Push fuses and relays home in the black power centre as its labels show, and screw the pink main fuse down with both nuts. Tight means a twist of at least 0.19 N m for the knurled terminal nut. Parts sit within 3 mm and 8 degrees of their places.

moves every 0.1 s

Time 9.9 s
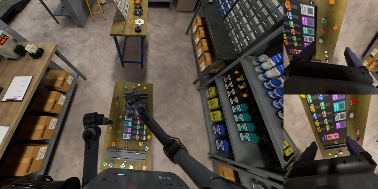C568 R488684296500600500400500505094e546646228 L431692268500600500400500505094e442644178 E503569

hold
hold
Re504499505
Re506499508
Re505498509
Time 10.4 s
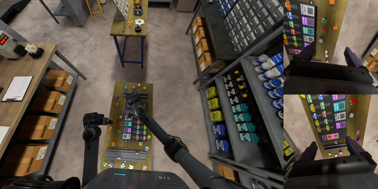C568 R489684296500600500400500505094e547646230 L431692268500600500400500505094e442644178 E503569

Re504498509
Re504497509
hold
hold
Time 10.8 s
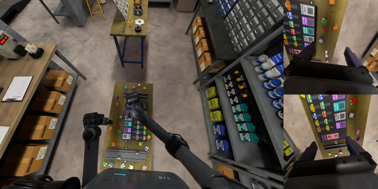C568 R489684296500600500400500505094e549645233 L431692268500600500400500505094e442644178 E503569

hold
hold
B500498504
B501496511
B502493518
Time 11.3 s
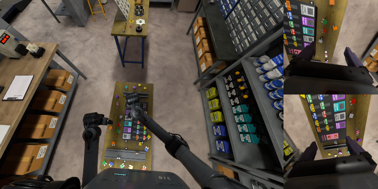C568 R488684296500600500400500505094e549645233 L431692268500600500400500505094e442644178 E503569

B503491525
B504488531
B505486537
B505484543
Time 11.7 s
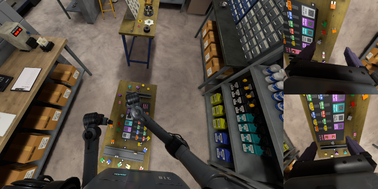C568 R488684296500600500400500505094e549645233 L431692268500600500400500505094e442644178 E503569

B506482548
B506479553
B507477559
B508476563
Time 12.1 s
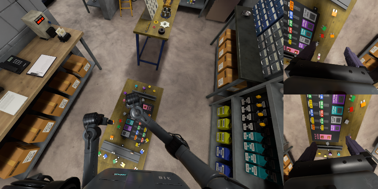C568 R488684296500600500400500505094e549645233 L431692268500600500400500505094e442644178 E503569

B509475567
B510474571
B510472574
B510471577
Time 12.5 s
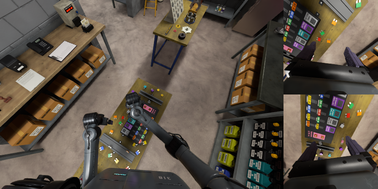C568 R488684296500600500400500505094e549645233 L431692268500600500400500505094e442644178 E503569

B510471579
B511470581
B511469582
B511469582
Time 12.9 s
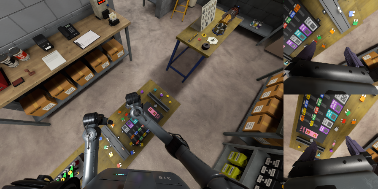C568 R488684296500600500400500505094e549645233 L431692268500600500400500505094e442644178 E503569

B511470582
B511470582
B511470580
B510470578
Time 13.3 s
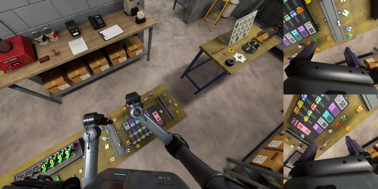C568 R488684296500600500400500505094e549645233 L431692268500600500400500505094e442644178 E503569

B510471576
B510473574
B509474571
B508475567
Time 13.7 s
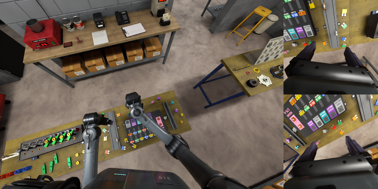C568 R488684296500600500400500505094e549645233 L431692268500600500400500505094e442644178 E503569

B508476562
B508478557
B507480553
B506482548
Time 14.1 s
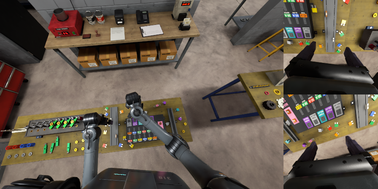C568 R489684296500600500400500505094e549645233 L431692268500600500400500505094e442644178 E503569

B505485542
B504487536
B503489529
B502491523
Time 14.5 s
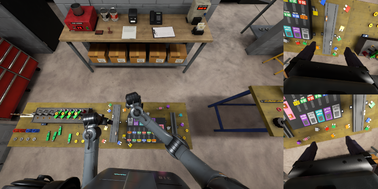C568 R488684296500600500400500505094e549645233 L431692268500600500400500505094e442644178 E503569

B502493516
B501496510
hold
hold
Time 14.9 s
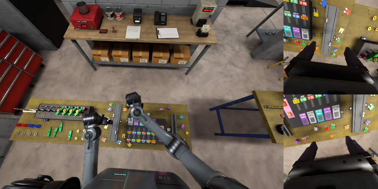C568 R489684296500600500400500505094e549645233 L431692268500600500400500505094e442644178 E503569

hold
hold
hold
E499500
E492500
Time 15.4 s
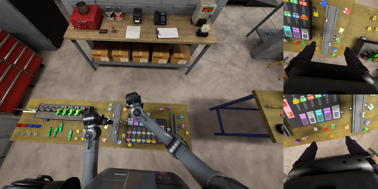C568 R488684296500600500400500505094e549645233 L431692268500600500400500505094e442644178 E503569

E485500
E485500
hold
hold
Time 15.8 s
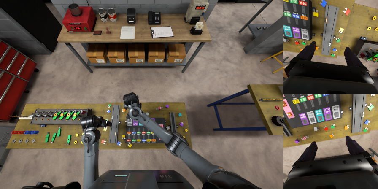C568 R485684295500600500400500499094e549645236 L429692264500600500400500499094e445644175 E500569

hold
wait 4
L500500501
L500499503501500501500
L500498507503501501500
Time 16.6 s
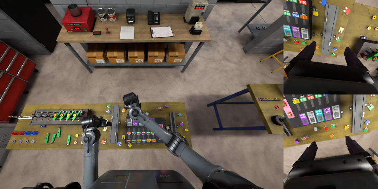C568 R485684295500600500400500499094e549645236 L429692265499600501400499499094e445644175 E500569

L499497511504502502500
L500496515505502503500
L500494519507502504500
L502493522508503504500
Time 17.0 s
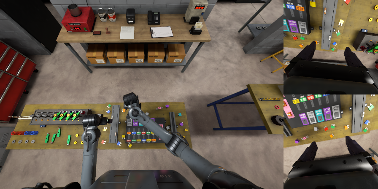C568 R485684295500600500400500499094e549645236 L429690272494599510400494502094e439645176 E500569

L503492525510504504500
L505490527511505504500
L508489527512505503500
L510489528513506503500
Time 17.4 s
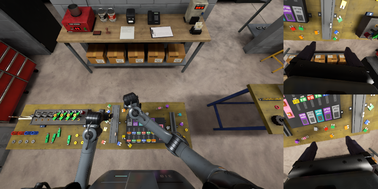C568 R485684295500600500400500499094e549645236 L432686284490596528401487508094e429645179 E500569

L513488528513507503500
L515488526513507502500
L519489522514508501500
L522491517514509500500
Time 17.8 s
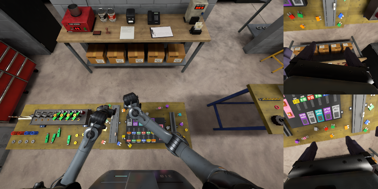C568 R485684295500600500400500499094e549645236 L439681295491587548403481516094e411642185 E500569

L522492513512510499500e465487512
L524495508511511497500e469486511
L525498501510512496500e464481513
L523500495508513497500e461477517
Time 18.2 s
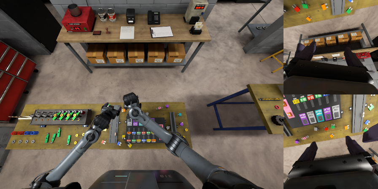C568 R485684295500600500400500499094e549645236 L449679297504579562406481530094e393635191 E500569

L525502492506519499500e462474523
L529502492506528504500e464473531
L528501493506535510500e469473537
L521503492505537514500e475474538
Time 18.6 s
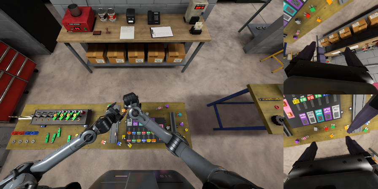C568 R485684295500600500400500499094e549645236 L461679294524574562430469564094e378623204 E500569

L512506490504537517500e479474535
L501509488503536518500e481472531
L491511486502533518500e482470527
L481512484500531518500e483468523
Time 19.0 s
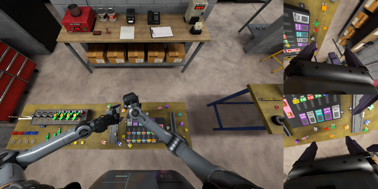C568 R485684295500600500400500499094e549645236 L460684288533580550482453587094e369611218 E500569

L472512483498528518500e485468518
L465512482497525518500e486468513
L460511481496523517500e488469508
L456509482495521515500e489469504
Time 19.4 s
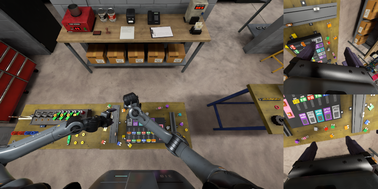C568 R485684295500600500400500499094e549645236 L444689280526590534528459587094e363597223 E500569

L454507481494518514500e490471501
L454504480493515513500e491473499
L455501480493513512500e493476496
L457500481493512511500e494479494
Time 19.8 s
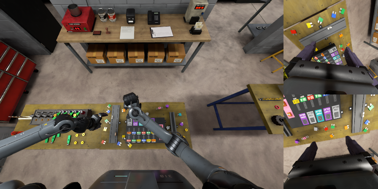C568 R485684295500600500400500499094e549645236 L424690271514597520554476581094e359584222 E500569

L460499480492510509500e494481492
L464497480492508507500e496484491
L468496481493506506500e498486493
L473496483494505506500
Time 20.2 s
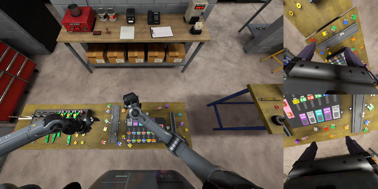C568 R485684295500600500400500499094e549645236 L408689262505600508565491576094e357576219 E500569

L477496486495504504500
L481497487495503503500
L485498489496502503500
L490498492497502502500
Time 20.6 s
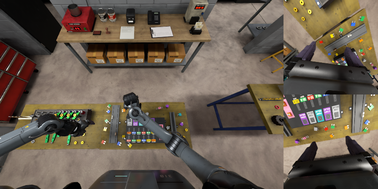C568 R485684295500600500400500499094e549645236 L400687257501600501569499573094e356573215 E500569

L494498495
L497499498
L499500499
hold
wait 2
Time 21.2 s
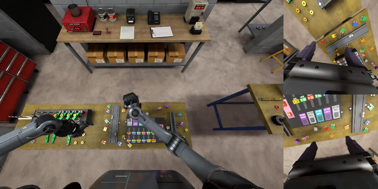C568 R485684295500600500400500499094e549645236 L399687256500600500569500572094e356572214 E500569

R502500502501499499500
R506501506503497498500
R510502511506494498500
R514502516508492497500
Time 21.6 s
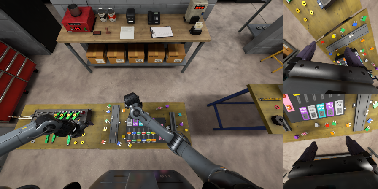C568 R488684298503600507400503493094e551645237 L399687256500600500569500572094e356572214 E500569

R518502520510490495500
R520501524512487494500
R523500526513484492500
R525499528514482491500
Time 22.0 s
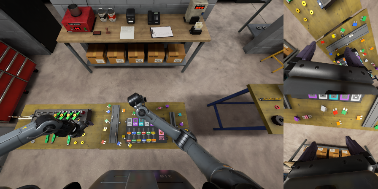C568 R498684309510596526405517473094e562644241 L399687256500600500569499572094e356572214 E500569

R527497529515480491500
R528497528515477489500
R529497526514475488500
R529497523513474487500
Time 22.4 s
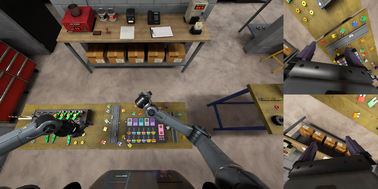C568 R510683322511585551425541448094e579641247 L399687256500600500569499572094e356572214 E500569

R531498519511473486500e548481509
R532499514509471485500e549477508
R534501508506470484500e548474505
R536504501504471484500e547471502
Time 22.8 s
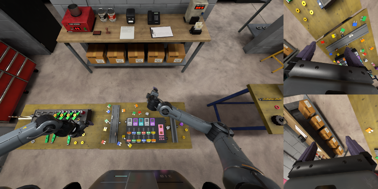C568 R525683327504576565466562429094e600631250 L399687256500600500569499572094e356572214 E500569

R540507496501471484500e547468499
R543509488498472484500e545466495
R547511481495473484500e543465491
R550512474493475485500e540463488
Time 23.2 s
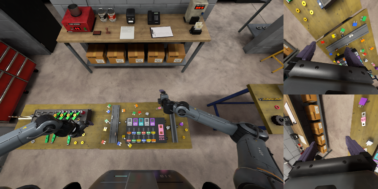C568 R545687320496579562515561422094e620615249 L399687256500600500569499572094e356572214 E500569

R553511468490477486500e537462485
R554510462488479487500e533462482
R555509458487482489500e529463480
R554507454486485490500e525465479
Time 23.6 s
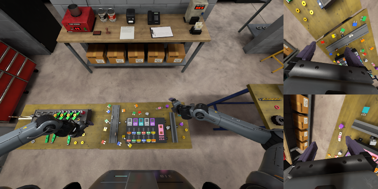C568 R569692303495589545549542423094e635598241 L399687256500600500569499572094e356572214 E500569

R551503452485487492500e522467477
R547500451485488493500e518470476 L500500500
R543498451485491494500e515472477
R538496453486493496500e511475478
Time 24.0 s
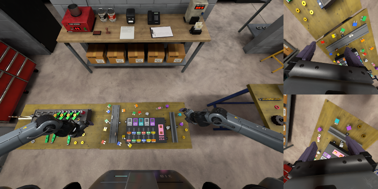C568 R590691281498597523564519426094e644584230 L399687256500600500569499572094e356572214 E500569

R532495456487494498500e509478478
R527494459488496498500
R521494464489497499500
R516494471491498499500
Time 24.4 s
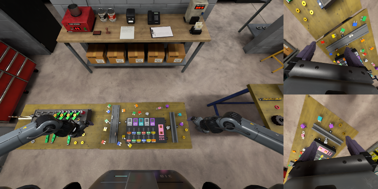C568 R601688263500600506569504428094e647575221 L399687256500600500569499572094e356572214 E500569

R512495477494498499500
R508497484496499500500
R505498490497500500500
hold
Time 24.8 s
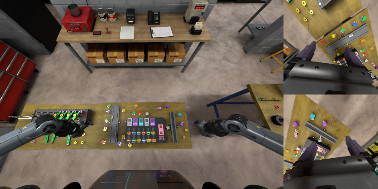C568 R604687257500600500570500429094e648572217 L399687256500600500569499572094e356572214 E500569

hold
hold
R500502500 L500502500
R500507500e500506500 L500507500e500507502
R500514500e500514500 L500514500e500515501
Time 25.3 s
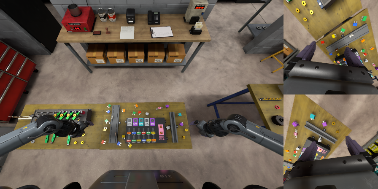C568 R604688257500600500570500429094e648573217 L399688256500600500569500572094e356573214 E500569

R500521500e500520501 L500521500e500521502
R500524500e500522502 L500524499e500523503
R500525500e500522502 L500524501500500500500e500523502
R500522501e500522501 L500522500e500523501
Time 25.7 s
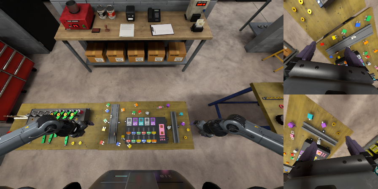C568 R604689257500600500570500429094e648573218 L399689256500600500569500572094e356573215 E500569

R500521500e500522499 L500522499e500522500
R500521499e500522499 L500521500e500522500
R500521500e500521499 L500520500e500522500
R500517501e500520498 L500517500e500520498
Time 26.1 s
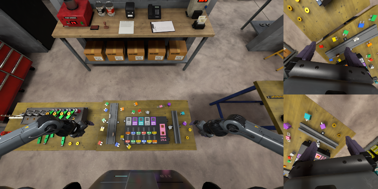C568 R604688257500600500570500429094e648573218 L399688256500600500569500572094e356573215 E500569

R500510500e500514497 L500510500e500514498
L500503500
hold
hold
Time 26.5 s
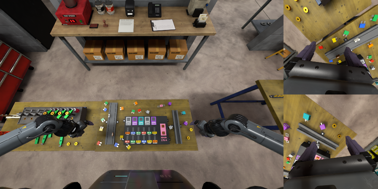C568 R604687257500600500570500429094e648572217 L399687256500600500569500572094e356572214 E500569

hold
hold
R473501500500494507460 L504508518500487500460
R447502501500487513460 L507515536500473500460
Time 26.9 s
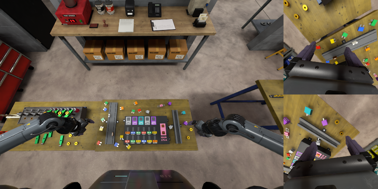C568 R596687257493600500575505434094e648573218 L400689261500600500558500581094e356574218 E500569

R437501502502485514460 L509517543500469500460e511525537
R438501500502485514500 L509517541500469500500
R438501499503486515460 L509518539500468500500
R438501501504486515460 L509517542500468501462
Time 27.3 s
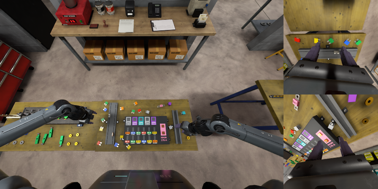C568 R568688257472596500584525452054e645581227 L404697279500600500513500599060e361584233 E500569

R439501500505486515468 L509518541500469501500
R440500500505486515500 L509519540500469500500
R439500500506487515500 L508519539500469500500
R439500501507488515500 L508520540501469500500
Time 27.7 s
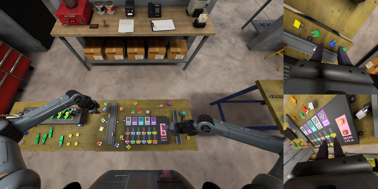C568 R541688257451587499584547473022e640592236 L408706297500600499465501594043e370594246 E500569

R440500501508488515500e482525521 L508521539501469500500
R440499500509488515500 L508522537500469501500
R440499501509488515500 L507525532500472501500
R444500501509490514500 L505526523501477500500
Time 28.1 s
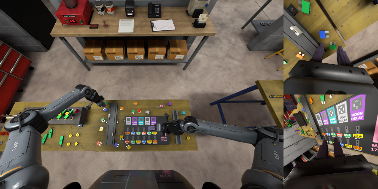C568 R514688257433574499574567496022e631604245 L411717313500600499428501569043e383604257 E500569

R466500500506494508500 L502517512501487500500
R490500500
hold
hold
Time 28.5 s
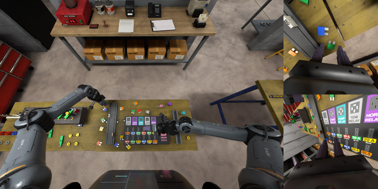C568 R509688257430571499571570501022e626608247 L412719315500600500423500564043e387607259 E500569

R500500500500500501500
hold
L499508500
L497521501500501500500
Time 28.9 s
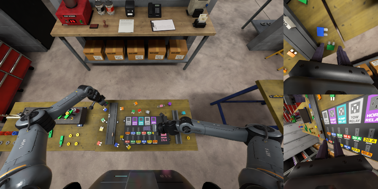C568 R508688257429570499570571501022e627608247 L411722315500600500423500564043e387608259 E500569

L498525501
L500519500
L499511500
L499505500
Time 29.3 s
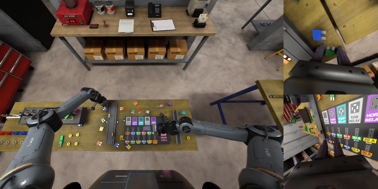C568 R509688257429570499570571501022e627608247 L411729315500600500424500565043e392612260 E500569

hold
hold
L500499500500500500460
L500499500500500500460
L500500501500500500460
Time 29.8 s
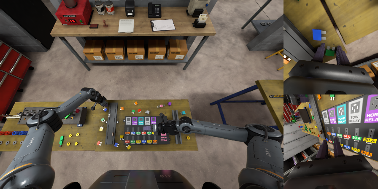C568 R509688257429570499570571501022e627608247 L411729315500600500424500565032e392612260 E500569

L500500500500500500461
L500500500
hold
hold
hold
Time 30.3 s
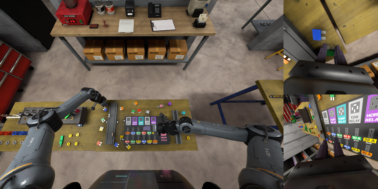C568 R509688257429570499570571501022e627608247 L411729315500600500424500565027e393612260 E500569

L508483495500503497500e486488497
L518468489500507494500
L529468480500510491500
L541476473501512489500
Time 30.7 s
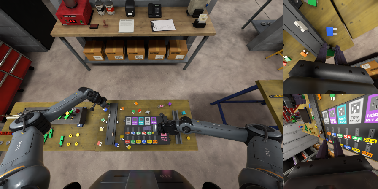C568 R508688257429570499570571501022e627608247 L421718308510599500432507573027e384607257 E500569

L547481469502513488500
L548483469502512488500
L548485469502512488500
L548486468503513487500e492499490
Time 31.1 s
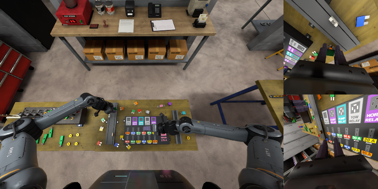C568 R509688257429570499570571501022e627608247 L442710295528596500450514585027e378605250 E500569

L548487468504513487500
R500500500 L548487469504512488500
L549488469505511488500
L549488469506511487500
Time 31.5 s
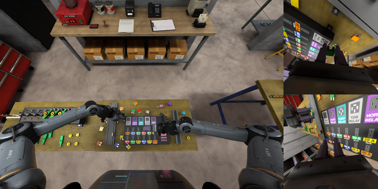C568 R509688257429570499570571501022e627608247 L464705281545589501469515594027e376607246 E500569

L548489468506512488500
L547489468507511488500
L548489468507510488500e506511496
L548489468507510488500
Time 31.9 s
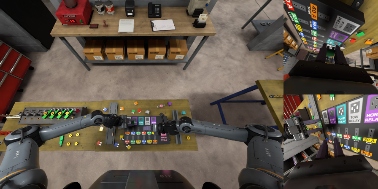C568 R509688257429570499570571501022e627608247 L485700267561579501488509599027e378612243 E500569

L548489470508510488500
L544490470508509489500
L527494481505506493500
L508498494502502497500
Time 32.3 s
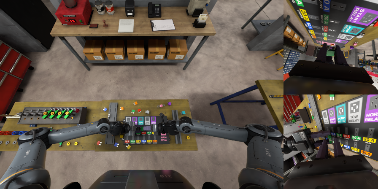C568 R509688257429571499571571501022e627608247 L501696257571571500500500600027e383619241 E500569

L499500501
hold
R499501499
R494505499
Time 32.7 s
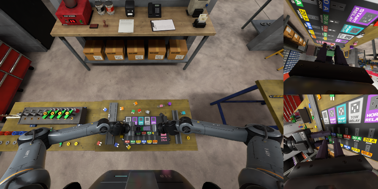C568 R508688257429570499570571501022e627609247 L501696257571571501499500600027e382619241 E500569

R488510498
R487512498
R489510498
R494506500
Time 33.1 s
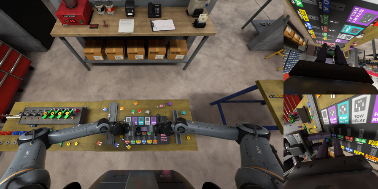C568 R503693256429570499570571501022e622613248 L500696257571571501499500600027e383619241 E500569

hold
hold
R500500500500500500478
hold
hold
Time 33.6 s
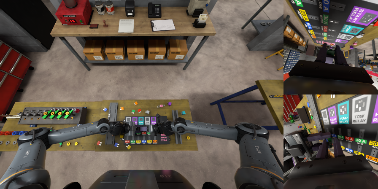C568 R503693256429570499570571501016e622614248 L500696257571571501499500600027e383619241 E500569

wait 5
L500500500500500500512
hold
hold
hold
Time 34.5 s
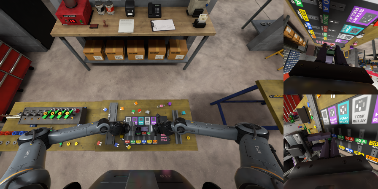C568 R503693256429570499570571501008e622614248 L500697257571571501499500600027e383619241 E500569

hold
hold
R500499500 L492495501500500501500
L478487504501501503500
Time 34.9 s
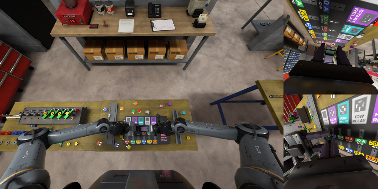C568 R503693256429571499571571501008e622614248 L499696257570571500499500600039e381618241 E500569

R496503500500500495500 L464488511503504506503
R491510499500500485500e477507523 L456498518505506509500
R489513499500500479500 L452506525506507511500
R490514499499500477500 L450510527506508513500
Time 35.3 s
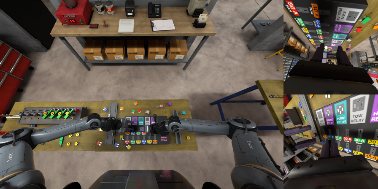C568 R500696256443582499582557501008e613616256 L481694264561579501508493599042e374607240 E500569

R491514499499499477500 L451511527505508513500e493481508
R491514500500499477500 L451512527505508513500
R491515500500500477500 L451513527505509513500
R493515499500500477500 L452514526504509513500
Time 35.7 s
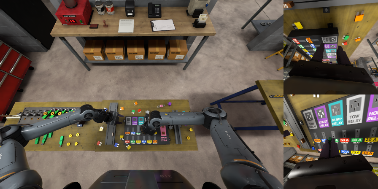C568 R496703256474597498597526501008e587621269 L459699276544590500523489597042e371600243 E500569

R495515499500500479500e433502515 L452514527503509513500
R498517499500500483500e445496512 L452514527503509512500
R500514500500500489500e464495507 L453515527503510512500
R501506500500500495500 L454516526503510513500
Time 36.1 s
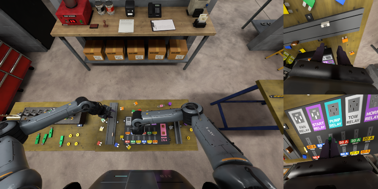C568 R494709255499600499600501501008e564621274 L437705288526597500538490592042e372598247 E500569

L454516527502509513500
L454517527502509513500
L457520524501509512500
L463525521501509511500e516506518
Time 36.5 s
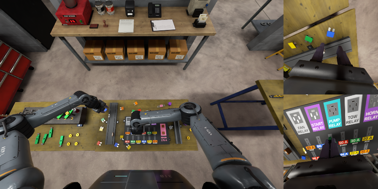C568 R495710255500600499600500501008e563620274 L417713300508600500553496585042e376599253 E500569

L474522514501506508500
L489510507501502504500
hold
hold
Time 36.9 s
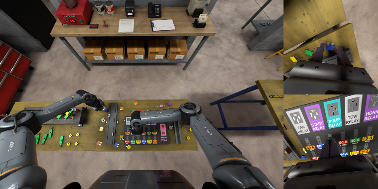C568 R495710255500600499600500501008e563621274 L410719303500600500557500582042e380600256 E500569

L501500500500500500500
R500501500 L501507499
R500503500e498496503 L501520498
R500505500e497494505 L501525497500499500500
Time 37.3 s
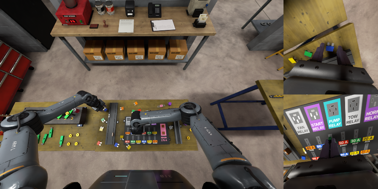C568 R495710255500600499600500501008e563620274 L410723303500600500557500582042e382603257 E500569

R500506500499500500500e497495504 L501520499
R500506499e498498502 L500511500
L500504499
L499501499
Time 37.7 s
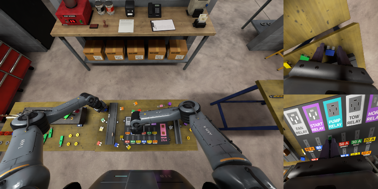C568 R495712255500600498600500501008e562618276 L410729303500600500557500582042e384606257 E500569

hold
hold
R500507500 L500500500500500500460
R500512500 L500500500500500500460
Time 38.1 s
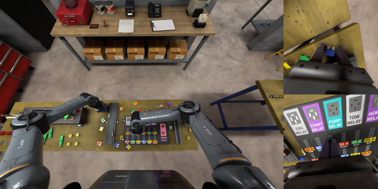C568 R495713256500600498600500501008e561619275 L410729303500600500557500582042e384606257 E500569

R500513500 L500500500500500500460
R500514500
L499500499500500500469
hold
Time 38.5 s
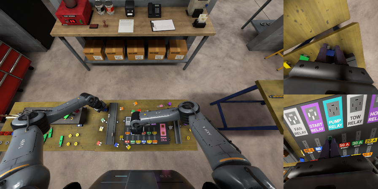C568 R494714256500600499600500502008e561619275 L410729303500600500557500582027e384606257 E500569

R500509500
R500503500
R500502500
hold
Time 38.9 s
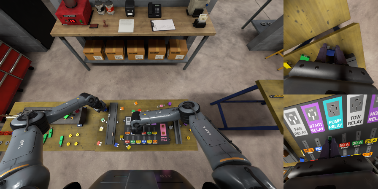C568 R495714256500600498600500501008e561619275 L410729303500600500557500582027e384606257 E500569

hold
R500500500500500500500
hold
hold
hold
R500500500500500500512
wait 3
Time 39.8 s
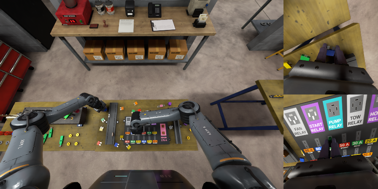C568 R495714256500600499600500501017e562619275 L410729303500600500557500582027e384606257 E500569

hold
hold
R500496500 L504493499500499499500
R500487500500500501500 L512476495500497496500
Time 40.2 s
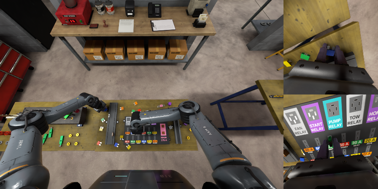C568 R495712255500600498600500502020e562619275 L412726302501600500556499583027e384605257 E500569

R501479500500500506500 L522464489499494492500
R504476501500500515503 L537466481499491489500
R509476501500500522500 L551474475498490487500
R514476500500500524500 L556480472498490486500
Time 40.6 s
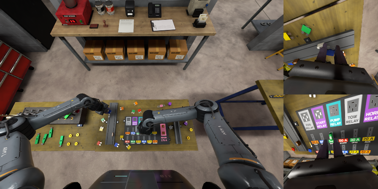C568 R497702256476597498597524502020e580615276 L429713293518598500543492590027e375600250 E500569

R515476500500501525500 L555483472498490486500
R516477501499501526500 L554485471497490486500e496503491
R518478501500500526500 L556486471496490486500
R519478502501500526500 L556486472496491486500
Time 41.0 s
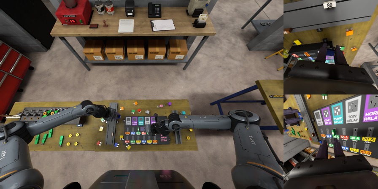C568 R505691256442581498581558501023e614609262 L454706281538592500527489596027e374602246 E500569

R516481502501500523500 L555487471496491486500
R509490502501500513500 L555488471495491486500
L555488472495491486500
L555488473495491486500e510518496
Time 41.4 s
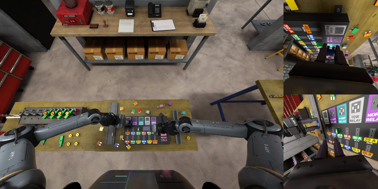C568 R508688257429571499571571501023e625605252 L479700268557582500511492599027e376609243 E500569

L555489471494492487500
L555490471493492487500
L546492476494493488500
R500500500 L524495487
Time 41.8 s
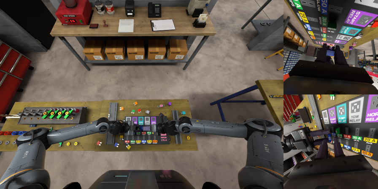C568 R508688257429571499571571501023e625605252 L500696257570571500499500600027e382618241 E500569

hold
hold
hold
hold
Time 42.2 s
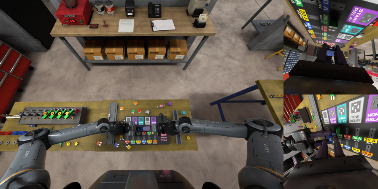C568 R508688257429571499571571501023e625605252 L500696257571571501499500600027e382619240 E500569

R494505500
R489510500
R488511500
R490509500
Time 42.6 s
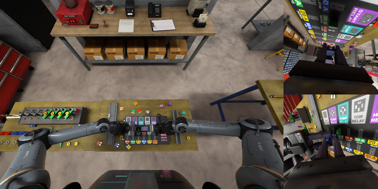C568 R504692257429571499571571501023e622609253 L500696257570571501499500600027e382619240 E500569

R495506500
R498502500
hold
R500500500500501500477
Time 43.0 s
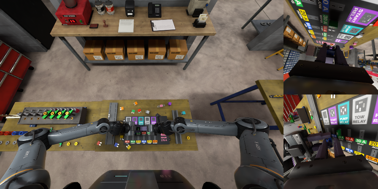C568 R503692257429571499571571501023e620610254 L500696257570571501499500600027e382619240 E500569

hold
hold
hold
hold
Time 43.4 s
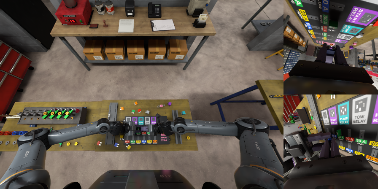C568 R503692257429571499571571500008e621610254 L500696257570571501499500600027e382619240 E500569

hold
hold
hold
L500500500500500500512
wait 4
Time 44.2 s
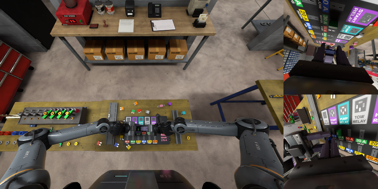C568 R503693257429571499571571500008e621610254 L500696257570571501499500600039e382619240 E500569

hold
L492495500501502501500
L478487500504505502500
R500504494500499494500 L463488502510510506503
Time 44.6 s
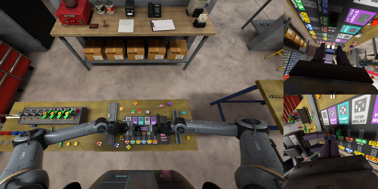C568 R503692257429571499571571500008e620610254 L496693257569572500503497600039e379615239 E500569

R501511483499499482500e481504519 L451499501516518511500
R502515476499500474500e466509528 L445508501518524513500
R503516476500500471500e452514532 L444512502518526514500
R505517476501500471500e438518531 L444514502517527514500
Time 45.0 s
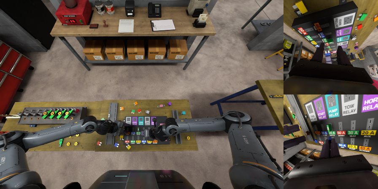C568 R504698247457590498590543501008e607614264 L473695258554584500538476589042e370603237 E500569

R505518478501500471500 L445515502515527514500
R504519483500500473500 L445516502514528515500
R504521489500500477500e430515509 L445516501513529515500
R504518494501500484500e450506506 L446516501511530514500
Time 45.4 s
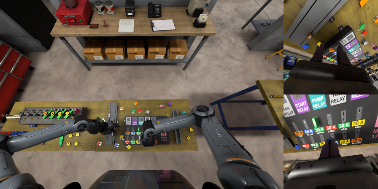C568 R506707240494600499600506501008e577622271 L448702258534594500577472558042e365596233 E500569

L446517502509531514500
L447519502507531514500
L447520502505531514500e498494501
R500500500 L450523502504530514500
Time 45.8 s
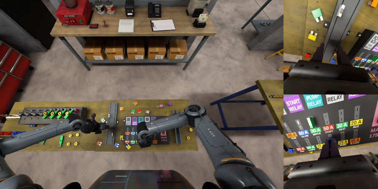C568 R506709239500600500600500501008e571623272 L424710259513599499598487513042e363592232 E500569

L458526502503527513500
L473522500501519509500
L488511500500509504500
hold
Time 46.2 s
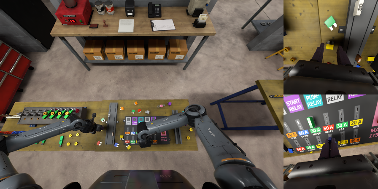C568 R506709239500600500600500501008e571623272 L411719259500600500599500483042e365594234 E500569

hold
hold
hold
R500502500e498498502 L500513500
R500504500499500500500e496495505 L499526500500501500500
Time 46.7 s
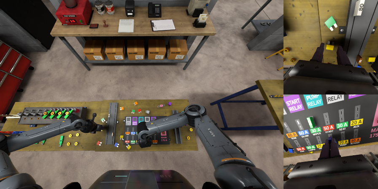C568 R506709239500600500600500501008e571622272 L411721259500600500599500483042e366596234 E500569

R501506501e496495505 L500524500
R500507500e497497503 L500515500
Re498498501 L500508500
hold
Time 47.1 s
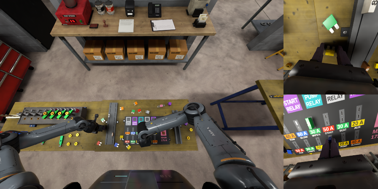C568 R506711239500600499600500501008e569621274 L411729259500600500598500483042e368600236 E500569

hold
hold
R500508500 L500499499500500500460
R500513500 L500499500500500500460
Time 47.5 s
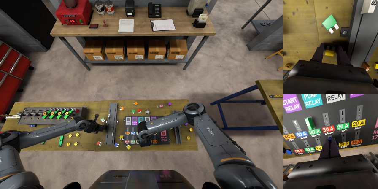C568 R506713239500600499600500501008e569621273 L411729259500600500598500483042e368600236 E500569

R500514500 L499500500500500500460
R500516500
R500514500
L499500499500500500471
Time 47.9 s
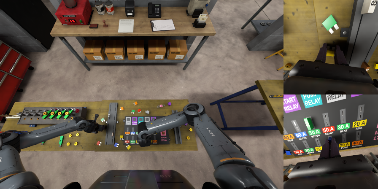C568 R506714239500600499600500501008e569622273 L411729259500600500598500483028e368600236 E500569

R500508500
R500503500
R500502500
hold
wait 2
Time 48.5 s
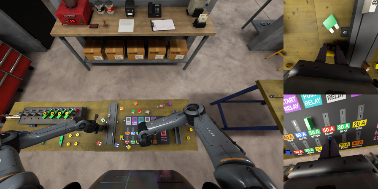C568 R506714239500600499600500501008e569621273 L411729259500600500598500483027e368600236 E500569

hold
R500500500500500500500
hold
hold
hold
R500500500500500500512
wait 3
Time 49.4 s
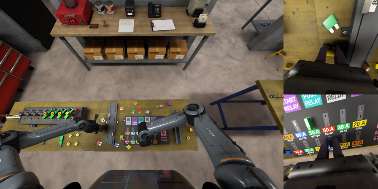C568 R506714239500600499600501501020e570621273 L411729259500600500598500483027e368600236 E500569

hold
hold
R500496500 L504494500500497499500
R500487500 L513481500500491496500
R500479502499500505503 L525473500499484493500
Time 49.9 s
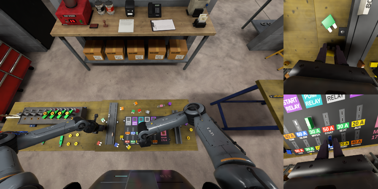C568 R506711239499600499600501501020e570621274 L413725259503600500599497489027e367598235 E500569

R499476507499500515500 L539474500498476490500
R502476513500500522500 L552480499497472487500
R502476517500500525500 L556483497495471486500
R501476520500500526500 L554483497493471486500
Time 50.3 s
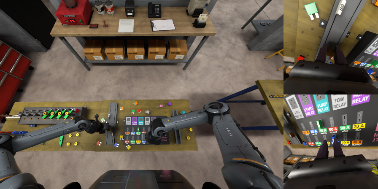C568 R506700244471596498596529501023e596613272 L434715259521598500594480529027e366598234 E500569

R501477522500501526500 L553484499492471487500
R503478523500501526500 L554485499491471487500e508511507
R504478524501500526500 L555484498489472486500
R503481521501500522500 L554484499488473486500
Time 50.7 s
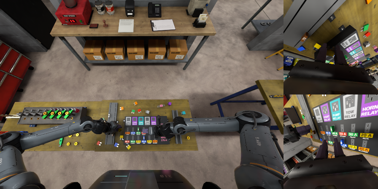C568 R507690254437578498578563501023e621604259 L458708258540591500566471569027e370603236 E500569

R502490511501501512500 L554485498486473487500
R501498503 L553485498485474487500
R500501500500500501500 L553485498484475486500
R500501500 L554485498482476486500
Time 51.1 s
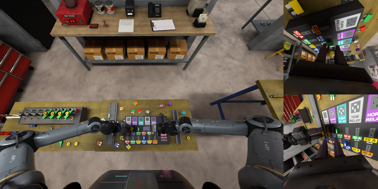C568 R508687257429571499571571501023e625603255 L482701258559581500527480594027e376612237 E500569

R500500500 L554485498481477487500
L545487499484481489500e517519503
L523494500491490494500
hold
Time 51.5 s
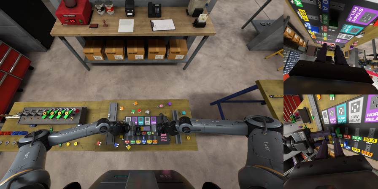C568 R508687257429571499571571501023e625603255 L501696257571571500499500600027e383620239 E500569

L498500500
hold
hold
R494505500
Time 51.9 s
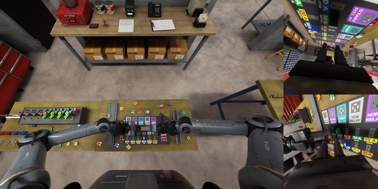C568 R508687257429571499571571501023e625603255 L500696257571571500499500600027e382620238 E500569

R489510500e488507509
R487511500e487508509
R490510501
R495506500
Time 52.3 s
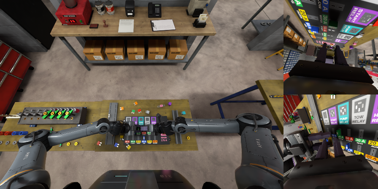C568 R503692257429571499571571501023e620607258 L500696257571571500499500600027e383620238 E500569

hold
hold
R500500499500500500477
hold
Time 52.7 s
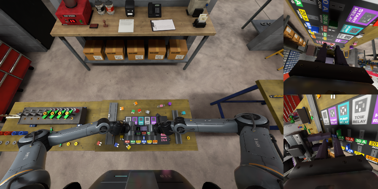C568 R503692257429571499571571501023e619607258 L500696257571571500499500600027e383620238 E500569

R500500500
hold
hold
hold
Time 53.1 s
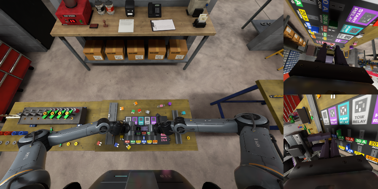C568 R503692257429571499571571501008e619607258 L500696257571571500499500600027e383620238 E500569

hold
hold
L500500500500500500512
hold
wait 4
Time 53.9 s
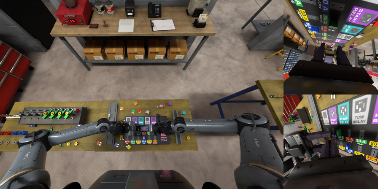C568 R503692257429571499571571501008e619607258 L500696257571571500499500600039e383620238 E500569

L494496502498498501500
L483487505495495504500
R508504499500500494500 L476490515491489509503
R522510499500500482500 L478503528485480515500
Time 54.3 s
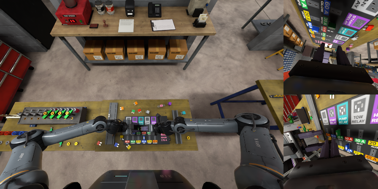C568 R504693257432573499573568501008e619607259 L494693260565576501490507599039e380616239 E500569

R533514499500500474500 L483514536481474519500
R536516500500499471500 L486519539482472521500
R535517499499499471500 L486522538484470521500
R535518499500500471500 L486523538487468522500
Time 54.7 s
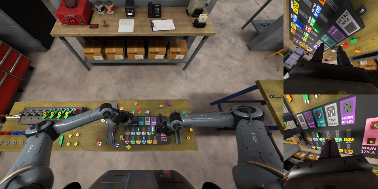C568 R519700256466594498594534501008e612604267 L487700276540592501446523581042e390619251 E500569

R530521499500500473500e456505527 L487525537489466522500e543509531
R521524501500500478500 L488526536492466522500e547508529
R512519501500500485500 L490529529495470520500e546509521
R505509499500500492500 L494532518498476515500
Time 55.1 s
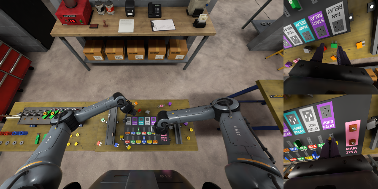C568 R529709256498600499600502501008e596607276 L481712292509600500409508541042e410623263 E500569

L496526509499485509500
R500500500 L498512503500494504500
hold
hold
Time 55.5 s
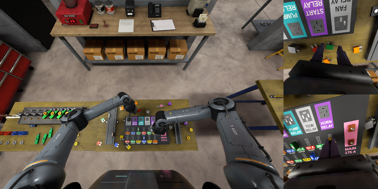C568 R529709256500600499600500501008e594608276 L480719294500600500404500528042e417625264 E500569

hold
R500501500 L501514500
R500503500 L501526500
R500506500 L501524499
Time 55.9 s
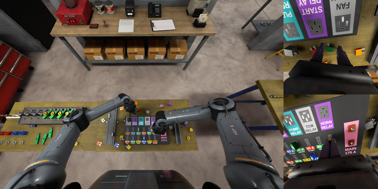C568 R529710256500600499600500501008e594608276 L480725294500600500404500528042e418627263 E500569

R499508500 L500515500
L500507501
hold
hold
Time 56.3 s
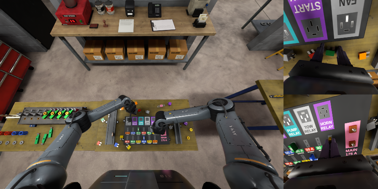C568 R529712256500600499600500501008e593609276 L480729294500600500404500528042e420628262 E500569

L499500500
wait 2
R500507500 L500500500500500500460
R500512500 L500500500500500500460
R500514499 L500500500500500500460
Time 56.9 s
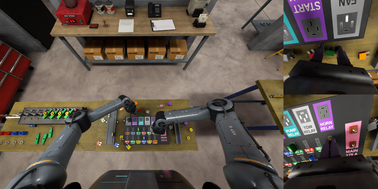C568 R529714256500600499600500501008e593610275 L480729294500600500404500528042e420628262 E500569

R500514499
R500514499
L498500499500500500470
R500508499
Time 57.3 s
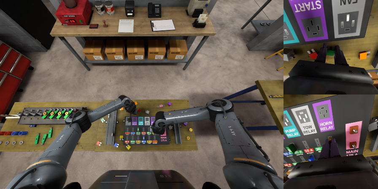C568 R529714256500600499600500502008e593610275 L481729294500600500404500529027e420628262 E500569

R500503499
R500502499
hold
hold
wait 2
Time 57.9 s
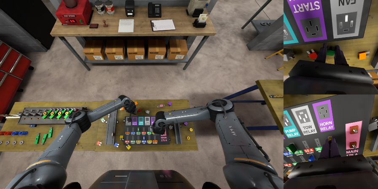C568 R529714256500600499600500501008e594610275 L480729294500600500404500529027e420628262 E500569

R500500500
hold
hold
hold
R500500500500500500512
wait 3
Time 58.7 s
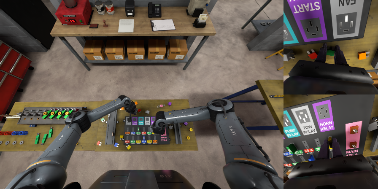C568 R529714256500600499600500501020e594610275 L480729294500600500404500529027e420628262 E500569

hold
hold
R500496500 L500495500
R499487499500500501500 L500481500
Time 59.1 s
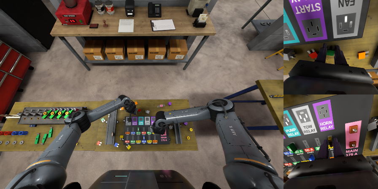C568 R529712256500600499600500501020e594610275 L480727294500600500404500528027e419628262 E500569

R496479500500500506503 L502467498500506497500
R490476500500500515500 L507460492501519489500
R483476500500500522500 L512461483503529482500
R478476500500500525500 L515467473505533479500
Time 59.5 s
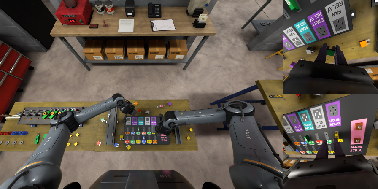C568 R524702256476597499597524501023e607604271 L484710289519598501419515557027e407623261 E500569

R475476501500500526500 L518472466508533479500
R474477502500500526500 L520477462511532479500
R474478501500501526500 L520481461513531479500e468493476
R474477501500501526500 L520485460515529479500e472494475
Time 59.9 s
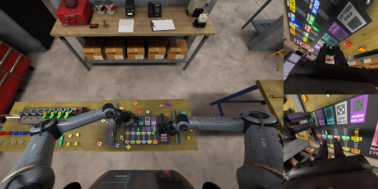C568 R512691256441581499581559500023e621602260 L493700273549587501462520590027e391619251 E500569

R478480502501500522500 L521487460517528479500
R489490501501500512500 L520489460519526480500
R497498500 L516492467517520483500
L508496483510510491500
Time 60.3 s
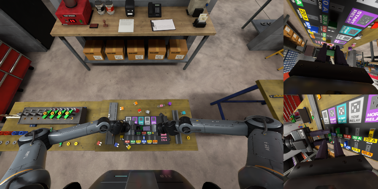C568 R508687257429571499571571501023e625603255 L500696257570571500498501600027e383619240 E500569

hold
hold
hold
hold
R494505500
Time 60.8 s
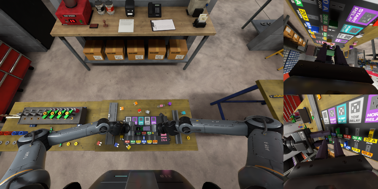C568 R508687257429571499571571501023e625603255 L500696257571571501499500600027e382619239 E500569

R488510500
R487511499
R491510499
R495505500
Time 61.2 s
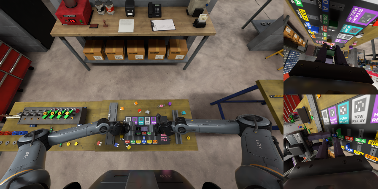C568 R503692257429571499571571501023e620608257 L500696257570571501499500600027e382619239 E500569

hold
R500500500
R500500500500500500477
Re499498503
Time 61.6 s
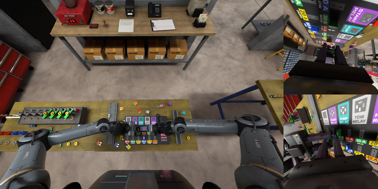C568 R503692257429571499571571501023e620608257 L500696257571571501499500600027e382619239 E500569

R500500500
hold
hold
hold
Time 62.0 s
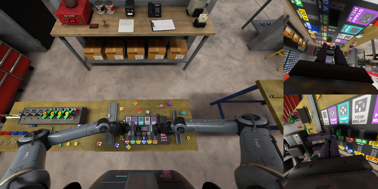C568 R503692257429571499571571501008e619607258 L500696257570571501499500600027e382619239 E500569

hold
hold
hold
hold
L500500500500500500512
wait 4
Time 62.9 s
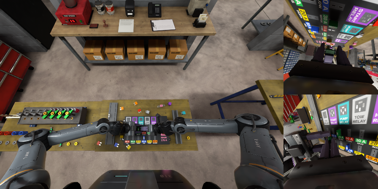C568 R503692257429571499571571501008e619607258 L500696257571571501499500600039e382619239 E500569

hold
L494496501502503500500
L484488502507508502500
R504505500500500494500 L476487501514515505503
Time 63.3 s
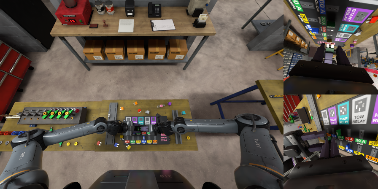C568 R503693257430572499572570501008e619607258 L496692258569573500508492599039e380616239 E500569

R512512498499500482500 L474496495522524507500
R518517498499500474500 L476505491526531509500
R520518499500499472500 L477508489526533510500
R520519499500499471500 L478509488525534509500
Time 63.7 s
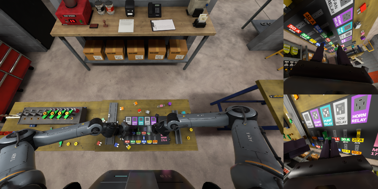C568 R511700256461592498592539501008e611607266 L485694254558581500553461575042e375610239 E500569

R519518499500500470500e444504534 L478510486524536509500e495491502
R516518500501500473500e441506528 L478511485523537510500e497493504
R513520501501500477500 L478511485522538510500
R509516500500500484500 L479512483521540509500
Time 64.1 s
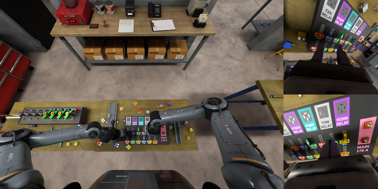C568 R517708256496600499600504501008e588610277 L475699247545589500588455517042e373607240 E500569

L479512484519541510500
R501502500500500498500 L481512485518541510500
L482512484516542509500
R500500499 L479512483514543510500e502499506
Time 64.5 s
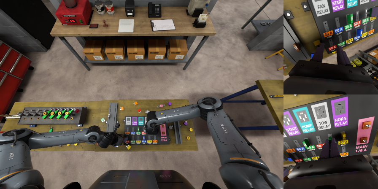C568 R518709256500600499600500501008e583611278 L466705239531595500582473450042e373607240 E500569

L480512483513544510500e504500508
L481513483512544510500e505502507
L481513482510545510500
L481514482508546510500
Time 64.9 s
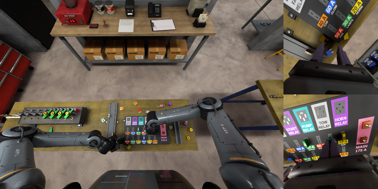C568 R518709256500600499600500501008e583611278 L458710232516599500533495406042e375607243 E500569

L482515483506546510500
L485516483504544510500
L488518484502541509500
L492515488501530506500
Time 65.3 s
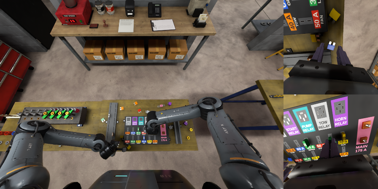C568 R518709256500600499600500501008e583611278 L451718225502600500470501405042e382611249 E500569

L496507495500513503500
hold
hold
hold
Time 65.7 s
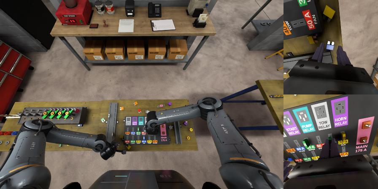C568 R518709256500600499600500501008e583611278 L451719224500600500464500407042e384613250 E500569

R500502500 L500514500
R500503501 L499526500
R501506500 L500523500
R500507500 L500515500
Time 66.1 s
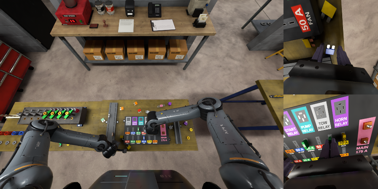C568 R518711256500600499600500501008e583612278 L451728224500600500464500407042e387616251 E500569

R500505500 L500508500
hold
hold
hold
R500507500 L500500500500500500460
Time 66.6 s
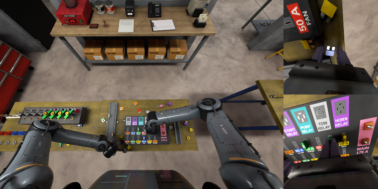C568 R518712256500600499600500501008e583612277 L451729224500600500464500407042e387617251 E500569

R500512500 L500500500500500500460
R500513499 L500500500500500500460
R500513499
R500514499 L499500500500500500463
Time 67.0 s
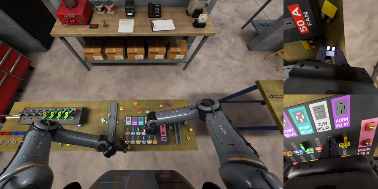C568 R518714256500600500600500502008e582613277 L451729224500600500464500407028e387617251 E500569

hold
R500508499
R500503499
R500502499
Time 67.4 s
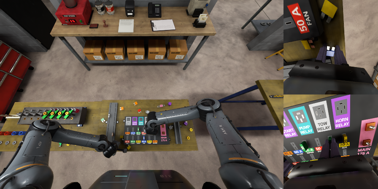C568 R518713256500600500600500502008e583613277 L451729224500600500464500407027e387617251 E500569

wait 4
R500500500500500500500
hold
hold
hold
R500500500500500500512
hold
hold
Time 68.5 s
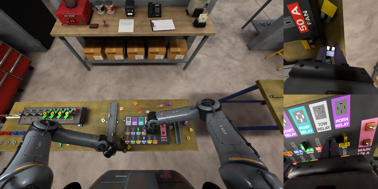C568 R518713256500600500600500502008e583613277 L451729224500600500464500407027e387616251 E500569

hold
hold
hold
R500496500 L501494500500497500500
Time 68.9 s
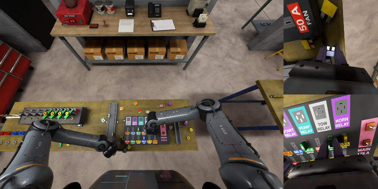C568 R518713256500600500600500502020e583613277 L451729224500600500465500406027e387616251 E500569

R500487500499500501500 L501480500500491498500
R498480500499500506500 L503471502500481496500
R494479499500500515503 L509471506499468493500
R493479499500500522500 L517476508497458491500
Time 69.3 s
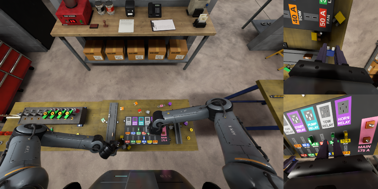C568 R516705255484599499599516501020e592610276 L454717226508600500502500400027e380611246 E500569

R491478501500500524500 L520481512495455490500
R488477502500501525500 L521484514493455490500
R487476502500501526500 L522485515492455490500
R489476502500500526500 L524486515490456490500
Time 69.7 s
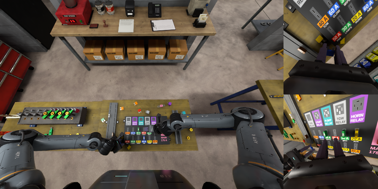C568 R511694256449586498586551500023e615605264 L463709232524597500565484425027e375609239 E500569

R489476502500500526500 L523488515488457490500e498500497
R490479502501500522500 L523490516487457490500e500501499
R495488501501500513500 L524490515485458490500
L523490515483459490500
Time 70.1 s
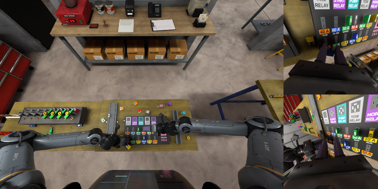C568 R508687257429571499571571501023e625603255 L474704239539592500591462484027e375610238 E500569

L523491516482460491500
L523492516481461491500
L524492516480462490500
L523492515478463490500
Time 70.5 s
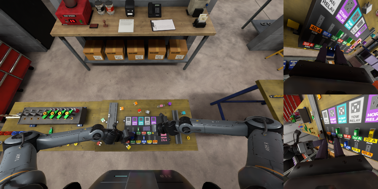C568 R508687257429571499571571501023e625603254 L484701246552585500574454549027e376613237 E500569

L523492516477464491500
L523493516476465491500e507508502
L523493515475466491500e508508502
L522493515474467491500e508510500
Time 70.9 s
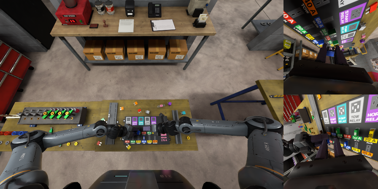C568 R508687257429571499571571501023e625604254 L494698253564577500530475592027e379617238 E500569

L522494515472469491500
L519495513476475492500
L510497506488486496500
L502499501497496499500
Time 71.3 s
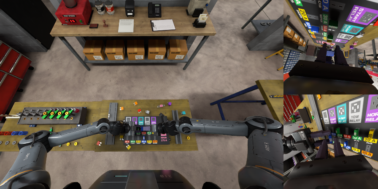C568 R508687257429571499571571501023e625603254 L501696257571571501499500600027e383621237 E500569

L499500500
hold
hold
R495505500
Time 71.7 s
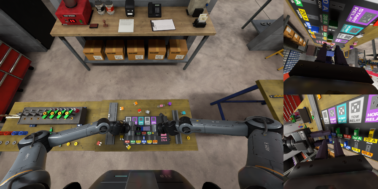C568 R508688257429571499571571501023e625603254 L501696257571571500500500600027e383621237 E500569

R490509500
R488510500
R490510501
R494506500
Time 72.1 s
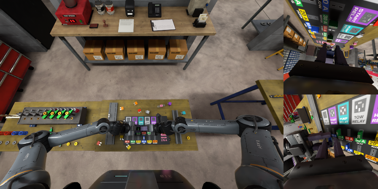C568 R503692257429571499571571501023e621608256 L500696257571571500500500600027e383621237 E500569

R498502500
hold
R500500500500500500477
hold
hold
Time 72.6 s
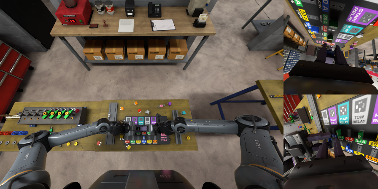C568 R503692257429571499571571501023e620608256 L500696257571571500500500600027e383621237 E500569

hold
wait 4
L500500500500500500512
hold
hold
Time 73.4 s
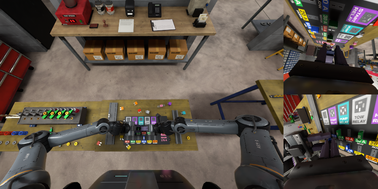C568 R503692257429571499571571501008e620608256 L500696257571571501499500600027e383621237 E500569

hold
hold
hold
L492495501497498501500
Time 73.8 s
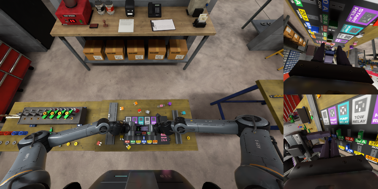C568 R503692257429571499571571501008e620608256 L500696257571571501499500600039e383621237 E500569

L477487502494494503500
R492504500500500493500e486501514 L463489505488486506503
R480510498499500482500e460507534 L453499507481478510500
R472514498499500474500 L448507511477472513500
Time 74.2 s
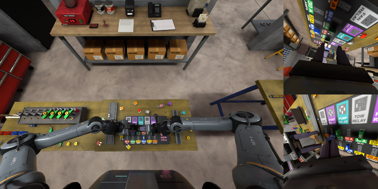C568 R499694256438579498579562500008e612610263 L486693259564577501478517596043e374612234 E500569

R471516499500499471500 L446511512477469514500
R473516499501499471500 L447513511478467514500
R475518500501500471500 L447514511480465514500
R480520500500500473500 L447515512482464514500
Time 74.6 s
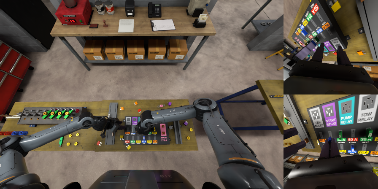C568 R487702256477597498597523502008e573615278 L462698264546589501431535563042e369605231 E500569

R486523499500500477500 L446516512484463514500e494489499
R493519499500500485500 L446517512486462514500
R498509499500500493500 L446518512488460514500
L448519512490459514500
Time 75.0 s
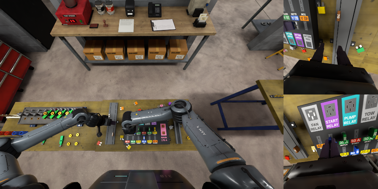C568 R483709255500600498600500501008e550616276 L437705269525597501403525505042e367602230 E500569

L447520512492459515500
L450523512494461514500
L458528510497464513500
L471523506499474510500
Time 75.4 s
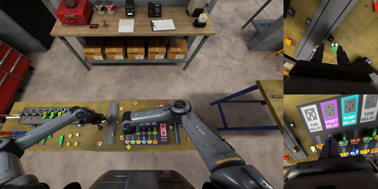C568 R483709255500600498600500502008e550617276 L415716274504600500416504447042e368605230 E500569

L488511502500488504500
L497502501
hold
hold
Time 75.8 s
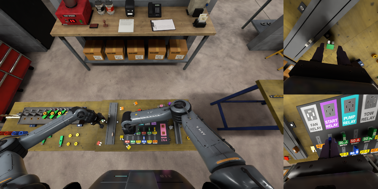C568 R483709255500600498600500502008e550617276 L412719275500600500422501438042e369606230 E500569

R500502500 L500513500
R500504501 L500526500500499500500e509512505
R501506500 L501524499
R500507500 L500515500
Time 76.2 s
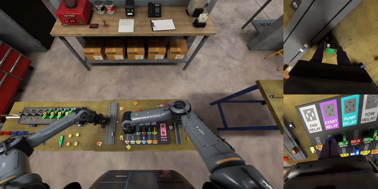C568 R483711255500600498600500502008e550617275 L412727275500600500422500437042e372610232 E500569

L500508500
hold
L500500500
hold
R500502500 L500500499500500500460
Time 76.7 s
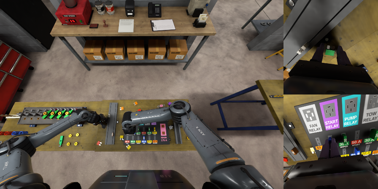C568 R483712256500600498600500502008e550617275 L412729275500600500422501437042e372611232 E500569

R500507500 L500500500500500500460
R500512500 L500500500500500500460
R500514500
R500514500 L498500498499500501471
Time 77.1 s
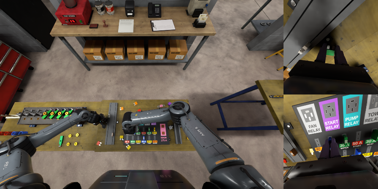C568 R483714255500600498600500502008e549618274 L413729275501600501422501437028e372611232 E500569

R500514500
hold
R500508500
R500503500
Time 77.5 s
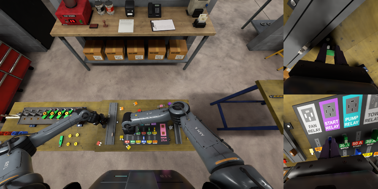C568 R483714255501600499600499502008e549618274 L412729275500600500422501437027e373611232 E500569

R500502500
hold
hold
R499500499500500500500 L499500498
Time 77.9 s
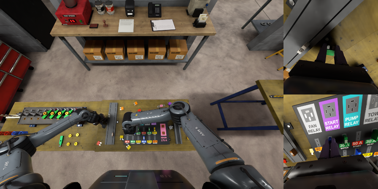C568 R483714256500600499600500502008e549618274 L412729275500600500422500437027e373611232 E500569

hold
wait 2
R500500499500500500512
hold
hold
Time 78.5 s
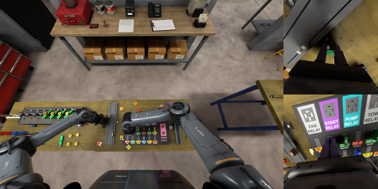C568 R483714255501600499600499502010e549618274 L412729275500600500422500437027e373611232 E500569

hold
R500500500
hold
R500496500500500501500 L502493499500502499500
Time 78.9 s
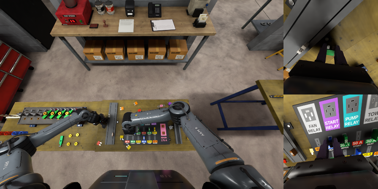C568 R483713255500600499600500502020e549618274 L412728275500600500422500437027e373611232 E500569

R501486500500500502500 L506477498500507497500
R505477501500500506500 L516466496501516494500
R512474501500500515503 L532467495502528490500
R521474501500500522500 L549474491503537487500
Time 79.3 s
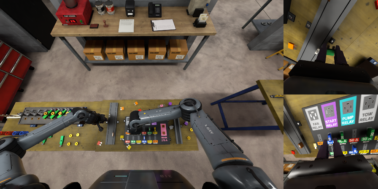C568 R486704256484599499599516502020e562616278 L422715273511599501407511466027e369605230 E500569

R528475501499501525500 L557480488506539486500
R529477501499501525500 L556482488508539486500
R529478501500500525500 L556484488510539486500
R529479501500500526500 L557486489512538486500e505506507
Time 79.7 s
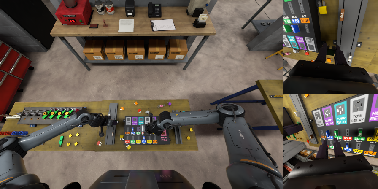C568 R499693256449586498586551501023e602610270 L448707268533595501409531527027e369605231 E500569

R531480501500500526500 L556487488514537486500
R527483502501501522500 L556487489516536486500
R515491502501501512500 L556487488518535486500
L555488489520534486500
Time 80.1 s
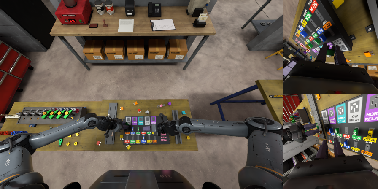C568 R508687257430571499571570500023e625604253 L473701263552585500446533578027e373610234 E500569

L553488490522533486500
L554489489523531487500e516516508
L554489488525529487500e518517509
R500500500 L544491491522524489500
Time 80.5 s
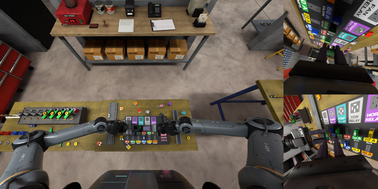C568 R508687257429571499571571500023e625604253 L497696258568573501493506600027e380618238 E500569

L522496495511513494500
L505499499503503498500
hold
hold
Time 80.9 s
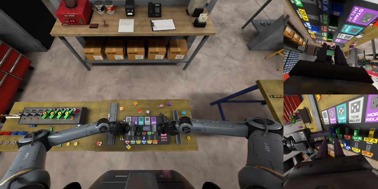C568 R508687257429571499571571500023e625604253 L500695257571571501499500600027e382620238 E500569

hold
R494506500
R488511499
R487511499
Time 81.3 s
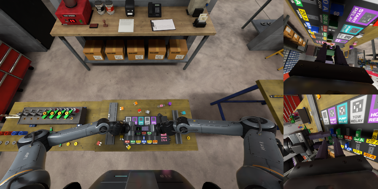C568 R505690257429571499571571500023e623606254 L500695257571571501499500600027e382620238 E500569

R490509500
R495505500
hold
hold
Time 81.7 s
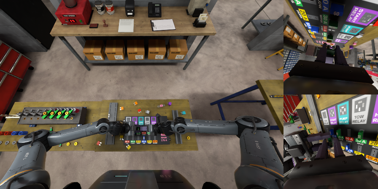C568 R503692257430571499571570500023e620609255 L500695257571571501499500600027e382620238 E500569

R500500500500500500477
hold
hold
hold
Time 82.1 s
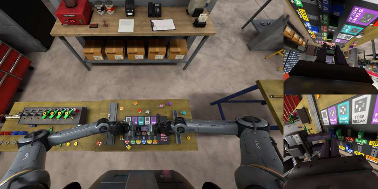C568 R503692257429571499571571500008e620609255 L500695257571571501499500600027e382620238 E500569

hold
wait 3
L500500500500500500512
hold
hold
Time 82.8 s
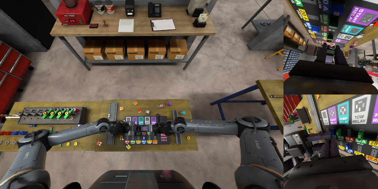C568 R503692257429571499571571500008e620609255 L500695257571571500499500600034e382620238 E500569

hold
hold
hold
L495495502498498501500
L485487506494493504500
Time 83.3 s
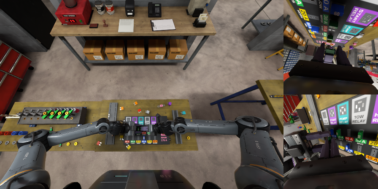C568 R503692257430571499571570500008e620609255 L500695257570571500498501600039e382619238 E500569

L482490515488486508503
L490502524480477512500
L500512530477470514500
L503516531478467516500
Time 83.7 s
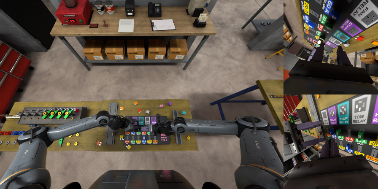C568 R503692257430571499571570500008e620609255 L495694267558582501464524590042e385619244 E500569

L502517530479466516500
L502518531481464516500
L503519530483462517500e543511525
L504519529486461517500e546509524
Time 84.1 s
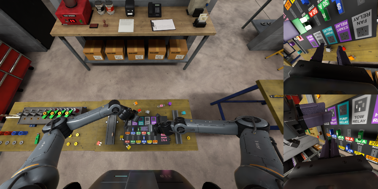C568 R503692257430571499571570500008e620609255 L496703280535594500418531548042e402625255 E500569

R494503494500500494500 L503521530489459517500
R482509483500499482500e464512528 L503522528491458517500
R474513477500499474500e438517541 L501523524494461516500
R473514478500500472500 L500525520497464515500
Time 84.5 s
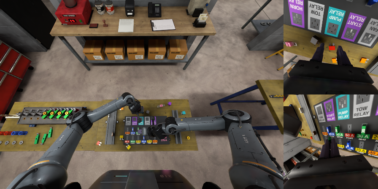C568 R496696250447585498585553501008e605614265 L497713293510599500401510486042e424629262 E500569

R475514478500500473500 L500522513498473511500
R477515479501500473500 L500512504499487505500
R479517482501500474500e399513505 L499503501
R483521486500500478500e411500500
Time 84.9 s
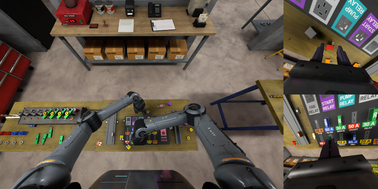C568 R486703241484599499599516501008e564622273 L497719296500600499408500462042e433630263 E500569

R491522490500500482500e432493498
R498513496e464495497
R500503499500500497500
hold
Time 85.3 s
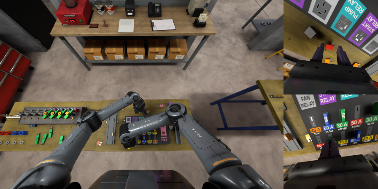C568 R484709239500600500600500501008e546620272 L497718296500600500407500462042e433630263 E500569

hold
hold
R500502500e499498502 L500513500500503500500
R500504500e497495503 L500526500500505500500
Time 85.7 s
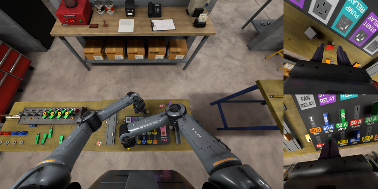C568 R483709239500600499600500501008e545619272 L497721296500600500407500464042e434630263 E500569

R500506500e496495503 L499524499
R500507500e497496502 L500515500501501500500
R500505500 L500508500
hold
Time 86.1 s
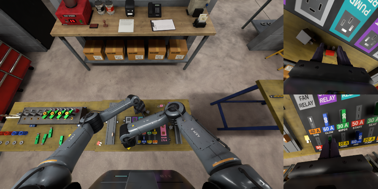C568 R483711239500600499600500501008e544618273 L497729296500600500406500467042e436631262 E500569

hold
hold
R500506500 L499500500500500500460
R500512500 L499500500500500500460
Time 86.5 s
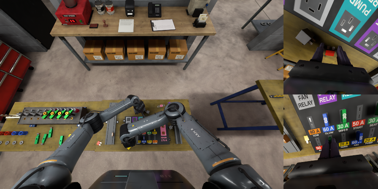C568 R483712239500600499600500501008e544618273 L497729296500600500406500467042e435631262 E500569

R500514500 L500500499500500500460
R500513500
R500514500 L499500499500500500467
hold
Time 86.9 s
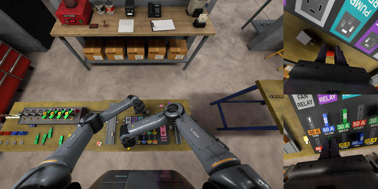C568 R483713239501600500600499502008e543619272 L497729296500600501406500467027e435631262 E500569

R500508500
R500503500 L499500500
R500502500
hold
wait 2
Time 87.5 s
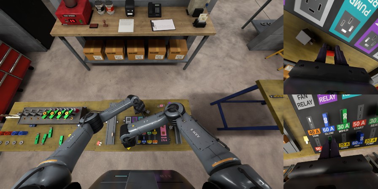C568 R483713239500600500600500502008e544618273 L497728296500600500406500467027e435631262 E500569

hold
R500500500500500500500
hold
hold
hold
R500500500500500500512
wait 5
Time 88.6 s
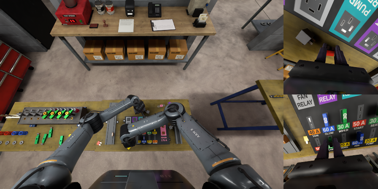C568 R483713239500600500600500502020e544618273 L497728296500600500406500467027e435631262 E500569

R500495500500500501500
R500484501499500503500
R505475504499500507500 L500494499500504499500
R514473511500500515500 L501480498500512495500
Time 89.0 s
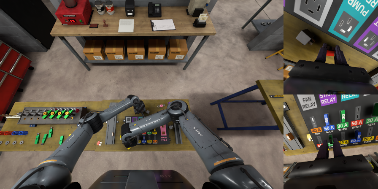C568 R484707239495600499600505501020e549616276 L497727296501600501405501469027e434631262 E500569

R522475516500500522503 L503469496501521491500
R527477519500500524500 L504467490503530488500
R528479519499500525500 L504470482505536485500
R528480519499501525500 L502474476507538484500
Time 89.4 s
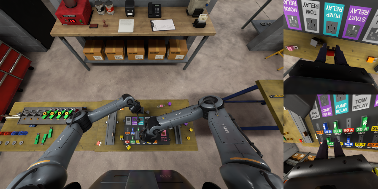C568 R495696247461592498592539501023e589609278 L498714291519598501402518512027e418628262 E500569

R529480521500501525500 L502476473509538484500
R529480522501500526500 L503479470511537484500e460488489
R525483519501500522500 L503482469514536484500
R514491510501500512500 L502484469516534485500
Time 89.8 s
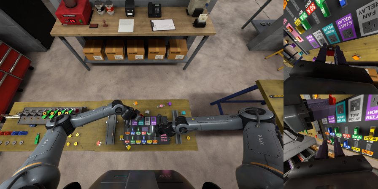C568 R507688256432573499573568501023e621600262 L500704279542591501431531566027e400623256 E500569

R503499503500500504500 L500485468518533485500
L500486469519531485500
L501488468521530485500
R501500499 L502489468523528484500
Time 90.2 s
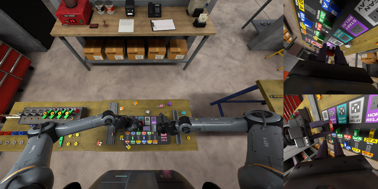C568 R508687257429571499571571501023e623599260 L500698264562579501477517596027e387619247 E500569

L501492473520523487500
L500496486511512493500
hold
hold
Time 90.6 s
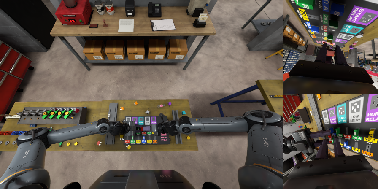C568 R508687257429571499571571501023e623599260 L500696257571570501499500600027e382618241 E500569

hold
R495505500 L500500500
R490510500
R487511500
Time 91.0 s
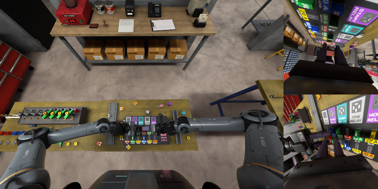C568 R506689257429571499571571501023e621601261 L500696257571571501499500600027e382618241 E500569

R490510500e488508507
R494506500
hold
hold
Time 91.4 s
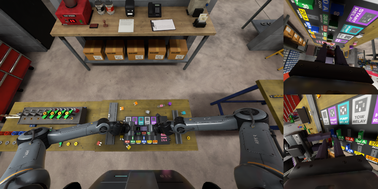C568 R503692257429571499571571501023e617604263 L500695257571571501499500600027e382618241 E500569

R501500500500500500477
hold
hold
hold
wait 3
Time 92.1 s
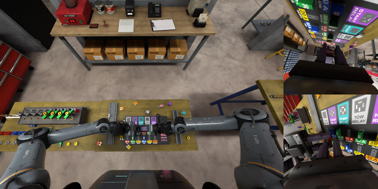C568 R503692257429571499571571501011e617604263 L500696257571571501499500600027e382618241 E500569

hold
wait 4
L500500500500500500512
hold
hold
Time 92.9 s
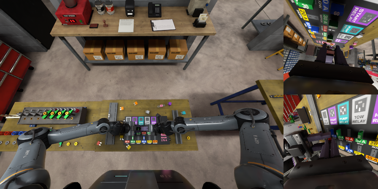C568 R503692257429571499571571501008e617604263 L501696257571571501499500600033e382618241 E500569

hold
hold
hold
L492495499501501501500
L477487497501501503500e483481498
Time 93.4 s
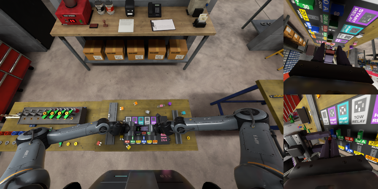C568 R503692257429571499571571501008e617604263 L499695257570571501500500600039e381617241 E500569

R491502496500500495500 L461489493502502507503
R477507488500500486500 L451499487503504511500
R468510482500500480500 L446508482504505514500
R467511481500500478500 L445512481504506514500
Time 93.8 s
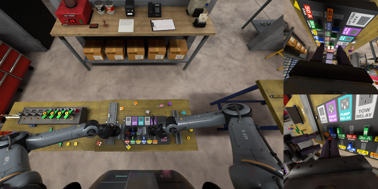C568 R495695252443582499582557500008e604608271 L479693252559581501505495600042e371606235 E500569

R468512482500499477500 L446513480503506514500
R468512483500499477500 L446514480503506515500
R468513482500500477500e401512506 L446515480503506514500
R470514482500500477500 L447516480502506514500
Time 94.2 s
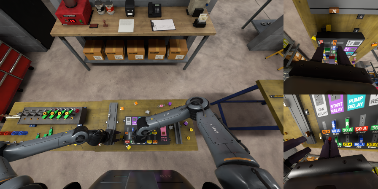C568 R481700244473596499596527501008e564614279 L455700243540592500516493599042e363596227 E500569

R474517484500500479500 L447517480502507515500
R482522488500500482500 L447518480502507514500
R491519492500500488500 L448519480502506514500
R496509496 L449519480501506514500
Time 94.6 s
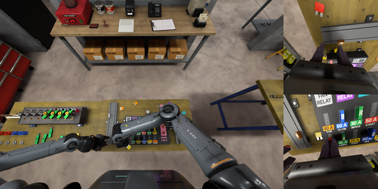C568 R472708239499600499600501502008e536617270 L431708233519598500527495596042e360590219 E500569

L454522483501506514500
R501500501500500500500 L460527485501506513500e502506500
L472523489500505509500e503508504
L488510497
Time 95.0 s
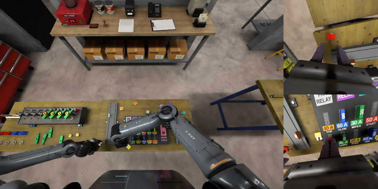C568 R472709238500600499600500501008e535618270 L414718227501600500536500593042e360591218 E500569

L497502500
hold
hold
R500502500 L500513500
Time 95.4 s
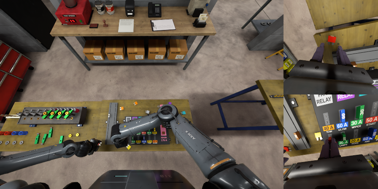C568 R472709239500600499600500501008e535618270 L413719226500600500536500593042e360591218 E500569

R500504500 L499525501
R501506500 L500524500
R500507500 L500516500
hold
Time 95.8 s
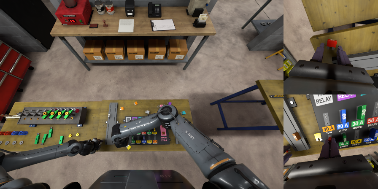C568 R472711239500600499600500502008e535618269 L412728227500600500536500593042e363598221 E500569

L500502500
hold
hold
R500508499 L500499499500500500460
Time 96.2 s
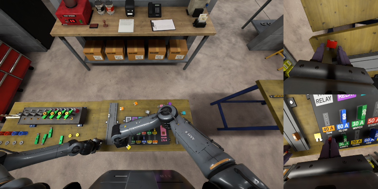C568 R472712239500600499600500502008e535618269 L412729227500600500536500593042e363598221 E500569

R500513500 L500499499500500500460
R500514500 L500500499500500500460
R500515499
R500515499 L499500500500500500460
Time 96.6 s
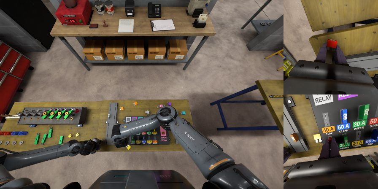C568 R472714239500600500600500502008e534619268 L413729227500600500536500593028e363598221 E500569

R500514499
R501509500
R501503500
R500502500
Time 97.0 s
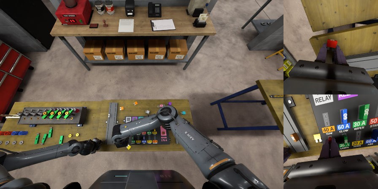C568 R472713239500600500600500502008e535619268 L412728227500600500536500593027e363598221 E500569

hold
hold
R500500500500500500500
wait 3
R500500500500500500512
hold
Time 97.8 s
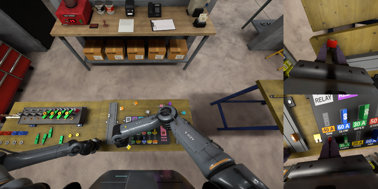C568 R472713239500600500600500502008e535619268 L412728227500600500536500593027e363598221 E500569

hold
hold
hold
hold
R500496500 L503494501500504499500
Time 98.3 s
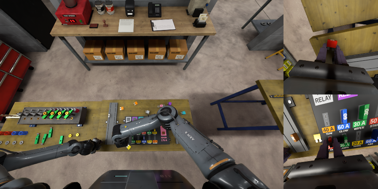C568 R472713239500600500600500502020e535619268 L412728227500600500536500593027e363598221 E500569

R500487500499500500500 L510478503500514497500
R503480502499500503503 L520468507501524493500
R512478507500500510500 L533471512503534490500
R522479511500500515500 L545478515505541488500
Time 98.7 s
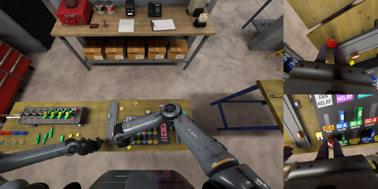C568 R474706240493600499600507502020e542617273 L421717230510600500566493575027e361592220 E500569

R527481513500500517500 L551482517507543488500
R526483513500500517500 L549484517508542488500
R527485513499500517500 L548485516510541488500
R528486514499501517500 L549486516512541488500
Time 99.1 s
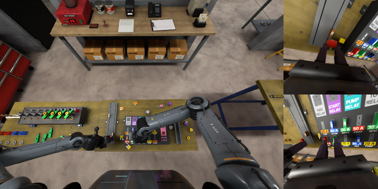C568 R486698246468595499595532502023e575613279 L443709237528596501594472518027e363596226 E500569

R528486514500501517500 L549487516514540488500e510512521
R528487513500500517500 L548488517516539488500e512512522
R528487514500500517500 L547488517518538488500e513512521
R529487514500500518500 L547489516519536488500
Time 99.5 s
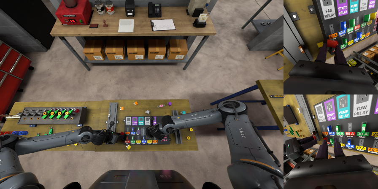C568 R498692252445584499584555501023e606606271 L465704245545589501579460454027e368601235 E500569

R529487515500500518500 L546489515520535488500
R524489512500500515500 L547489516522534488500
R513494507 L546489516524533489500
R503499502500500502500 L544490516525531489500
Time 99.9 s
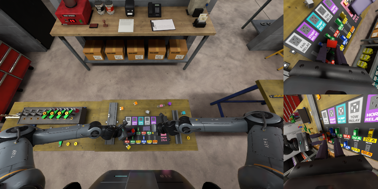C568 R508687257430571499571570500023e623600259 L486699252561579501536474411027e376608244 E500569

L543490516525530489500
L538492513522525491500e520508521
L520495507512513495500
L504498501
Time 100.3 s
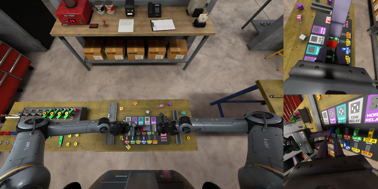C568 R508687257429571499571571501023e623600259 L501695257571571501501500400027e384611252 E500569

hold
hold
R495505499
R490509499
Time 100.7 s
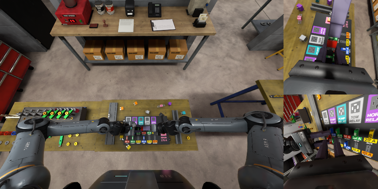C568 R507688257429571499571571500023e622601259 L501695257571571501501500400027e384611252 E500569

R488510499
R490510500
R494506500
R498502501
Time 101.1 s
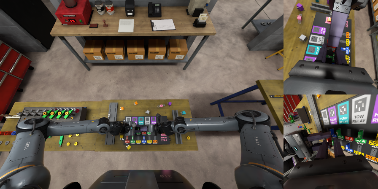C568 R503692257429571499571571500023e618605261 L500695257571571501501500400027e384611252 E500569

hold
R500500500500500500477
hold
hold
hold
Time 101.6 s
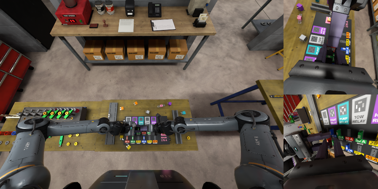C568 R503692257429571499571571500017e618605261 L500695257571571501501500400027e384611252 E500569

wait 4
L500500500500500500512
hold
hold
hold
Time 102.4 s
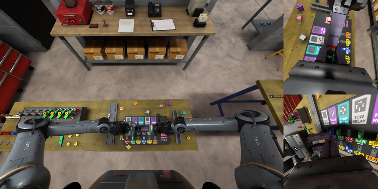C568 R503692257429571499571571500008e618605261 L500695257571571501501500400031e384611252 E500569

hold
hold
L492496499501500502500
L478488498501501505500
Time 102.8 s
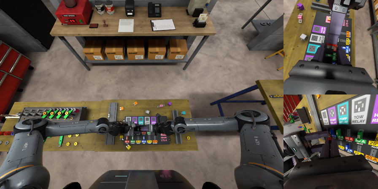C568 R503692257429571499571571500008e618605261 L498694257569572501501501400039e383610252 E500569

R499507499500500492500e488499513 L464492492501501511509
R501519497500500476500 L454507485501502519500
R503525497500499465500 L450520480501503523500
R505525499500499462500 L451526479502503524500
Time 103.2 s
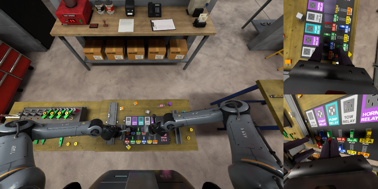C568 R504700255460592498592540501008e604605272 L478698250546589501497502400048e376603249 E500569

R507525501500500464500 L452529477501503525500
R507525501501500468500 L454531478501504526500e513509510
R505518501501500476500 L459535481501504524500e520515513
L467538485500503522500
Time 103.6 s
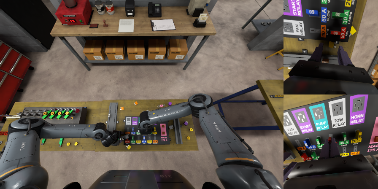C568 R506709256499600499600501502008e572610281 L458713241510599500491501400048e381607252 E500569

R502502499 L479530489500502516500
R503501500500500499500 L493513496500501507500
R499500500 L497503499
hold
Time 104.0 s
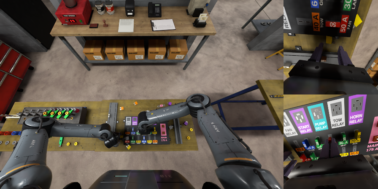C568 R506709256500600499600500501008e570610281 L454718239500600500490500401048e386612254 E500569

hold
hold
R500502500 L500514501500497500500
R500504499 L500526501500494500500
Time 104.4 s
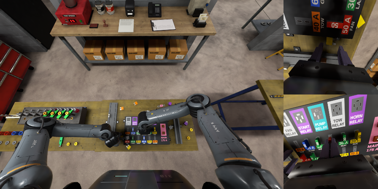C568 R506710256500600499600500501008e569610281 L454722239500600500493500400048e387613254 E500569

R501506499 L501524500
R500507500 L500515500
L500507500
hold
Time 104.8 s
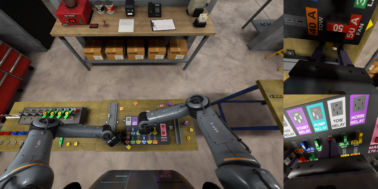C568 R506711256500600499600500502008e569611281 L455728239500600500495500400048e389616253 E500569

L500500500
hold
R500502499 L500500500500499500460
R500507499 L501500500500499500460
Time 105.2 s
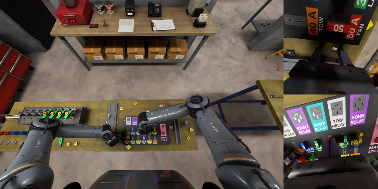C568 R506712256500600499600500502008e569611280 L455728239500600500496500400048e389616253 E500569

R500512500 L500500500500500500460
R500513500
R500514499 L499500500500500500465
R500514499
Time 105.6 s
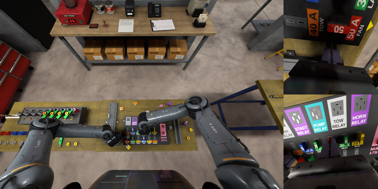C568 R506714256500600500600500502008e568612280 L455728239500600500496500400008e389617253 E500569

R500513499
R501508499
R500503499
R500501499
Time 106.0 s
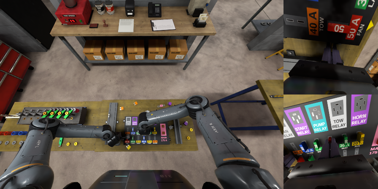C568 R506713256500600500600500502008e569612280 L455728239500600500496500400007e389616253 E500569

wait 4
R500501499499500500512 L500500499500500500540
L500500499500500500540
L500500499500500500540
L500500499500500500540
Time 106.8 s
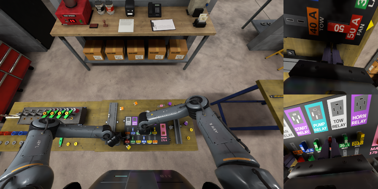C568 R506714256500600500600500502017e569612280 L454728239500600500496500400007e389616253 E500569

L500500499500500500540
L500500500500500500531
R500500501
hold
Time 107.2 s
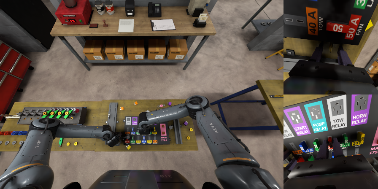C568 R506714256500600499600500502020e569612280 L455728239500600500496500400047e389616253 E500569

R500493500500500502500 L500497501
R499480500500500505500e514488506 L500489500
R499473501500500513503e536483504 L501483500
R500472501500500523500 L500479501
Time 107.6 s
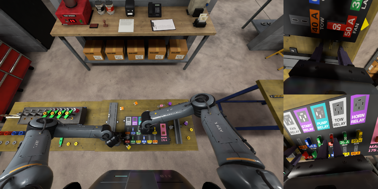C568 R506707256490599499599510502020e577608281 L454724239500600500496500400048e388615253 E500569

R503472500499500529500 L501482500
R503470501500501532500 L501490499
R502469502500501532500 L500496500
R504469502500500532500
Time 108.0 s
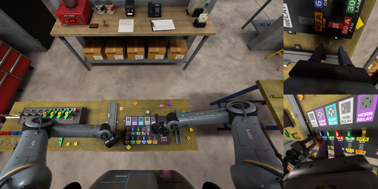C568 R507693256448585498585552500023e612602268 L455718239500600500496500400048e386613253 E500569

R504476503501500526500
R503488502501501513500
hold
L499500500
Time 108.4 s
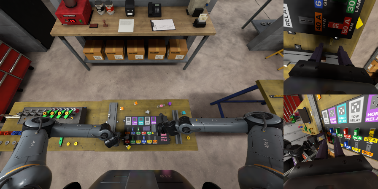C568 R508687257429571499571571500023e623600259 L454718239500600500496500400048e386613253 E500569

hold
hold
L508503500500500500478
L514506500
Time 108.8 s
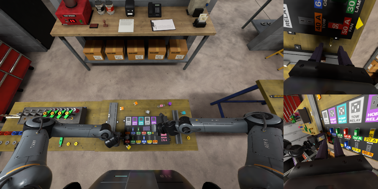C568 R508687257429571499571571500023e623601258 L456719239500600500496500400048e388614254 E500569

L511511500
L503514500
L499512499
L500509500
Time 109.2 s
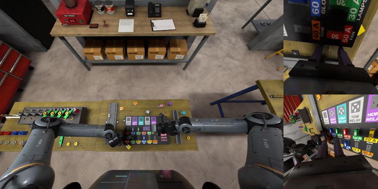C568 R508687257429571499571571500023e623601258 L458724239500600500496500400043e391617254 E500569

L501505500
L500501500
hold
L500500501500499500474
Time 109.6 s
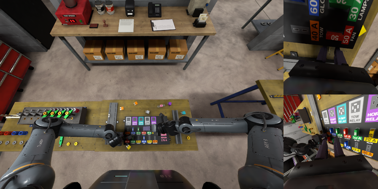C568 R508687257429571499571571500023e623601258 L459725239500600500496500400026e391618254 E500569

hold
L500500500500500500500
hold
hold
hold
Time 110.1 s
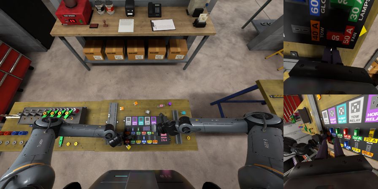C568 R508687257429571499571571500023e623601258 L459725239500600500496500400007e391618254 E500569

R497498500505495509500 L500483500
R495495500510491518500 L500467500
R496494500512491521500e506506488 L501462500500497496500
R496494501513492521500 L504464501499493489500
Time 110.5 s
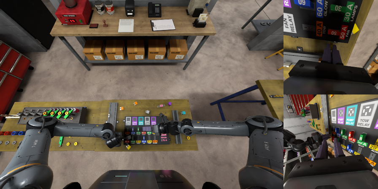C568 R506685257416554499553583516023e626602254 L459714239503600501498501400007e387613254 E500569

R495494501513493521500 L510467502497486480500
R495494500513494520500 L518470505495481471500
R496494500514496520500 L524472510494479467500
R497494501514497521500 L527473515492480466500
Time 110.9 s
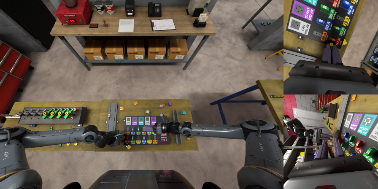C568 R504682257403526499523589538023e624608251 L466700242540592499523490403007e370600240 E500569

R498493501514498520500 L529476516490481466500
R498493501513498519500 L529478516487483467500
R499496500508499512500 L529479516485485467500
L529481516483487467500
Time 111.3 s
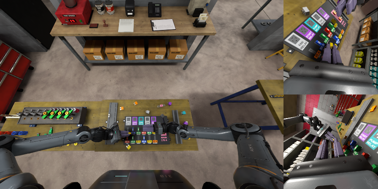C568 R504680258400500498499584554023e620616249 L479690249579561501533457416007e367599233 E500569

L529482516482489468500
L528483516481491468500e517527506
L527484515480494468500
L524485514481497471500
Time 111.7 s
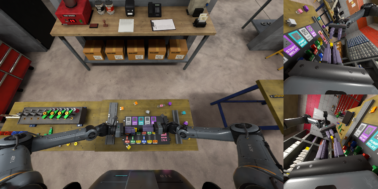C568 R504680258400500498499584554023e620616248 L491682256599516501513423438007e374611235 E500569

L514491508489499482500
L504497503
hold
L500500500
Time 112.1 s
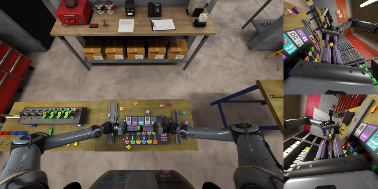C568 R504680258400500498499584554023e620616248 L495680258600500501501416446007e378617235 E500569

R499500500
R491501499
R482501499
R481500500
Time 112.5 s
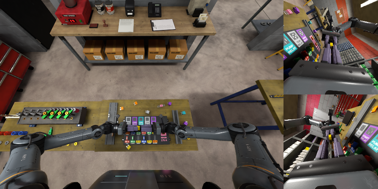C568 R500680257400500498499584554023e618618249 L495680258600500501501416445007e378617235 E500569

R486500500
R493500500
hold
hold
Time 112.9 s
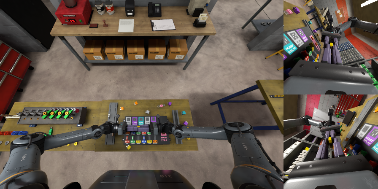C568 R496680257400500498499584554023e616619250 L495680258600500501501416445007e378617235 E500569

R501500500500500500477
hold
hold
hold
hold
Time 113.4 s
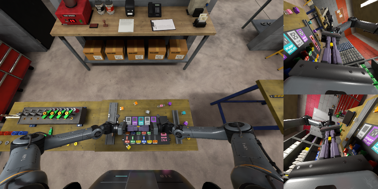C568 R496680257400500498499584554008e616619250 L495680258600500501501416445007e378617235 E500569

hold
hold
hold
L500500500500500500514
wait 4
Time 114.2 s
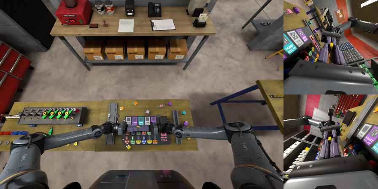C568 R496680257400500498499584554008e616619250 L495680258600500501501416446021e378617235 E500569

hold
L491500500499500500500
L475500500498500501500
R497504498498500494500e501494506 L468504505491499506521
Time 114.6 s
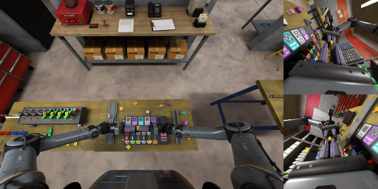C568 R496680257400501498500584553008e616619250 L488680258600502501503414449021e376615234 E500569

R495511492494501483500e505486511 L472510512479498514500
R496515489491501476500 L479514519472496519500
R497516487491502473500 L482516521470494521500
R497516487491503473500 L482517522469491522500
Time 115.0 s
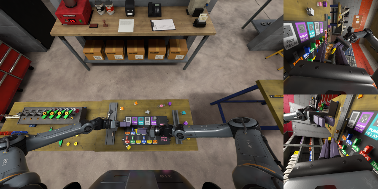C568 R494687252407537499533585542008e617613255 L478686266595531502531406490040e370606234 E500569

R498516487491503473500 L482517524470489522500
R498516488492504473500 L483517524471486521500
R499516489492505473500 L483518524472483522500
R500516488493507473500e471502524 L482518524474481522500
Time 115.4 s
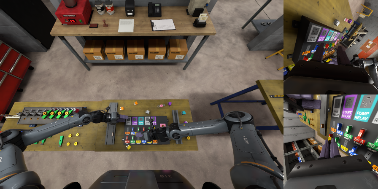C568 R493694246429570498567569528008e612612261 L470694277579561502556427539042e370602238 E500569

R500515489494507472500e462504527 L482518526475479522500
R500515489494507472500e452507526 L482519525476476523500
R501516490495508472500e442511523 L482518525479474523500
R502516490497509473500e433515517 L482519525481472524500
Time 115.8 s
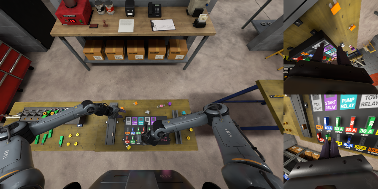C568 R494701241463593498592537515008e592616272 L462703288553585501551467579042e375603246 E500569

R503516491497510472500e426517509 L481519526483470524500
R503517494498509474500e428515501 L482519526486468524500
R502518496499507478500e438509498 L482520525489466524500
R503514497499505485500e457503498 L484522522493467523500
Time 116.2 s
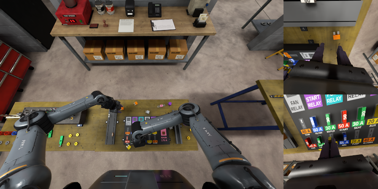C568 R494708239496600499600504503008e563621273 L454712299519598501511497599042e386608258 E500569

R503507498500503493500e480500499 L486525519496469522500
R502502499500501498500 L492521512498477516500
L498510504499490507500
hold
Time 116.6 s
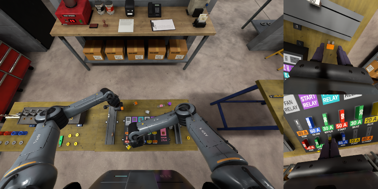C568 R495709239500600499600500501008e558621273 L450718304500600500484500599042e398613264 E500569

hold
hold
hold
R500502500 L500514500500499500500
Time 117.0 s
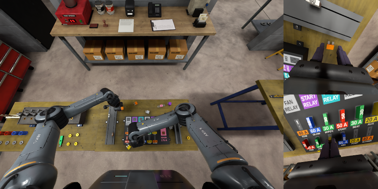C568 R495709239500600499600500501008e558621273 L450719304500600500484500599042e398613264 E500569

R500504500e497496504 L500526500
R501506500e495494505 L502524499
R500506501e496495503 L500516500
R500505500e498498501 L500508500
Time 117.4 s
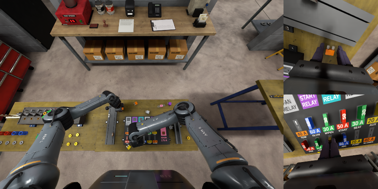C568 R495711239500600499600500501008e556620274 L450728304500600500484500599042e403617264 E500569

hold
hold
L499499500
hold
hold
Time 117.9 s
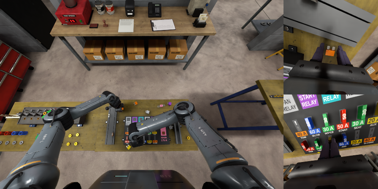C568 R495711239500600499600500501008e556619274 L450728304500600500484500599042e403617264 E500569

R500507500 L500500500500500500460
R500512500 L500500500500500500460
R500514500 L500500500500500500460
R500516499
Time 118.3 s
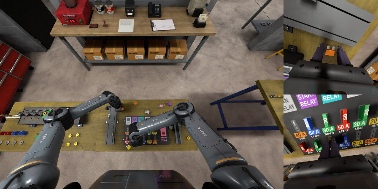C568 R495713239500600499600500501008e556620274 L450728304500600500484500599037e403617264 E500569

L499500499500500500463
hold
R500509499
R500504499 L499500499
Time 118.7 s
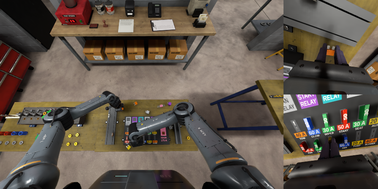C568 R495713239500600499600500502008e556620274 L450728304500600500484500599027e403617264 E500569

R500502499
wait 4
R500500500
hold
hold
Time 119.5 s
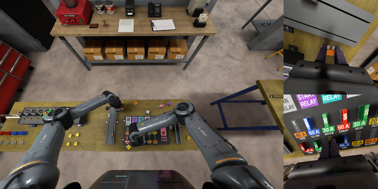C568 R495713239500600499600500501008e556620274 L450728304500600500484500599027e403617264 E500569

hold
R500500500500500500512
hold
hold
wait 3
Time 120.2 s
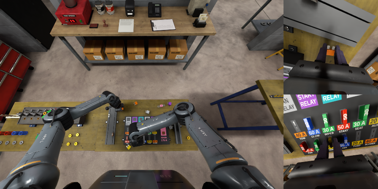C568 R495713239500600499600500501020e556620274 L450728304500600500484500599027e403617264 E500569

R500496500 L503494498500500498500
R500487500500500501500 L509478492500501494500
R501479502500500506500 L517467483500502490500
R505475508500500515503 L529467473500503486500
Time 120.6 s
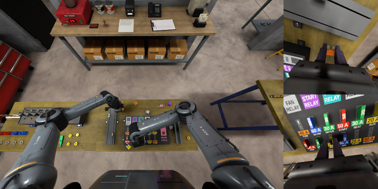C568 R495708239496600499600504501020e560618276 L454720300508600500485501599027e396615261 E500569

R511474514500500522500 L540473465500503482500
R515475518500500524500 L544477462500503481500
R515477520500501525500 L542478460501504481500
R515478522500501526500 L542479460501504481500
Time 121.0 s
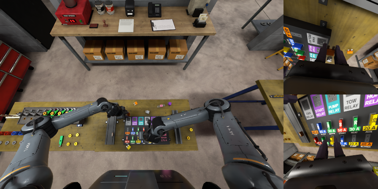C568 R500697247462593498593538501023e596610274 L472708284535594500491503600027e386615252 E500569

R516478523500500526500 L542480460501503481500e488503480
R517478524501500526500 L542481461502503481500e490505480
R515482521501501522500 L541481461502503481500e493508479
R509491510501501512500 L541481459502503481500
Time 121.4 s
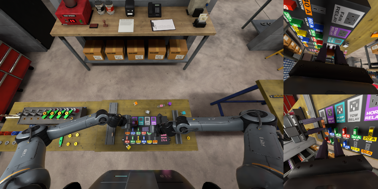C568 R507687256432573499573568500023e622601259 L491699266560580500497502600027e382617243 E500569

L533484467502502485500
R499501500500500501500 L517492483501501492500
L505498496
hold
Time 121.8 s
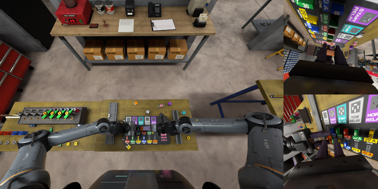C568 R508687257429571499571571501023e624601258 L501695257571571500499500600027e382620238 E500569

hold
hold
R494505499
R488510499
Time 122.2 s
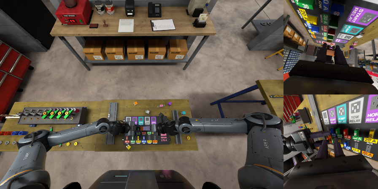C568 R507688257429571499571571500023e623602258 L500695257571571500499500600027e382620238 E500569

R487511499
R491509500
R495505500
hold
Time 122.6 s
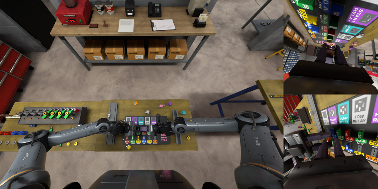C568 R503692257429571499571571500023e619606260 L500695257571571500499500600027e382620238 E500569

hold
R501500500500500500477
hold
R500500500
hold
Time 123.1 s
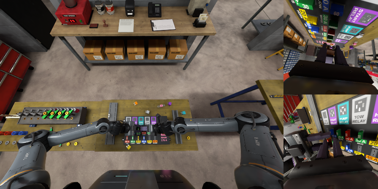C568 R503692257429571499571571500011e619606260 L500695257571571500499500600027e382620238 E500569

hold
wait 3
L500500500500500500512
hold
hold
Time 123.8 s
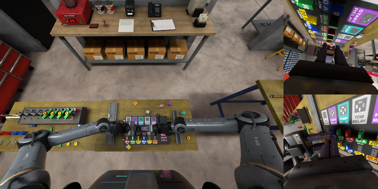C568 R503692257429571499571571500008e619606260 L500695257571571500499500600028e382620238 E500569

hold
hold
hold
L493496504500499501500
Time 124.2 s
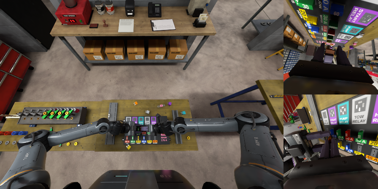C568 R503692257429571499571571500008e619606260 L500695257570571500499500600039e382620238 E500569

L482488511499498504500
L477491524496496510503
L482504541494494515500
R491503500500500494500 L489515553494492518500
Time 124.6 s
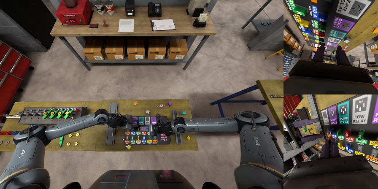C568 R502692257430572499572570500008e619606260 L492695271557582500491506599041e382616244 E500569

R474509498499499482500e453508537 L491519556494490520500e536502544
R461512498500499475500e423510550 L489520554494490521500e541501544
R460513500501500473500 L490520552496490520500e543500538
R464513499501500474500e401511528 L494521548497490518500e546500534
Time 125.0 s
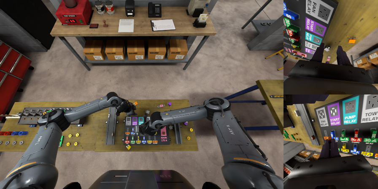C568 R486698256460592499592540501008e590610277 L488704294531595500473508596042e399617262 E500569

R464514499501500474500e398512512 L493523546497490518500e550499531
R466516499500500475500 L493524545498490518500
R472521498500500477500 L494529540499490517500
R482524497500500481500 L496531532500491515500
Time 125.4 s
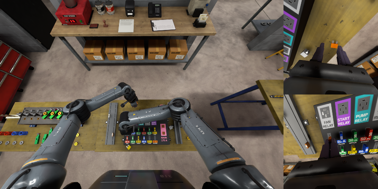C568 R473706255494600500600506501008e548614277 L484715313505600500457503590042e422616274 E500569

R491515498500500490500 L498519516500495509500
R498504500500500497500 L500506505
L500501501
hold
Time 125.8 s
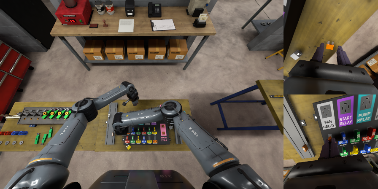C568 R472708255500600500600500501008e538614274 L484718316500600500455500589042e432616276 E500569

hold
L500502499
R500502500 L500513500
R500504499 L500525499
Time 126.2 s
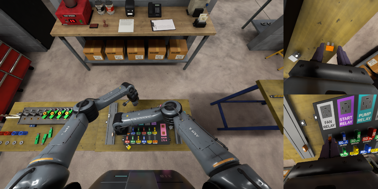C568 R472709255500600500600500501008e538614274 L484722316500600500455500589042e433617275 E500569

R500506499 L501524499
R500507500 L500516500
hold
L500502499
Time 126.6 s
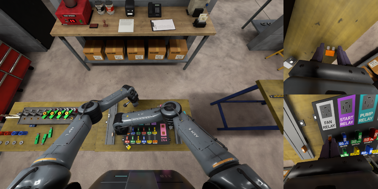C568 R472710255500600500600500502008e538615273 L484728316500600500455500589042e437620274 E500569

hold
L500500500
R500504499 L500500500500500500460
R500508500 L500500500500500500460
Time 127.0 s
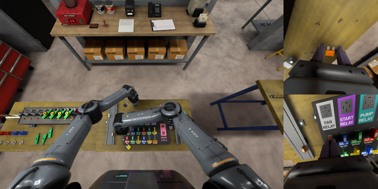C568 R472711255500600500600500502008e538615273 L484728316500600500455500589042e437620273 E500569

R500513500 L500500500500500500460
R500515499
R500516499
R500514500 L500500499500500500470
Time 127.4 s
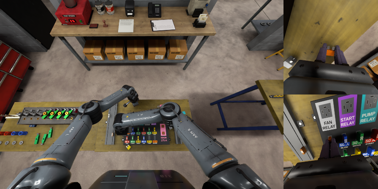C568 R471713255501600500600499502008e537616272 L484729316500600500455500589028e437620273 E500569

hold
R500508500
R500503500
R500502500
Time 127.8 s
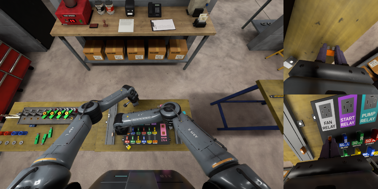C568 R472713255500600500600500502008e537616272 L484728316500600500455500589027e437620273 E500569

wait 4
R500500500500500500500
hold
hold
hold
R500500500500500500512
hold
hold
hold
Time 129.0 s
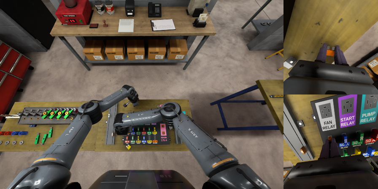C568 R472713255500600500600500502010e538616272 L484728316500600500455500589027e437620273 E500569

hold
hold
R500496500
R500485500500500502500
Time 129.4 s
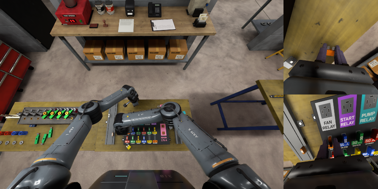C568 R472712255500600500600500502020e538616273 L484728316500600500455500589027e437620273 E500569

R505477500500500506500 L501494497500501499500
R517476501500500512503 L504480490500503495500
R526478502500500517500 L507470479500505490500
R531480501499500519500 L510470466501508485500
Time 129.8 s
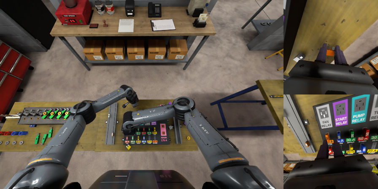C568 R478702256483599500599517502020e557613279 L486720311508600500459503591027e426619272 E500569

R532482500499500520500 L512474455501511482500
R533484500499500521500 L513477450502511481500
R534485500499500521500 L514478450503510481500
R534485500500500520500 L514478449503510481500e458499471
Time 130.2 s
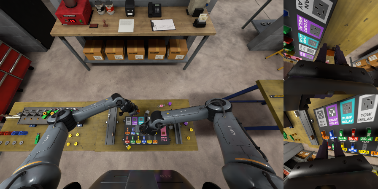C568 R492694256454589499589546501023e596610274 L491709291534594501475508597027e403620261 E500569

R534485501500500520500 L514479449504511481500
R535485502500501521500 L513479450505510481500
R531487502500501518500 L513479449506509480500
R516494500500500510500 L513480449507509481500
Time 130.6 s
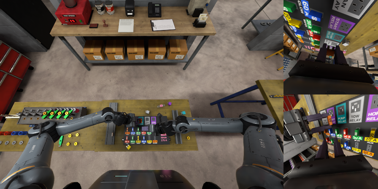C568 R507687257431573499573569500023e623603257 L498700268560580501492505600027e387620247 E500569

R503499501 L509483458506507484500
L504490479503503491500
L502497495501501497500
hold
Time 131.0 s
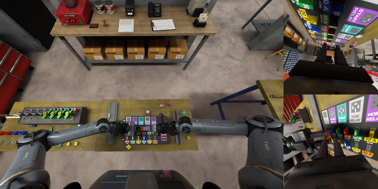C568 R508687257429571499571571500023e625603255 L500695257571571501499500600027e382620238 E500569

hold
hold
R494504500
R489509500
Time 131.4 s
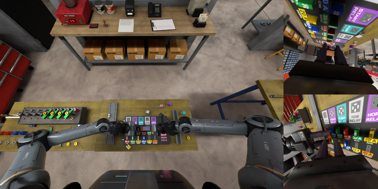C568 R507688257429571499571571500023e624604256 L500695257571571501499500600027e382620238 E500569

R487510500e488509508
R490509500e489507507
R495505500e494504504
R499502500
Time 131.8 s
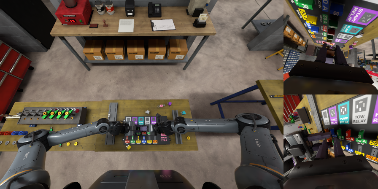C568 R503691257429571499571571500023e619607258 L500695257571571501499500600027e382620238 E500569

hold
R500500500500500500477
hold
hold
hold
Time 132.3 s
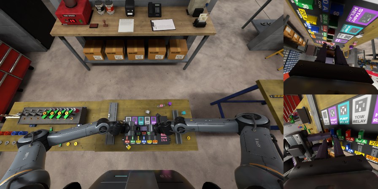C568 R503691257429571499571571500017e619607258 L500695257571571501499500600027e382620238 E500569

hold
hold
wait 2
L500500500500500500512
hold
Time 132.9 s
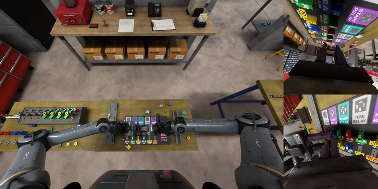C568 R503691257429571499571571500008e619607258 L500695257571571500499500600027e382619239 E500569

hold
hold
hold
hold
L495496500501501502497
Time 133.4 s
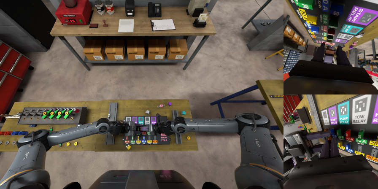C568 R503691257429571499571571500008e619607258 L500695257571571501499500600039e382619239 E500569

L486489501503503505500
R510505492500500491500 L481493490506508511500
R529513479500500476500 L480509468509513519500e501497506
R543519470500499466500 L483520453511516523500
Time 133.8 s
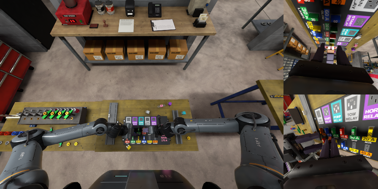C568 R509694252442581499581558500008e619606260 L493694251558582500512492599039e380616240 E500569

R547521468500499463500 L483522451510518524500
R542524473500500465500 L481522452508519525500
R534529481500500468500e439523527 L479523452506520525500
R524526488501499476500e445522518 L479524454504520524500
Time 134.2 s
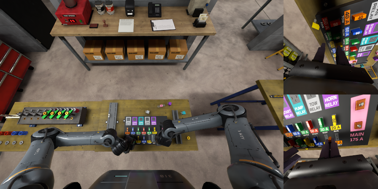C568 R527705241489599499599511501008e601611270 L485704229524597500543490590036e391626242 E500569

R511514495501499488500 L479525460503518522500
R504504498500500496500 L486521471502514517500e544529492
L494511486e526516495
Le509505498
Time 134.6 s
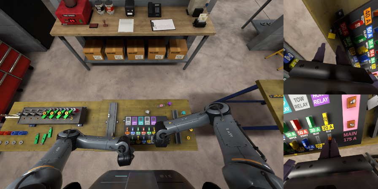C568 R530708239500600499600500502008e593614272 L479712217501600501561499579036e406636240 E500569

L498501500499500501500
hold
hold
hold
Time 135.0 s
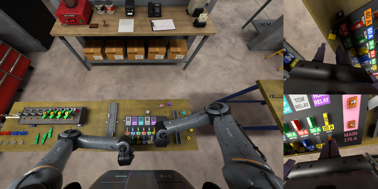C568 R530708239500600499600500502008e593614272 L479712217500600500562500579036e407637240 E500569

R499502501 L499513499500501500500
R500503501 L500526499500503500500
R499506500 L499529500
R501507500 L500527501
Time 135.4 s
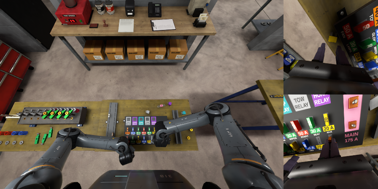C568 R529710240500600500600500502008e593615272 L479721217500600500564500577036e406635243 E500569

R500504500 L500522501
L500515500
R500502500 L500507500
hold
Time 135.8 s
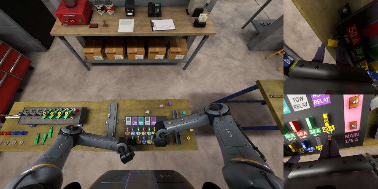C568 R529711240500600499600500502008e593615271 L479728217500600500564500577036e407634245 E500569

L500500500
hold
R500503500 L500500500500500500463
R500508500
R500512500
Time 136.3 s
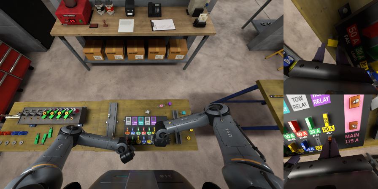C568 R529712240500600499600500502008e593616271 L479728217500600500564500577032e407634245 E500569

R500514500
R500514500
R500514500
R500513500
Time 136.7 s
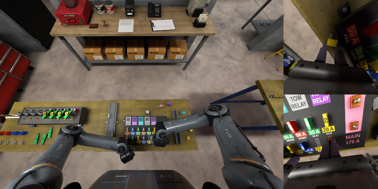C568 R529713240500600500600500502008e593616270 L479728217500600500564500577027e407634245 E500569

R500508500
R500503500
R500502500
hold
L499500500
R500501500
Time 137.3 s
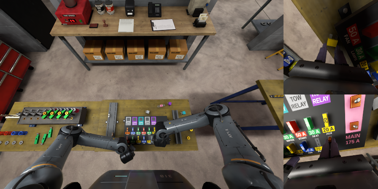C568 R529713240500600500600500502008e594616271 L479728217500600500564500577027e407634245 E500569

hold
R500501500499500500512
hold
hold
hold
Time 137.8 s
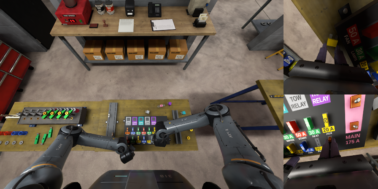C568 R529713240500600500600500502008e594616271 L478728217500600500564500577027e407634245 E500569

hold
hold
R502498501500501500500 L500497500
R508486508500506500500 L500483500e498500497
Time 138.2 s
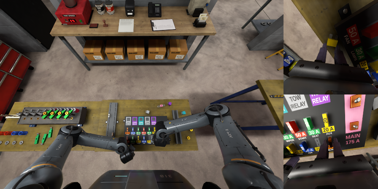C568 R530713240500600499600500501020e594616270 L478728217500600500564500577027e407634245 E500569

R517474516500511500522 L500468499e495503490
R532475522500516500500 L498460500e496507482
R545482523500521499500 L491462501e498505486
R552486521500523499500 L472477502e476487496
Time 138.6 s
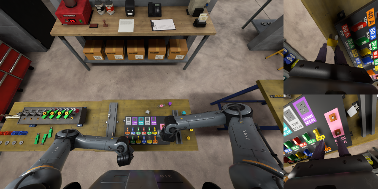C568 R543703248500600499597500477042e610605268 L477711216501600500564500577027e404635240 E500569

R552489520500522500500 L455496502e452466502
R546492516500520501500 L462515500e459466507
R544493513500518500500 L480530500e481479510
R548493510500519499500 L491536501e498491510
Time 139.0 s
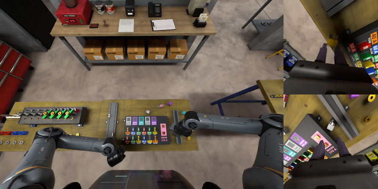C568 R564698256500600499585500448042e631592253 L462717217500600500564500577027e389624243 E500569

R550493505501521500500 L495535501e507500508
R542495501501517500500 L499527500
R522497499500509500500 L501513500
hold
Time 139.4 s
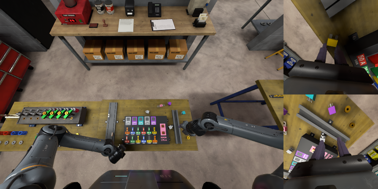C568 R581696257500600500570500429042e641584239 L461728217500600500564500577027e392625245 E500569

hold
hold
hold
L500500500500500500511
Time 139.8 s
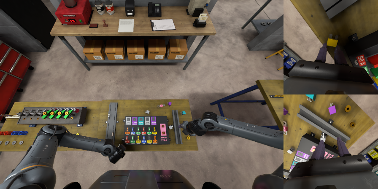C568 R581696257500600500570500429042e641584239 L461728217500600500564500577027e392625245 E500569

R500500500
hold
hold
hold
hold
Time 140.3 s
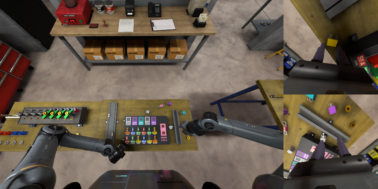C568 R581696257500600500570500429042e641584239 L461728217500600500564500577038e392625245 E500569

R498500500500499501480 L499500500
R479498500500493506500 L493500506
R457496500501486513500 L486500512
R445495501502484517500 L483500514
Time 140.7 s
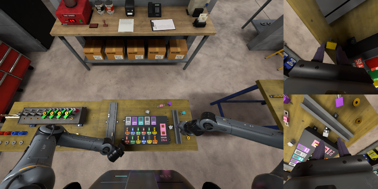C568 R571695257490599500577508437038e640586240 L458728220500600500564500577038e389622246 E500569

R444494500503483517500e493507512 L486500511
R445493499504483517500e492508513 L492500506
R445493500505484517500e492511511
R445493499506484518500e491513510
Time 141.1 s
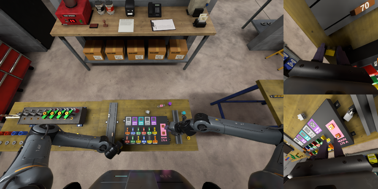C568 R547692257465594499585532459022e636590246 L454728223500600500564500577038e387619246 E500569

R445493500507484518500e489515511
R445493500509485517500e487517512
R446492500510486517500
R446492499510486517500
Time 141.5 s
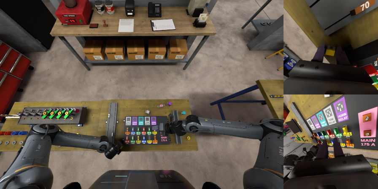C568 R522689257442581499580557485022e630597251 L454728223500600500564500577038e387619246 E500569

R449492500510488517500 L500500500500500500461
R467495500507493511500
R489498500503497504500
hold
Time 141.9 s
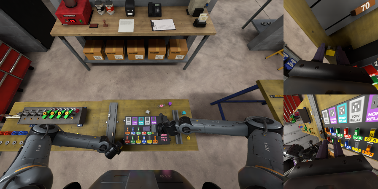C568 R508687257429571499571571501022e625604254 L454728223500600500564500577032e387619246 E500569

hold
hold
hold
hold
L500485500
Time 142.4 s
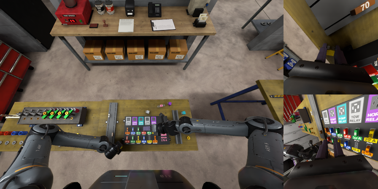C568 R508687257429571499571571501022e625603254 L454728223500600500564500577027e387619246 E500569

L501469501
L501464507500498499500
L504466515500496496500e487483502
L508470530499493493500e487479506
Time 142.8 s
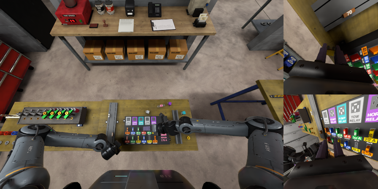C568 R508687257429571499571571501022e625603254 L455713226503600500561498579027e381613246 E500569

L512474543499491490500e487477506
L516477548499490488500e489478506
L519478548498489487500
L523480547497489487500
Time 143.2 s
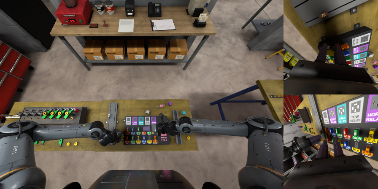C568 R508687257429571499571571501022e625603254 L461703246520598500547490588027e376604248 E500569

L525483548497490488500
L529485548497490488500
L532487546497490488500
L535490542496490488500e514502516
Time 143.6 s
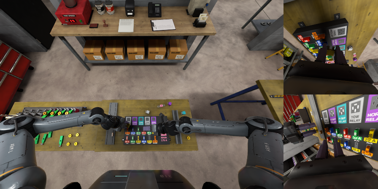C568 R508687257429571499571571501022e625604254 L474696267538592500531488594027e379602254 E500569

L540493539496490488500e518506517
L546497529496490488500e522514514
L549502512495491487500e521520508
L539504484494491487500
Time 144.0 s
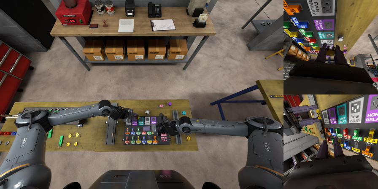C568 R508687257429571499571571501022e625604254 L493694279555584500515490598027e388608260 E500569

L525504460494491488500
L511503447494491488500
L502500448494492488500
L498499468496495493500
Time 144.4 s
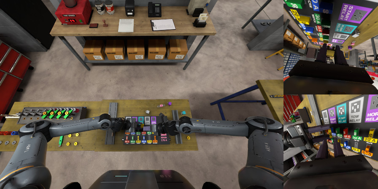C568 R508687257429571499571571501022e625603254 L501695260569572501500499600027e383615247 E500569

hold
L501500500
hold
hold
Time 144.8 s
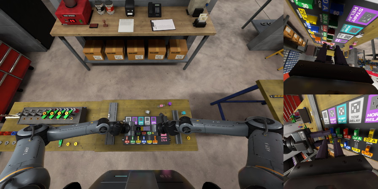C568 R508687257429571499571571501022e625603254 L501695257571571501499500600027e382615245 E500569

hold
R495505500
R490511500
R488511500
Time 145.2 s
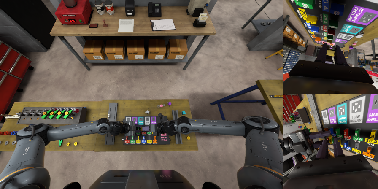C568 R506689257429571499571571501022e623606255 L500695257570571501499500600027e382615245 E500569

R490509501e490506507
R495505500 L500500500
R499502500
hold
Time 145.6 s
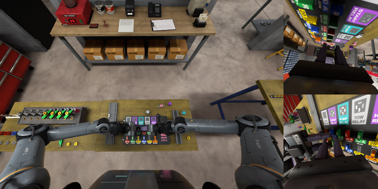C568 R503692257429571499571571501022e620608257 L500695257570571501499500600027e382615245 E500569

R500500500500500500478
hold
hold
hold
hold
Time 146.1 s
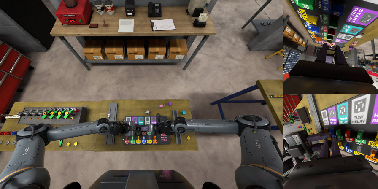C568 R503692257429571499571571501008e620608257 L500695257570571501499500600027e382615245 E500569

hold
hold
hold
L500500500500500500512
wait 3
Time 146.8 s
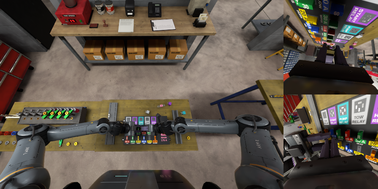C568 R503692257429571499571571501008e620608257 L500695257570571501499500600030e383615245 E500569

hold
hold
L496496504500501501500
L488488510501502505500
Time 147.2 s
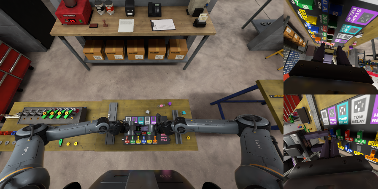C568 R503692257429571499571571501008e620608257 L499694258569572500500500600039e382615246 E500569

R505505492500500492500 L491492522503504512500
R515514478499500476500 L506507536505507519500e535498545
R524519471500500466500 L518518543506509522503e556502556
R525519473500499466500 L519520543505509522500e564501551
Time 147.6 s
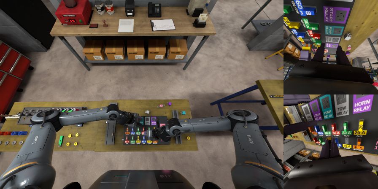C568 R510698247459591499591541501008e613609263 L502698274547588500512494599039e394613262 E500569

R521520475500499468500 L517521539504508522500e569499543
R519525481501500470500 L519524539503509523500e579497538
R515526487501500474500 L520527540503510524500
R509516494500500484500 L517531534502509523500
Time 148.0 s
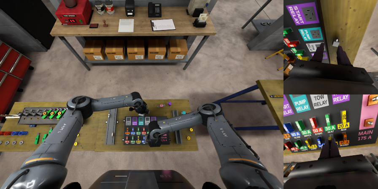C568 R517708240497600499600503502008e586618272 L510709292514599500527497596042e428612278 E500569

R503505498500500494500 L512531525501508519500e579496504
L508518513501505510500e547496500
L502505504501501503500
hold
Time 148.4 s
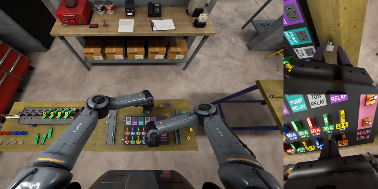C568 R518709240500600500600500502008e582619272 L512716296500600500533500594042e450611279 E500569

hold
L501500500500500500500
hold
L500506500
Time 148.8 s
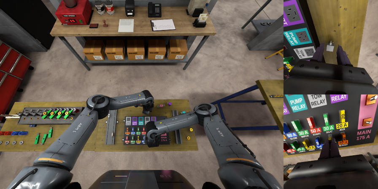C568 R518709239500600499600500502008e582619272 L512716296500600500533500594042e450611279 E500569

R500502500 L500516500
R501505500 L501521499500499500500
R501507500 L500520499
R500506500 L500515500
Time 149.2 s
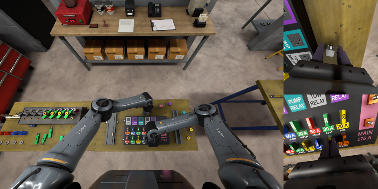C568 R518711240500600499600500502008e583620272 L512724296500600500532500595042e453614277 E500569

L500511500
L500506500
L500502500
hold
hold
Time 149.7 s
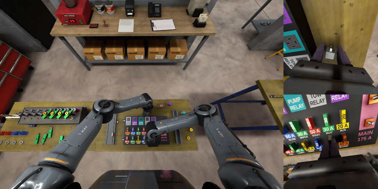C568 R518711240500600499600500502008e583620271 L512727296500600500532500595042e455616275 E500569

R500503500 L500500500500500500460
R500508500 L500500500500500500460
R500512500 L500500500500500500460
R500514500 L500500500500500500460
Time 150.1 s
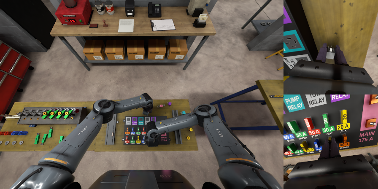C568 R518713240500600499600500502008e583621271 L512727296500600500532500595027e455616275 E500569

R500515500
R501514500 L499500499
R501513500
R501508500
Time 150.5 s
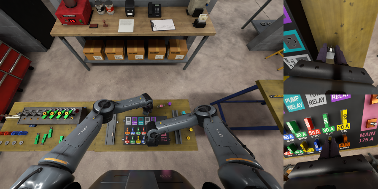C568 R518713240500600499600500502008e583621271 L512727296500600500532500595026e455616275 E500569

R501503500
R501502500
hold
hold
R500500500
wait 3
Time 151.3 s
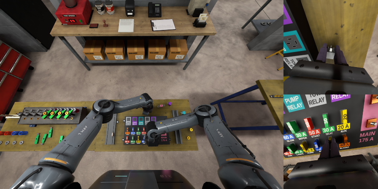C568 R518713240500600499600500502008e583621271 L512727296500600500532500595026e454616275 E500569

R500500500500500500512
hold
hold
hold
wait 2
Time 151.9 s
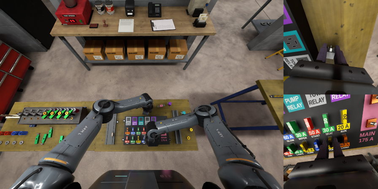C568 R518713240500600499600500502020e583621271 L512727296500600500532500595026e455616275 E500569

R500496500 L500493500500500499500
R501486500 L501477499500499496500
R499479502500500503520 L499464495499496491500
R494476506500500513500 L496459484499493484500e433502501
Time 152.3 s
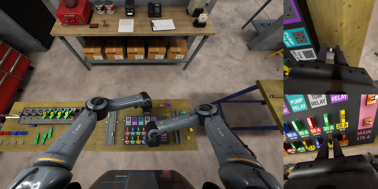C568 R518707240498600499600502502020e584619272 L512717295507600500529498596026e445613278 E500569

R491476510500501521500 L493461472498491479500e419508488
R490476514499501524500 L490467462497490477500
R487476520500500526500 L486473456497491476500
R486477523501500527500 L484479452496491475500
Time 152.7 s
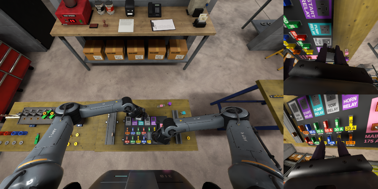C568 R513697246464593498593536501040e610610265 L508702280539592501514493599026e409616269 E500569

R487477523500500527500 L484483450494491475500
R488478525500500527500 L484486449493492475500
R490481523501501524500 L485489456495493478500
R494489512501501513500 L491494475497496488500
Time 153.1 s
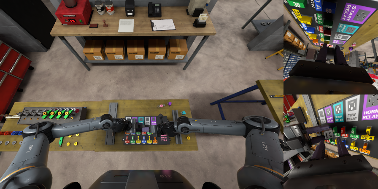C568 R508687256432573499573568500040e625605254 L501695259568573500500499600026e384617246 E500569

R499497504501500504500
R501500503
L500501500500500500500
L499501498
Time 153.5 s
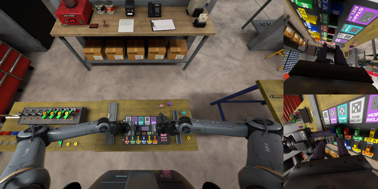C568 R507686257429571499571571501040e625604253 L501695257571571500500500600026e382617244 E500569

hold
hold
R495504500
R491508499
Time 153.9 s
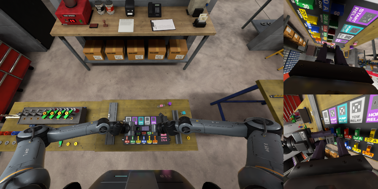C568 R507687257429571499571571501040e624605253 L501695257571571500499500600026e382617243 E500569

R488510499
R489511500
R493507501
R498502500
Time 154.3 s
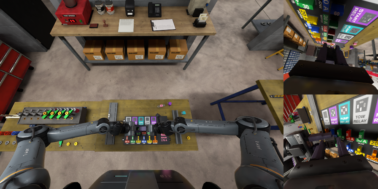C568 R502691257429571499571571501040e620609255 L500695257570571500499500600026e382617243 E500569

hold
R500500499500500500460
R500500500
hold
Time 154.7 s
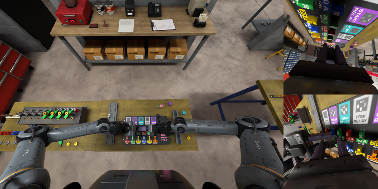C568 R502691257429571499571571501040e620609255 L500695257571571500499500600026e382617243 E500569

hold
hold
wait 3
L500500500500500500512
hold
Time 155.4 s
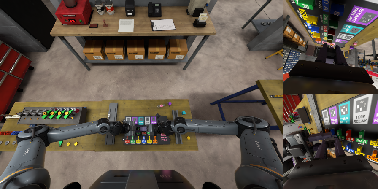C568 R502691257429571499571571501027e620609255 L500695257571571500499500600026e382617243 E500569

hold
hold
hold
hold
L495495500e495494501
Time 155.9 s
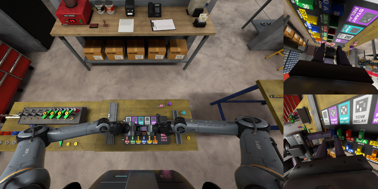C568 R502691257429571499571571501027e620609255 L500695257571571500499500600038e382617243 E500569

L486486500e487486498
L475483501502502502503e481479495
L466486500505505507500e480475495
R494502504494506496500e491501510 L460493499507508511500
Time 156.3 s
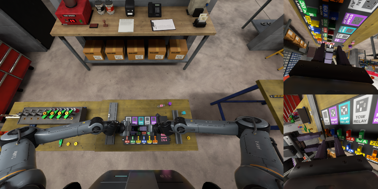C568 R502691257429571499571571501027e620609255 L490689257567574501503496600038e375608242 E500569

R484506510485517489500e474507523 L455499500508511514500
R476508516481524485500 L451503501508512515500
R474508517480527483500 L450505501508512515500
R475509516481529482500 L452506499507513515500
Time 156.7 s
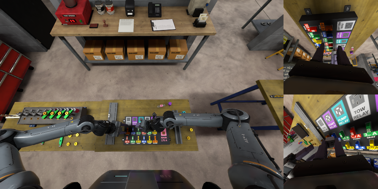C568 R493694262445584499577550460027e605614266 L469690257549587501522487597041e368598239 E500569

R475509517483531482500 L452506499506514515500
R475510518485533482500 L451506500505514515500
R476511517487534482500 L451507500504513515500
R476511516490535482500 L452507500504514515500
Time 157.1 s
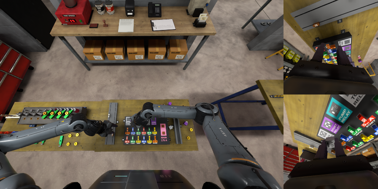C568 R482699270469595500555517418027e577619273 L447692257528596500545487588041e364591235 E500569

R476513516492536481500 L452507500503515516500
R479517514494534482500 L451507499502514516500e496490498
R484521511497530485500 L451507500502514515500
R492519506499521490500 L463505500501511511500
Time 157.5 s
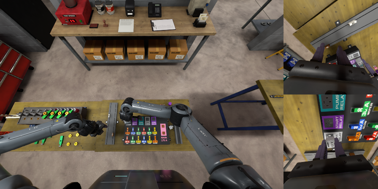C568 R473706276495600500510500400027e547621271 L425695257505600500566497575041e362587233 E500569

R498510502500509495500 L484502499500505505500
R501502501 L498501500500501502500
hold
hold
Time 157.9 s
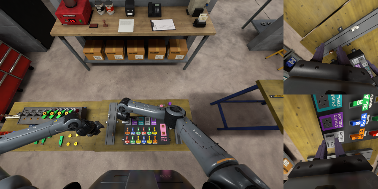C568 R472709277500600500502500400027e543621270 L421696256500600500569500572041e362587232 E500569

R500501500
R500503500
R500506500500500499500
R500507500
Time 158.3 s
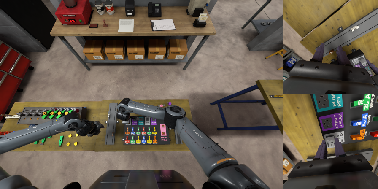C568 R472710277500600500502500400027e542621270 L421696256500600500569500572041e362587232 E500569

R500505500
hold
L500500500
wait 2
R501507500
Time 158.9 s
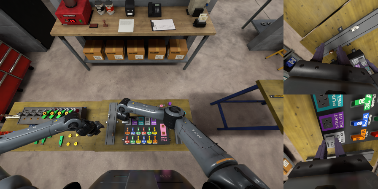C568 R472711277501600500502500400027e542621269 L421696256500600500569500572041e362587232 E500569

R500512500
R500515500
R501518500
R501517500
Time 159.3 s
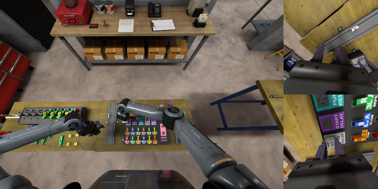C568 R472713277501600499502499400027e540622269 L421696256500600500569500572041e362587232 E500569

hold
R500508500501501501500
R500503500
R500502500
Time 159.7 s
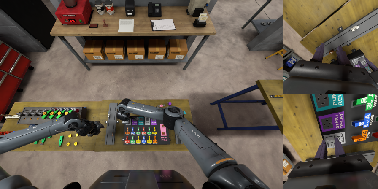C568 R472712277501600500502500400027e541622269 L421696256500600500569500572041e362587232 E500569

R500501500
hold
hold
R500501500500500501512
hold
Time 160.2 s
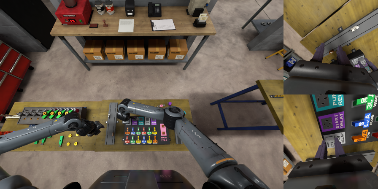C568 R472713277500600500502500400027e542622269 L421696256500600500569500572041e362587232 E500569

hold
hold
hold
hold
R504493500500497500500 L510499500500503497500
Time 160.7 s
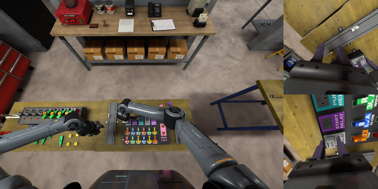C568 R472713277500600500502500400039e542622269 L421696256500600500569500572041e362587232 E500569

R512480501500490500500e513490513 L527497500500508492500
R526477505500480500503e524478525 L539496500501512488500
R543486507500468500500e536468532 L542496501502513487500
R555495506500461499500e545469527 L542496501502513487500
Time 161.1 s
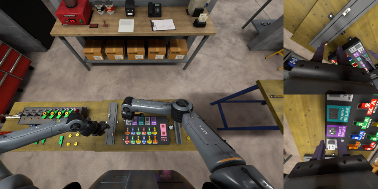C568 R483705278500600500532500405039e553613278 L436694256515599500579488560041e363589234 E500569

R558498506500458499500e549476518 L543495501503513487500
R556500507499458500500e550480511 L541494500504512487500
R556501507499459500500 L541494500504512487500
R556501507499459500500e550484500 L541495500504512487500
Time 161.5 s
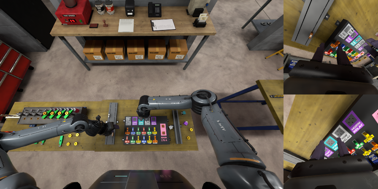C568 R508705282500600500582500443042e575603284 L455692257534594500585469543041e366593238 E500569

R556502507500458500500 L541495500505511487500
R556502506500458500500 L540494500506511487500
R556502506500458500500 L541494500506511487500
R556503507500458500500 L541494501507511487500e511512511
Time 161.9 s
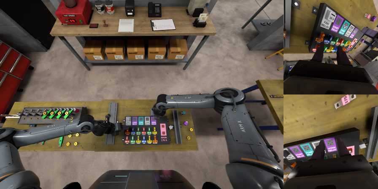C568 R533705285500600500600500504042e595595282 L473689257552585501583449524041e369599241 E500569

R556504507500458500500 L540495500507511487500
R555504507500458500500 L539494500508510488500
R555504507500458500500e536488480 L540494499508509487500
R555505507500458500500e537494474 L531495500506507490500
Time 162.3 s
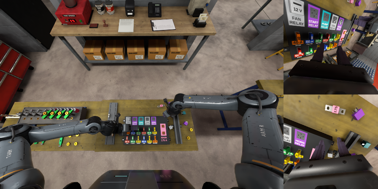C568 R558707288500600500578500563042e612587275 L491687257568574501574432505041e375605245 E500569

R556506506500458500500e535497471 L514497500503503495500
R555506507500458500500e531499471
R555507507500458500500e526499473 L499501500500500500500
R552511506500460500500e518500479
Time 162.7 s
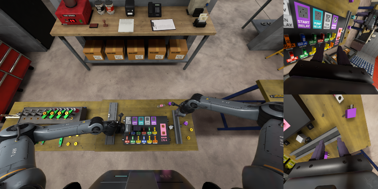C568 R583710291500600500525500597042e626586263 L495686257571571500571429501041e376607246 E500569

R545517506500464500500
R531516504500473500500
R513507502
R503501500500497500500
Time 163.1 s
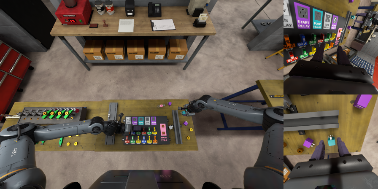C568 R597716293500600500486500599042e628586260 L495686257571571500571429501041e377607246 E500569

R500500500
hold
R499506500
R499515500
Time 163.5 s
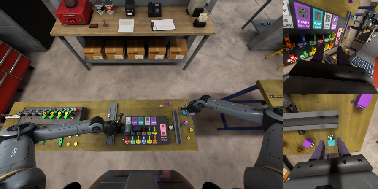C568 R597717293500600500486500599042e628587260 L495686257571571501571429501041e376607246 E500569

R499521500500499500500
R500520500
R500516500
R500511500
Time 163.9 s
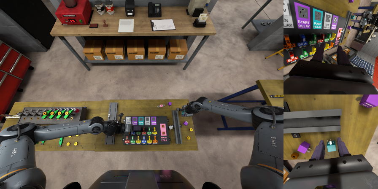C568 R597725293500600500485500599042e624593262 L495686257571571501571429501041e377607246 E500569

R500506500
hold
hold
R500500500500500500460
R500500500500500500460
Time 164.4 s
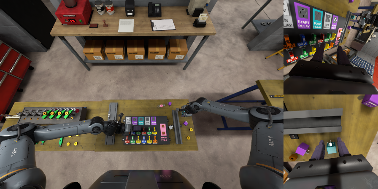C568 R597727293500600500485500599042e623594262 L495686257571571500571429501041e377607246 E500569

R500500500500500500460
hold
R500500500500500500468
hold
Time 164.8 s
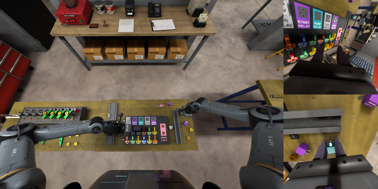C568 R597727293500600500485500599027e623594262 L495686257571571500571429501041e377607246 E500569

hold
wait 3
R491485496500512502500
R480471492499524505500
R469472489498534508500
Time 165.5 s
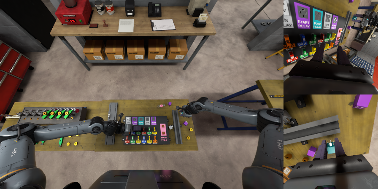C568 R591719291495600500510501599027e627591259 L495686257571571500571429501041e376607246 E500569

R459479486496542510500
R453484483494545511500
R453486483493546511500
R454487483491545511500e503506492
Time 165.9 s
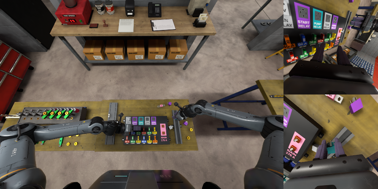C568 R571711283478598500570516570027e631592253 L495686257571571500571429501041e376607246 E500569

R453488482488544511500
R453488483486544511500
R453488483485543511500
R454489483484542511500
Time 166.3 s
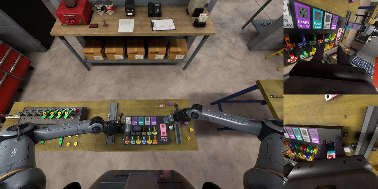C568 R550706275462592499592538507027e631596250 L495686257571571500571429501041e376607246 E500569

R455490483482541511500
R455490483480539510500e494514498
R455489483479538510500e493515498
R455490484478537510500e492517497
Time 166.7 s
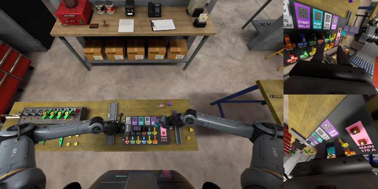C568 R530701267447585499570543443027e629603249 L495686257571571501571429501041e377607246 E500569

R455491483476536511500e491519496
R457490484475535510500e490520496
R457490484474534510500e488521495
R457491484473532510500
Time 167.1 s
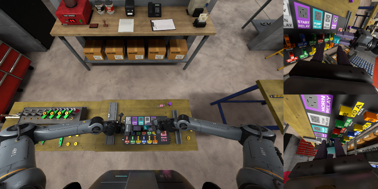C568 R510697260434575499523519404027e624612247 L495686257571571500571429501041e376607246 E500569

R460492485474529509500
R476494491484518506500
hold
R501500500499500500500
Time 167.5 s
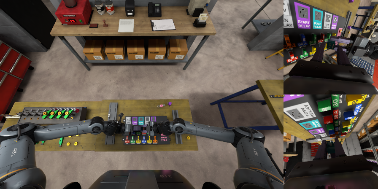C568 R502695257429570500501500400027e620618245 L495686257571571500571429501041e376607246 E500569

hold
R500500500500500500500
hold
L504504500
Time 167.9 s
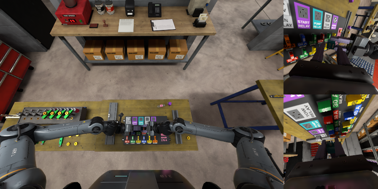C568 R502695257429571499501500400027e620618245 L495686257571571501571429501041e377607246 E500569

L508508499
L512511499
L512511500
L507507500
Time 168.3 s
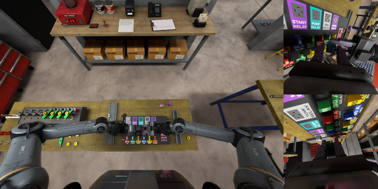C568 R502695257429571499501500400027e620618245 L500691257571571500571429501041e381611248 E500569

hold
L500500500
L500500500500500500460
L500500500500500500460
L500500500500500500460
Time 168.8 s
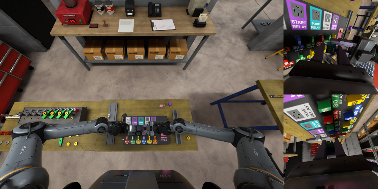C568 R502695257429571499501500400027e620618245 L500691257571571500571429501041e381612248 E500569

hold
L500500500500500500471
hold
hold
R500500500
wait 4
R500500500500500500512
hold
hold
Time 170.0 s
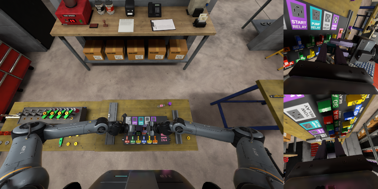C568 R502695257429571499501500400027e620618245 L500691257571571501571429501026e381612248 E500569

hold
hold
hold
R505495500
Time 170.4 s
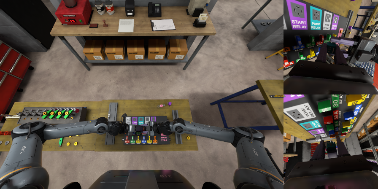C568 R502695257429571499501500400039e620618245 L500691257571571500571429501026e381612248 E500569

R513487500
R524484501501499497503
R533488501502497493500
R539496502503496489500 L501502505495494504500
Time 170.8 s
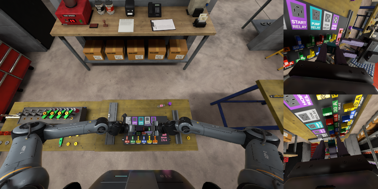C568 R511690257433574499503502400042e627611243 L500691257571571501571429501026e381612248 E500569

R543505503504495486500 L501506512486484511500
R545511504504494485500 L502509517480476516500
R546513504504494484500 L502510518479472518500
R545514503504494484500e506487502 L502510518481470518500
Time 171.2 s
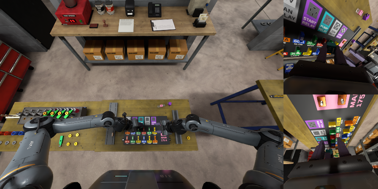C568 R531694259451587500512506401042e633603241 L500695263554584500576450542026e390615255 E500569

R544515504503493484500 L501510518483469518500
R545517505502493484500 L501511518485467518500
R544518503502493484500 L501511518488466518500e543507521
R544518503502493484500 L500512516490465518500e546507519
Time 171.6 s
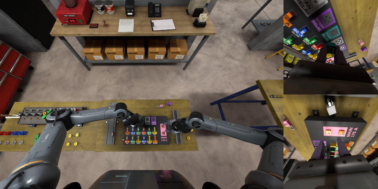C568 R551701260474596500524506403042e634599242 L501700271530595501553483583026e407619265 E500569

R543519504501493484500 L500513516492464518500e549507516
R539523503501493485500 L500516513494466517500e548499519
R531526502501494487500 L499519508496470515500e545490521
R519521501500496490500 L498517505498479511500e533490515
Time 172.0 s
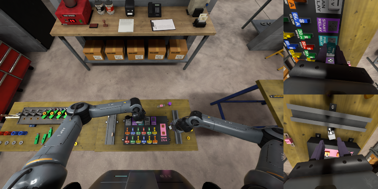C568 R568711262496600500535501406042e633601244 L501707277505600500507500600026e426618273 E500569

R508509501 L498508502500490505500e515495506
R501502500
L500500500500500500500
hold
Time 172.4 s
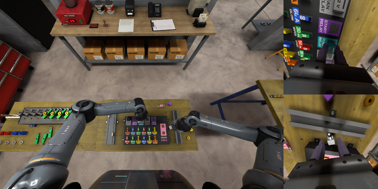C568 R570713262500600500536500407042e632602245 L500709277500600500498500600026e430617275 E500569

hold
hold
R499514501500498500500 L500501499
R499527501500497500500 L500503500
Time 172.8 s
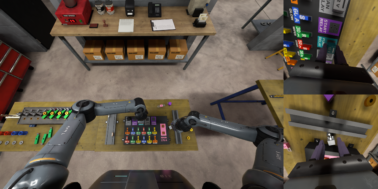C568 R570716262500600500537500407042e631603245 L500709277500600500499500600026e430617275 E500569

R499526500 L499506500
R500518500 L500507500
R500509500 L500504500
hold
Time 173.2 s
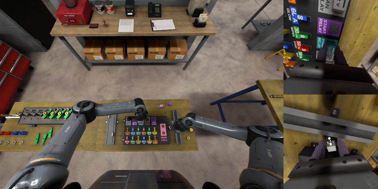C568 R570724262500600499539500408042e628608245 L500711278500600500499500600026e431618274 E500569

L500502499
hold
R501502500501499500460 L500503499
R501502500501499500460 L500507499
R501502500500500501460 L500511499
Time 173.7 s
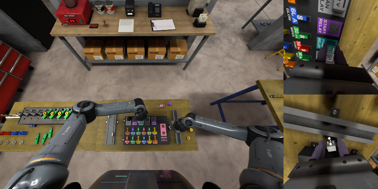C568 R570724262500600500539500408042e628608246 L500711278500600500499500600026e431618274 E500569

L500514499
L500517499
R498502506502500501472 L500514499
L500513499
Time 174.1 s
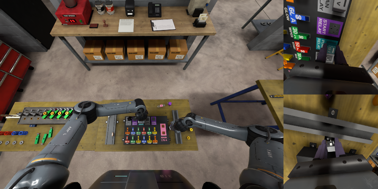C568 R570724261500600498539498408027e628608245 L500713278499600500499500600026e432619274 E500569

L500508499
L500502500
L500501500
hold
hold
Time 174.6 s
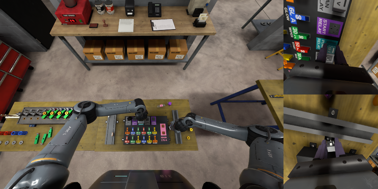C568 R570724261500600499539499408027e628607245 L500713278499600500499500600026e431618274 E500569

hold
hold
L500501500500500499512
hold
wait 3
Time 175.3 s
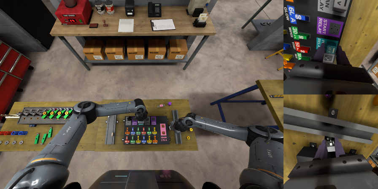C568 R570724261500600499539499408027e628607245 L500713277500600500499500600038e431619274 E500569

hold
R499493504 L499492500500501499500
R499477504 L500479500500503498500e494489507
R498463501500501502500 L500473499501511495500e485483510
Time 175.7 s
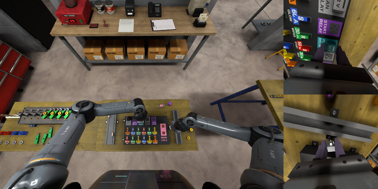C568 R570719262499600500539500408027e630605245 L500709277501600500501500600038e429617275 E500569

R495457500500503504500 L500477494502523489500e468484505
R481459498500505509500 L497482488503531485500e456487498
R462464496499507515500 L496484485505534483500e452488492
R448473496498509518500 L496484485508534483500
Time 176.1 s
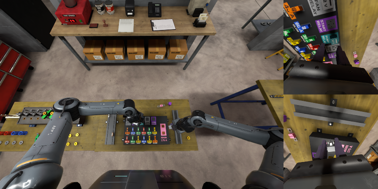C568 R561701262486599500532505405027e635597242 L500699273522597500542490590038e413610275 E500569

R441482496497509519500e495506504 L495485485510532483500
R438489495497509519500e491512506 L495487484511531483500
R438493496497509519500 L495487483513531483500
R438496495496508520500 L495487483516529483500
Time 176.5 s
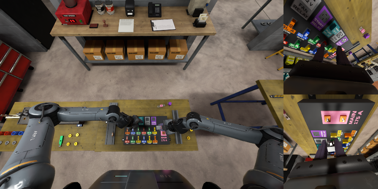C568 R535695260458591500516507402027e632603244 L498693266546589500573462557038e394605267 E500569

R437498495495508520500 L494488484518528484500
R438500496495508519500 L494488484519527484500
R439501496495508519500e477529502 L495488484520525484500
R453502496496506515500 L495491487516518487500
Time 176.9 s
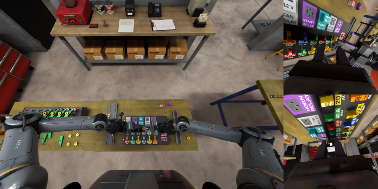C568 R507695257434575499503502400027e623615245 L495687259566575501574434511038e380602255 E500569

R479501498 L498496494508509494500
R497500501
R502501501500500500500 L502500501
hold
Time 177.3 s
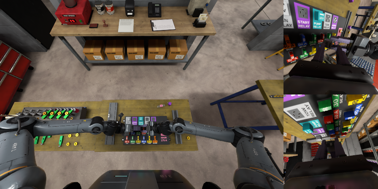C568 R501695257429571500501500400027e620618245 L495686257570571500571430500038e378602253 E500569

hold
hold
L501509500500500497500
L501516500500500494500
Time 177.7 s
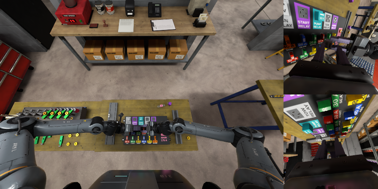C568 R501695257429571500501500400027e620618245 L495688257572570500570428500038e378603252 E500569

L506516499
L510512500
L508506500
L502502500
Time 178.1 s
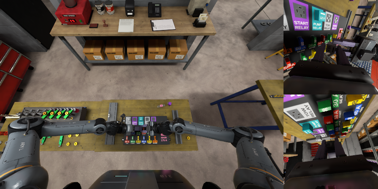C568 R501695257429571500501500400027e620618245 L498693257574567500567426500038e381607252 E500569

Le501498503
L500500500500500500461
hold
L500500499
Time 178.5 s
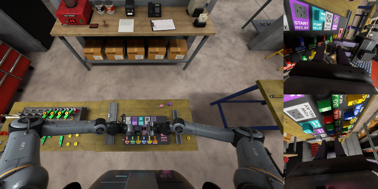C568 R501695257429571500501500400027e620618245 L498693257574567500567426500038e381607253 E500569

hold
hold
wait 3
R500500500500500500512
hold
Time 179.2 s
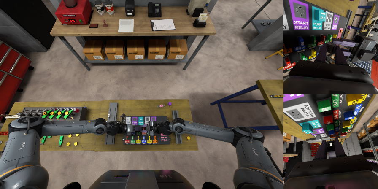C568 R501695257429571500501500400027e620618245 L498693257574567500567426500028e381607253 E500569

hold
hold
hold
hold
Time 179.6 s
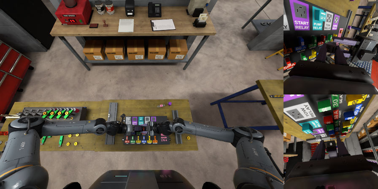C568 R501695257429571500501500400039e620618245 L498693257574567500567426501028e381607253 E500569

R507493500
R519482500501499500500
R530481508508491497503
R535492520518479492500
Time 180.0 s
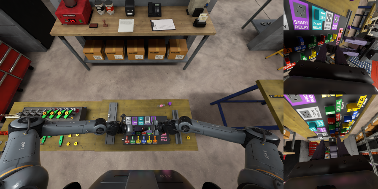C568 R511689259432573499511509401039e626612244 L498693257574567500567426501028e381607253 E500569

R535502529525471489500 L503502505495494504500
R534508533526467488500 L509505511485484511500
R535511534525465487500 L514506515479477516500
R535511536523464487500 L515507518478474519500
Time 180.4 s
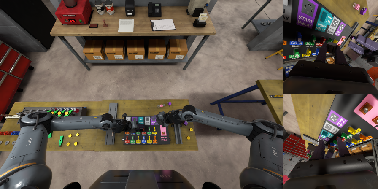C568 R526693274447585499561537430042e628604250 L502695262561579501574443535028e388609258 E500569

R534512535522462488500e494485521 L514508518480471519500
R534513535520461488500e492486522 L515508518482469519500
R534514535518460487500e489488522 L515508518484468519500
R534515536517459487500e487489522 L514508518486466520500
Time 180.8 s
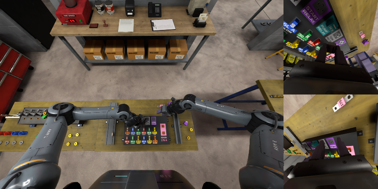C568 R541699290465594499593535490042e624598259 L509699270536593501558478579028e408613270 E500569

R534515537515457487500 L513510517489465520500
R535516536512456487500 L514512516491464520500e564507512
R534516536510456487500 L511515514494466518500
R534517536509455486500 L508520510497470516500e554502503
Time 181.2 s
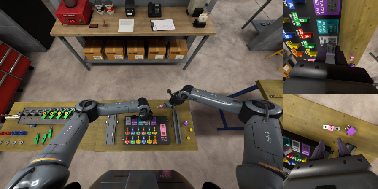C568 R557706307485599499582513556042e616593270 L514705277508600500513499599028e434617275 E500569

R530521533506457487500 L503518505498478512500e540497503
R526526529503460488500 L501508503
R518522521502470492500 L499501501500498501500
R507511508501487496500
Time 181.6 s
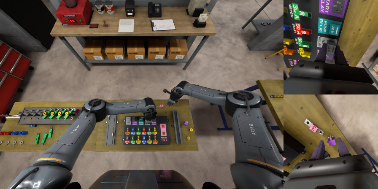C568 R567715318500600500544500590042e604594278 L514708278500600500499500600028e445616276 E500569

hold
R500500499500500500500
hold
R499500500
R501496499500498500500 L500501500
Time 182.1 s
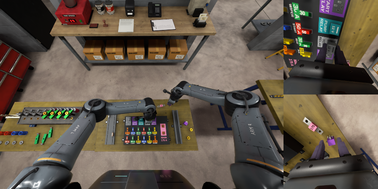C568 R567716318500600500544500590042e603594279 L514708278500600500499500600028e445616276 E500569

R504490496500494500500 L500503500500500501500
R506490496500494500500 L501505500
R504495498500497500500 L501506500
L500506500
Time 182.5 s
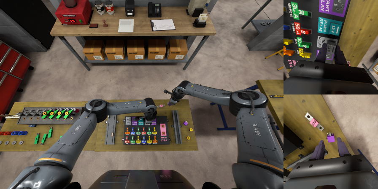C568 R568712316500600500537500593042e606591278 L515709278499600499499501600028e446617276 E500569

hold
hold
L499506499
hold
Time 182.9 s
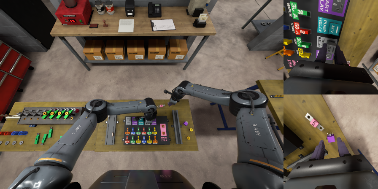C568 R568712316500600500537500593042e606591278 L515710278499600500499500600028e446617276 E500569

R498503500 L499504498
R495509502500499500500 L499500498500500501500
R493510502 L499498497
R496505501
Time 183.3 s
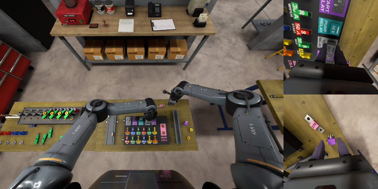C568 R567715317500600500536500593042e603593279 L514709277498600500499500600027e446617276 E500569

L499501500
L500505500
L500506500
hold
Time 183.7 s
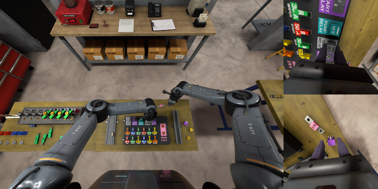C568 R566715317500600500536500593042e603593279 L514710277498600500499500600027e447617275 E500569

hold
R500511500 L500507499
R500521500 L500512500
R500522498 L500514499
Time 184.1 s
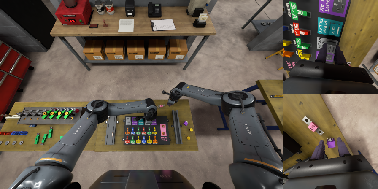C568 R566720317500600500536500593042e600597279 L514711278498600499499501600027e447617275 E500569

R501518499 L500517499
R501513499 L500516499
R501508500 L499513498
R500504499 L499507498
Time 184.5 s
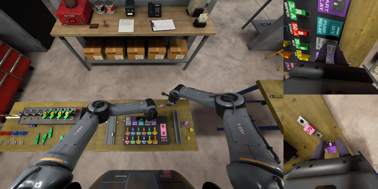C568 R566726317500600500536500593042e597601279 L515713278497600499499501600026e448618275 E500569

L499502498
R500500499500500500460 L499501499
R500499500500500500460
R500500500500500500460
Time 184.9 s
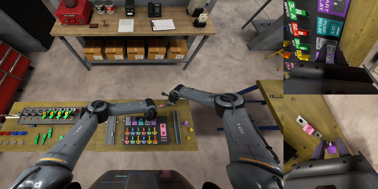C568 R566726317500600500536500593042e597601279 L514712278497600499499501600026e447618275 E500569

hold
hold
hold
hold
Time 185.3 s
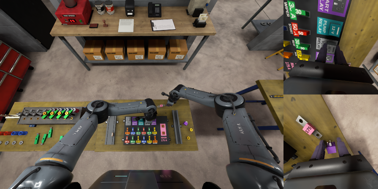C568 R567727317500600500536500593034e597601279 L514712278498600499499501600026e447618275 E500569

R499500499500500500466
hold
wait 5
L500501498500500500512
hold
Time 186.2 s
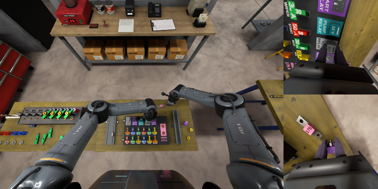C568 R566726317500600500536500593027e597601279 L514712278497600500499500600026e447618275 E500569

hold
hold
hold
L500500500
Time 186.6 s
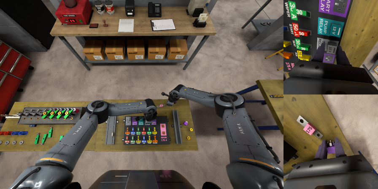C568 R566726317500600500536500593027e597601279 L514713277498600499499501600038e447618275 E500569

R496493497500505502500 L500493501501501499500
R490479491499515505500 L500482500500503498500e492489509
R481473483498527507500 L498476498500510494500e482484512
R472477474497536510500 L495478495501521489500e465486510
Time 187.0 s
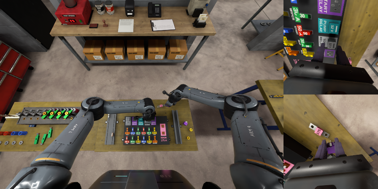C568 R560718312492600500563505578027e605598276 L514705277505600500511499599038e443614278 E500569

R464483467495541512500 L489483489502527487500
R463485466493542512500 L488485486504528486500
R464485468491542512500e518508480 L488486487505529485500
R464487468489542512500e515509481 L487487488507528485500
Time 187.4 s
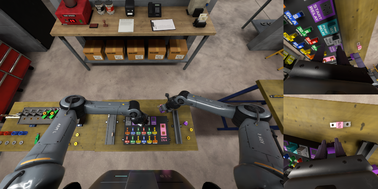C568 R544711297473596500594526523027e615601267 L509698271526596500551486585038e422609278 E500569

R464487468487541512500 L487488487509527485500
R465488467485540513500 L487488485510527485500
R466488468483539512500 L487488486511527485500
R465488468482538512500 L486489487513525486500
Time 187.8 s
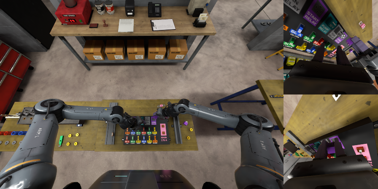C568 R529705282456590499582540459027e620607258 L503693265547588501574460554038e401605272 E500569

R465487469481536512500 L486489487514524486500
R466488468479535512500 L487489486515524485500e464489477
R467488469477534511500 L487489487516522485500
R467488469476533511500 L486489488518521486500
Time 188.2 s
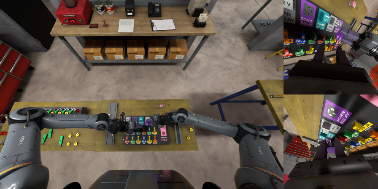C568 R513699268440580499540528413027e621614249 L497688259565576501575435515038e385601262 E500569

R467489469475531511500e498515483 L489492490515516489500
R467489470475530511500e497515483 L495497494
R475491478480523509500
R490496489490510504500
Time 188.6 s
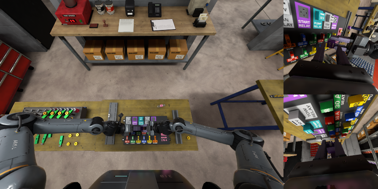C568 R501695257429571499501500400027e620620241 L494686257571571501571429501038e379599256 E500569

R498499498 L501500501
hold
hold
L504505500500501500500
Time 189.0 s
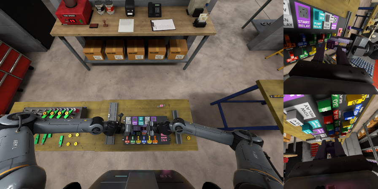C568 R501695257429571499501500400027e620621241 L495686257571571501571429501038e379599256 E500569

L508509500
L512511500
L512511499
L507507500
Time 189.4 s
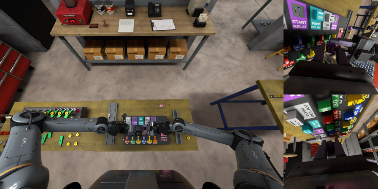C568 R501695257429571499501500400027e620621241 L500691257571571500571429500038e384604258 E500569

hold
L499501500
L500500499500500500461
L500500500
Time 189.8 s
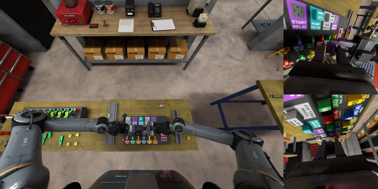C568 R501695257429571499501500400027e620621241 L500691257571571500571429500038e384604259 E500569

hold
hold
hold
hold
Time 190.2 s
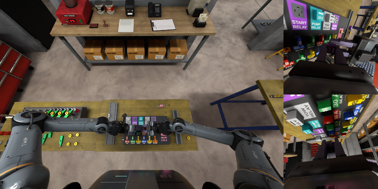C568 R501695257429571499501500400027e620621241 L500691257571571500571429500026e384604259 E500569

hold
hold
R500500500500500500512
hold
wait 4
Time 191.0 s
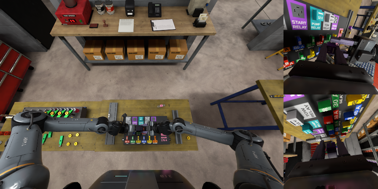C568 R501695257429571499501500400039e620621241 L500691257571571500571429500026e384604259 E500569

R506494500
R517483500
R533482502503498497503
R547491505506493492500
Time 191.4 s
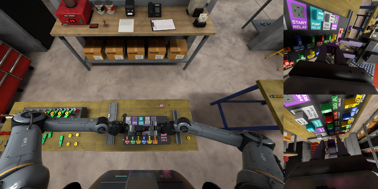C568 R509690257431572500502502400039e626615239 L500691257571571500571429500026e384604258 E500569

R554501507508490489500 L506502504495494504500
R556508509509489488500 L515506511486483511500
R558511509509488487500 L523508515480476516500
R558512510508487486500 L525508517479473517500e548508532
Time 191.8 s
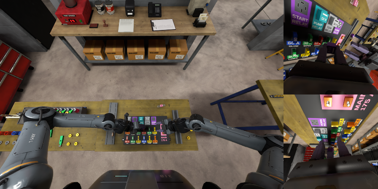C568 R534692261445584500520513403042e636602236 L505694261560580501577442529026e394607265 E500569

R557513509507487486500 L524509518481470517500
R556514509507487487500 L523509517483468518500
R557514508506486487500 L524510516485467518500
R557514509505486487500e506485498 L524511517487466518500
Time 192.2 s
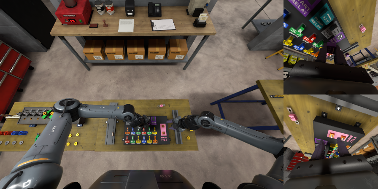C568 R559698265463593500543517411042e640594233 L516698269537593501562475574026e418612276 E500569

R556515509504486487500 L524511517489465519500
R556516509504486487500 L523513516492464519500
R557517509503486486500 L520517514495466517500
R555518509503486486500 L514522511497470515500
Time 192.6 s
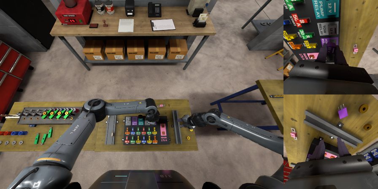C568 R585705269483599499564511424042e642590232 L526704276510599500518498598026e448616276 E500569

R550521508502486488500 L508519507499479511500
R544526506501487489500 L503508502500491505500
R529522505501491492500 L499502500500498501500
R511510503500496496500
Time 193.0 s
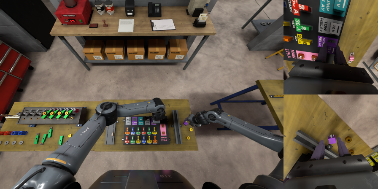C568 R604715273499600500578501438042e641593233 L528709278500600500499500600026e459618273 E500569

hold
hold
hold
hold
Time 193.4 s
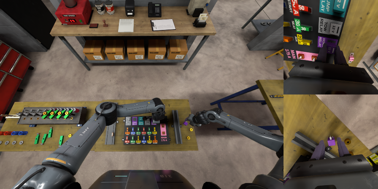C568 R604715273500600499579500438042e640593233 L528709278500600500499500600026e458618273 E500569

R500510499 L500501501
R500520499500501500500 L500503501
R499522499 L500506501
R499518500 L500507500
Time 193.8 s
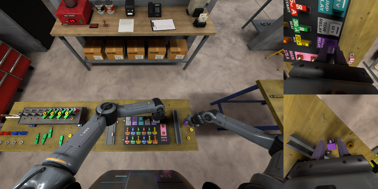C568 R604723272500600499578500438042e638597235 L528711278500600500499500600026e459618272 E500569

R500513500 L500504500
R500509501
hold
hold
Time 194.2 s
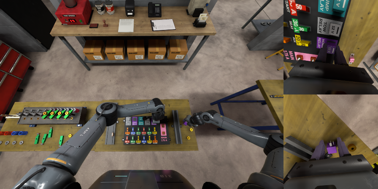C568 R604727273500600499578500438042e637600236 L528711278500600500499500600026e459618272 E500569

R500500499
hold
hold
hold
R500499500500500500460 L500507500e500499500
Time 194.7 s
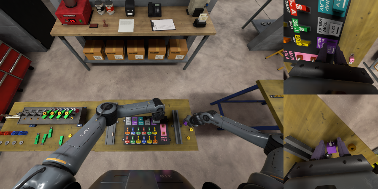C568 R604727272500600499578500438042e637600236 L528711278500600500499500600026e459618272 E500569

R500500500500500500460 L500512500
R501500500500500500460 L500514500
L500516500
L500514500
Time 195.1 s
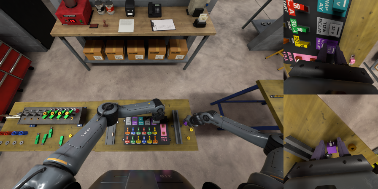C568 R604727272500600499578500438035e637600236 L528713278500600499499501600026e460618272 E500569

R501500500500500500465 L500513500
L500508500
L500502500
L500501500
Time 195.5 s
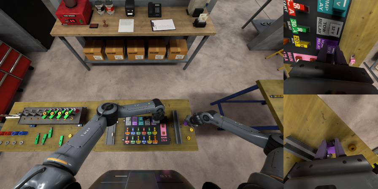C568 R604727273500600499578500438027e637600236 L528713278500600499499501600026e460618272 E500569

hold
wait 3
L500501500500499499512
hold
hold
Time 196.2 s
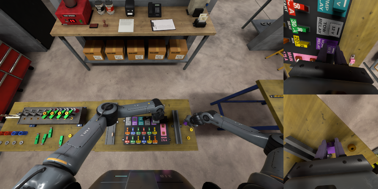C568 R604727273500600499578500438027e637600236 L528713278500600499499501600026e459618272 E500569

hold
hold
hold
R493491499500502502500 L500493500
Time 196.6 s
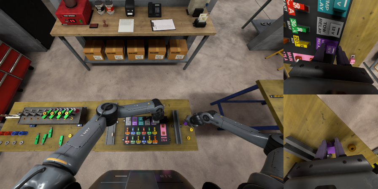C568 R604727272500600499578500438027e637600236 L528713278501600499498501600038e459618272 E500569

R480477497500506505500 L500481500
R465472495500510508500 L497475499501507496500
R450476493499513511500e503494499 L490476494502520491500
R440482491498514513500e499500503 L482481489502528487500
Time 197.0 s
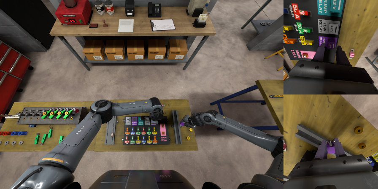C568 R589716270488599500568508427027e639596234 L526704277507600501513498599038e450616276 E500569

R437484492497514514500 L479484487504530485500
R438485491496514514500 L478486486506529485500
R439485491495515514500 L478487486507528486500
R439486491495514514500 L478488486508528486500
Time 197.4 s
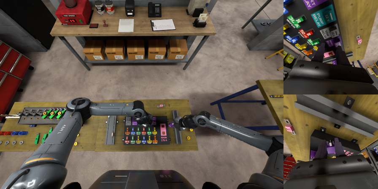C568 R562709266468595499547516413027e637600235 L517697271529596501553483583038e424613277 E500569

R439485492495514513500 L478489486510528485500e444487489
R438486490493514513500 L477489486512527485500
R438486491493513514500 L477489486513526486500
R438486491493512514500e484521507 L478489486514525486500
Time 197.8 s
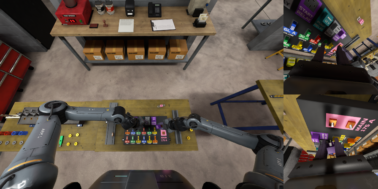C568 R534703262449586499525514404027e632608237 L507692264550587501575457551038e400608270 E500569

R439486491492512514500 L478490486516524485500
R439486492491512514500 L477490487517523485500
R439487490490512513500 L477490487518522486500
R454489494492509510500 L483493490515516489500
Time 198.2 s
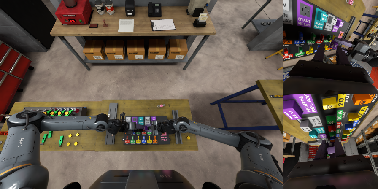C568 R507697258432574499504503400027e622619239 L497687258567574501574433510038e381602257 E500569

R479495497 L492497495507507495500
R498499500
hold
R500500500
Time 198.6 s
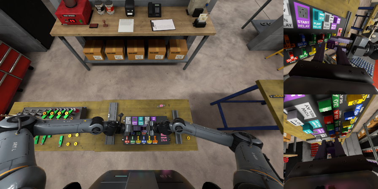C568 R501695257429571499501500400027e620622239 L495686257571571501571429501038e378601253 E500569

hold
L501501500
L504504500
L507508500
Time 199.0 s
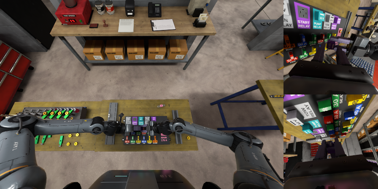C568 R501695257429571499501500400027e620622239 L495687257570571501571430501038e379602254 E500569

L511511500
L512511500
L507507500
hold
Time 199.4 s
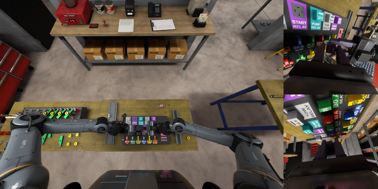C568 R501695257430571499501500400027e620622239 L500691257571571501571429501038e383606256 E500569

L499500500500501500500
L500500500500501500461
hold
hold
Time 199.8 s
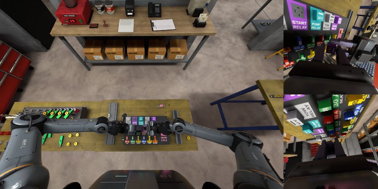C568 R501695257429571499501500400027e620622239 L499691257570571500571430500038e383606256 E500569

hold
hold
hold
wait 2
R500500500500500501512
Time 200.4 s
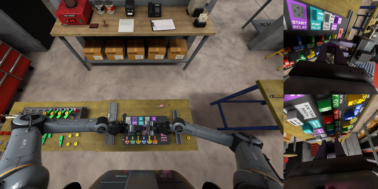C568 R501695257429571499501500400027e620622239 L499691257570571500571430500026e383606256 E500569

hold
hold
hold
hold
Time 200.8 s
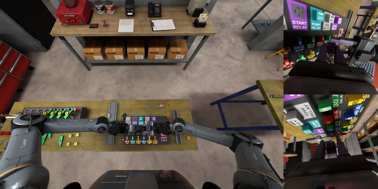C568 R501695257429570499501500400039e620622239 L499691257570571500571430500026e383606256 E500569

hold
R506495500500500500497
R515485500
R525484507500500497500
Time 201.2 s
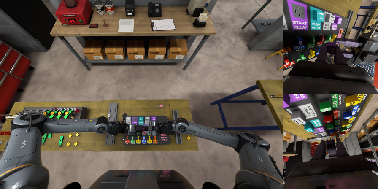C568 R506691257429571499501500400036e623619238 L499691257571571500571429500026e383606256 E500569

R531491518501499491500
R532500528502497487500 L497502505495494504500
R531509535503496486500e498487523 L493506512486483511500e508497512
R530514539503497485500 L491509516480476515500
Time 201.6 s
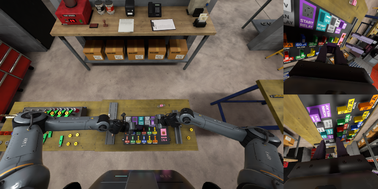C568 R520693271444583500505503400036e626612244 L498693260563578501576439523026e385605258 E500569

R530515539502497484500 L490510518479472517500
R529517537502496484500 L489510517481471518500
R529518538502496484500 L489510517483469518500
R528518538501496484500 L489510518485467518500
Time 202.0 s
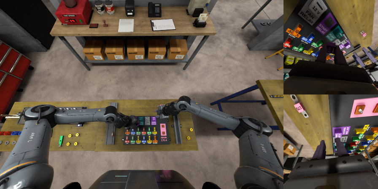C568 R533700288466594500512504401036e620610254 L493697268540592501566471570026e393606266 E500569

R528519538501496484500 L489511518487466518500e530504519
R528520538501496485500 L489513517489465518500e533505518
R527521537501496485500 L490514516492464518500
R524523533501496485500 L491516512494466517500
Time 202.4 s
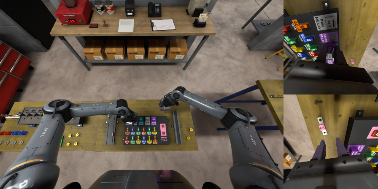C568 R545709305488599500519502402036e610610265 L488703276514599500524496597026e406609273 E500569

R520527527501496486500 L492519508497470515500
R513523518501498490500 L495516504499479511500
R506511507 L498508501499490505500
R501502501500500499500
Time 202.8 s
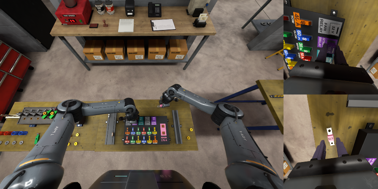C568 R550717311500600500522500402036e600612270 L486709277500600500498500600026e417613274 E500569

hold
hold
R500500500
R500502500
R499513500 L501501500
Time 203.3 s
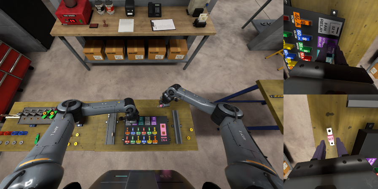C568 R550717311500600500522500402036e600612270 L486709277501600500498501600026e417613274 E500569

R499523499 L500503500
R499523498 L500506499
R500517500 L500507499
R500509501 L500504500
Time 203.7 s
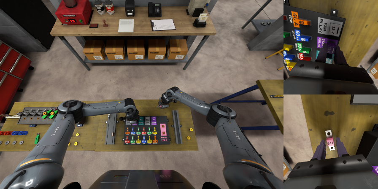C568 R549726311500600500522500402036e596616270 L486711277501600500498500600026e417614274 E500569

L500503499
hold
hold
R500499500500500500464 L500507499
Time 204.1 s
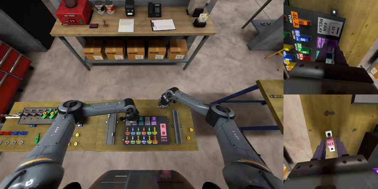C568 R549727311500600500522500402036e595616269 L486711277501600500499500600026e417614274 E500569

L500512500
L500514499
L500516499501500500500
L500514499
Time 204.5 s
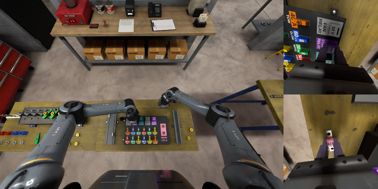C568 R549727311500600500522500402021e595616269 L486713277501600499499501600026e418615273 E500569

hold
R502500499 L500508499
L500503499
L500502499
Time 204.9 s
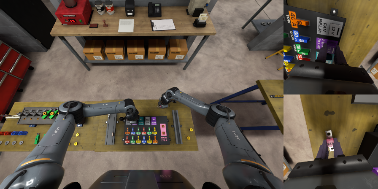C568 R549727311500600500522500402021e595616270 L486712277501600499499501600026e417615273 E500569

hold
hold
L500500500500500500500
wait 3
L500500500500500500512
hold
hold
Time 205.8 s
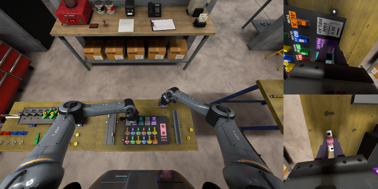C568 R549727311500600500522500402021e596616270 L486712277501600499499501600029e417615273 E500569

hold
hold
hold
R500494497500497500500 L497495499500501500500
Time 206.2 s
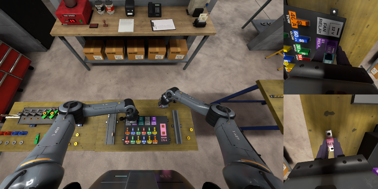C568 R549726311500600500522500403021e595616270 L486712277501600499499501600038e417615273 E500569

R499479491500490500500 L491481497500504500500
R500469482500482500500 L479472493501508500503
R499471468500474500500 L462477488500514500500
R498477456499468500500 L449486484500517501500
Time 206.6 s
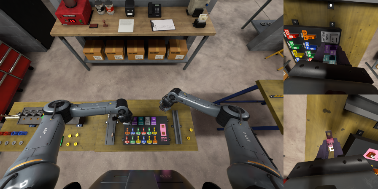C568 R549714300500600500552500415021e605611268 L473702273501600500515500599038e406609272 E500569

R497482450499466500500 L445490482500518501500
R498484450500466500500 L445492482500519500500
R499487450499467500500 L445493483500519500500e450475471
R498490449499467500500 L445494482499518500500
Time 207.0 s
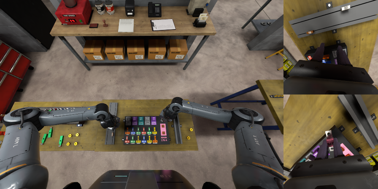C568 R548707277500600500588500452021e614607264 L449698265500600500542500591041e384600261 E500569

R498492449500466500500 L445494483500518500500
R499497451500468500500e506499495 L444495482500519500500
R498507459499473500500 L445495482500519500500
R499512472499480500500 L454496487500516500500
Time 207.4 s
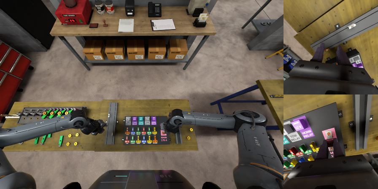C568 R548708258500600500600500496021e617607261 L425696258500600500566500575041e365588240 E500569

R500508486500490500500 L476498492
R501502497500497500500 L495500498500502500500
hold
hold
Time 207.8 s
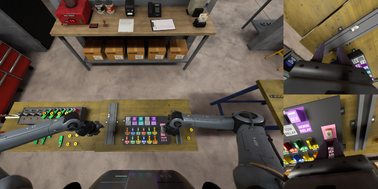C568 R548709256500600499600500502021e616608260 L421696256500600500569500572041e362584234 E500569

hold
R500502500
R501503500
R500506499
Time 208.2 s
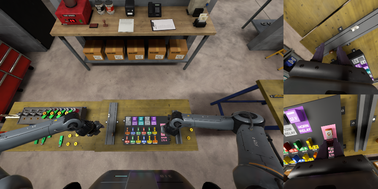C568 R548710256500600499600500502021e616608260 L421696256500600500569500572041e362584234 E500569

R500507500
R500504500
R500501500
hold
hold
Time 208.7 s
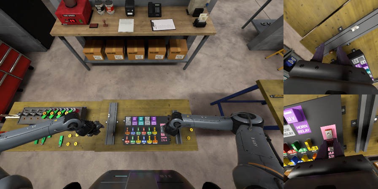C568 R548712256500600499600500502021e616609260 L421696256500600500569500573041e362584234 E500569

R500502500
R500504500
R500504500
R500503500
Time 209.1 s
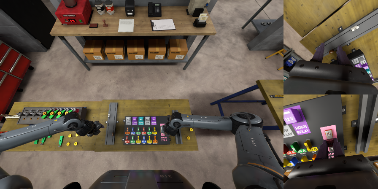C568 R548713256500600499600500501021e616610260 L421696256500600500569500573041e362584234 E500569

hold
hold
R500501500499500500513
hold
hold
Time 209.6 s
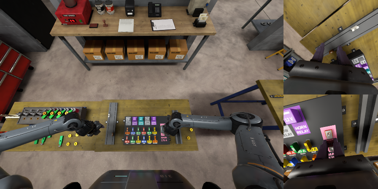C568 R548713256500600499600500501021e616610260 L421696256500600500569500573041e362584234 E500569

hold
hold
hold
R503492500500499500500
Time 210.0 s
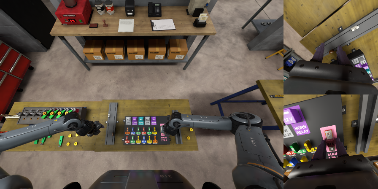C568 R548713256500600499600500501034e616610260 L421696256500600500569500572041e362584234 E500569

R509477500500498500500
R525474500500496500506
R544485500500493500500
R556496499500491500500
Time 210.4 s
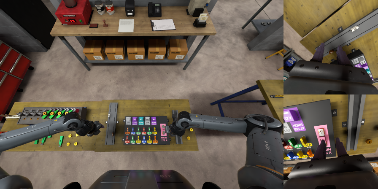C568 R559705256500600499600500508034e626601254 L421696256500600500569500573041e362584234 E500569

R559502500500490500500
R559505500500490500500
R559506500500490500500
R558508500500490501500
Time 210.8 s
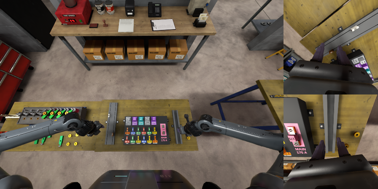C568 R585707256501600499597500523040e641589237 L421696256500600500569500573041e362584234 E500569

R558511500501490501500
R553516500501490500500e507487484
R545522500500491500500
R531519502500493500500
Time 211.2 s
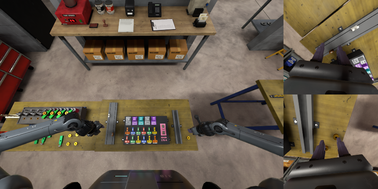C568 R609714256500600499593501537040e644583229 L421696256500600500569500573041e362584234 E500569

R514510499
hold
hold
hold
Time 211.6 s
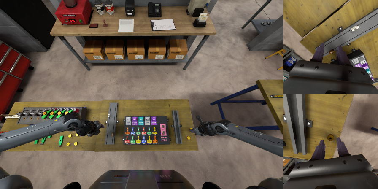C568 R612716256500600499592500540040e644584229 L421696256500600500569500573041e362585234 E500569

R500513500
R499526500
R498524500
R499515500
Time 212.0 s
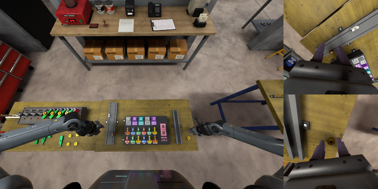C568 R612725256500600499592501540040e642589233 L421696256500600500569500573041e362585234 E500569

R501507500
hold
hold
R501500500501500500460
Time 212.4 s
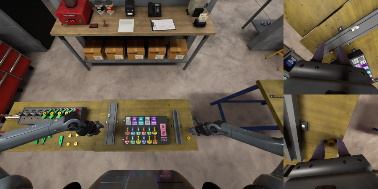C568 R612726256500600500592500540040e641590233 L421696256500600500569500572041e362585234 E500569

hold
hold
hold
hold
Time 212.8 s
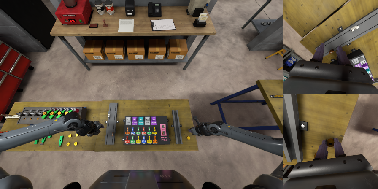C568 R612726256500600500592500540024e641590233 L421696256500600500569500573041e362585234 E500569

hold
hold
hold
R489484502500490500500
R476469503500478500500
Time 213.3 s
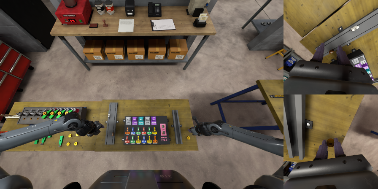C568 R609721256500600500587500550024e642589233 L421696256500600500569500573041e362585234 E500569

R462469505500467500500
R451476505499460500500
R444480506499457500500
R444483507500457500500e483509535
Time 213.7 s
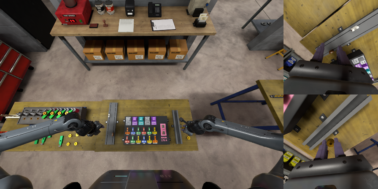C568 R587711259500600500542500591024e640588238 L421696256500600500569500573041e362585234 E500569

R444485506500457500500
R444486506500457500500
R443488506500457500500
R445492507500458500500
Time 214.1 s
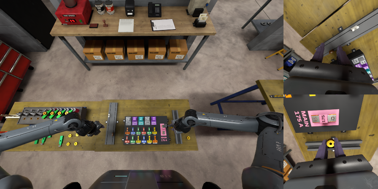C568 R562705261500600500476500597024e628594257 L421696256500600500569500573041e362585234 E500569

R450502506500462500500
R460510504500469500500
R478508502500483500500e475507518
R494503501500495500500
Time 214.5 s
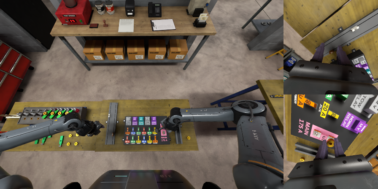C568 R548708263500600501442500582024e612599270 L421696256500600500569500573041e362585234 E500569

hold
hold
R500501499
R500503499
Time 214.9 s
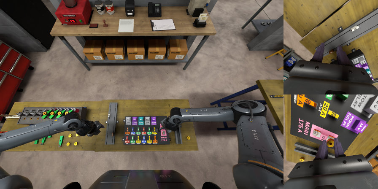C568 R548708263500600500442500582024e612599270 L421696256500600500569500572041e362585234 E500569

R500505500
R500507500
hold
hold
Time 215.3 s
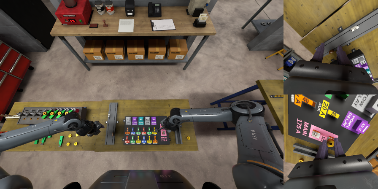C568 R548710263500600501442500582024e612600270 L421696256500600500569500573041e362585234 E500569

R500501499
hold
R500501499500504500500
R500501499500524500500
R500501499499546500500
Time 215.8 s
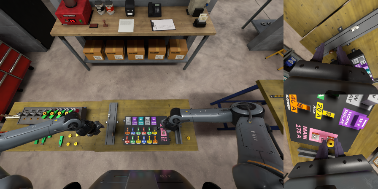C568 R548710263500600500465500594024e612601269 L421696256500600500569500573041e362585234 E500569

R500501499500556500500
R500501499500559500500
R499501499500559500500
R499501499500558500500
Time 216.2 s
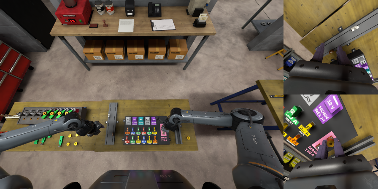C568 R548710263501600500550500586024e615607263 L421696256500600500569500573041e362585234 E500569

R500501500500558501500e504508490
R500501500500558501500
R500501500500558500500
R500501500500558500500
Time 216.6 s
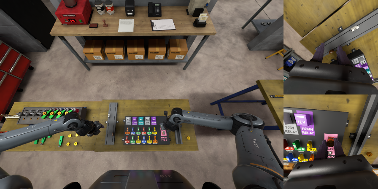C568 R548710263500600500599500516024e616610259 L421695256500600500569500573041e362584234 E500569

R500501500500558500500
R500501500500558500500
R500501500500558500500
R500501500500558500500
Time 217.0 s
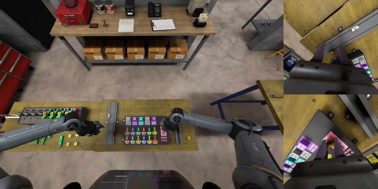C568 R548710263500600500575500433024e617615253 L421695256500600500569500573041e362584234 E500569

R500501500500558500500e501506490
R500501500500558500500
R500500500500558500500
R501500500500558500500
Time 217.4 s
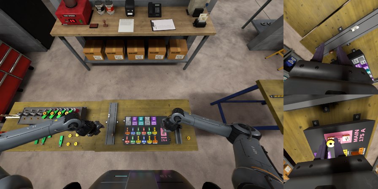C568 R548711263500600500495500400024e617618248 L421696256500600500569500572041e362585234 E500569

R501500499500557500500
R501500499500557500500e500507491
R500500499500558500500
R500500499500558500500
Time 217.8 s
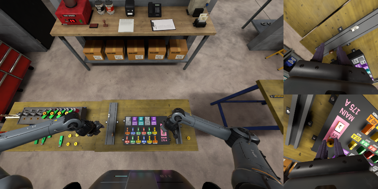C568 R548710263500600500419500441024e617622244 L421696256500600500569500573041e362585234 E500569

R500500499500557500500
R500500499500553500511
R500500499500533500500
R500500499500512500500
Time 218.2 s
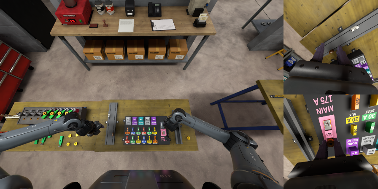C568 R548710263500600500400500499024e617625239 L421696256500600500569500573041e362585234 E500569

hold
hold
hold
hold
hold
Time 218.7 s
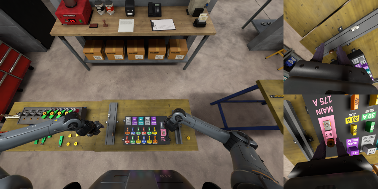C568 R548710263500600500400500500035e617625239 L421696256500600500569500573041e362585234 E500569

R500500500500475500500
R500499500500450500500e503491512
R500499501500443500500
R500500501500443500500
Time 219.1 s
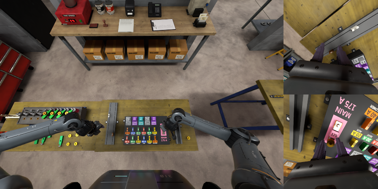C568 R548710263500600500424500435035e617622243 L421696256500600500569500573041e362585234 E500569

R500500499500442500500
R500500500500442500500
R500500500500443500500
R500500500500443500500e501490512
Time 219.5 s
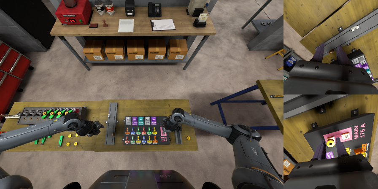C568 R548710263500600500502500400035e618619247 L421696256500600500569500573041e362585234 E500569

R500500500500442500500
R500499500500442500500
R500500499500442500500
R500500500500443500500
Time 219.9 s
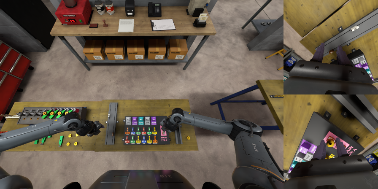C568 R548710263500600500579500439035e618615252 L421696256500600500569500573041e362585234 E500569

R500500501500443500500
R499500500500442500500e498490513
R500500500500442500500
R501499500500442500500
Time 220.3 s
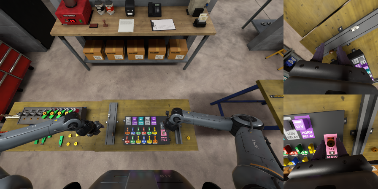C568 R548710263500600500597500523035e617611257 L421696256500600500569500573041e362585234 E500569

R500500500500443500500
R500500500500443500500
R500500500500443500500
R500500500500442500500e495488514
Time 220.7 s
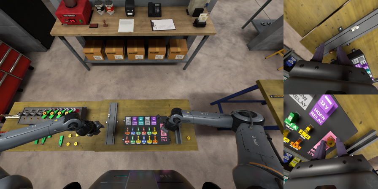C568 R548710263500600500544500590035e615608262 L421696256500600500569500573041e362585234 E500569

R499500500499442500500
R500500501499442500500
R500500500500443500500
R500499500500447500465
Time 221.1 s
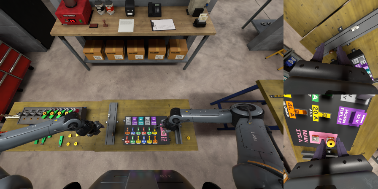C568 R548710263500600500459500591035e613603268 L421696256500600500569500573041e362585234 E500569

R500499500500467500500
R500500500
hold
R500500499500500500500
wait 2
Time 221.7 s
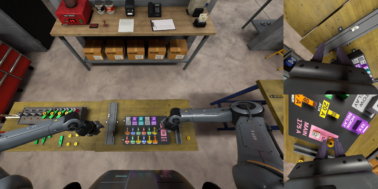C568 R548710263500600500442500582024e612601269 L421696256500600500569500573041e362585234 E500569

hold
R500500499500525500500
R500500499500549500500
R500500499500557500500
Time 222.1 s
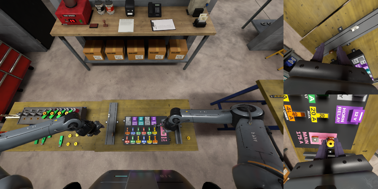C568 R548710263500600500486500599024e613603267 L421696256500600500569500573041e362585234 E500569

R500500499500558500500
R500500499500558500500e505509489
R500500499500558500500
R500500499500558500500
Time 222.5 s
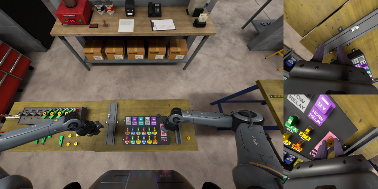C568 R548710263500600500568500574024e615608262 L421696256500600500569500573041e362585234 E500569

R500500499500559500500
R500500499500558500500
R500500499500558500500e503507491
R500500499500559500500
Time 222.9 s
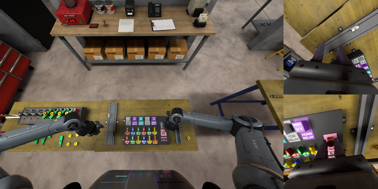C568 R548710263500600500600500494024e617612257 L421696256500600500569500572041e362585234 E500569

R500500499500558500500
R500500499500557500500
R500500499500558500500
R500500499500558500500
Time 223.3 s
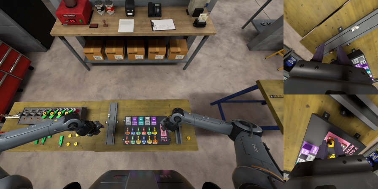C568 R548710263500600500558500419024e618616252 L421696256500600500569500573041e362585234 E500569

R500500499500558500500
R500500499500558500500e500507492
R500500499500558500500
R500500499500558500500
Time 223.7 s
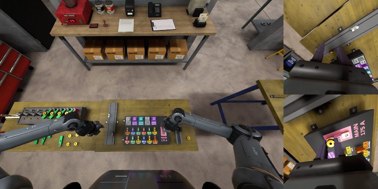C568 R548710263500600500473500404024e618619247 L421695256500600500569500573041e362584234 E500569

R500500499500557500500
R500500499500557500500
R500500499500558500500
R500500499500558500500
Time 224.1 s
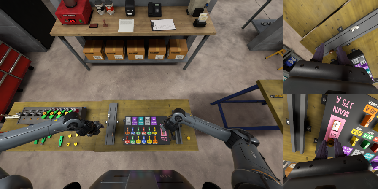C568 R548710263500600500408500460024e617623242 L421695256500600500569500573041e362584234 E500569

R500499499500553500511e498505493
R500499499500533500500
hold
R500499499500502500500
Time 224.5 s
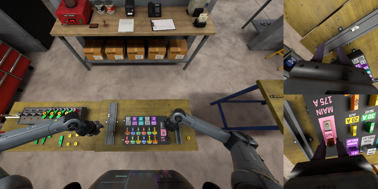C568 R548710262500600500400500499035e617625240 L421696256500600500569500573041e362585234 E500569

R500500501500500500500
hold
hold
hold
R500500500500475500500
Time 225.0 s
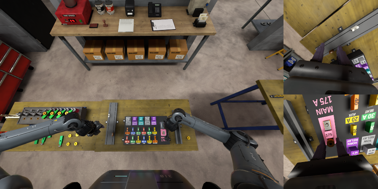C568 R548710263500600500400500499035e617625240 L421696256500600500569500573041e362585234 E500569

R500500500500451500500
R501500500500443500500
R501500500500443500500
R500500500500443500500
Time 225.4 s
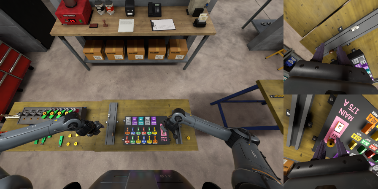C568 R548710263500600500432500427035e618622244 L421696256500600500569500572041e362585234 E500569

R499500500500442500500e501491513
R499500500500442500500
R500499500500443500500
R500499500500442500500
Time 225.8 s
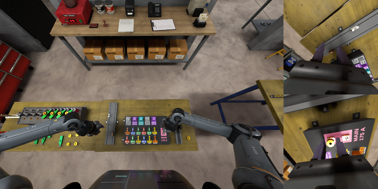C568 R548710263500600500514500401035e618618249 L421696256500600500569500573041e362584234 E500569

R500500500500442500500
R500500500500442500500
R500500500500443500500e499490513
R500500500500443500500
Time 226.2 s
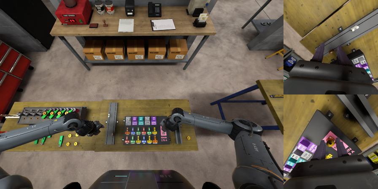C568 R548710263500600500585500448035e617614254 L421696256500600500569500573041e362584234 E500569

R500500500500443500500
R500500500500443500500
R500500500500442500500
R500500500500442500500
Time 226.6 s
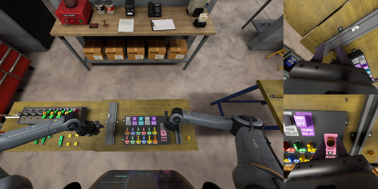C568 R548710263500600500594500533035e616610258 L421695256500600500569500573041e362584234 E500569

R500500500500442500500e496488513
R500500500500443500500
R500500501500443500500
R500500500500442500500
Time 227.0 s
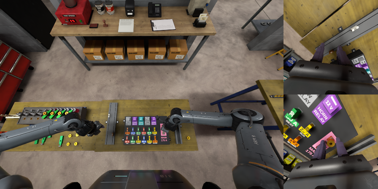C568 R548711263500600500534500594035e615606264 L421696256500600500569500572041e362585234 E500569

R501499500500442500500
R501500500500442500500
R500500500499447500465
R499500499499467500500
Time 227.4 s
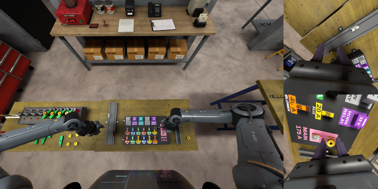C568 R548710263500600500450500587035e612602269 L421696256500600500569500572041e362585234 E500569

R499500500500489500500
hold
hold
hold
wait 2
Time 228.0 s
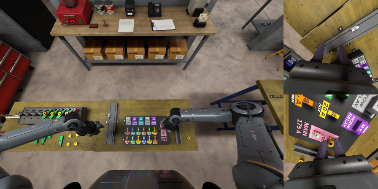C568 R548711263500600500442500582024e612601269 L421696256500600500569500573041e362585234 E500569

R501500500500524500500
R501500500500549500500e505508491
R501500500500557500500
R501500500500558500500
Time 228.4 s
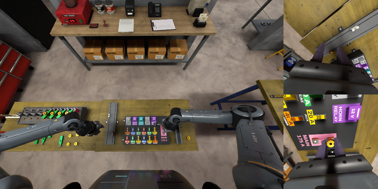C568 R548710263500600500497500600024e614604266 L421696256500600500569500573041e362585234 E500569

R501500499500558500500
R501499499500557500500
R501499499500557500500
R500499499500558500500
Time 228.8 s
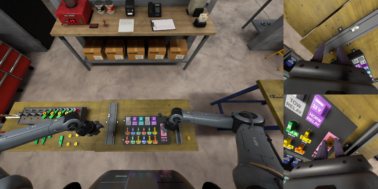C568 R548710263500600500576500565024e616609260 L421696256500600500569500573041e362584234 E500569

R500499499500558500500e502507491
R500499499500557500500
R500499499500557500500
R500499499500558500500
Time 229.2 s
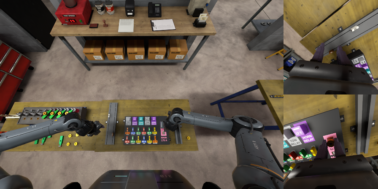C568 R548711263500600500598500483024e617613255 L421696256500600500569500573041e362585234 E500569

R500499499500558500500
R500499499500558500500
R500499499500557500500e500507492
R500499499500557500500
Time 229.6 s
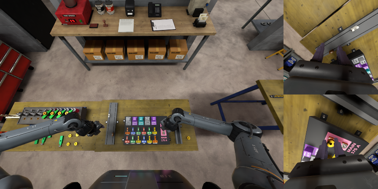C568 R548711263500600500549500413024e618617251 L421696256500600500569500572041e362585234 E500569

R499499499500558500500
R499499499500558500500
R499499499500558501500
R499499500500557501500e500506491
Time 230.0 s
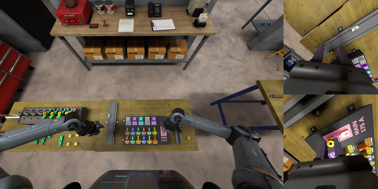C568 R548711263500600500462500407024e618620245 L421696256500600500569500573041e362585234 E500569

R500499500500557500500
R500499500500557500500
R500499500500558500500
R500499500500554500511
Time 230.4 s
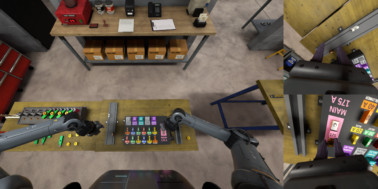C568 R548710263500600500405500470024e617624241 L421696256500600500569500573041e362584234 E500569

R500499500500534500500
hold
hold
hold
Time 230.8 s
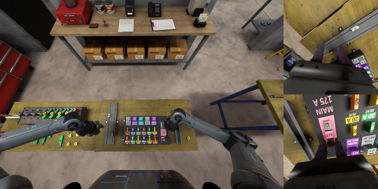C568 R548710263500600500400500499035e616625239 L421696256500600500569500573041e362584234 E500569

hold
hold
hold
R500500500500476500500
R500500500500451500500e503491511
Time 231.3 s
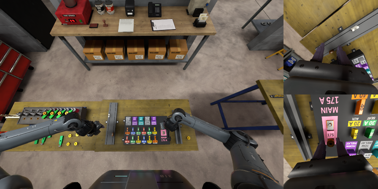C568 R548710263500600500404500473035e616625240 L421696256500600500569500573041e362585234 E500569

R500500500500443500500
R500500501500443500500
R500500500500442500500
R500499500500442500500
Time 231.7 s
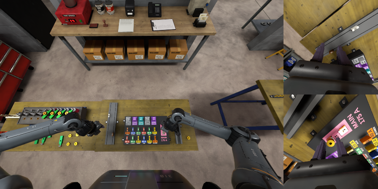C568 R548710263500600500460500409035e617621245 L421696256500600500569500572041e362585234 E500569

R500499499500443500500
R500500500500443500500e501490512
R500500500500442500500
R500500501500442500500
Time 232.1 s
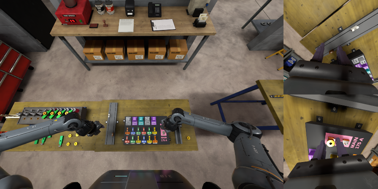C568 R548710263500600500545500411035e618617250 L421696256500600500569500573041e362585234 E500569

R500500499499442500500
R500500500500442500500
R500500501500443500500
R500500500500443500500e498490513
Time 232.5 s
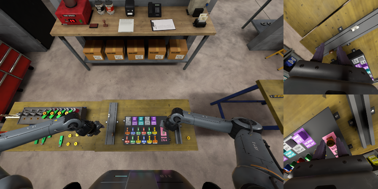C568 R548711263500600500598500479035e617614254 L421696256500600500569500573041e362585234 E500569

R499500500500443500500
R500499500500442500500
R500500500500442500500
R501500500500442500500
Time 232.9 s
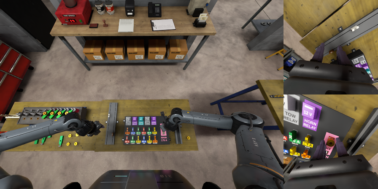C568 R548710263500600500578500562035e616610260 L421696256500600500569500573041e362585234 E500569

R500500500499443500500
R500500500499443500500
R500500500500442500500e495488514
R500500500500442500500
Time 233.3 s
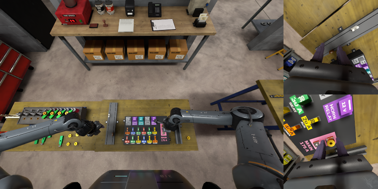C568 R548710263501600500501500600035e614605265 L421696256500600500569500573041e362585234 E500569

R500499500500442500500
R500499500500447500465
R500500500500468500500
R500500500499489500500
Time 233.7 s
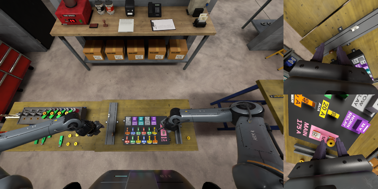C568 R548710263500600500443500582035e612601269 L421696256500600500569500573041e362585234 E500569

hold
R499500500500500500500
R500500499
hold
hold
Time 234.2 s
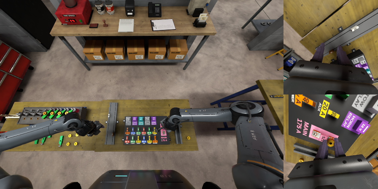C568 R548710263501600500442500582024e612601270 L421696256500600500569500573041e362585234 E500569

R500500499500525501500
R500500499500549500500
R500500499500557500500
R500500499500558500500
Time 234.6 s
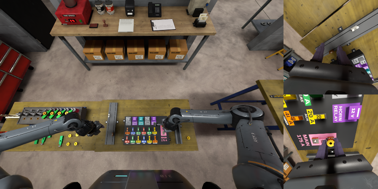C568 R548710263500600500497500600024e614604266 L421696256500600500569500573041e362584234 E500569

R500500499500558500500
R500500499500558500500e504508490
R500500500500557500500
R500500500500557500500
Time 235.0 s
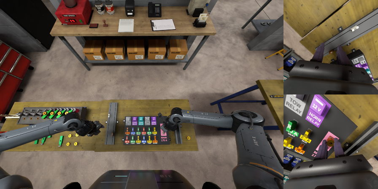C568 R548710263500600499576500565024e616609261 L421696256500600500569500573041e362584234 E500569

R500500500500558500500
R500500500500558500500
R500500500500558500500
R500500500500558500500
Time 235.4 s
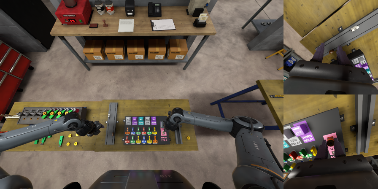C568 R548710263500600500598500482024e617613255 L421696256500600500569500573041e362585234 E500569

R500500500500557500500e500507492
R500500500500557500500
R500500500500558500500
R500500500500558500500
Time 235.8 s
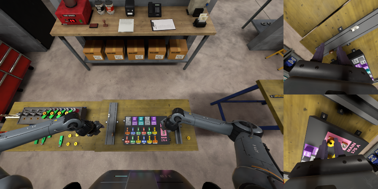C568 R548710263499600500548500412024e618616250 L421696256500600500569500573041e362584234 E500569

R500500500500557500500
R500499499500557500500
R500499499500558500500e499506492
R500499499499558500500
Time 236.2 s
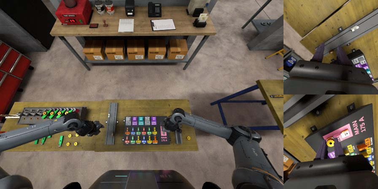C568 R548710263500600501463500407024e618620246 L421696256500600500569500573041e362584234 E500569

R500499499499557500500
R500499499500557500500
R500499499500558500500
R500499499500554500511
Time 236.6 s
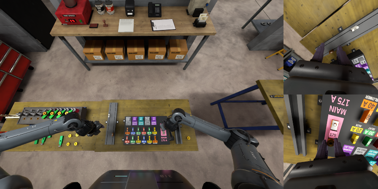C568 R548710263500600500405500470024e617624241 L421696256500600500569500573041e362585234 E500569

R500499499500533500500
hold
hold
hold
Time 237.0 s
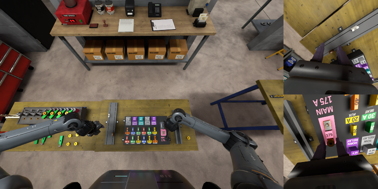C568 R548710263500600500400500499035e616625239 L421696256500600500569500573041e362585234 E500569

R500500500500500500500
hold
hold
R500500501500475500500
R500500501500451500500e503491512
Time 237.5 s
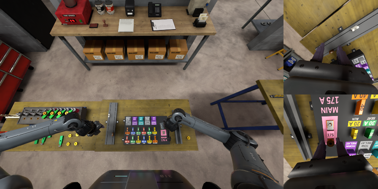C568 R548710263500600500404500473035e617625240 L421696256500600500569500573041e362585234 E500569

R500500500500443500500
R501500500500443500500
R500500499499443500500
R500500500500442500500
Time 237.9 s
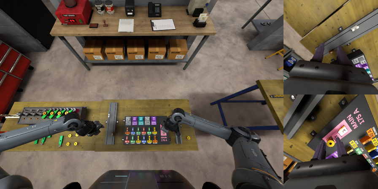C568 R548710263500600500459500409035e617621245 L421696256500600500569500573041e362584234 E500569

R500500501500442500500
R500500500500442500500e500490513
R499500500500443500500
R500499500500443500500
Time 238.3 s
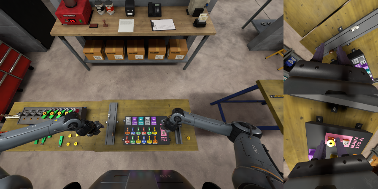C568 R548710263500600500545500411035e618617250 L421696256500600500569500573041e362585234 E500569

R500499499500442500500
R500500500500442500500
R500500501500443500500
R500500500500443500500
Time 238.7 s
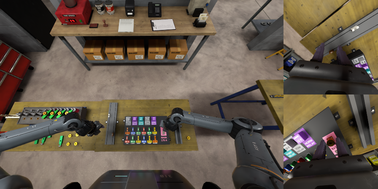C568 R548710263500600500598500479035e617614254 L421696256500600500569500573041e362585234 E500569

R500500500500442500500e498489513
R500500500500442500500
R500500501500443500500
R500500500500443500500
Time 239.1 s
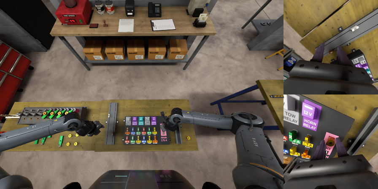C568 R548710263500600500578500562035e616609260 L421696256500600500569500573041e362585234 E500569

R500500500500442500500
R500500500500442500500
R500500500500443500500
R500499500499443500500e494488514
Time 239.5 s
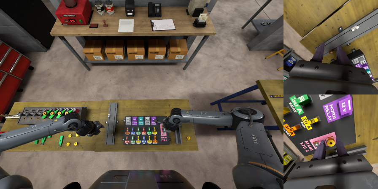C568 R548710263500600500502500600035e614606264 L421696256500600500569500572041e362585234 E500569

R500499500499442500500
R500500500500446500465
R500500500500467500500
R500500500500489500500
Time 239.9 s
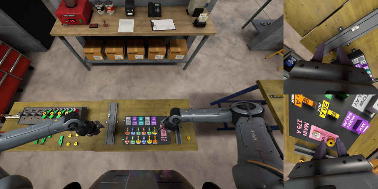C568 R548710263500600500442500582035e612601269 L421696256500600500569500573041e362585234 E500569

hold
hold
hold
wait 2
R500500499500523500500
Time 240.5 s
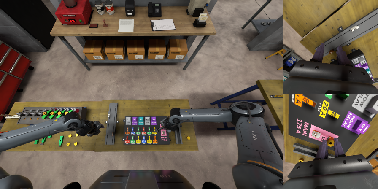C568 R548710263500600500442500582024e612601269 L421696256500600500569500573041e362585234 E500569

R500500499500546500500
R500500499500552500500
R500500499500553500500
R500500499500553500500e504508491
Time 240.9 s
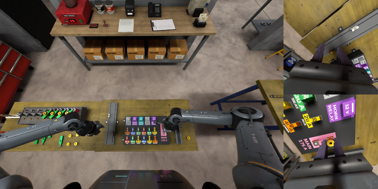C568 R548710263500600500513500599024e614606264 L421696256500600500569500573041e362585234 E500569

R500500499500553500500
R500500499500553500500
R500500499500553500500
R500500499500553500500
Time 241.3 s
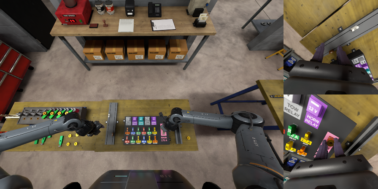C568 R548710263500600500581500558024e616609260 L421696256500600500569500573041e362585234 E500569

R500500499500553500500
R500500500500553500500
R500500500500554500500e502506492
R500500500500553500500
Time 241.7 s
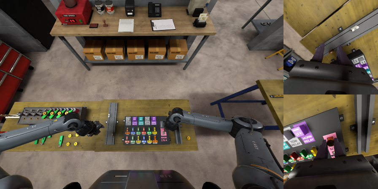C568 R548710263500600500598500480024e617613255 L421696256500600500569500573041e362584234 E500569

R500500499500553500500
R500499499500553500500
R500499499500553500500
R500499500500553500500
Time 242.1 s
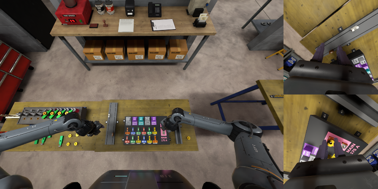C568 R548710263500600500552500415024e618617251 L421696256500600500569500573041e362585234 E500569

R500499500500553500500
R500499499500553500500e500506492
R500499499500553500500
R500499499500554500500
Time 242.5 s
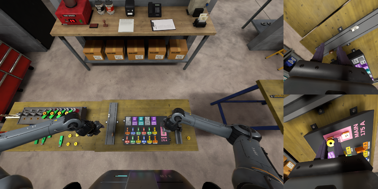C568 R548710263500600500475500403024e618620246 L421696256500600500569500573041e362585234 E500569

R500500499500489500500
hold
hold
hold
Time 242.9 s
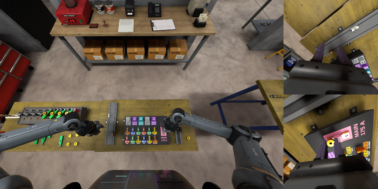C568 R548710263500600500484500401024e618620246 L421696256500600500569500573041e362585234 E500569

hold
R500500499500518500500
R500500499499537500500
R500500500499546500500
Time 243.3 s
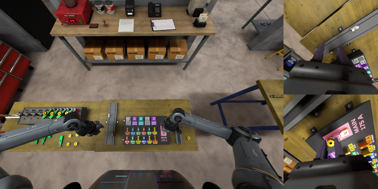C568 R548710263500600500459500409025e618621245 L421696256500600500569500573041e362585234 E500569

R500500499500483500500
R500500499501462500500
hold
hold
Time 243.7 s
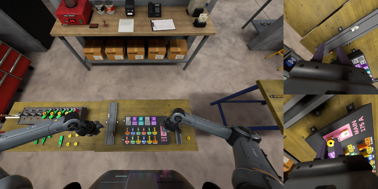C568 R548710263500600500472500404024e618620245 L421696256500600500569500573041e362585234 E500569

hold
R500500499500499500512
hold
hold
hold
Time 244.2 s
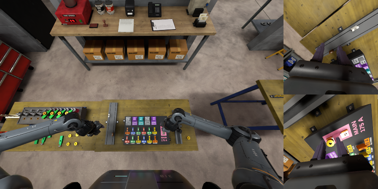C568 R548710262500600500473500404036e618620245 L421696256500600500569500573041e362584234 E500569

hold
R500500501
R505493499501495500500
R514482494501485500500
R528481489500473500504
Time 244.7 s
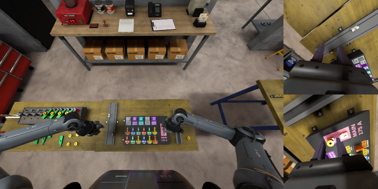C568 R551706261500600501483501401036e621617245 L421696256500600500569500573041e362584234 E500569

R541490483500463500500
R547499480500457499500
R548504479500456500500
R546506480500456500500
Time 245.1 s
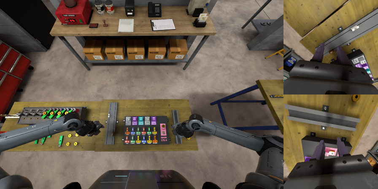C568 R570705253500600500543500410040e636603233 L421696256500600500569500573041e362584234 E500569

R547507480500456500500
R546508480500456500500
R546510480500456500500
R544514481500457500500
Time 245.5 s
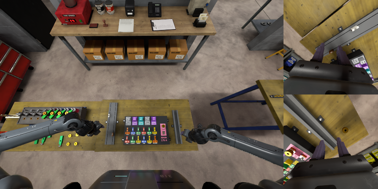C568 R591708245500600500590500456040e645589222 L421696256500600500569500573041e362584234 E500569

R538520484500460500500
R529522487500467500500
R515513493501482500500
R504504499501494500500
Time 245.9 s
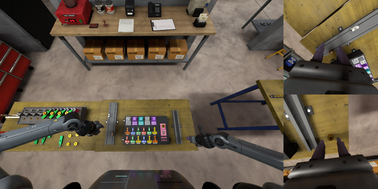C568 R604716239500600500600500501040e646586218 L421696256500600500569500573041e362584234 E500569

R500500500
hold
R500500500
hold
R499510500
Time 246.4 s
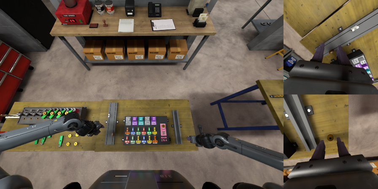C568 R604716239500600500600500502040e646586218 L421696256500600500569500573041e362584234 E500569

R499522499
R499524499
R500518500500501500500e495513508
R500510501
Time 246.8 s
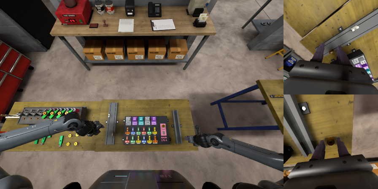C568 R603725239500600500600500502040e644592221 L421696256500600500569500572041e362584234 E500569

R500503501500500500500
hold
R500500500500500500460
R500500500
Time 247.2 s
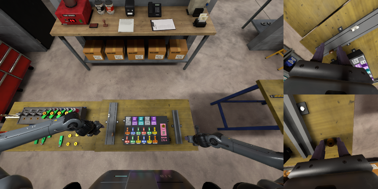C568 R603726239500600500600500502040e643593221 L421695256500600500569500573041e362584234 E500569

hold
hold
hold
hold
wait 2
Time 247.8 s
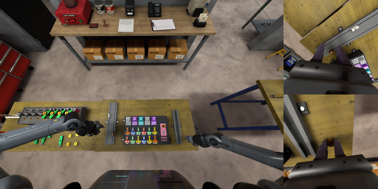C568 R603726239500600500600500502024e643593221 L421695256500600500569500573041e362584234 E500569

R493485501500489500500
R485471503500477500500
R475472505500466500500
R466479507499458500500
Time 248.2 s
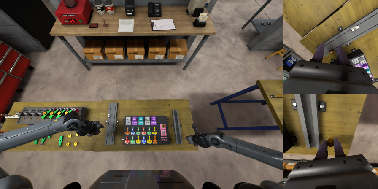C568 R597717240500600500594500533024e644589221 L421696256500600500569500573041e362584234 E500569

R460483508499455500500
R460484508500455500500
R460486507500455500500
R459487507500455500500
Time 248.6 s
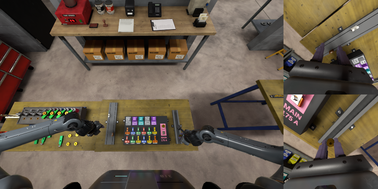C568 R579710243500600500551500586024e641595228 L421695256500600500569500573041e362584234 E500569

R458488508500455500500e481521532
R458489508500455500500
R459491508499455500500
R459495507499455500500
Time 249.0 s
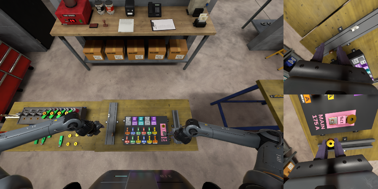C568 R561705247500600500483500598024e631605243 L421696256500600500569500572041e362584234 E500569

R464503507500460500500
R472510505500468500500
R485509502500482500500
hold
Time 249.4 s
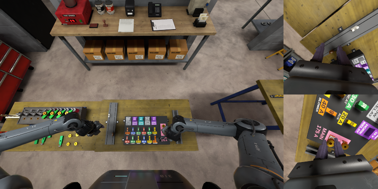C568 R548707249500600500439501579024e619612253 L421695256500600500569500573041e362584234 E500569

hold
hold
R499501501
R499503501
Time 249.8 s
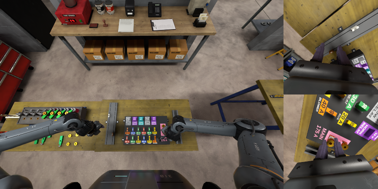C568 R548708249500600500439500579024e619612253 L421695256500600500569500573041e362584234 E500569

R500506501
R500507500
R500504500
hold
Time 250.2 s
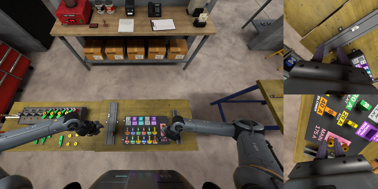C568 R548710249500600500439500579024e619613253 L421696256500600500569500573041e362584234 E500569

hold
R500501499500524500500
R499501498500549500500
R499501498500558500500
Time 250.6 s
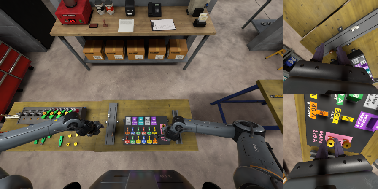C568 R548710249500600500471500596024e620615250 L421696256500600500569500573041e362584234 E500569

R499501499500558500500
R499501499500558500500
R499501499500558500500
R499501499500558500500
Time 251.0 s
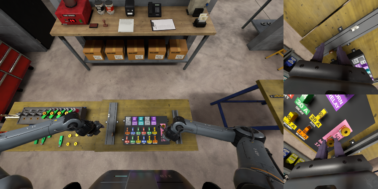C568 R548710249500600500556500583024e620618244 L421696256500600500569500573041e362584234 E500569

R499501500500558500500
R499501500500559500500
R500501500500559500500
R500501500500558500500
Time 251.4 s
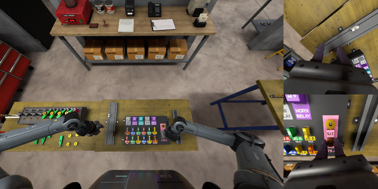C568 R548710249500600500600500509024e621621239 L421696256500600500569500573041e362584234 E500569

R500501500500558500500
R500501500500558500500
R501500500500558500500e499505490
R501500500500559500500
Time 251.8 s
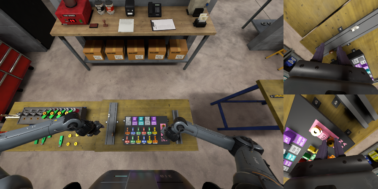C568 R548710249500600500570500429024e620624233 L421695256500600500569500573041e362584234 E500569

R501500500500558500500
R501500500500557500500
R502500500500558500500
R502500499500558500500
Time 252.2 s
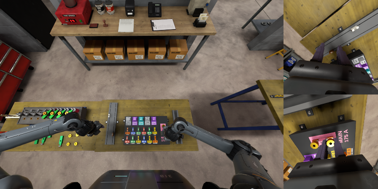C568 R548710249500600500488500401024e619628228 L421695256500600500569500573041e362584234 E500569

R502500499500557500500
R502500499500557500500e497505490
R502500498500558500500e500500499
R501500498500558500500e502497506
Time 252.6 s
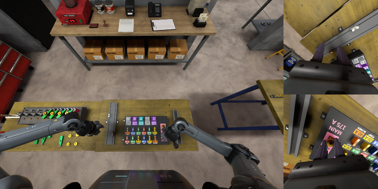C568 R548710249500600501416500447024e618630224 L421695256500600500569500573041e362584234 E500569

R501500498500553500511e502495508
R501500498499533500500
hold
R501500498500501500500
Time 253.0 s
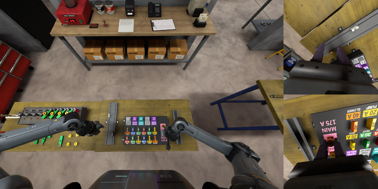C568 R548710249500600500400500496024e618629226 L421696256500600500569500573041e362584234 E500569

hold
hold
hold
hold
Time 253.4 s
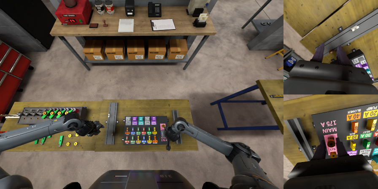C568 R548710249500600500400500495035e618629226 L421696256500600500569500573041e362584234 E500569

R499500500
hold
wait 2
R500499500500476500500
R500499500500451500500
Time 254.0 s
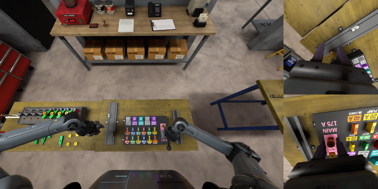C568 R548710249500600500402500480035e618628227 L421696256500600500569500573041e362584234 E500569

R500500501500443500500e504491516
R500500500500442500500
R501500500500442500500
R500500500500443500500
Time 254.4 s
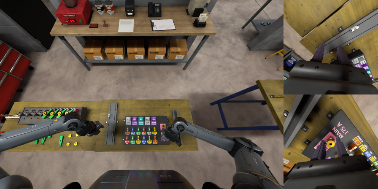C568 R548710249500600500453500412035e620625233 L421696256500600500569500573041e362585234 E500569

R499500500500443500500
R500500500500443500500
R500500500500442500500
R500500500500442500500
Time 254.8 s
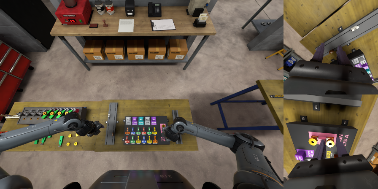C568 R548710249500600500539500408035e621622238 L421696256500600500569500573041e362585234 E500569

R500500500500442500500e501491515
R500500500500443500500
R500499500500443500500
R500500500500442500500
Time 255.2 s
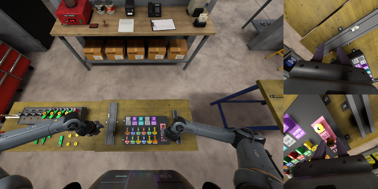C568 R548710249500600500596500472035e621618244 L421696256500600500569500573041e362584234 E500569

R500500500500442500500
R500500500500442500500
R500500500500443500500
R500500500500443500500
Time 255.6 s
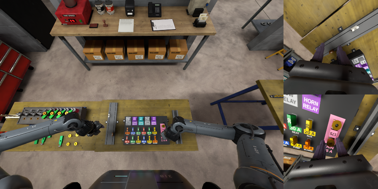C568 R548710249500600500583500556035e620615249 L421696256500600500569500573041e362584234 E500569

R500500500500442500500e497490515
R500500500500442500500
R500499500499443500500
R500500500499443500500
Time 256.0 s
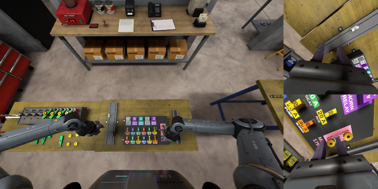C568 R548710249500600500508500600035e618611256 L421696256500600500569500572041e362585234 E500569

R500500500500442500500
R500500500500446500465
R500500500500467500500
hold
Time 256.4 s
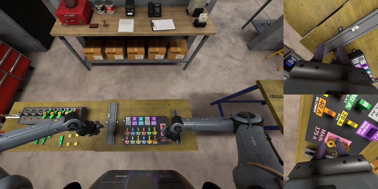C568 R548710249500600500440500580035e616609260 L421696256500600500569500572041e362585234 E500569

hold
hold
hold
hold
hold
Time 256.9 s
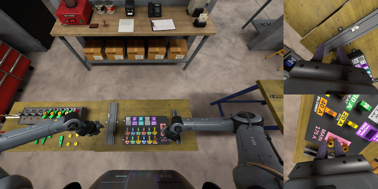C568 R548710249500600500439500579024e616609260 L421696256500600500569500573041e362585234 E500569

R500500499499524500500
R500500499500549500500
R500500499500557500500
R500500499500558500500
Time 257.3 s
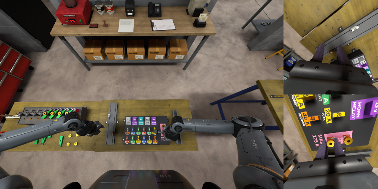C568 R548710249500600500504500600024e618611256 L421696256500600500569500573041e362585234 E500569

R500500499500558500500
R500500499500558501500e505505489
R500500499500558501500
R500500499500558500500
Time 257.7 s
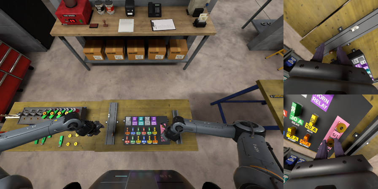C568 R548710249500600500580500560024e620614251 L421696256500600500569500573041e362584234 E500569

R500499499500558500500
R500499499500558500500
R500499499500558500500
R500499499500558500500
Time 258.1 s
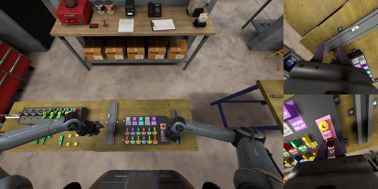C568 R548710249500600500597500475024e620618245 L421696256500600500569500573041e362584234 E500569

R500499499500558500500
R500499499500557501500
R500499499500557500500
R500499499500558500500e500506490
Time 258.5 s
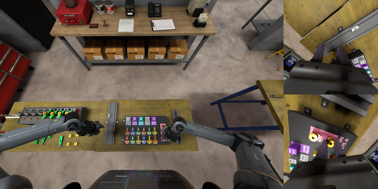C568 R548710249500600500542500409024e620622239 L421696256500600500569500573041e362584234 E500569

R500499499500558500500
R500499499500558500500
R500499499500558500500
R500499499500557500500
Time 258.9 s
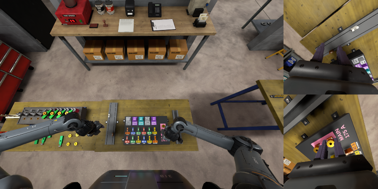C568 R548710249500600500456500410024e620625234 L421696256500600500569500573041e362585234 E500569

R500499499500557500500
R500499499500557500500
R500499499500558500500e498506489
R501499499500554500511
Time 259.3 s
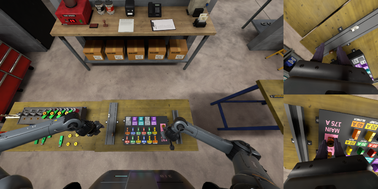C568 R548710249500600500403500476024e619628228 L421696256500600500569500573041e362585234 E500569

R501499499500533500500
R501499499500511500500
hold
hold
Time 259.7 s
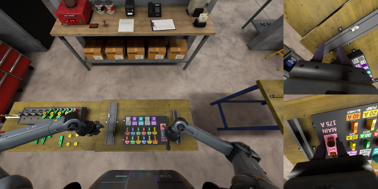C568 R548710249500600500400500496035e618629226 L421696256500600500569500573041e362584234 E500569

hold
hold
hold
hold
R499500500500475500500
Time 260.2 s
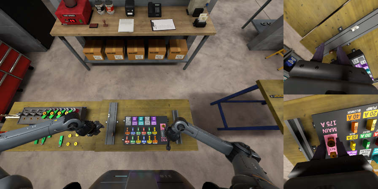C568 R548710249500600500401500490035e618629226 L421696256500600500569500573041e362584234 E500569

R499500500500451500500
R500499501500443500500
R501499500500442500500
R500500500500443500500
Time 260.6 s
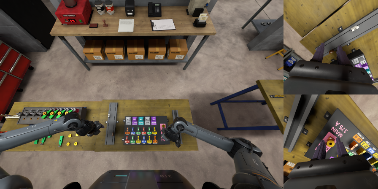C568 R548710249500600500444500417035e619626231 L421696256500600500569500572041e362585234 E500569

R500500500500443500500e503491515
R500500500500442500500
R500500501500442500500
R500500500500443500500
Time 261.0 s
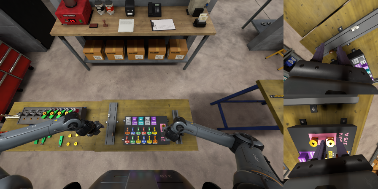C568 R548710249500600500528500404035e620622237 L421696256500600500569500573041e362584234 E500569

R500500500500443500500
R500500500500442500500
R500500500500442500500
R500500500500442500500
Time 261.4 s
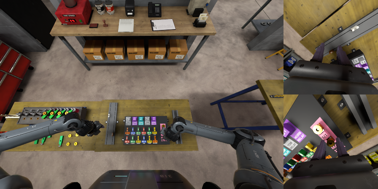C568 R548710249500600500592500462035e621619242 L421696256500600500569500573041e362585234 E500569

R500500500500442500500e500491514
R500500500500443500500
R500500500500443500500
R500500499499443500500
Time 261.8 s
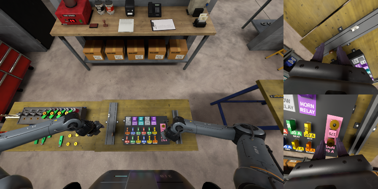C568 R548710249500600500588500547035e620616248 L421696256500600500569500573041e362584234 E500569

R500500500499442500500
R500500500500442500500
R500500500500443500500
R500499500500443500500e496490515
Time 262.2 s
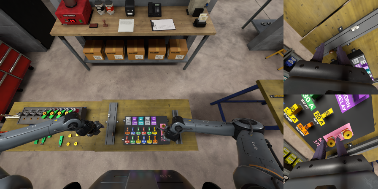C568 R548710249500600500519500598035e619613254 L421696256500600500569500573041e362585234 E500569

R500499500500442500500
R500500500500442500500
R500500500499447500465
R500500500499468500500
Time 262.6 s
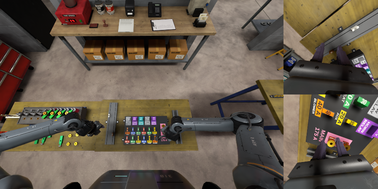C568 R548710249501600500442501582035e616609260 L421696256500600500569500572041e362585234 E500569

R500500501500489500500
R500500499
hold
hold
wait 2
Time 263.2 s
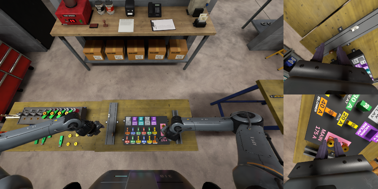C568 R548710249500600500439500579024e616609260 L421696256500600500569500573041e362585234 E500569

R500500499500524500500
R500500499500549500500
R500500499500557500500
R500500499500558500500
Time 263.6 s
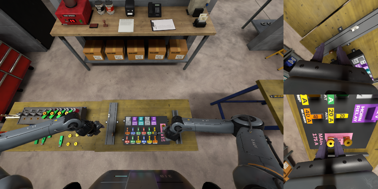C568 R548710249500600500493500600024e618611256 L421696256500600500569500573041e362585234 E500569

R500500499500558500500
R500500499500558500500e505507488
R500500499500558500500
R500500499500558500500
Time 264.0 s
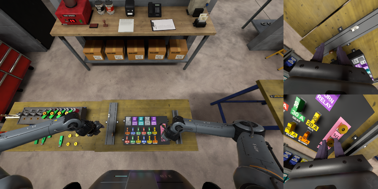C568 R548710249500600500573500568024e620615250 L421696256500600500569500573041e362585234 E500569

R500500499500558500500
R500500499500558500500
R500500499500558500500
R500500499500559500500
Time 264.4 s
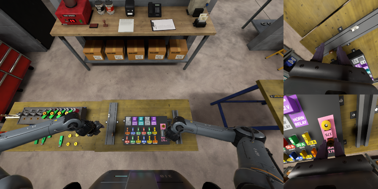C568 R548710249499600500599501487024e621618244 L421696256500600500569500573041e362584234 E500569

R500500499500559500500e501506490
R500500499500558500500
R500499499500558500500
R500499499500557500500
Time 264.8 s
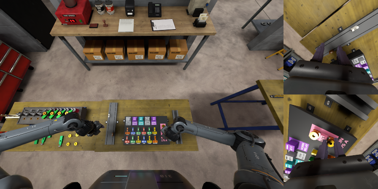C568 R548710249500600500552501415024e621621239 L421695256500600500569500573041e362584234 E500569

R500499499500558500500
R500499499500558500500
R500499499500558500500
R500499499500558500500
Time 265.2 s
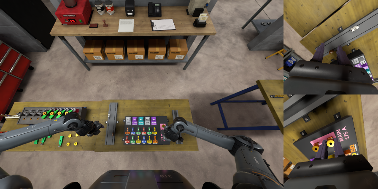C568 R548710249500600500467500406024e620625233 L421695256500600500569500573041e362584234 E500569

R500499499500557500500e497506490
R500499499500557500500
R500499499500558500500
R501499499500554500511
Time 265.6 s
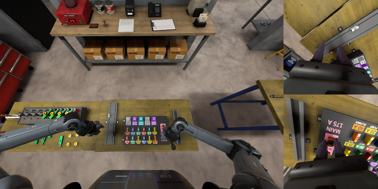C568 R548710249500600500406500466024e619628228 L421696256500600500569500573041e362584234 E500569

R501499499500533500500
R501499499500511500500
hold
hold
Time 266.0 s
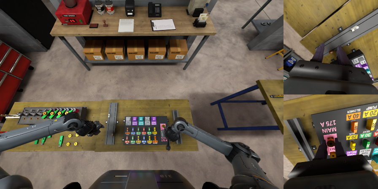C568 R548710249500600500400500496035e618629226 L421696256500600500569500573041e362584234 E500569

hold
hold
hold
hold
R499500500500475500500
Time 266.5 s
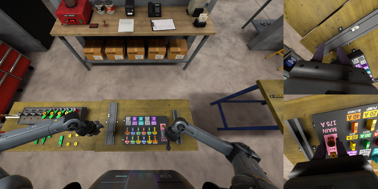C568 R548710249500600500400500495035e618629226 L421696256500600500569500573041e362585234 E500569

R499500500500451500500
R500500501500443500500
R500500500500442500500e504491516
R500500500500442500500
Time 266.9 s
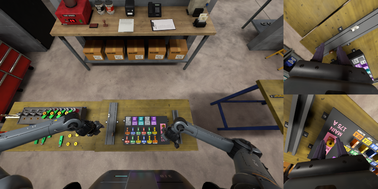C568 R548710249500600500435500424035e620626232 L421696256500600500569500572041e362584234 E500569

R501499500500443500500
R500500500500443500500
R500500500500442500500
R500500500500442500500
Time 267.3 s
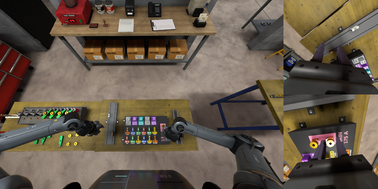C568 R548710249500600501518501402035e621622237 L421696256500600500569500573041e362584234 E500569

R500500500500443500500
R500500500500443500500
R500500500500442500500e500491515
R500500500500442500500
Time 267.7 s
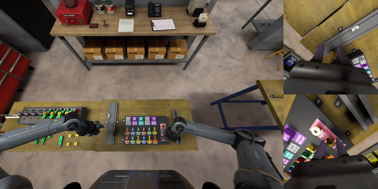C568 R548710249500600500588500452035e621619243 L421696256500600500569500573041e362584234 E500569

R500500500500443500500
R500500500500443500500
R500500500500443500500
R500499500500442500500
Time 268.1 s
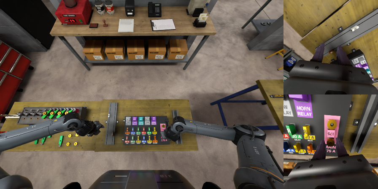C568 R548710249500600500593500537035e620616248 L421696256500600500569500573041e362584234 E500569

R500499500500442500500
R500500500500442500500
R500500500500443500500e496490515
R500500500500443500500
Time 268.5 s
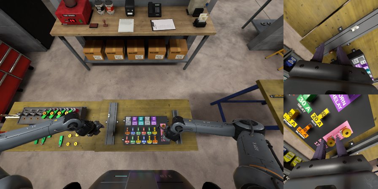C568 R548710249500600500530500595035e619612254 L421696256500600500569500573041e362584234 E500569

R500500500500442500500
R500500499499442500500
R500500500499447500465
R500500501500467500500
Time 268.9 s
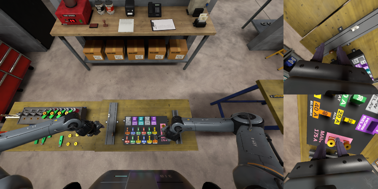C568 R548710249500600499447501585035e616609260 L421696256500600500569500572041e362585234 E500569

hold
hold
hold
hold
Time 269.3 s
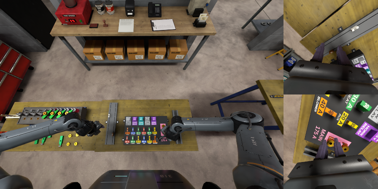C568 R548710249500600500439500579024e616608260 L421696256500600500569500573041e362585234 E500569

hold
hold
R500500499500524500500
R500500499500549500500
R500500499500557500500
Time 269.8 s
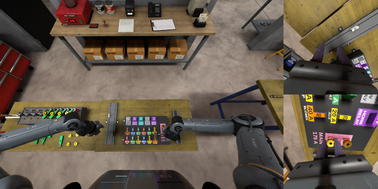C568 R548710249500600500482500598024e617610258 L421696256500600500569500573041e362585234 E500569

R500500499500558500500
R500500499500558500500
R500500499500558500500
R500500499500558500500e504506489
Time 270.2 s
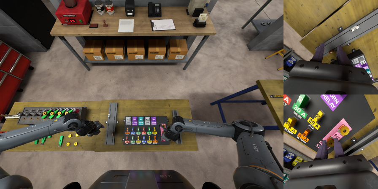C568 R548710249500600500565500576024e619614251 L421696256500600500569500573041e362585234 E500569

R500500499500558500500
R500500499500558500500
R500499499500558500500
R500499499500558500500
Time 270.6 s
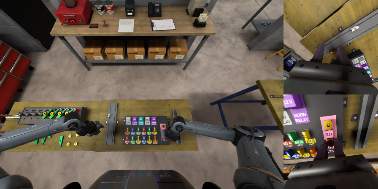C568 R548710249500600500600500498024e620617246 L421696256500600500569500573041e362585234 E500569

R500499499500558500500
R500499499500558500500
R500499499500558500500e501506490
R500499499500558500500
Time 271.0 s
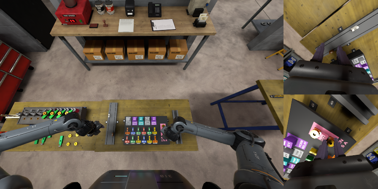C568 R548710249500600500561500421024e621620241 L421696256500600500569500573041e362584234 E500569

R500499499500558500500
R500499499500558500500
R500499499500558500500
R500499499500557500500
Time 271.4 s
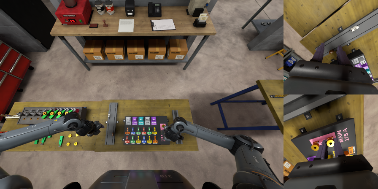C568 R548710249500600500477500403024e620624235 L421696256500600500569500573041e362584234 E500569

R500499499500557500500
R500499499500558500500
R500499499500558500500e498506490
R500499499500558500500
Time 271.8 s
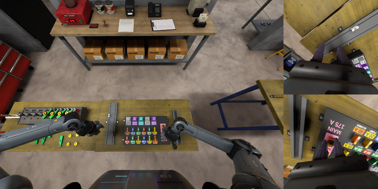C568 R548710249500600500410500456024e619627230 L421696256500600500569500573041e362584234 E500569

R500499499500553500511
R501499499500533500500
R501499499500511500500
hold
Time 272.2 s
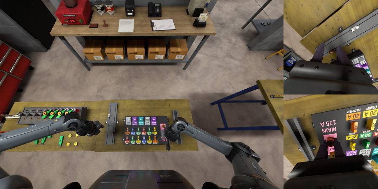C568 R548710249500600500400500496028e618629226 L421696256500600500569500573041e362584234 E500569

hold
hold
hold
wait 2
R499500500500476500500
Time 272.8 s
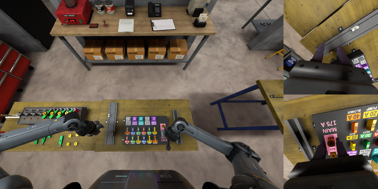C568 R548710249500600500400500495035e618629226 L421696256500600500569500573041e362584234 E500569

R499500500500451500500
R500499501500443500500
R500499500500442500500
R500500500500442500500
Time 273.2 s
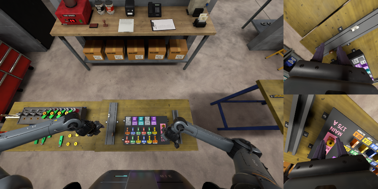C568 R548710249500600500435501424035e619626231 L421696256500600500569500572041e362584234 E500569

R501500500500443500500e504490515
R500500500500443500500
R500500500500442500500
R500500500500442500500
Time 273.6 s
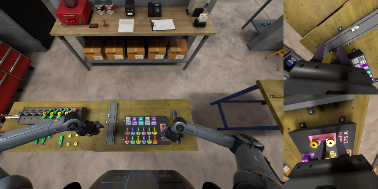C568 R548710249500600501518501402035e621622237 L421696256500600500569500573041e362584234 E500569

R500500500500442500500
R500500500500442500500
R500500500500443500500
R500500500500443500500
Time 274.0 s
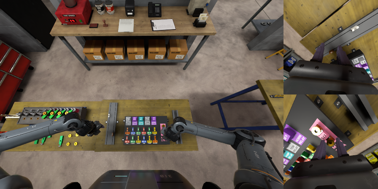C568 R548710249500600500587501451035e621619242 L421696256500600500569500573041e362584234 E500569

R500500500500442500500
R500500500500442500500e498491515
R500500500500443500500
R500500500500443500500
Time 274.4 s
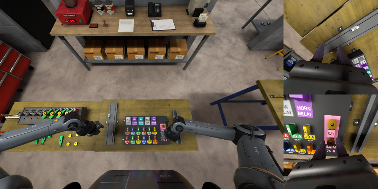C568 R548710249500600500593500537035e620616248 L421696256500600500569500573041e362585234 E500569

R500500499500442500500
R500499500500442500500
R500499501500443500500
R500500500500443500500
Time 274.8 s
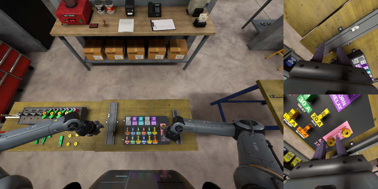C568 R548710249500600500530500595035e619612254 L421696256500600500569500573041e362585234 E500569

R500500500500443500500
R500500500500442500500
R500500500499446500465e493490516
R500500500499467500500
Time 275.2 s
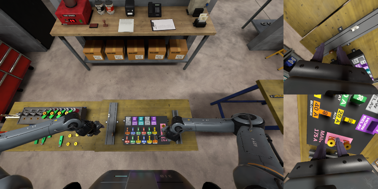C568 R548710249500600499447500585035e617609260 L421696256500600500569500573041e362585234 E500569

R500500501500489500500
R500500499
hold
hold
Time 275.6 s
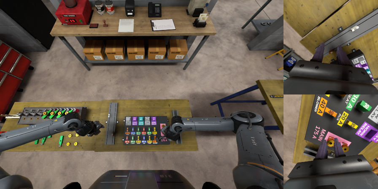C568 R548710249500600500439500579024e616608260 L421696256500600500569500573041e362585234 E500569

hold
hold
R500500499500523500500
R500500499500545500500
R500500499500552500500
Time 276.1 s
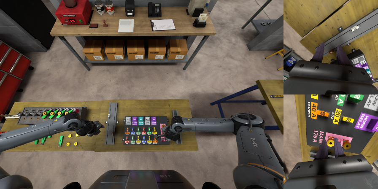C568 R548710249500600500469500595024e617610258 L421696256500600500569500572041e362585234 E500569

R500500499500553500500
R500500499500554500500
R500500499500554500500
R500500499500553500500
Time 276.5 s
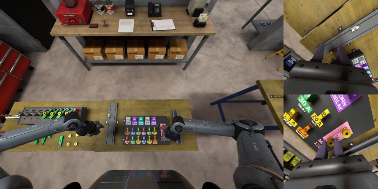C568 R548710249500600500548500588024e619614252 L421696256500600500569500573041e362585234 E500569

R500500499500553500500
R500500499500554500500e503506490
R500500499500554500500
R500499499500553500500
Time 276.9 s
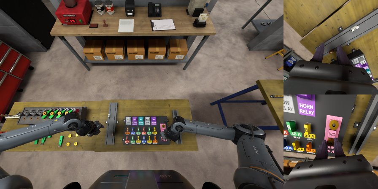C568 R548710249500600500597500525024e620616247 L421696256500600500569500573041e362585234 E500569

R500499499500551500500
R500499499500538500500
R500499499500525500500
R500499499500519500500
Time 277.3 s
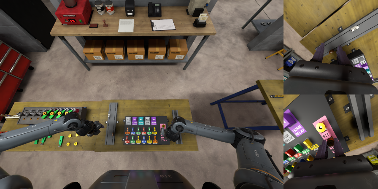C568 R548710249500600501594500466024e621619243 L421696256500600500569500573041e362584234 E500569

R500499499500517500500
R500499499500517500500
R500499499500520500500
R500499499500533501500
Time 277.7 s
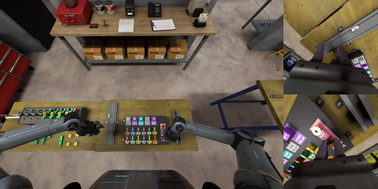C568 R548710249500600501581500441024e621620241 L421696256500600500569500573041e362585234 E500569

R500499499500543501500e501503493
R500499499500537500500
R500499499500525500500
R500499499500519501500
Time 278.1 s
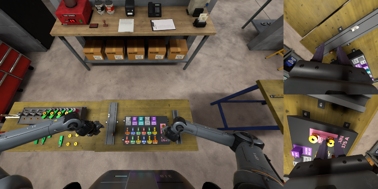C568 R548710249500600501539500408024e620622239 L421695256500600500569500573041e362584234 E500569

R500499499500517501500
R500499499500517500500
R500499499500520500500
R500499499500532500500
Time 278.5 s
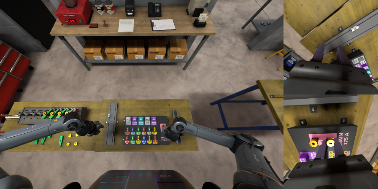C568 R548710249500600501512501401024e620623237 L421696256500600500569500573041e362584234 E500569

R500499499500546500500
R500499499500552500500
R500499499500554500500
R500500500500498500500
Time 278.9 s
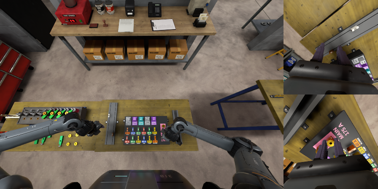C568 R548710249501600501442501419025e619626232 L421696256500600500569500573041e362584234 E500569

hold
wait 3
R500500500500499500512
hold
hold
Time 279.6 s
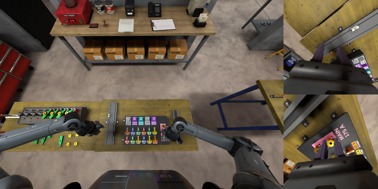C568 R548710249500600501460501408024e620625233 L421696256500600500569500573041e362584234 E500569

hold
hold
hold
hold
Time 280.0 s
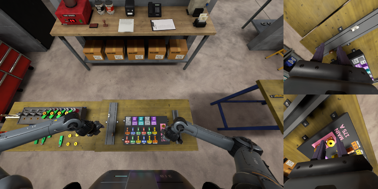C568 R548710249500600501461501408036e620625233 L421696256500600500569500573041e362584234 E500569

R504489501500493500500
R511475503500483500506e511482516
R524473507500472500500e522465522
R537480509500463500500e529456509
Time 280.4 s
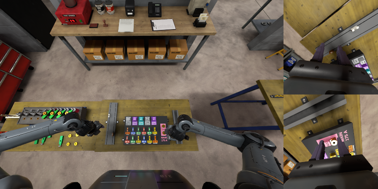C568 R556701251500600501493501400042e625617238 L421695256500600500569500573041e362584234 E500569

R543486510499458500500
R544489510499456500500
R544492511500456500500
R544493511500456500500
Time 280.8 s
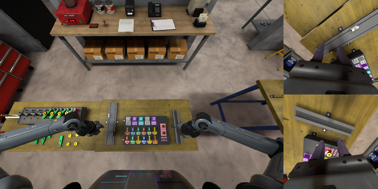C568 R575697256500600500556500417042e638599233 L421696256500600500569500573041e362584234 E500569

R531495508500469500500
R512498504500487500500
hold
hold
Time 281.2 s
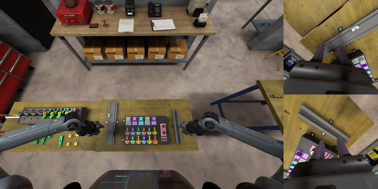C568 R581696258500600500571500430042e642593229 L421696256500600500569500573041e362584234 E500569

hold
hold
R500500500
hold
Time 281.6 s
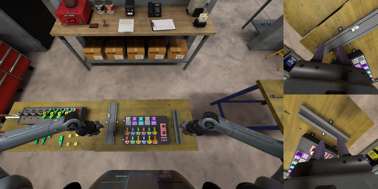C568 R581696258500600500571500430042e642593229 L421696256500600500569500573041e362584234 E500569

hold
hold
hold
hold
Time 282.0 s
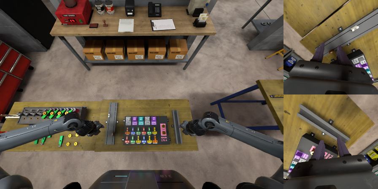C568 R581696258500600500571500430042e642593229 L421696256500600500569500573041e362584234 E500569

done
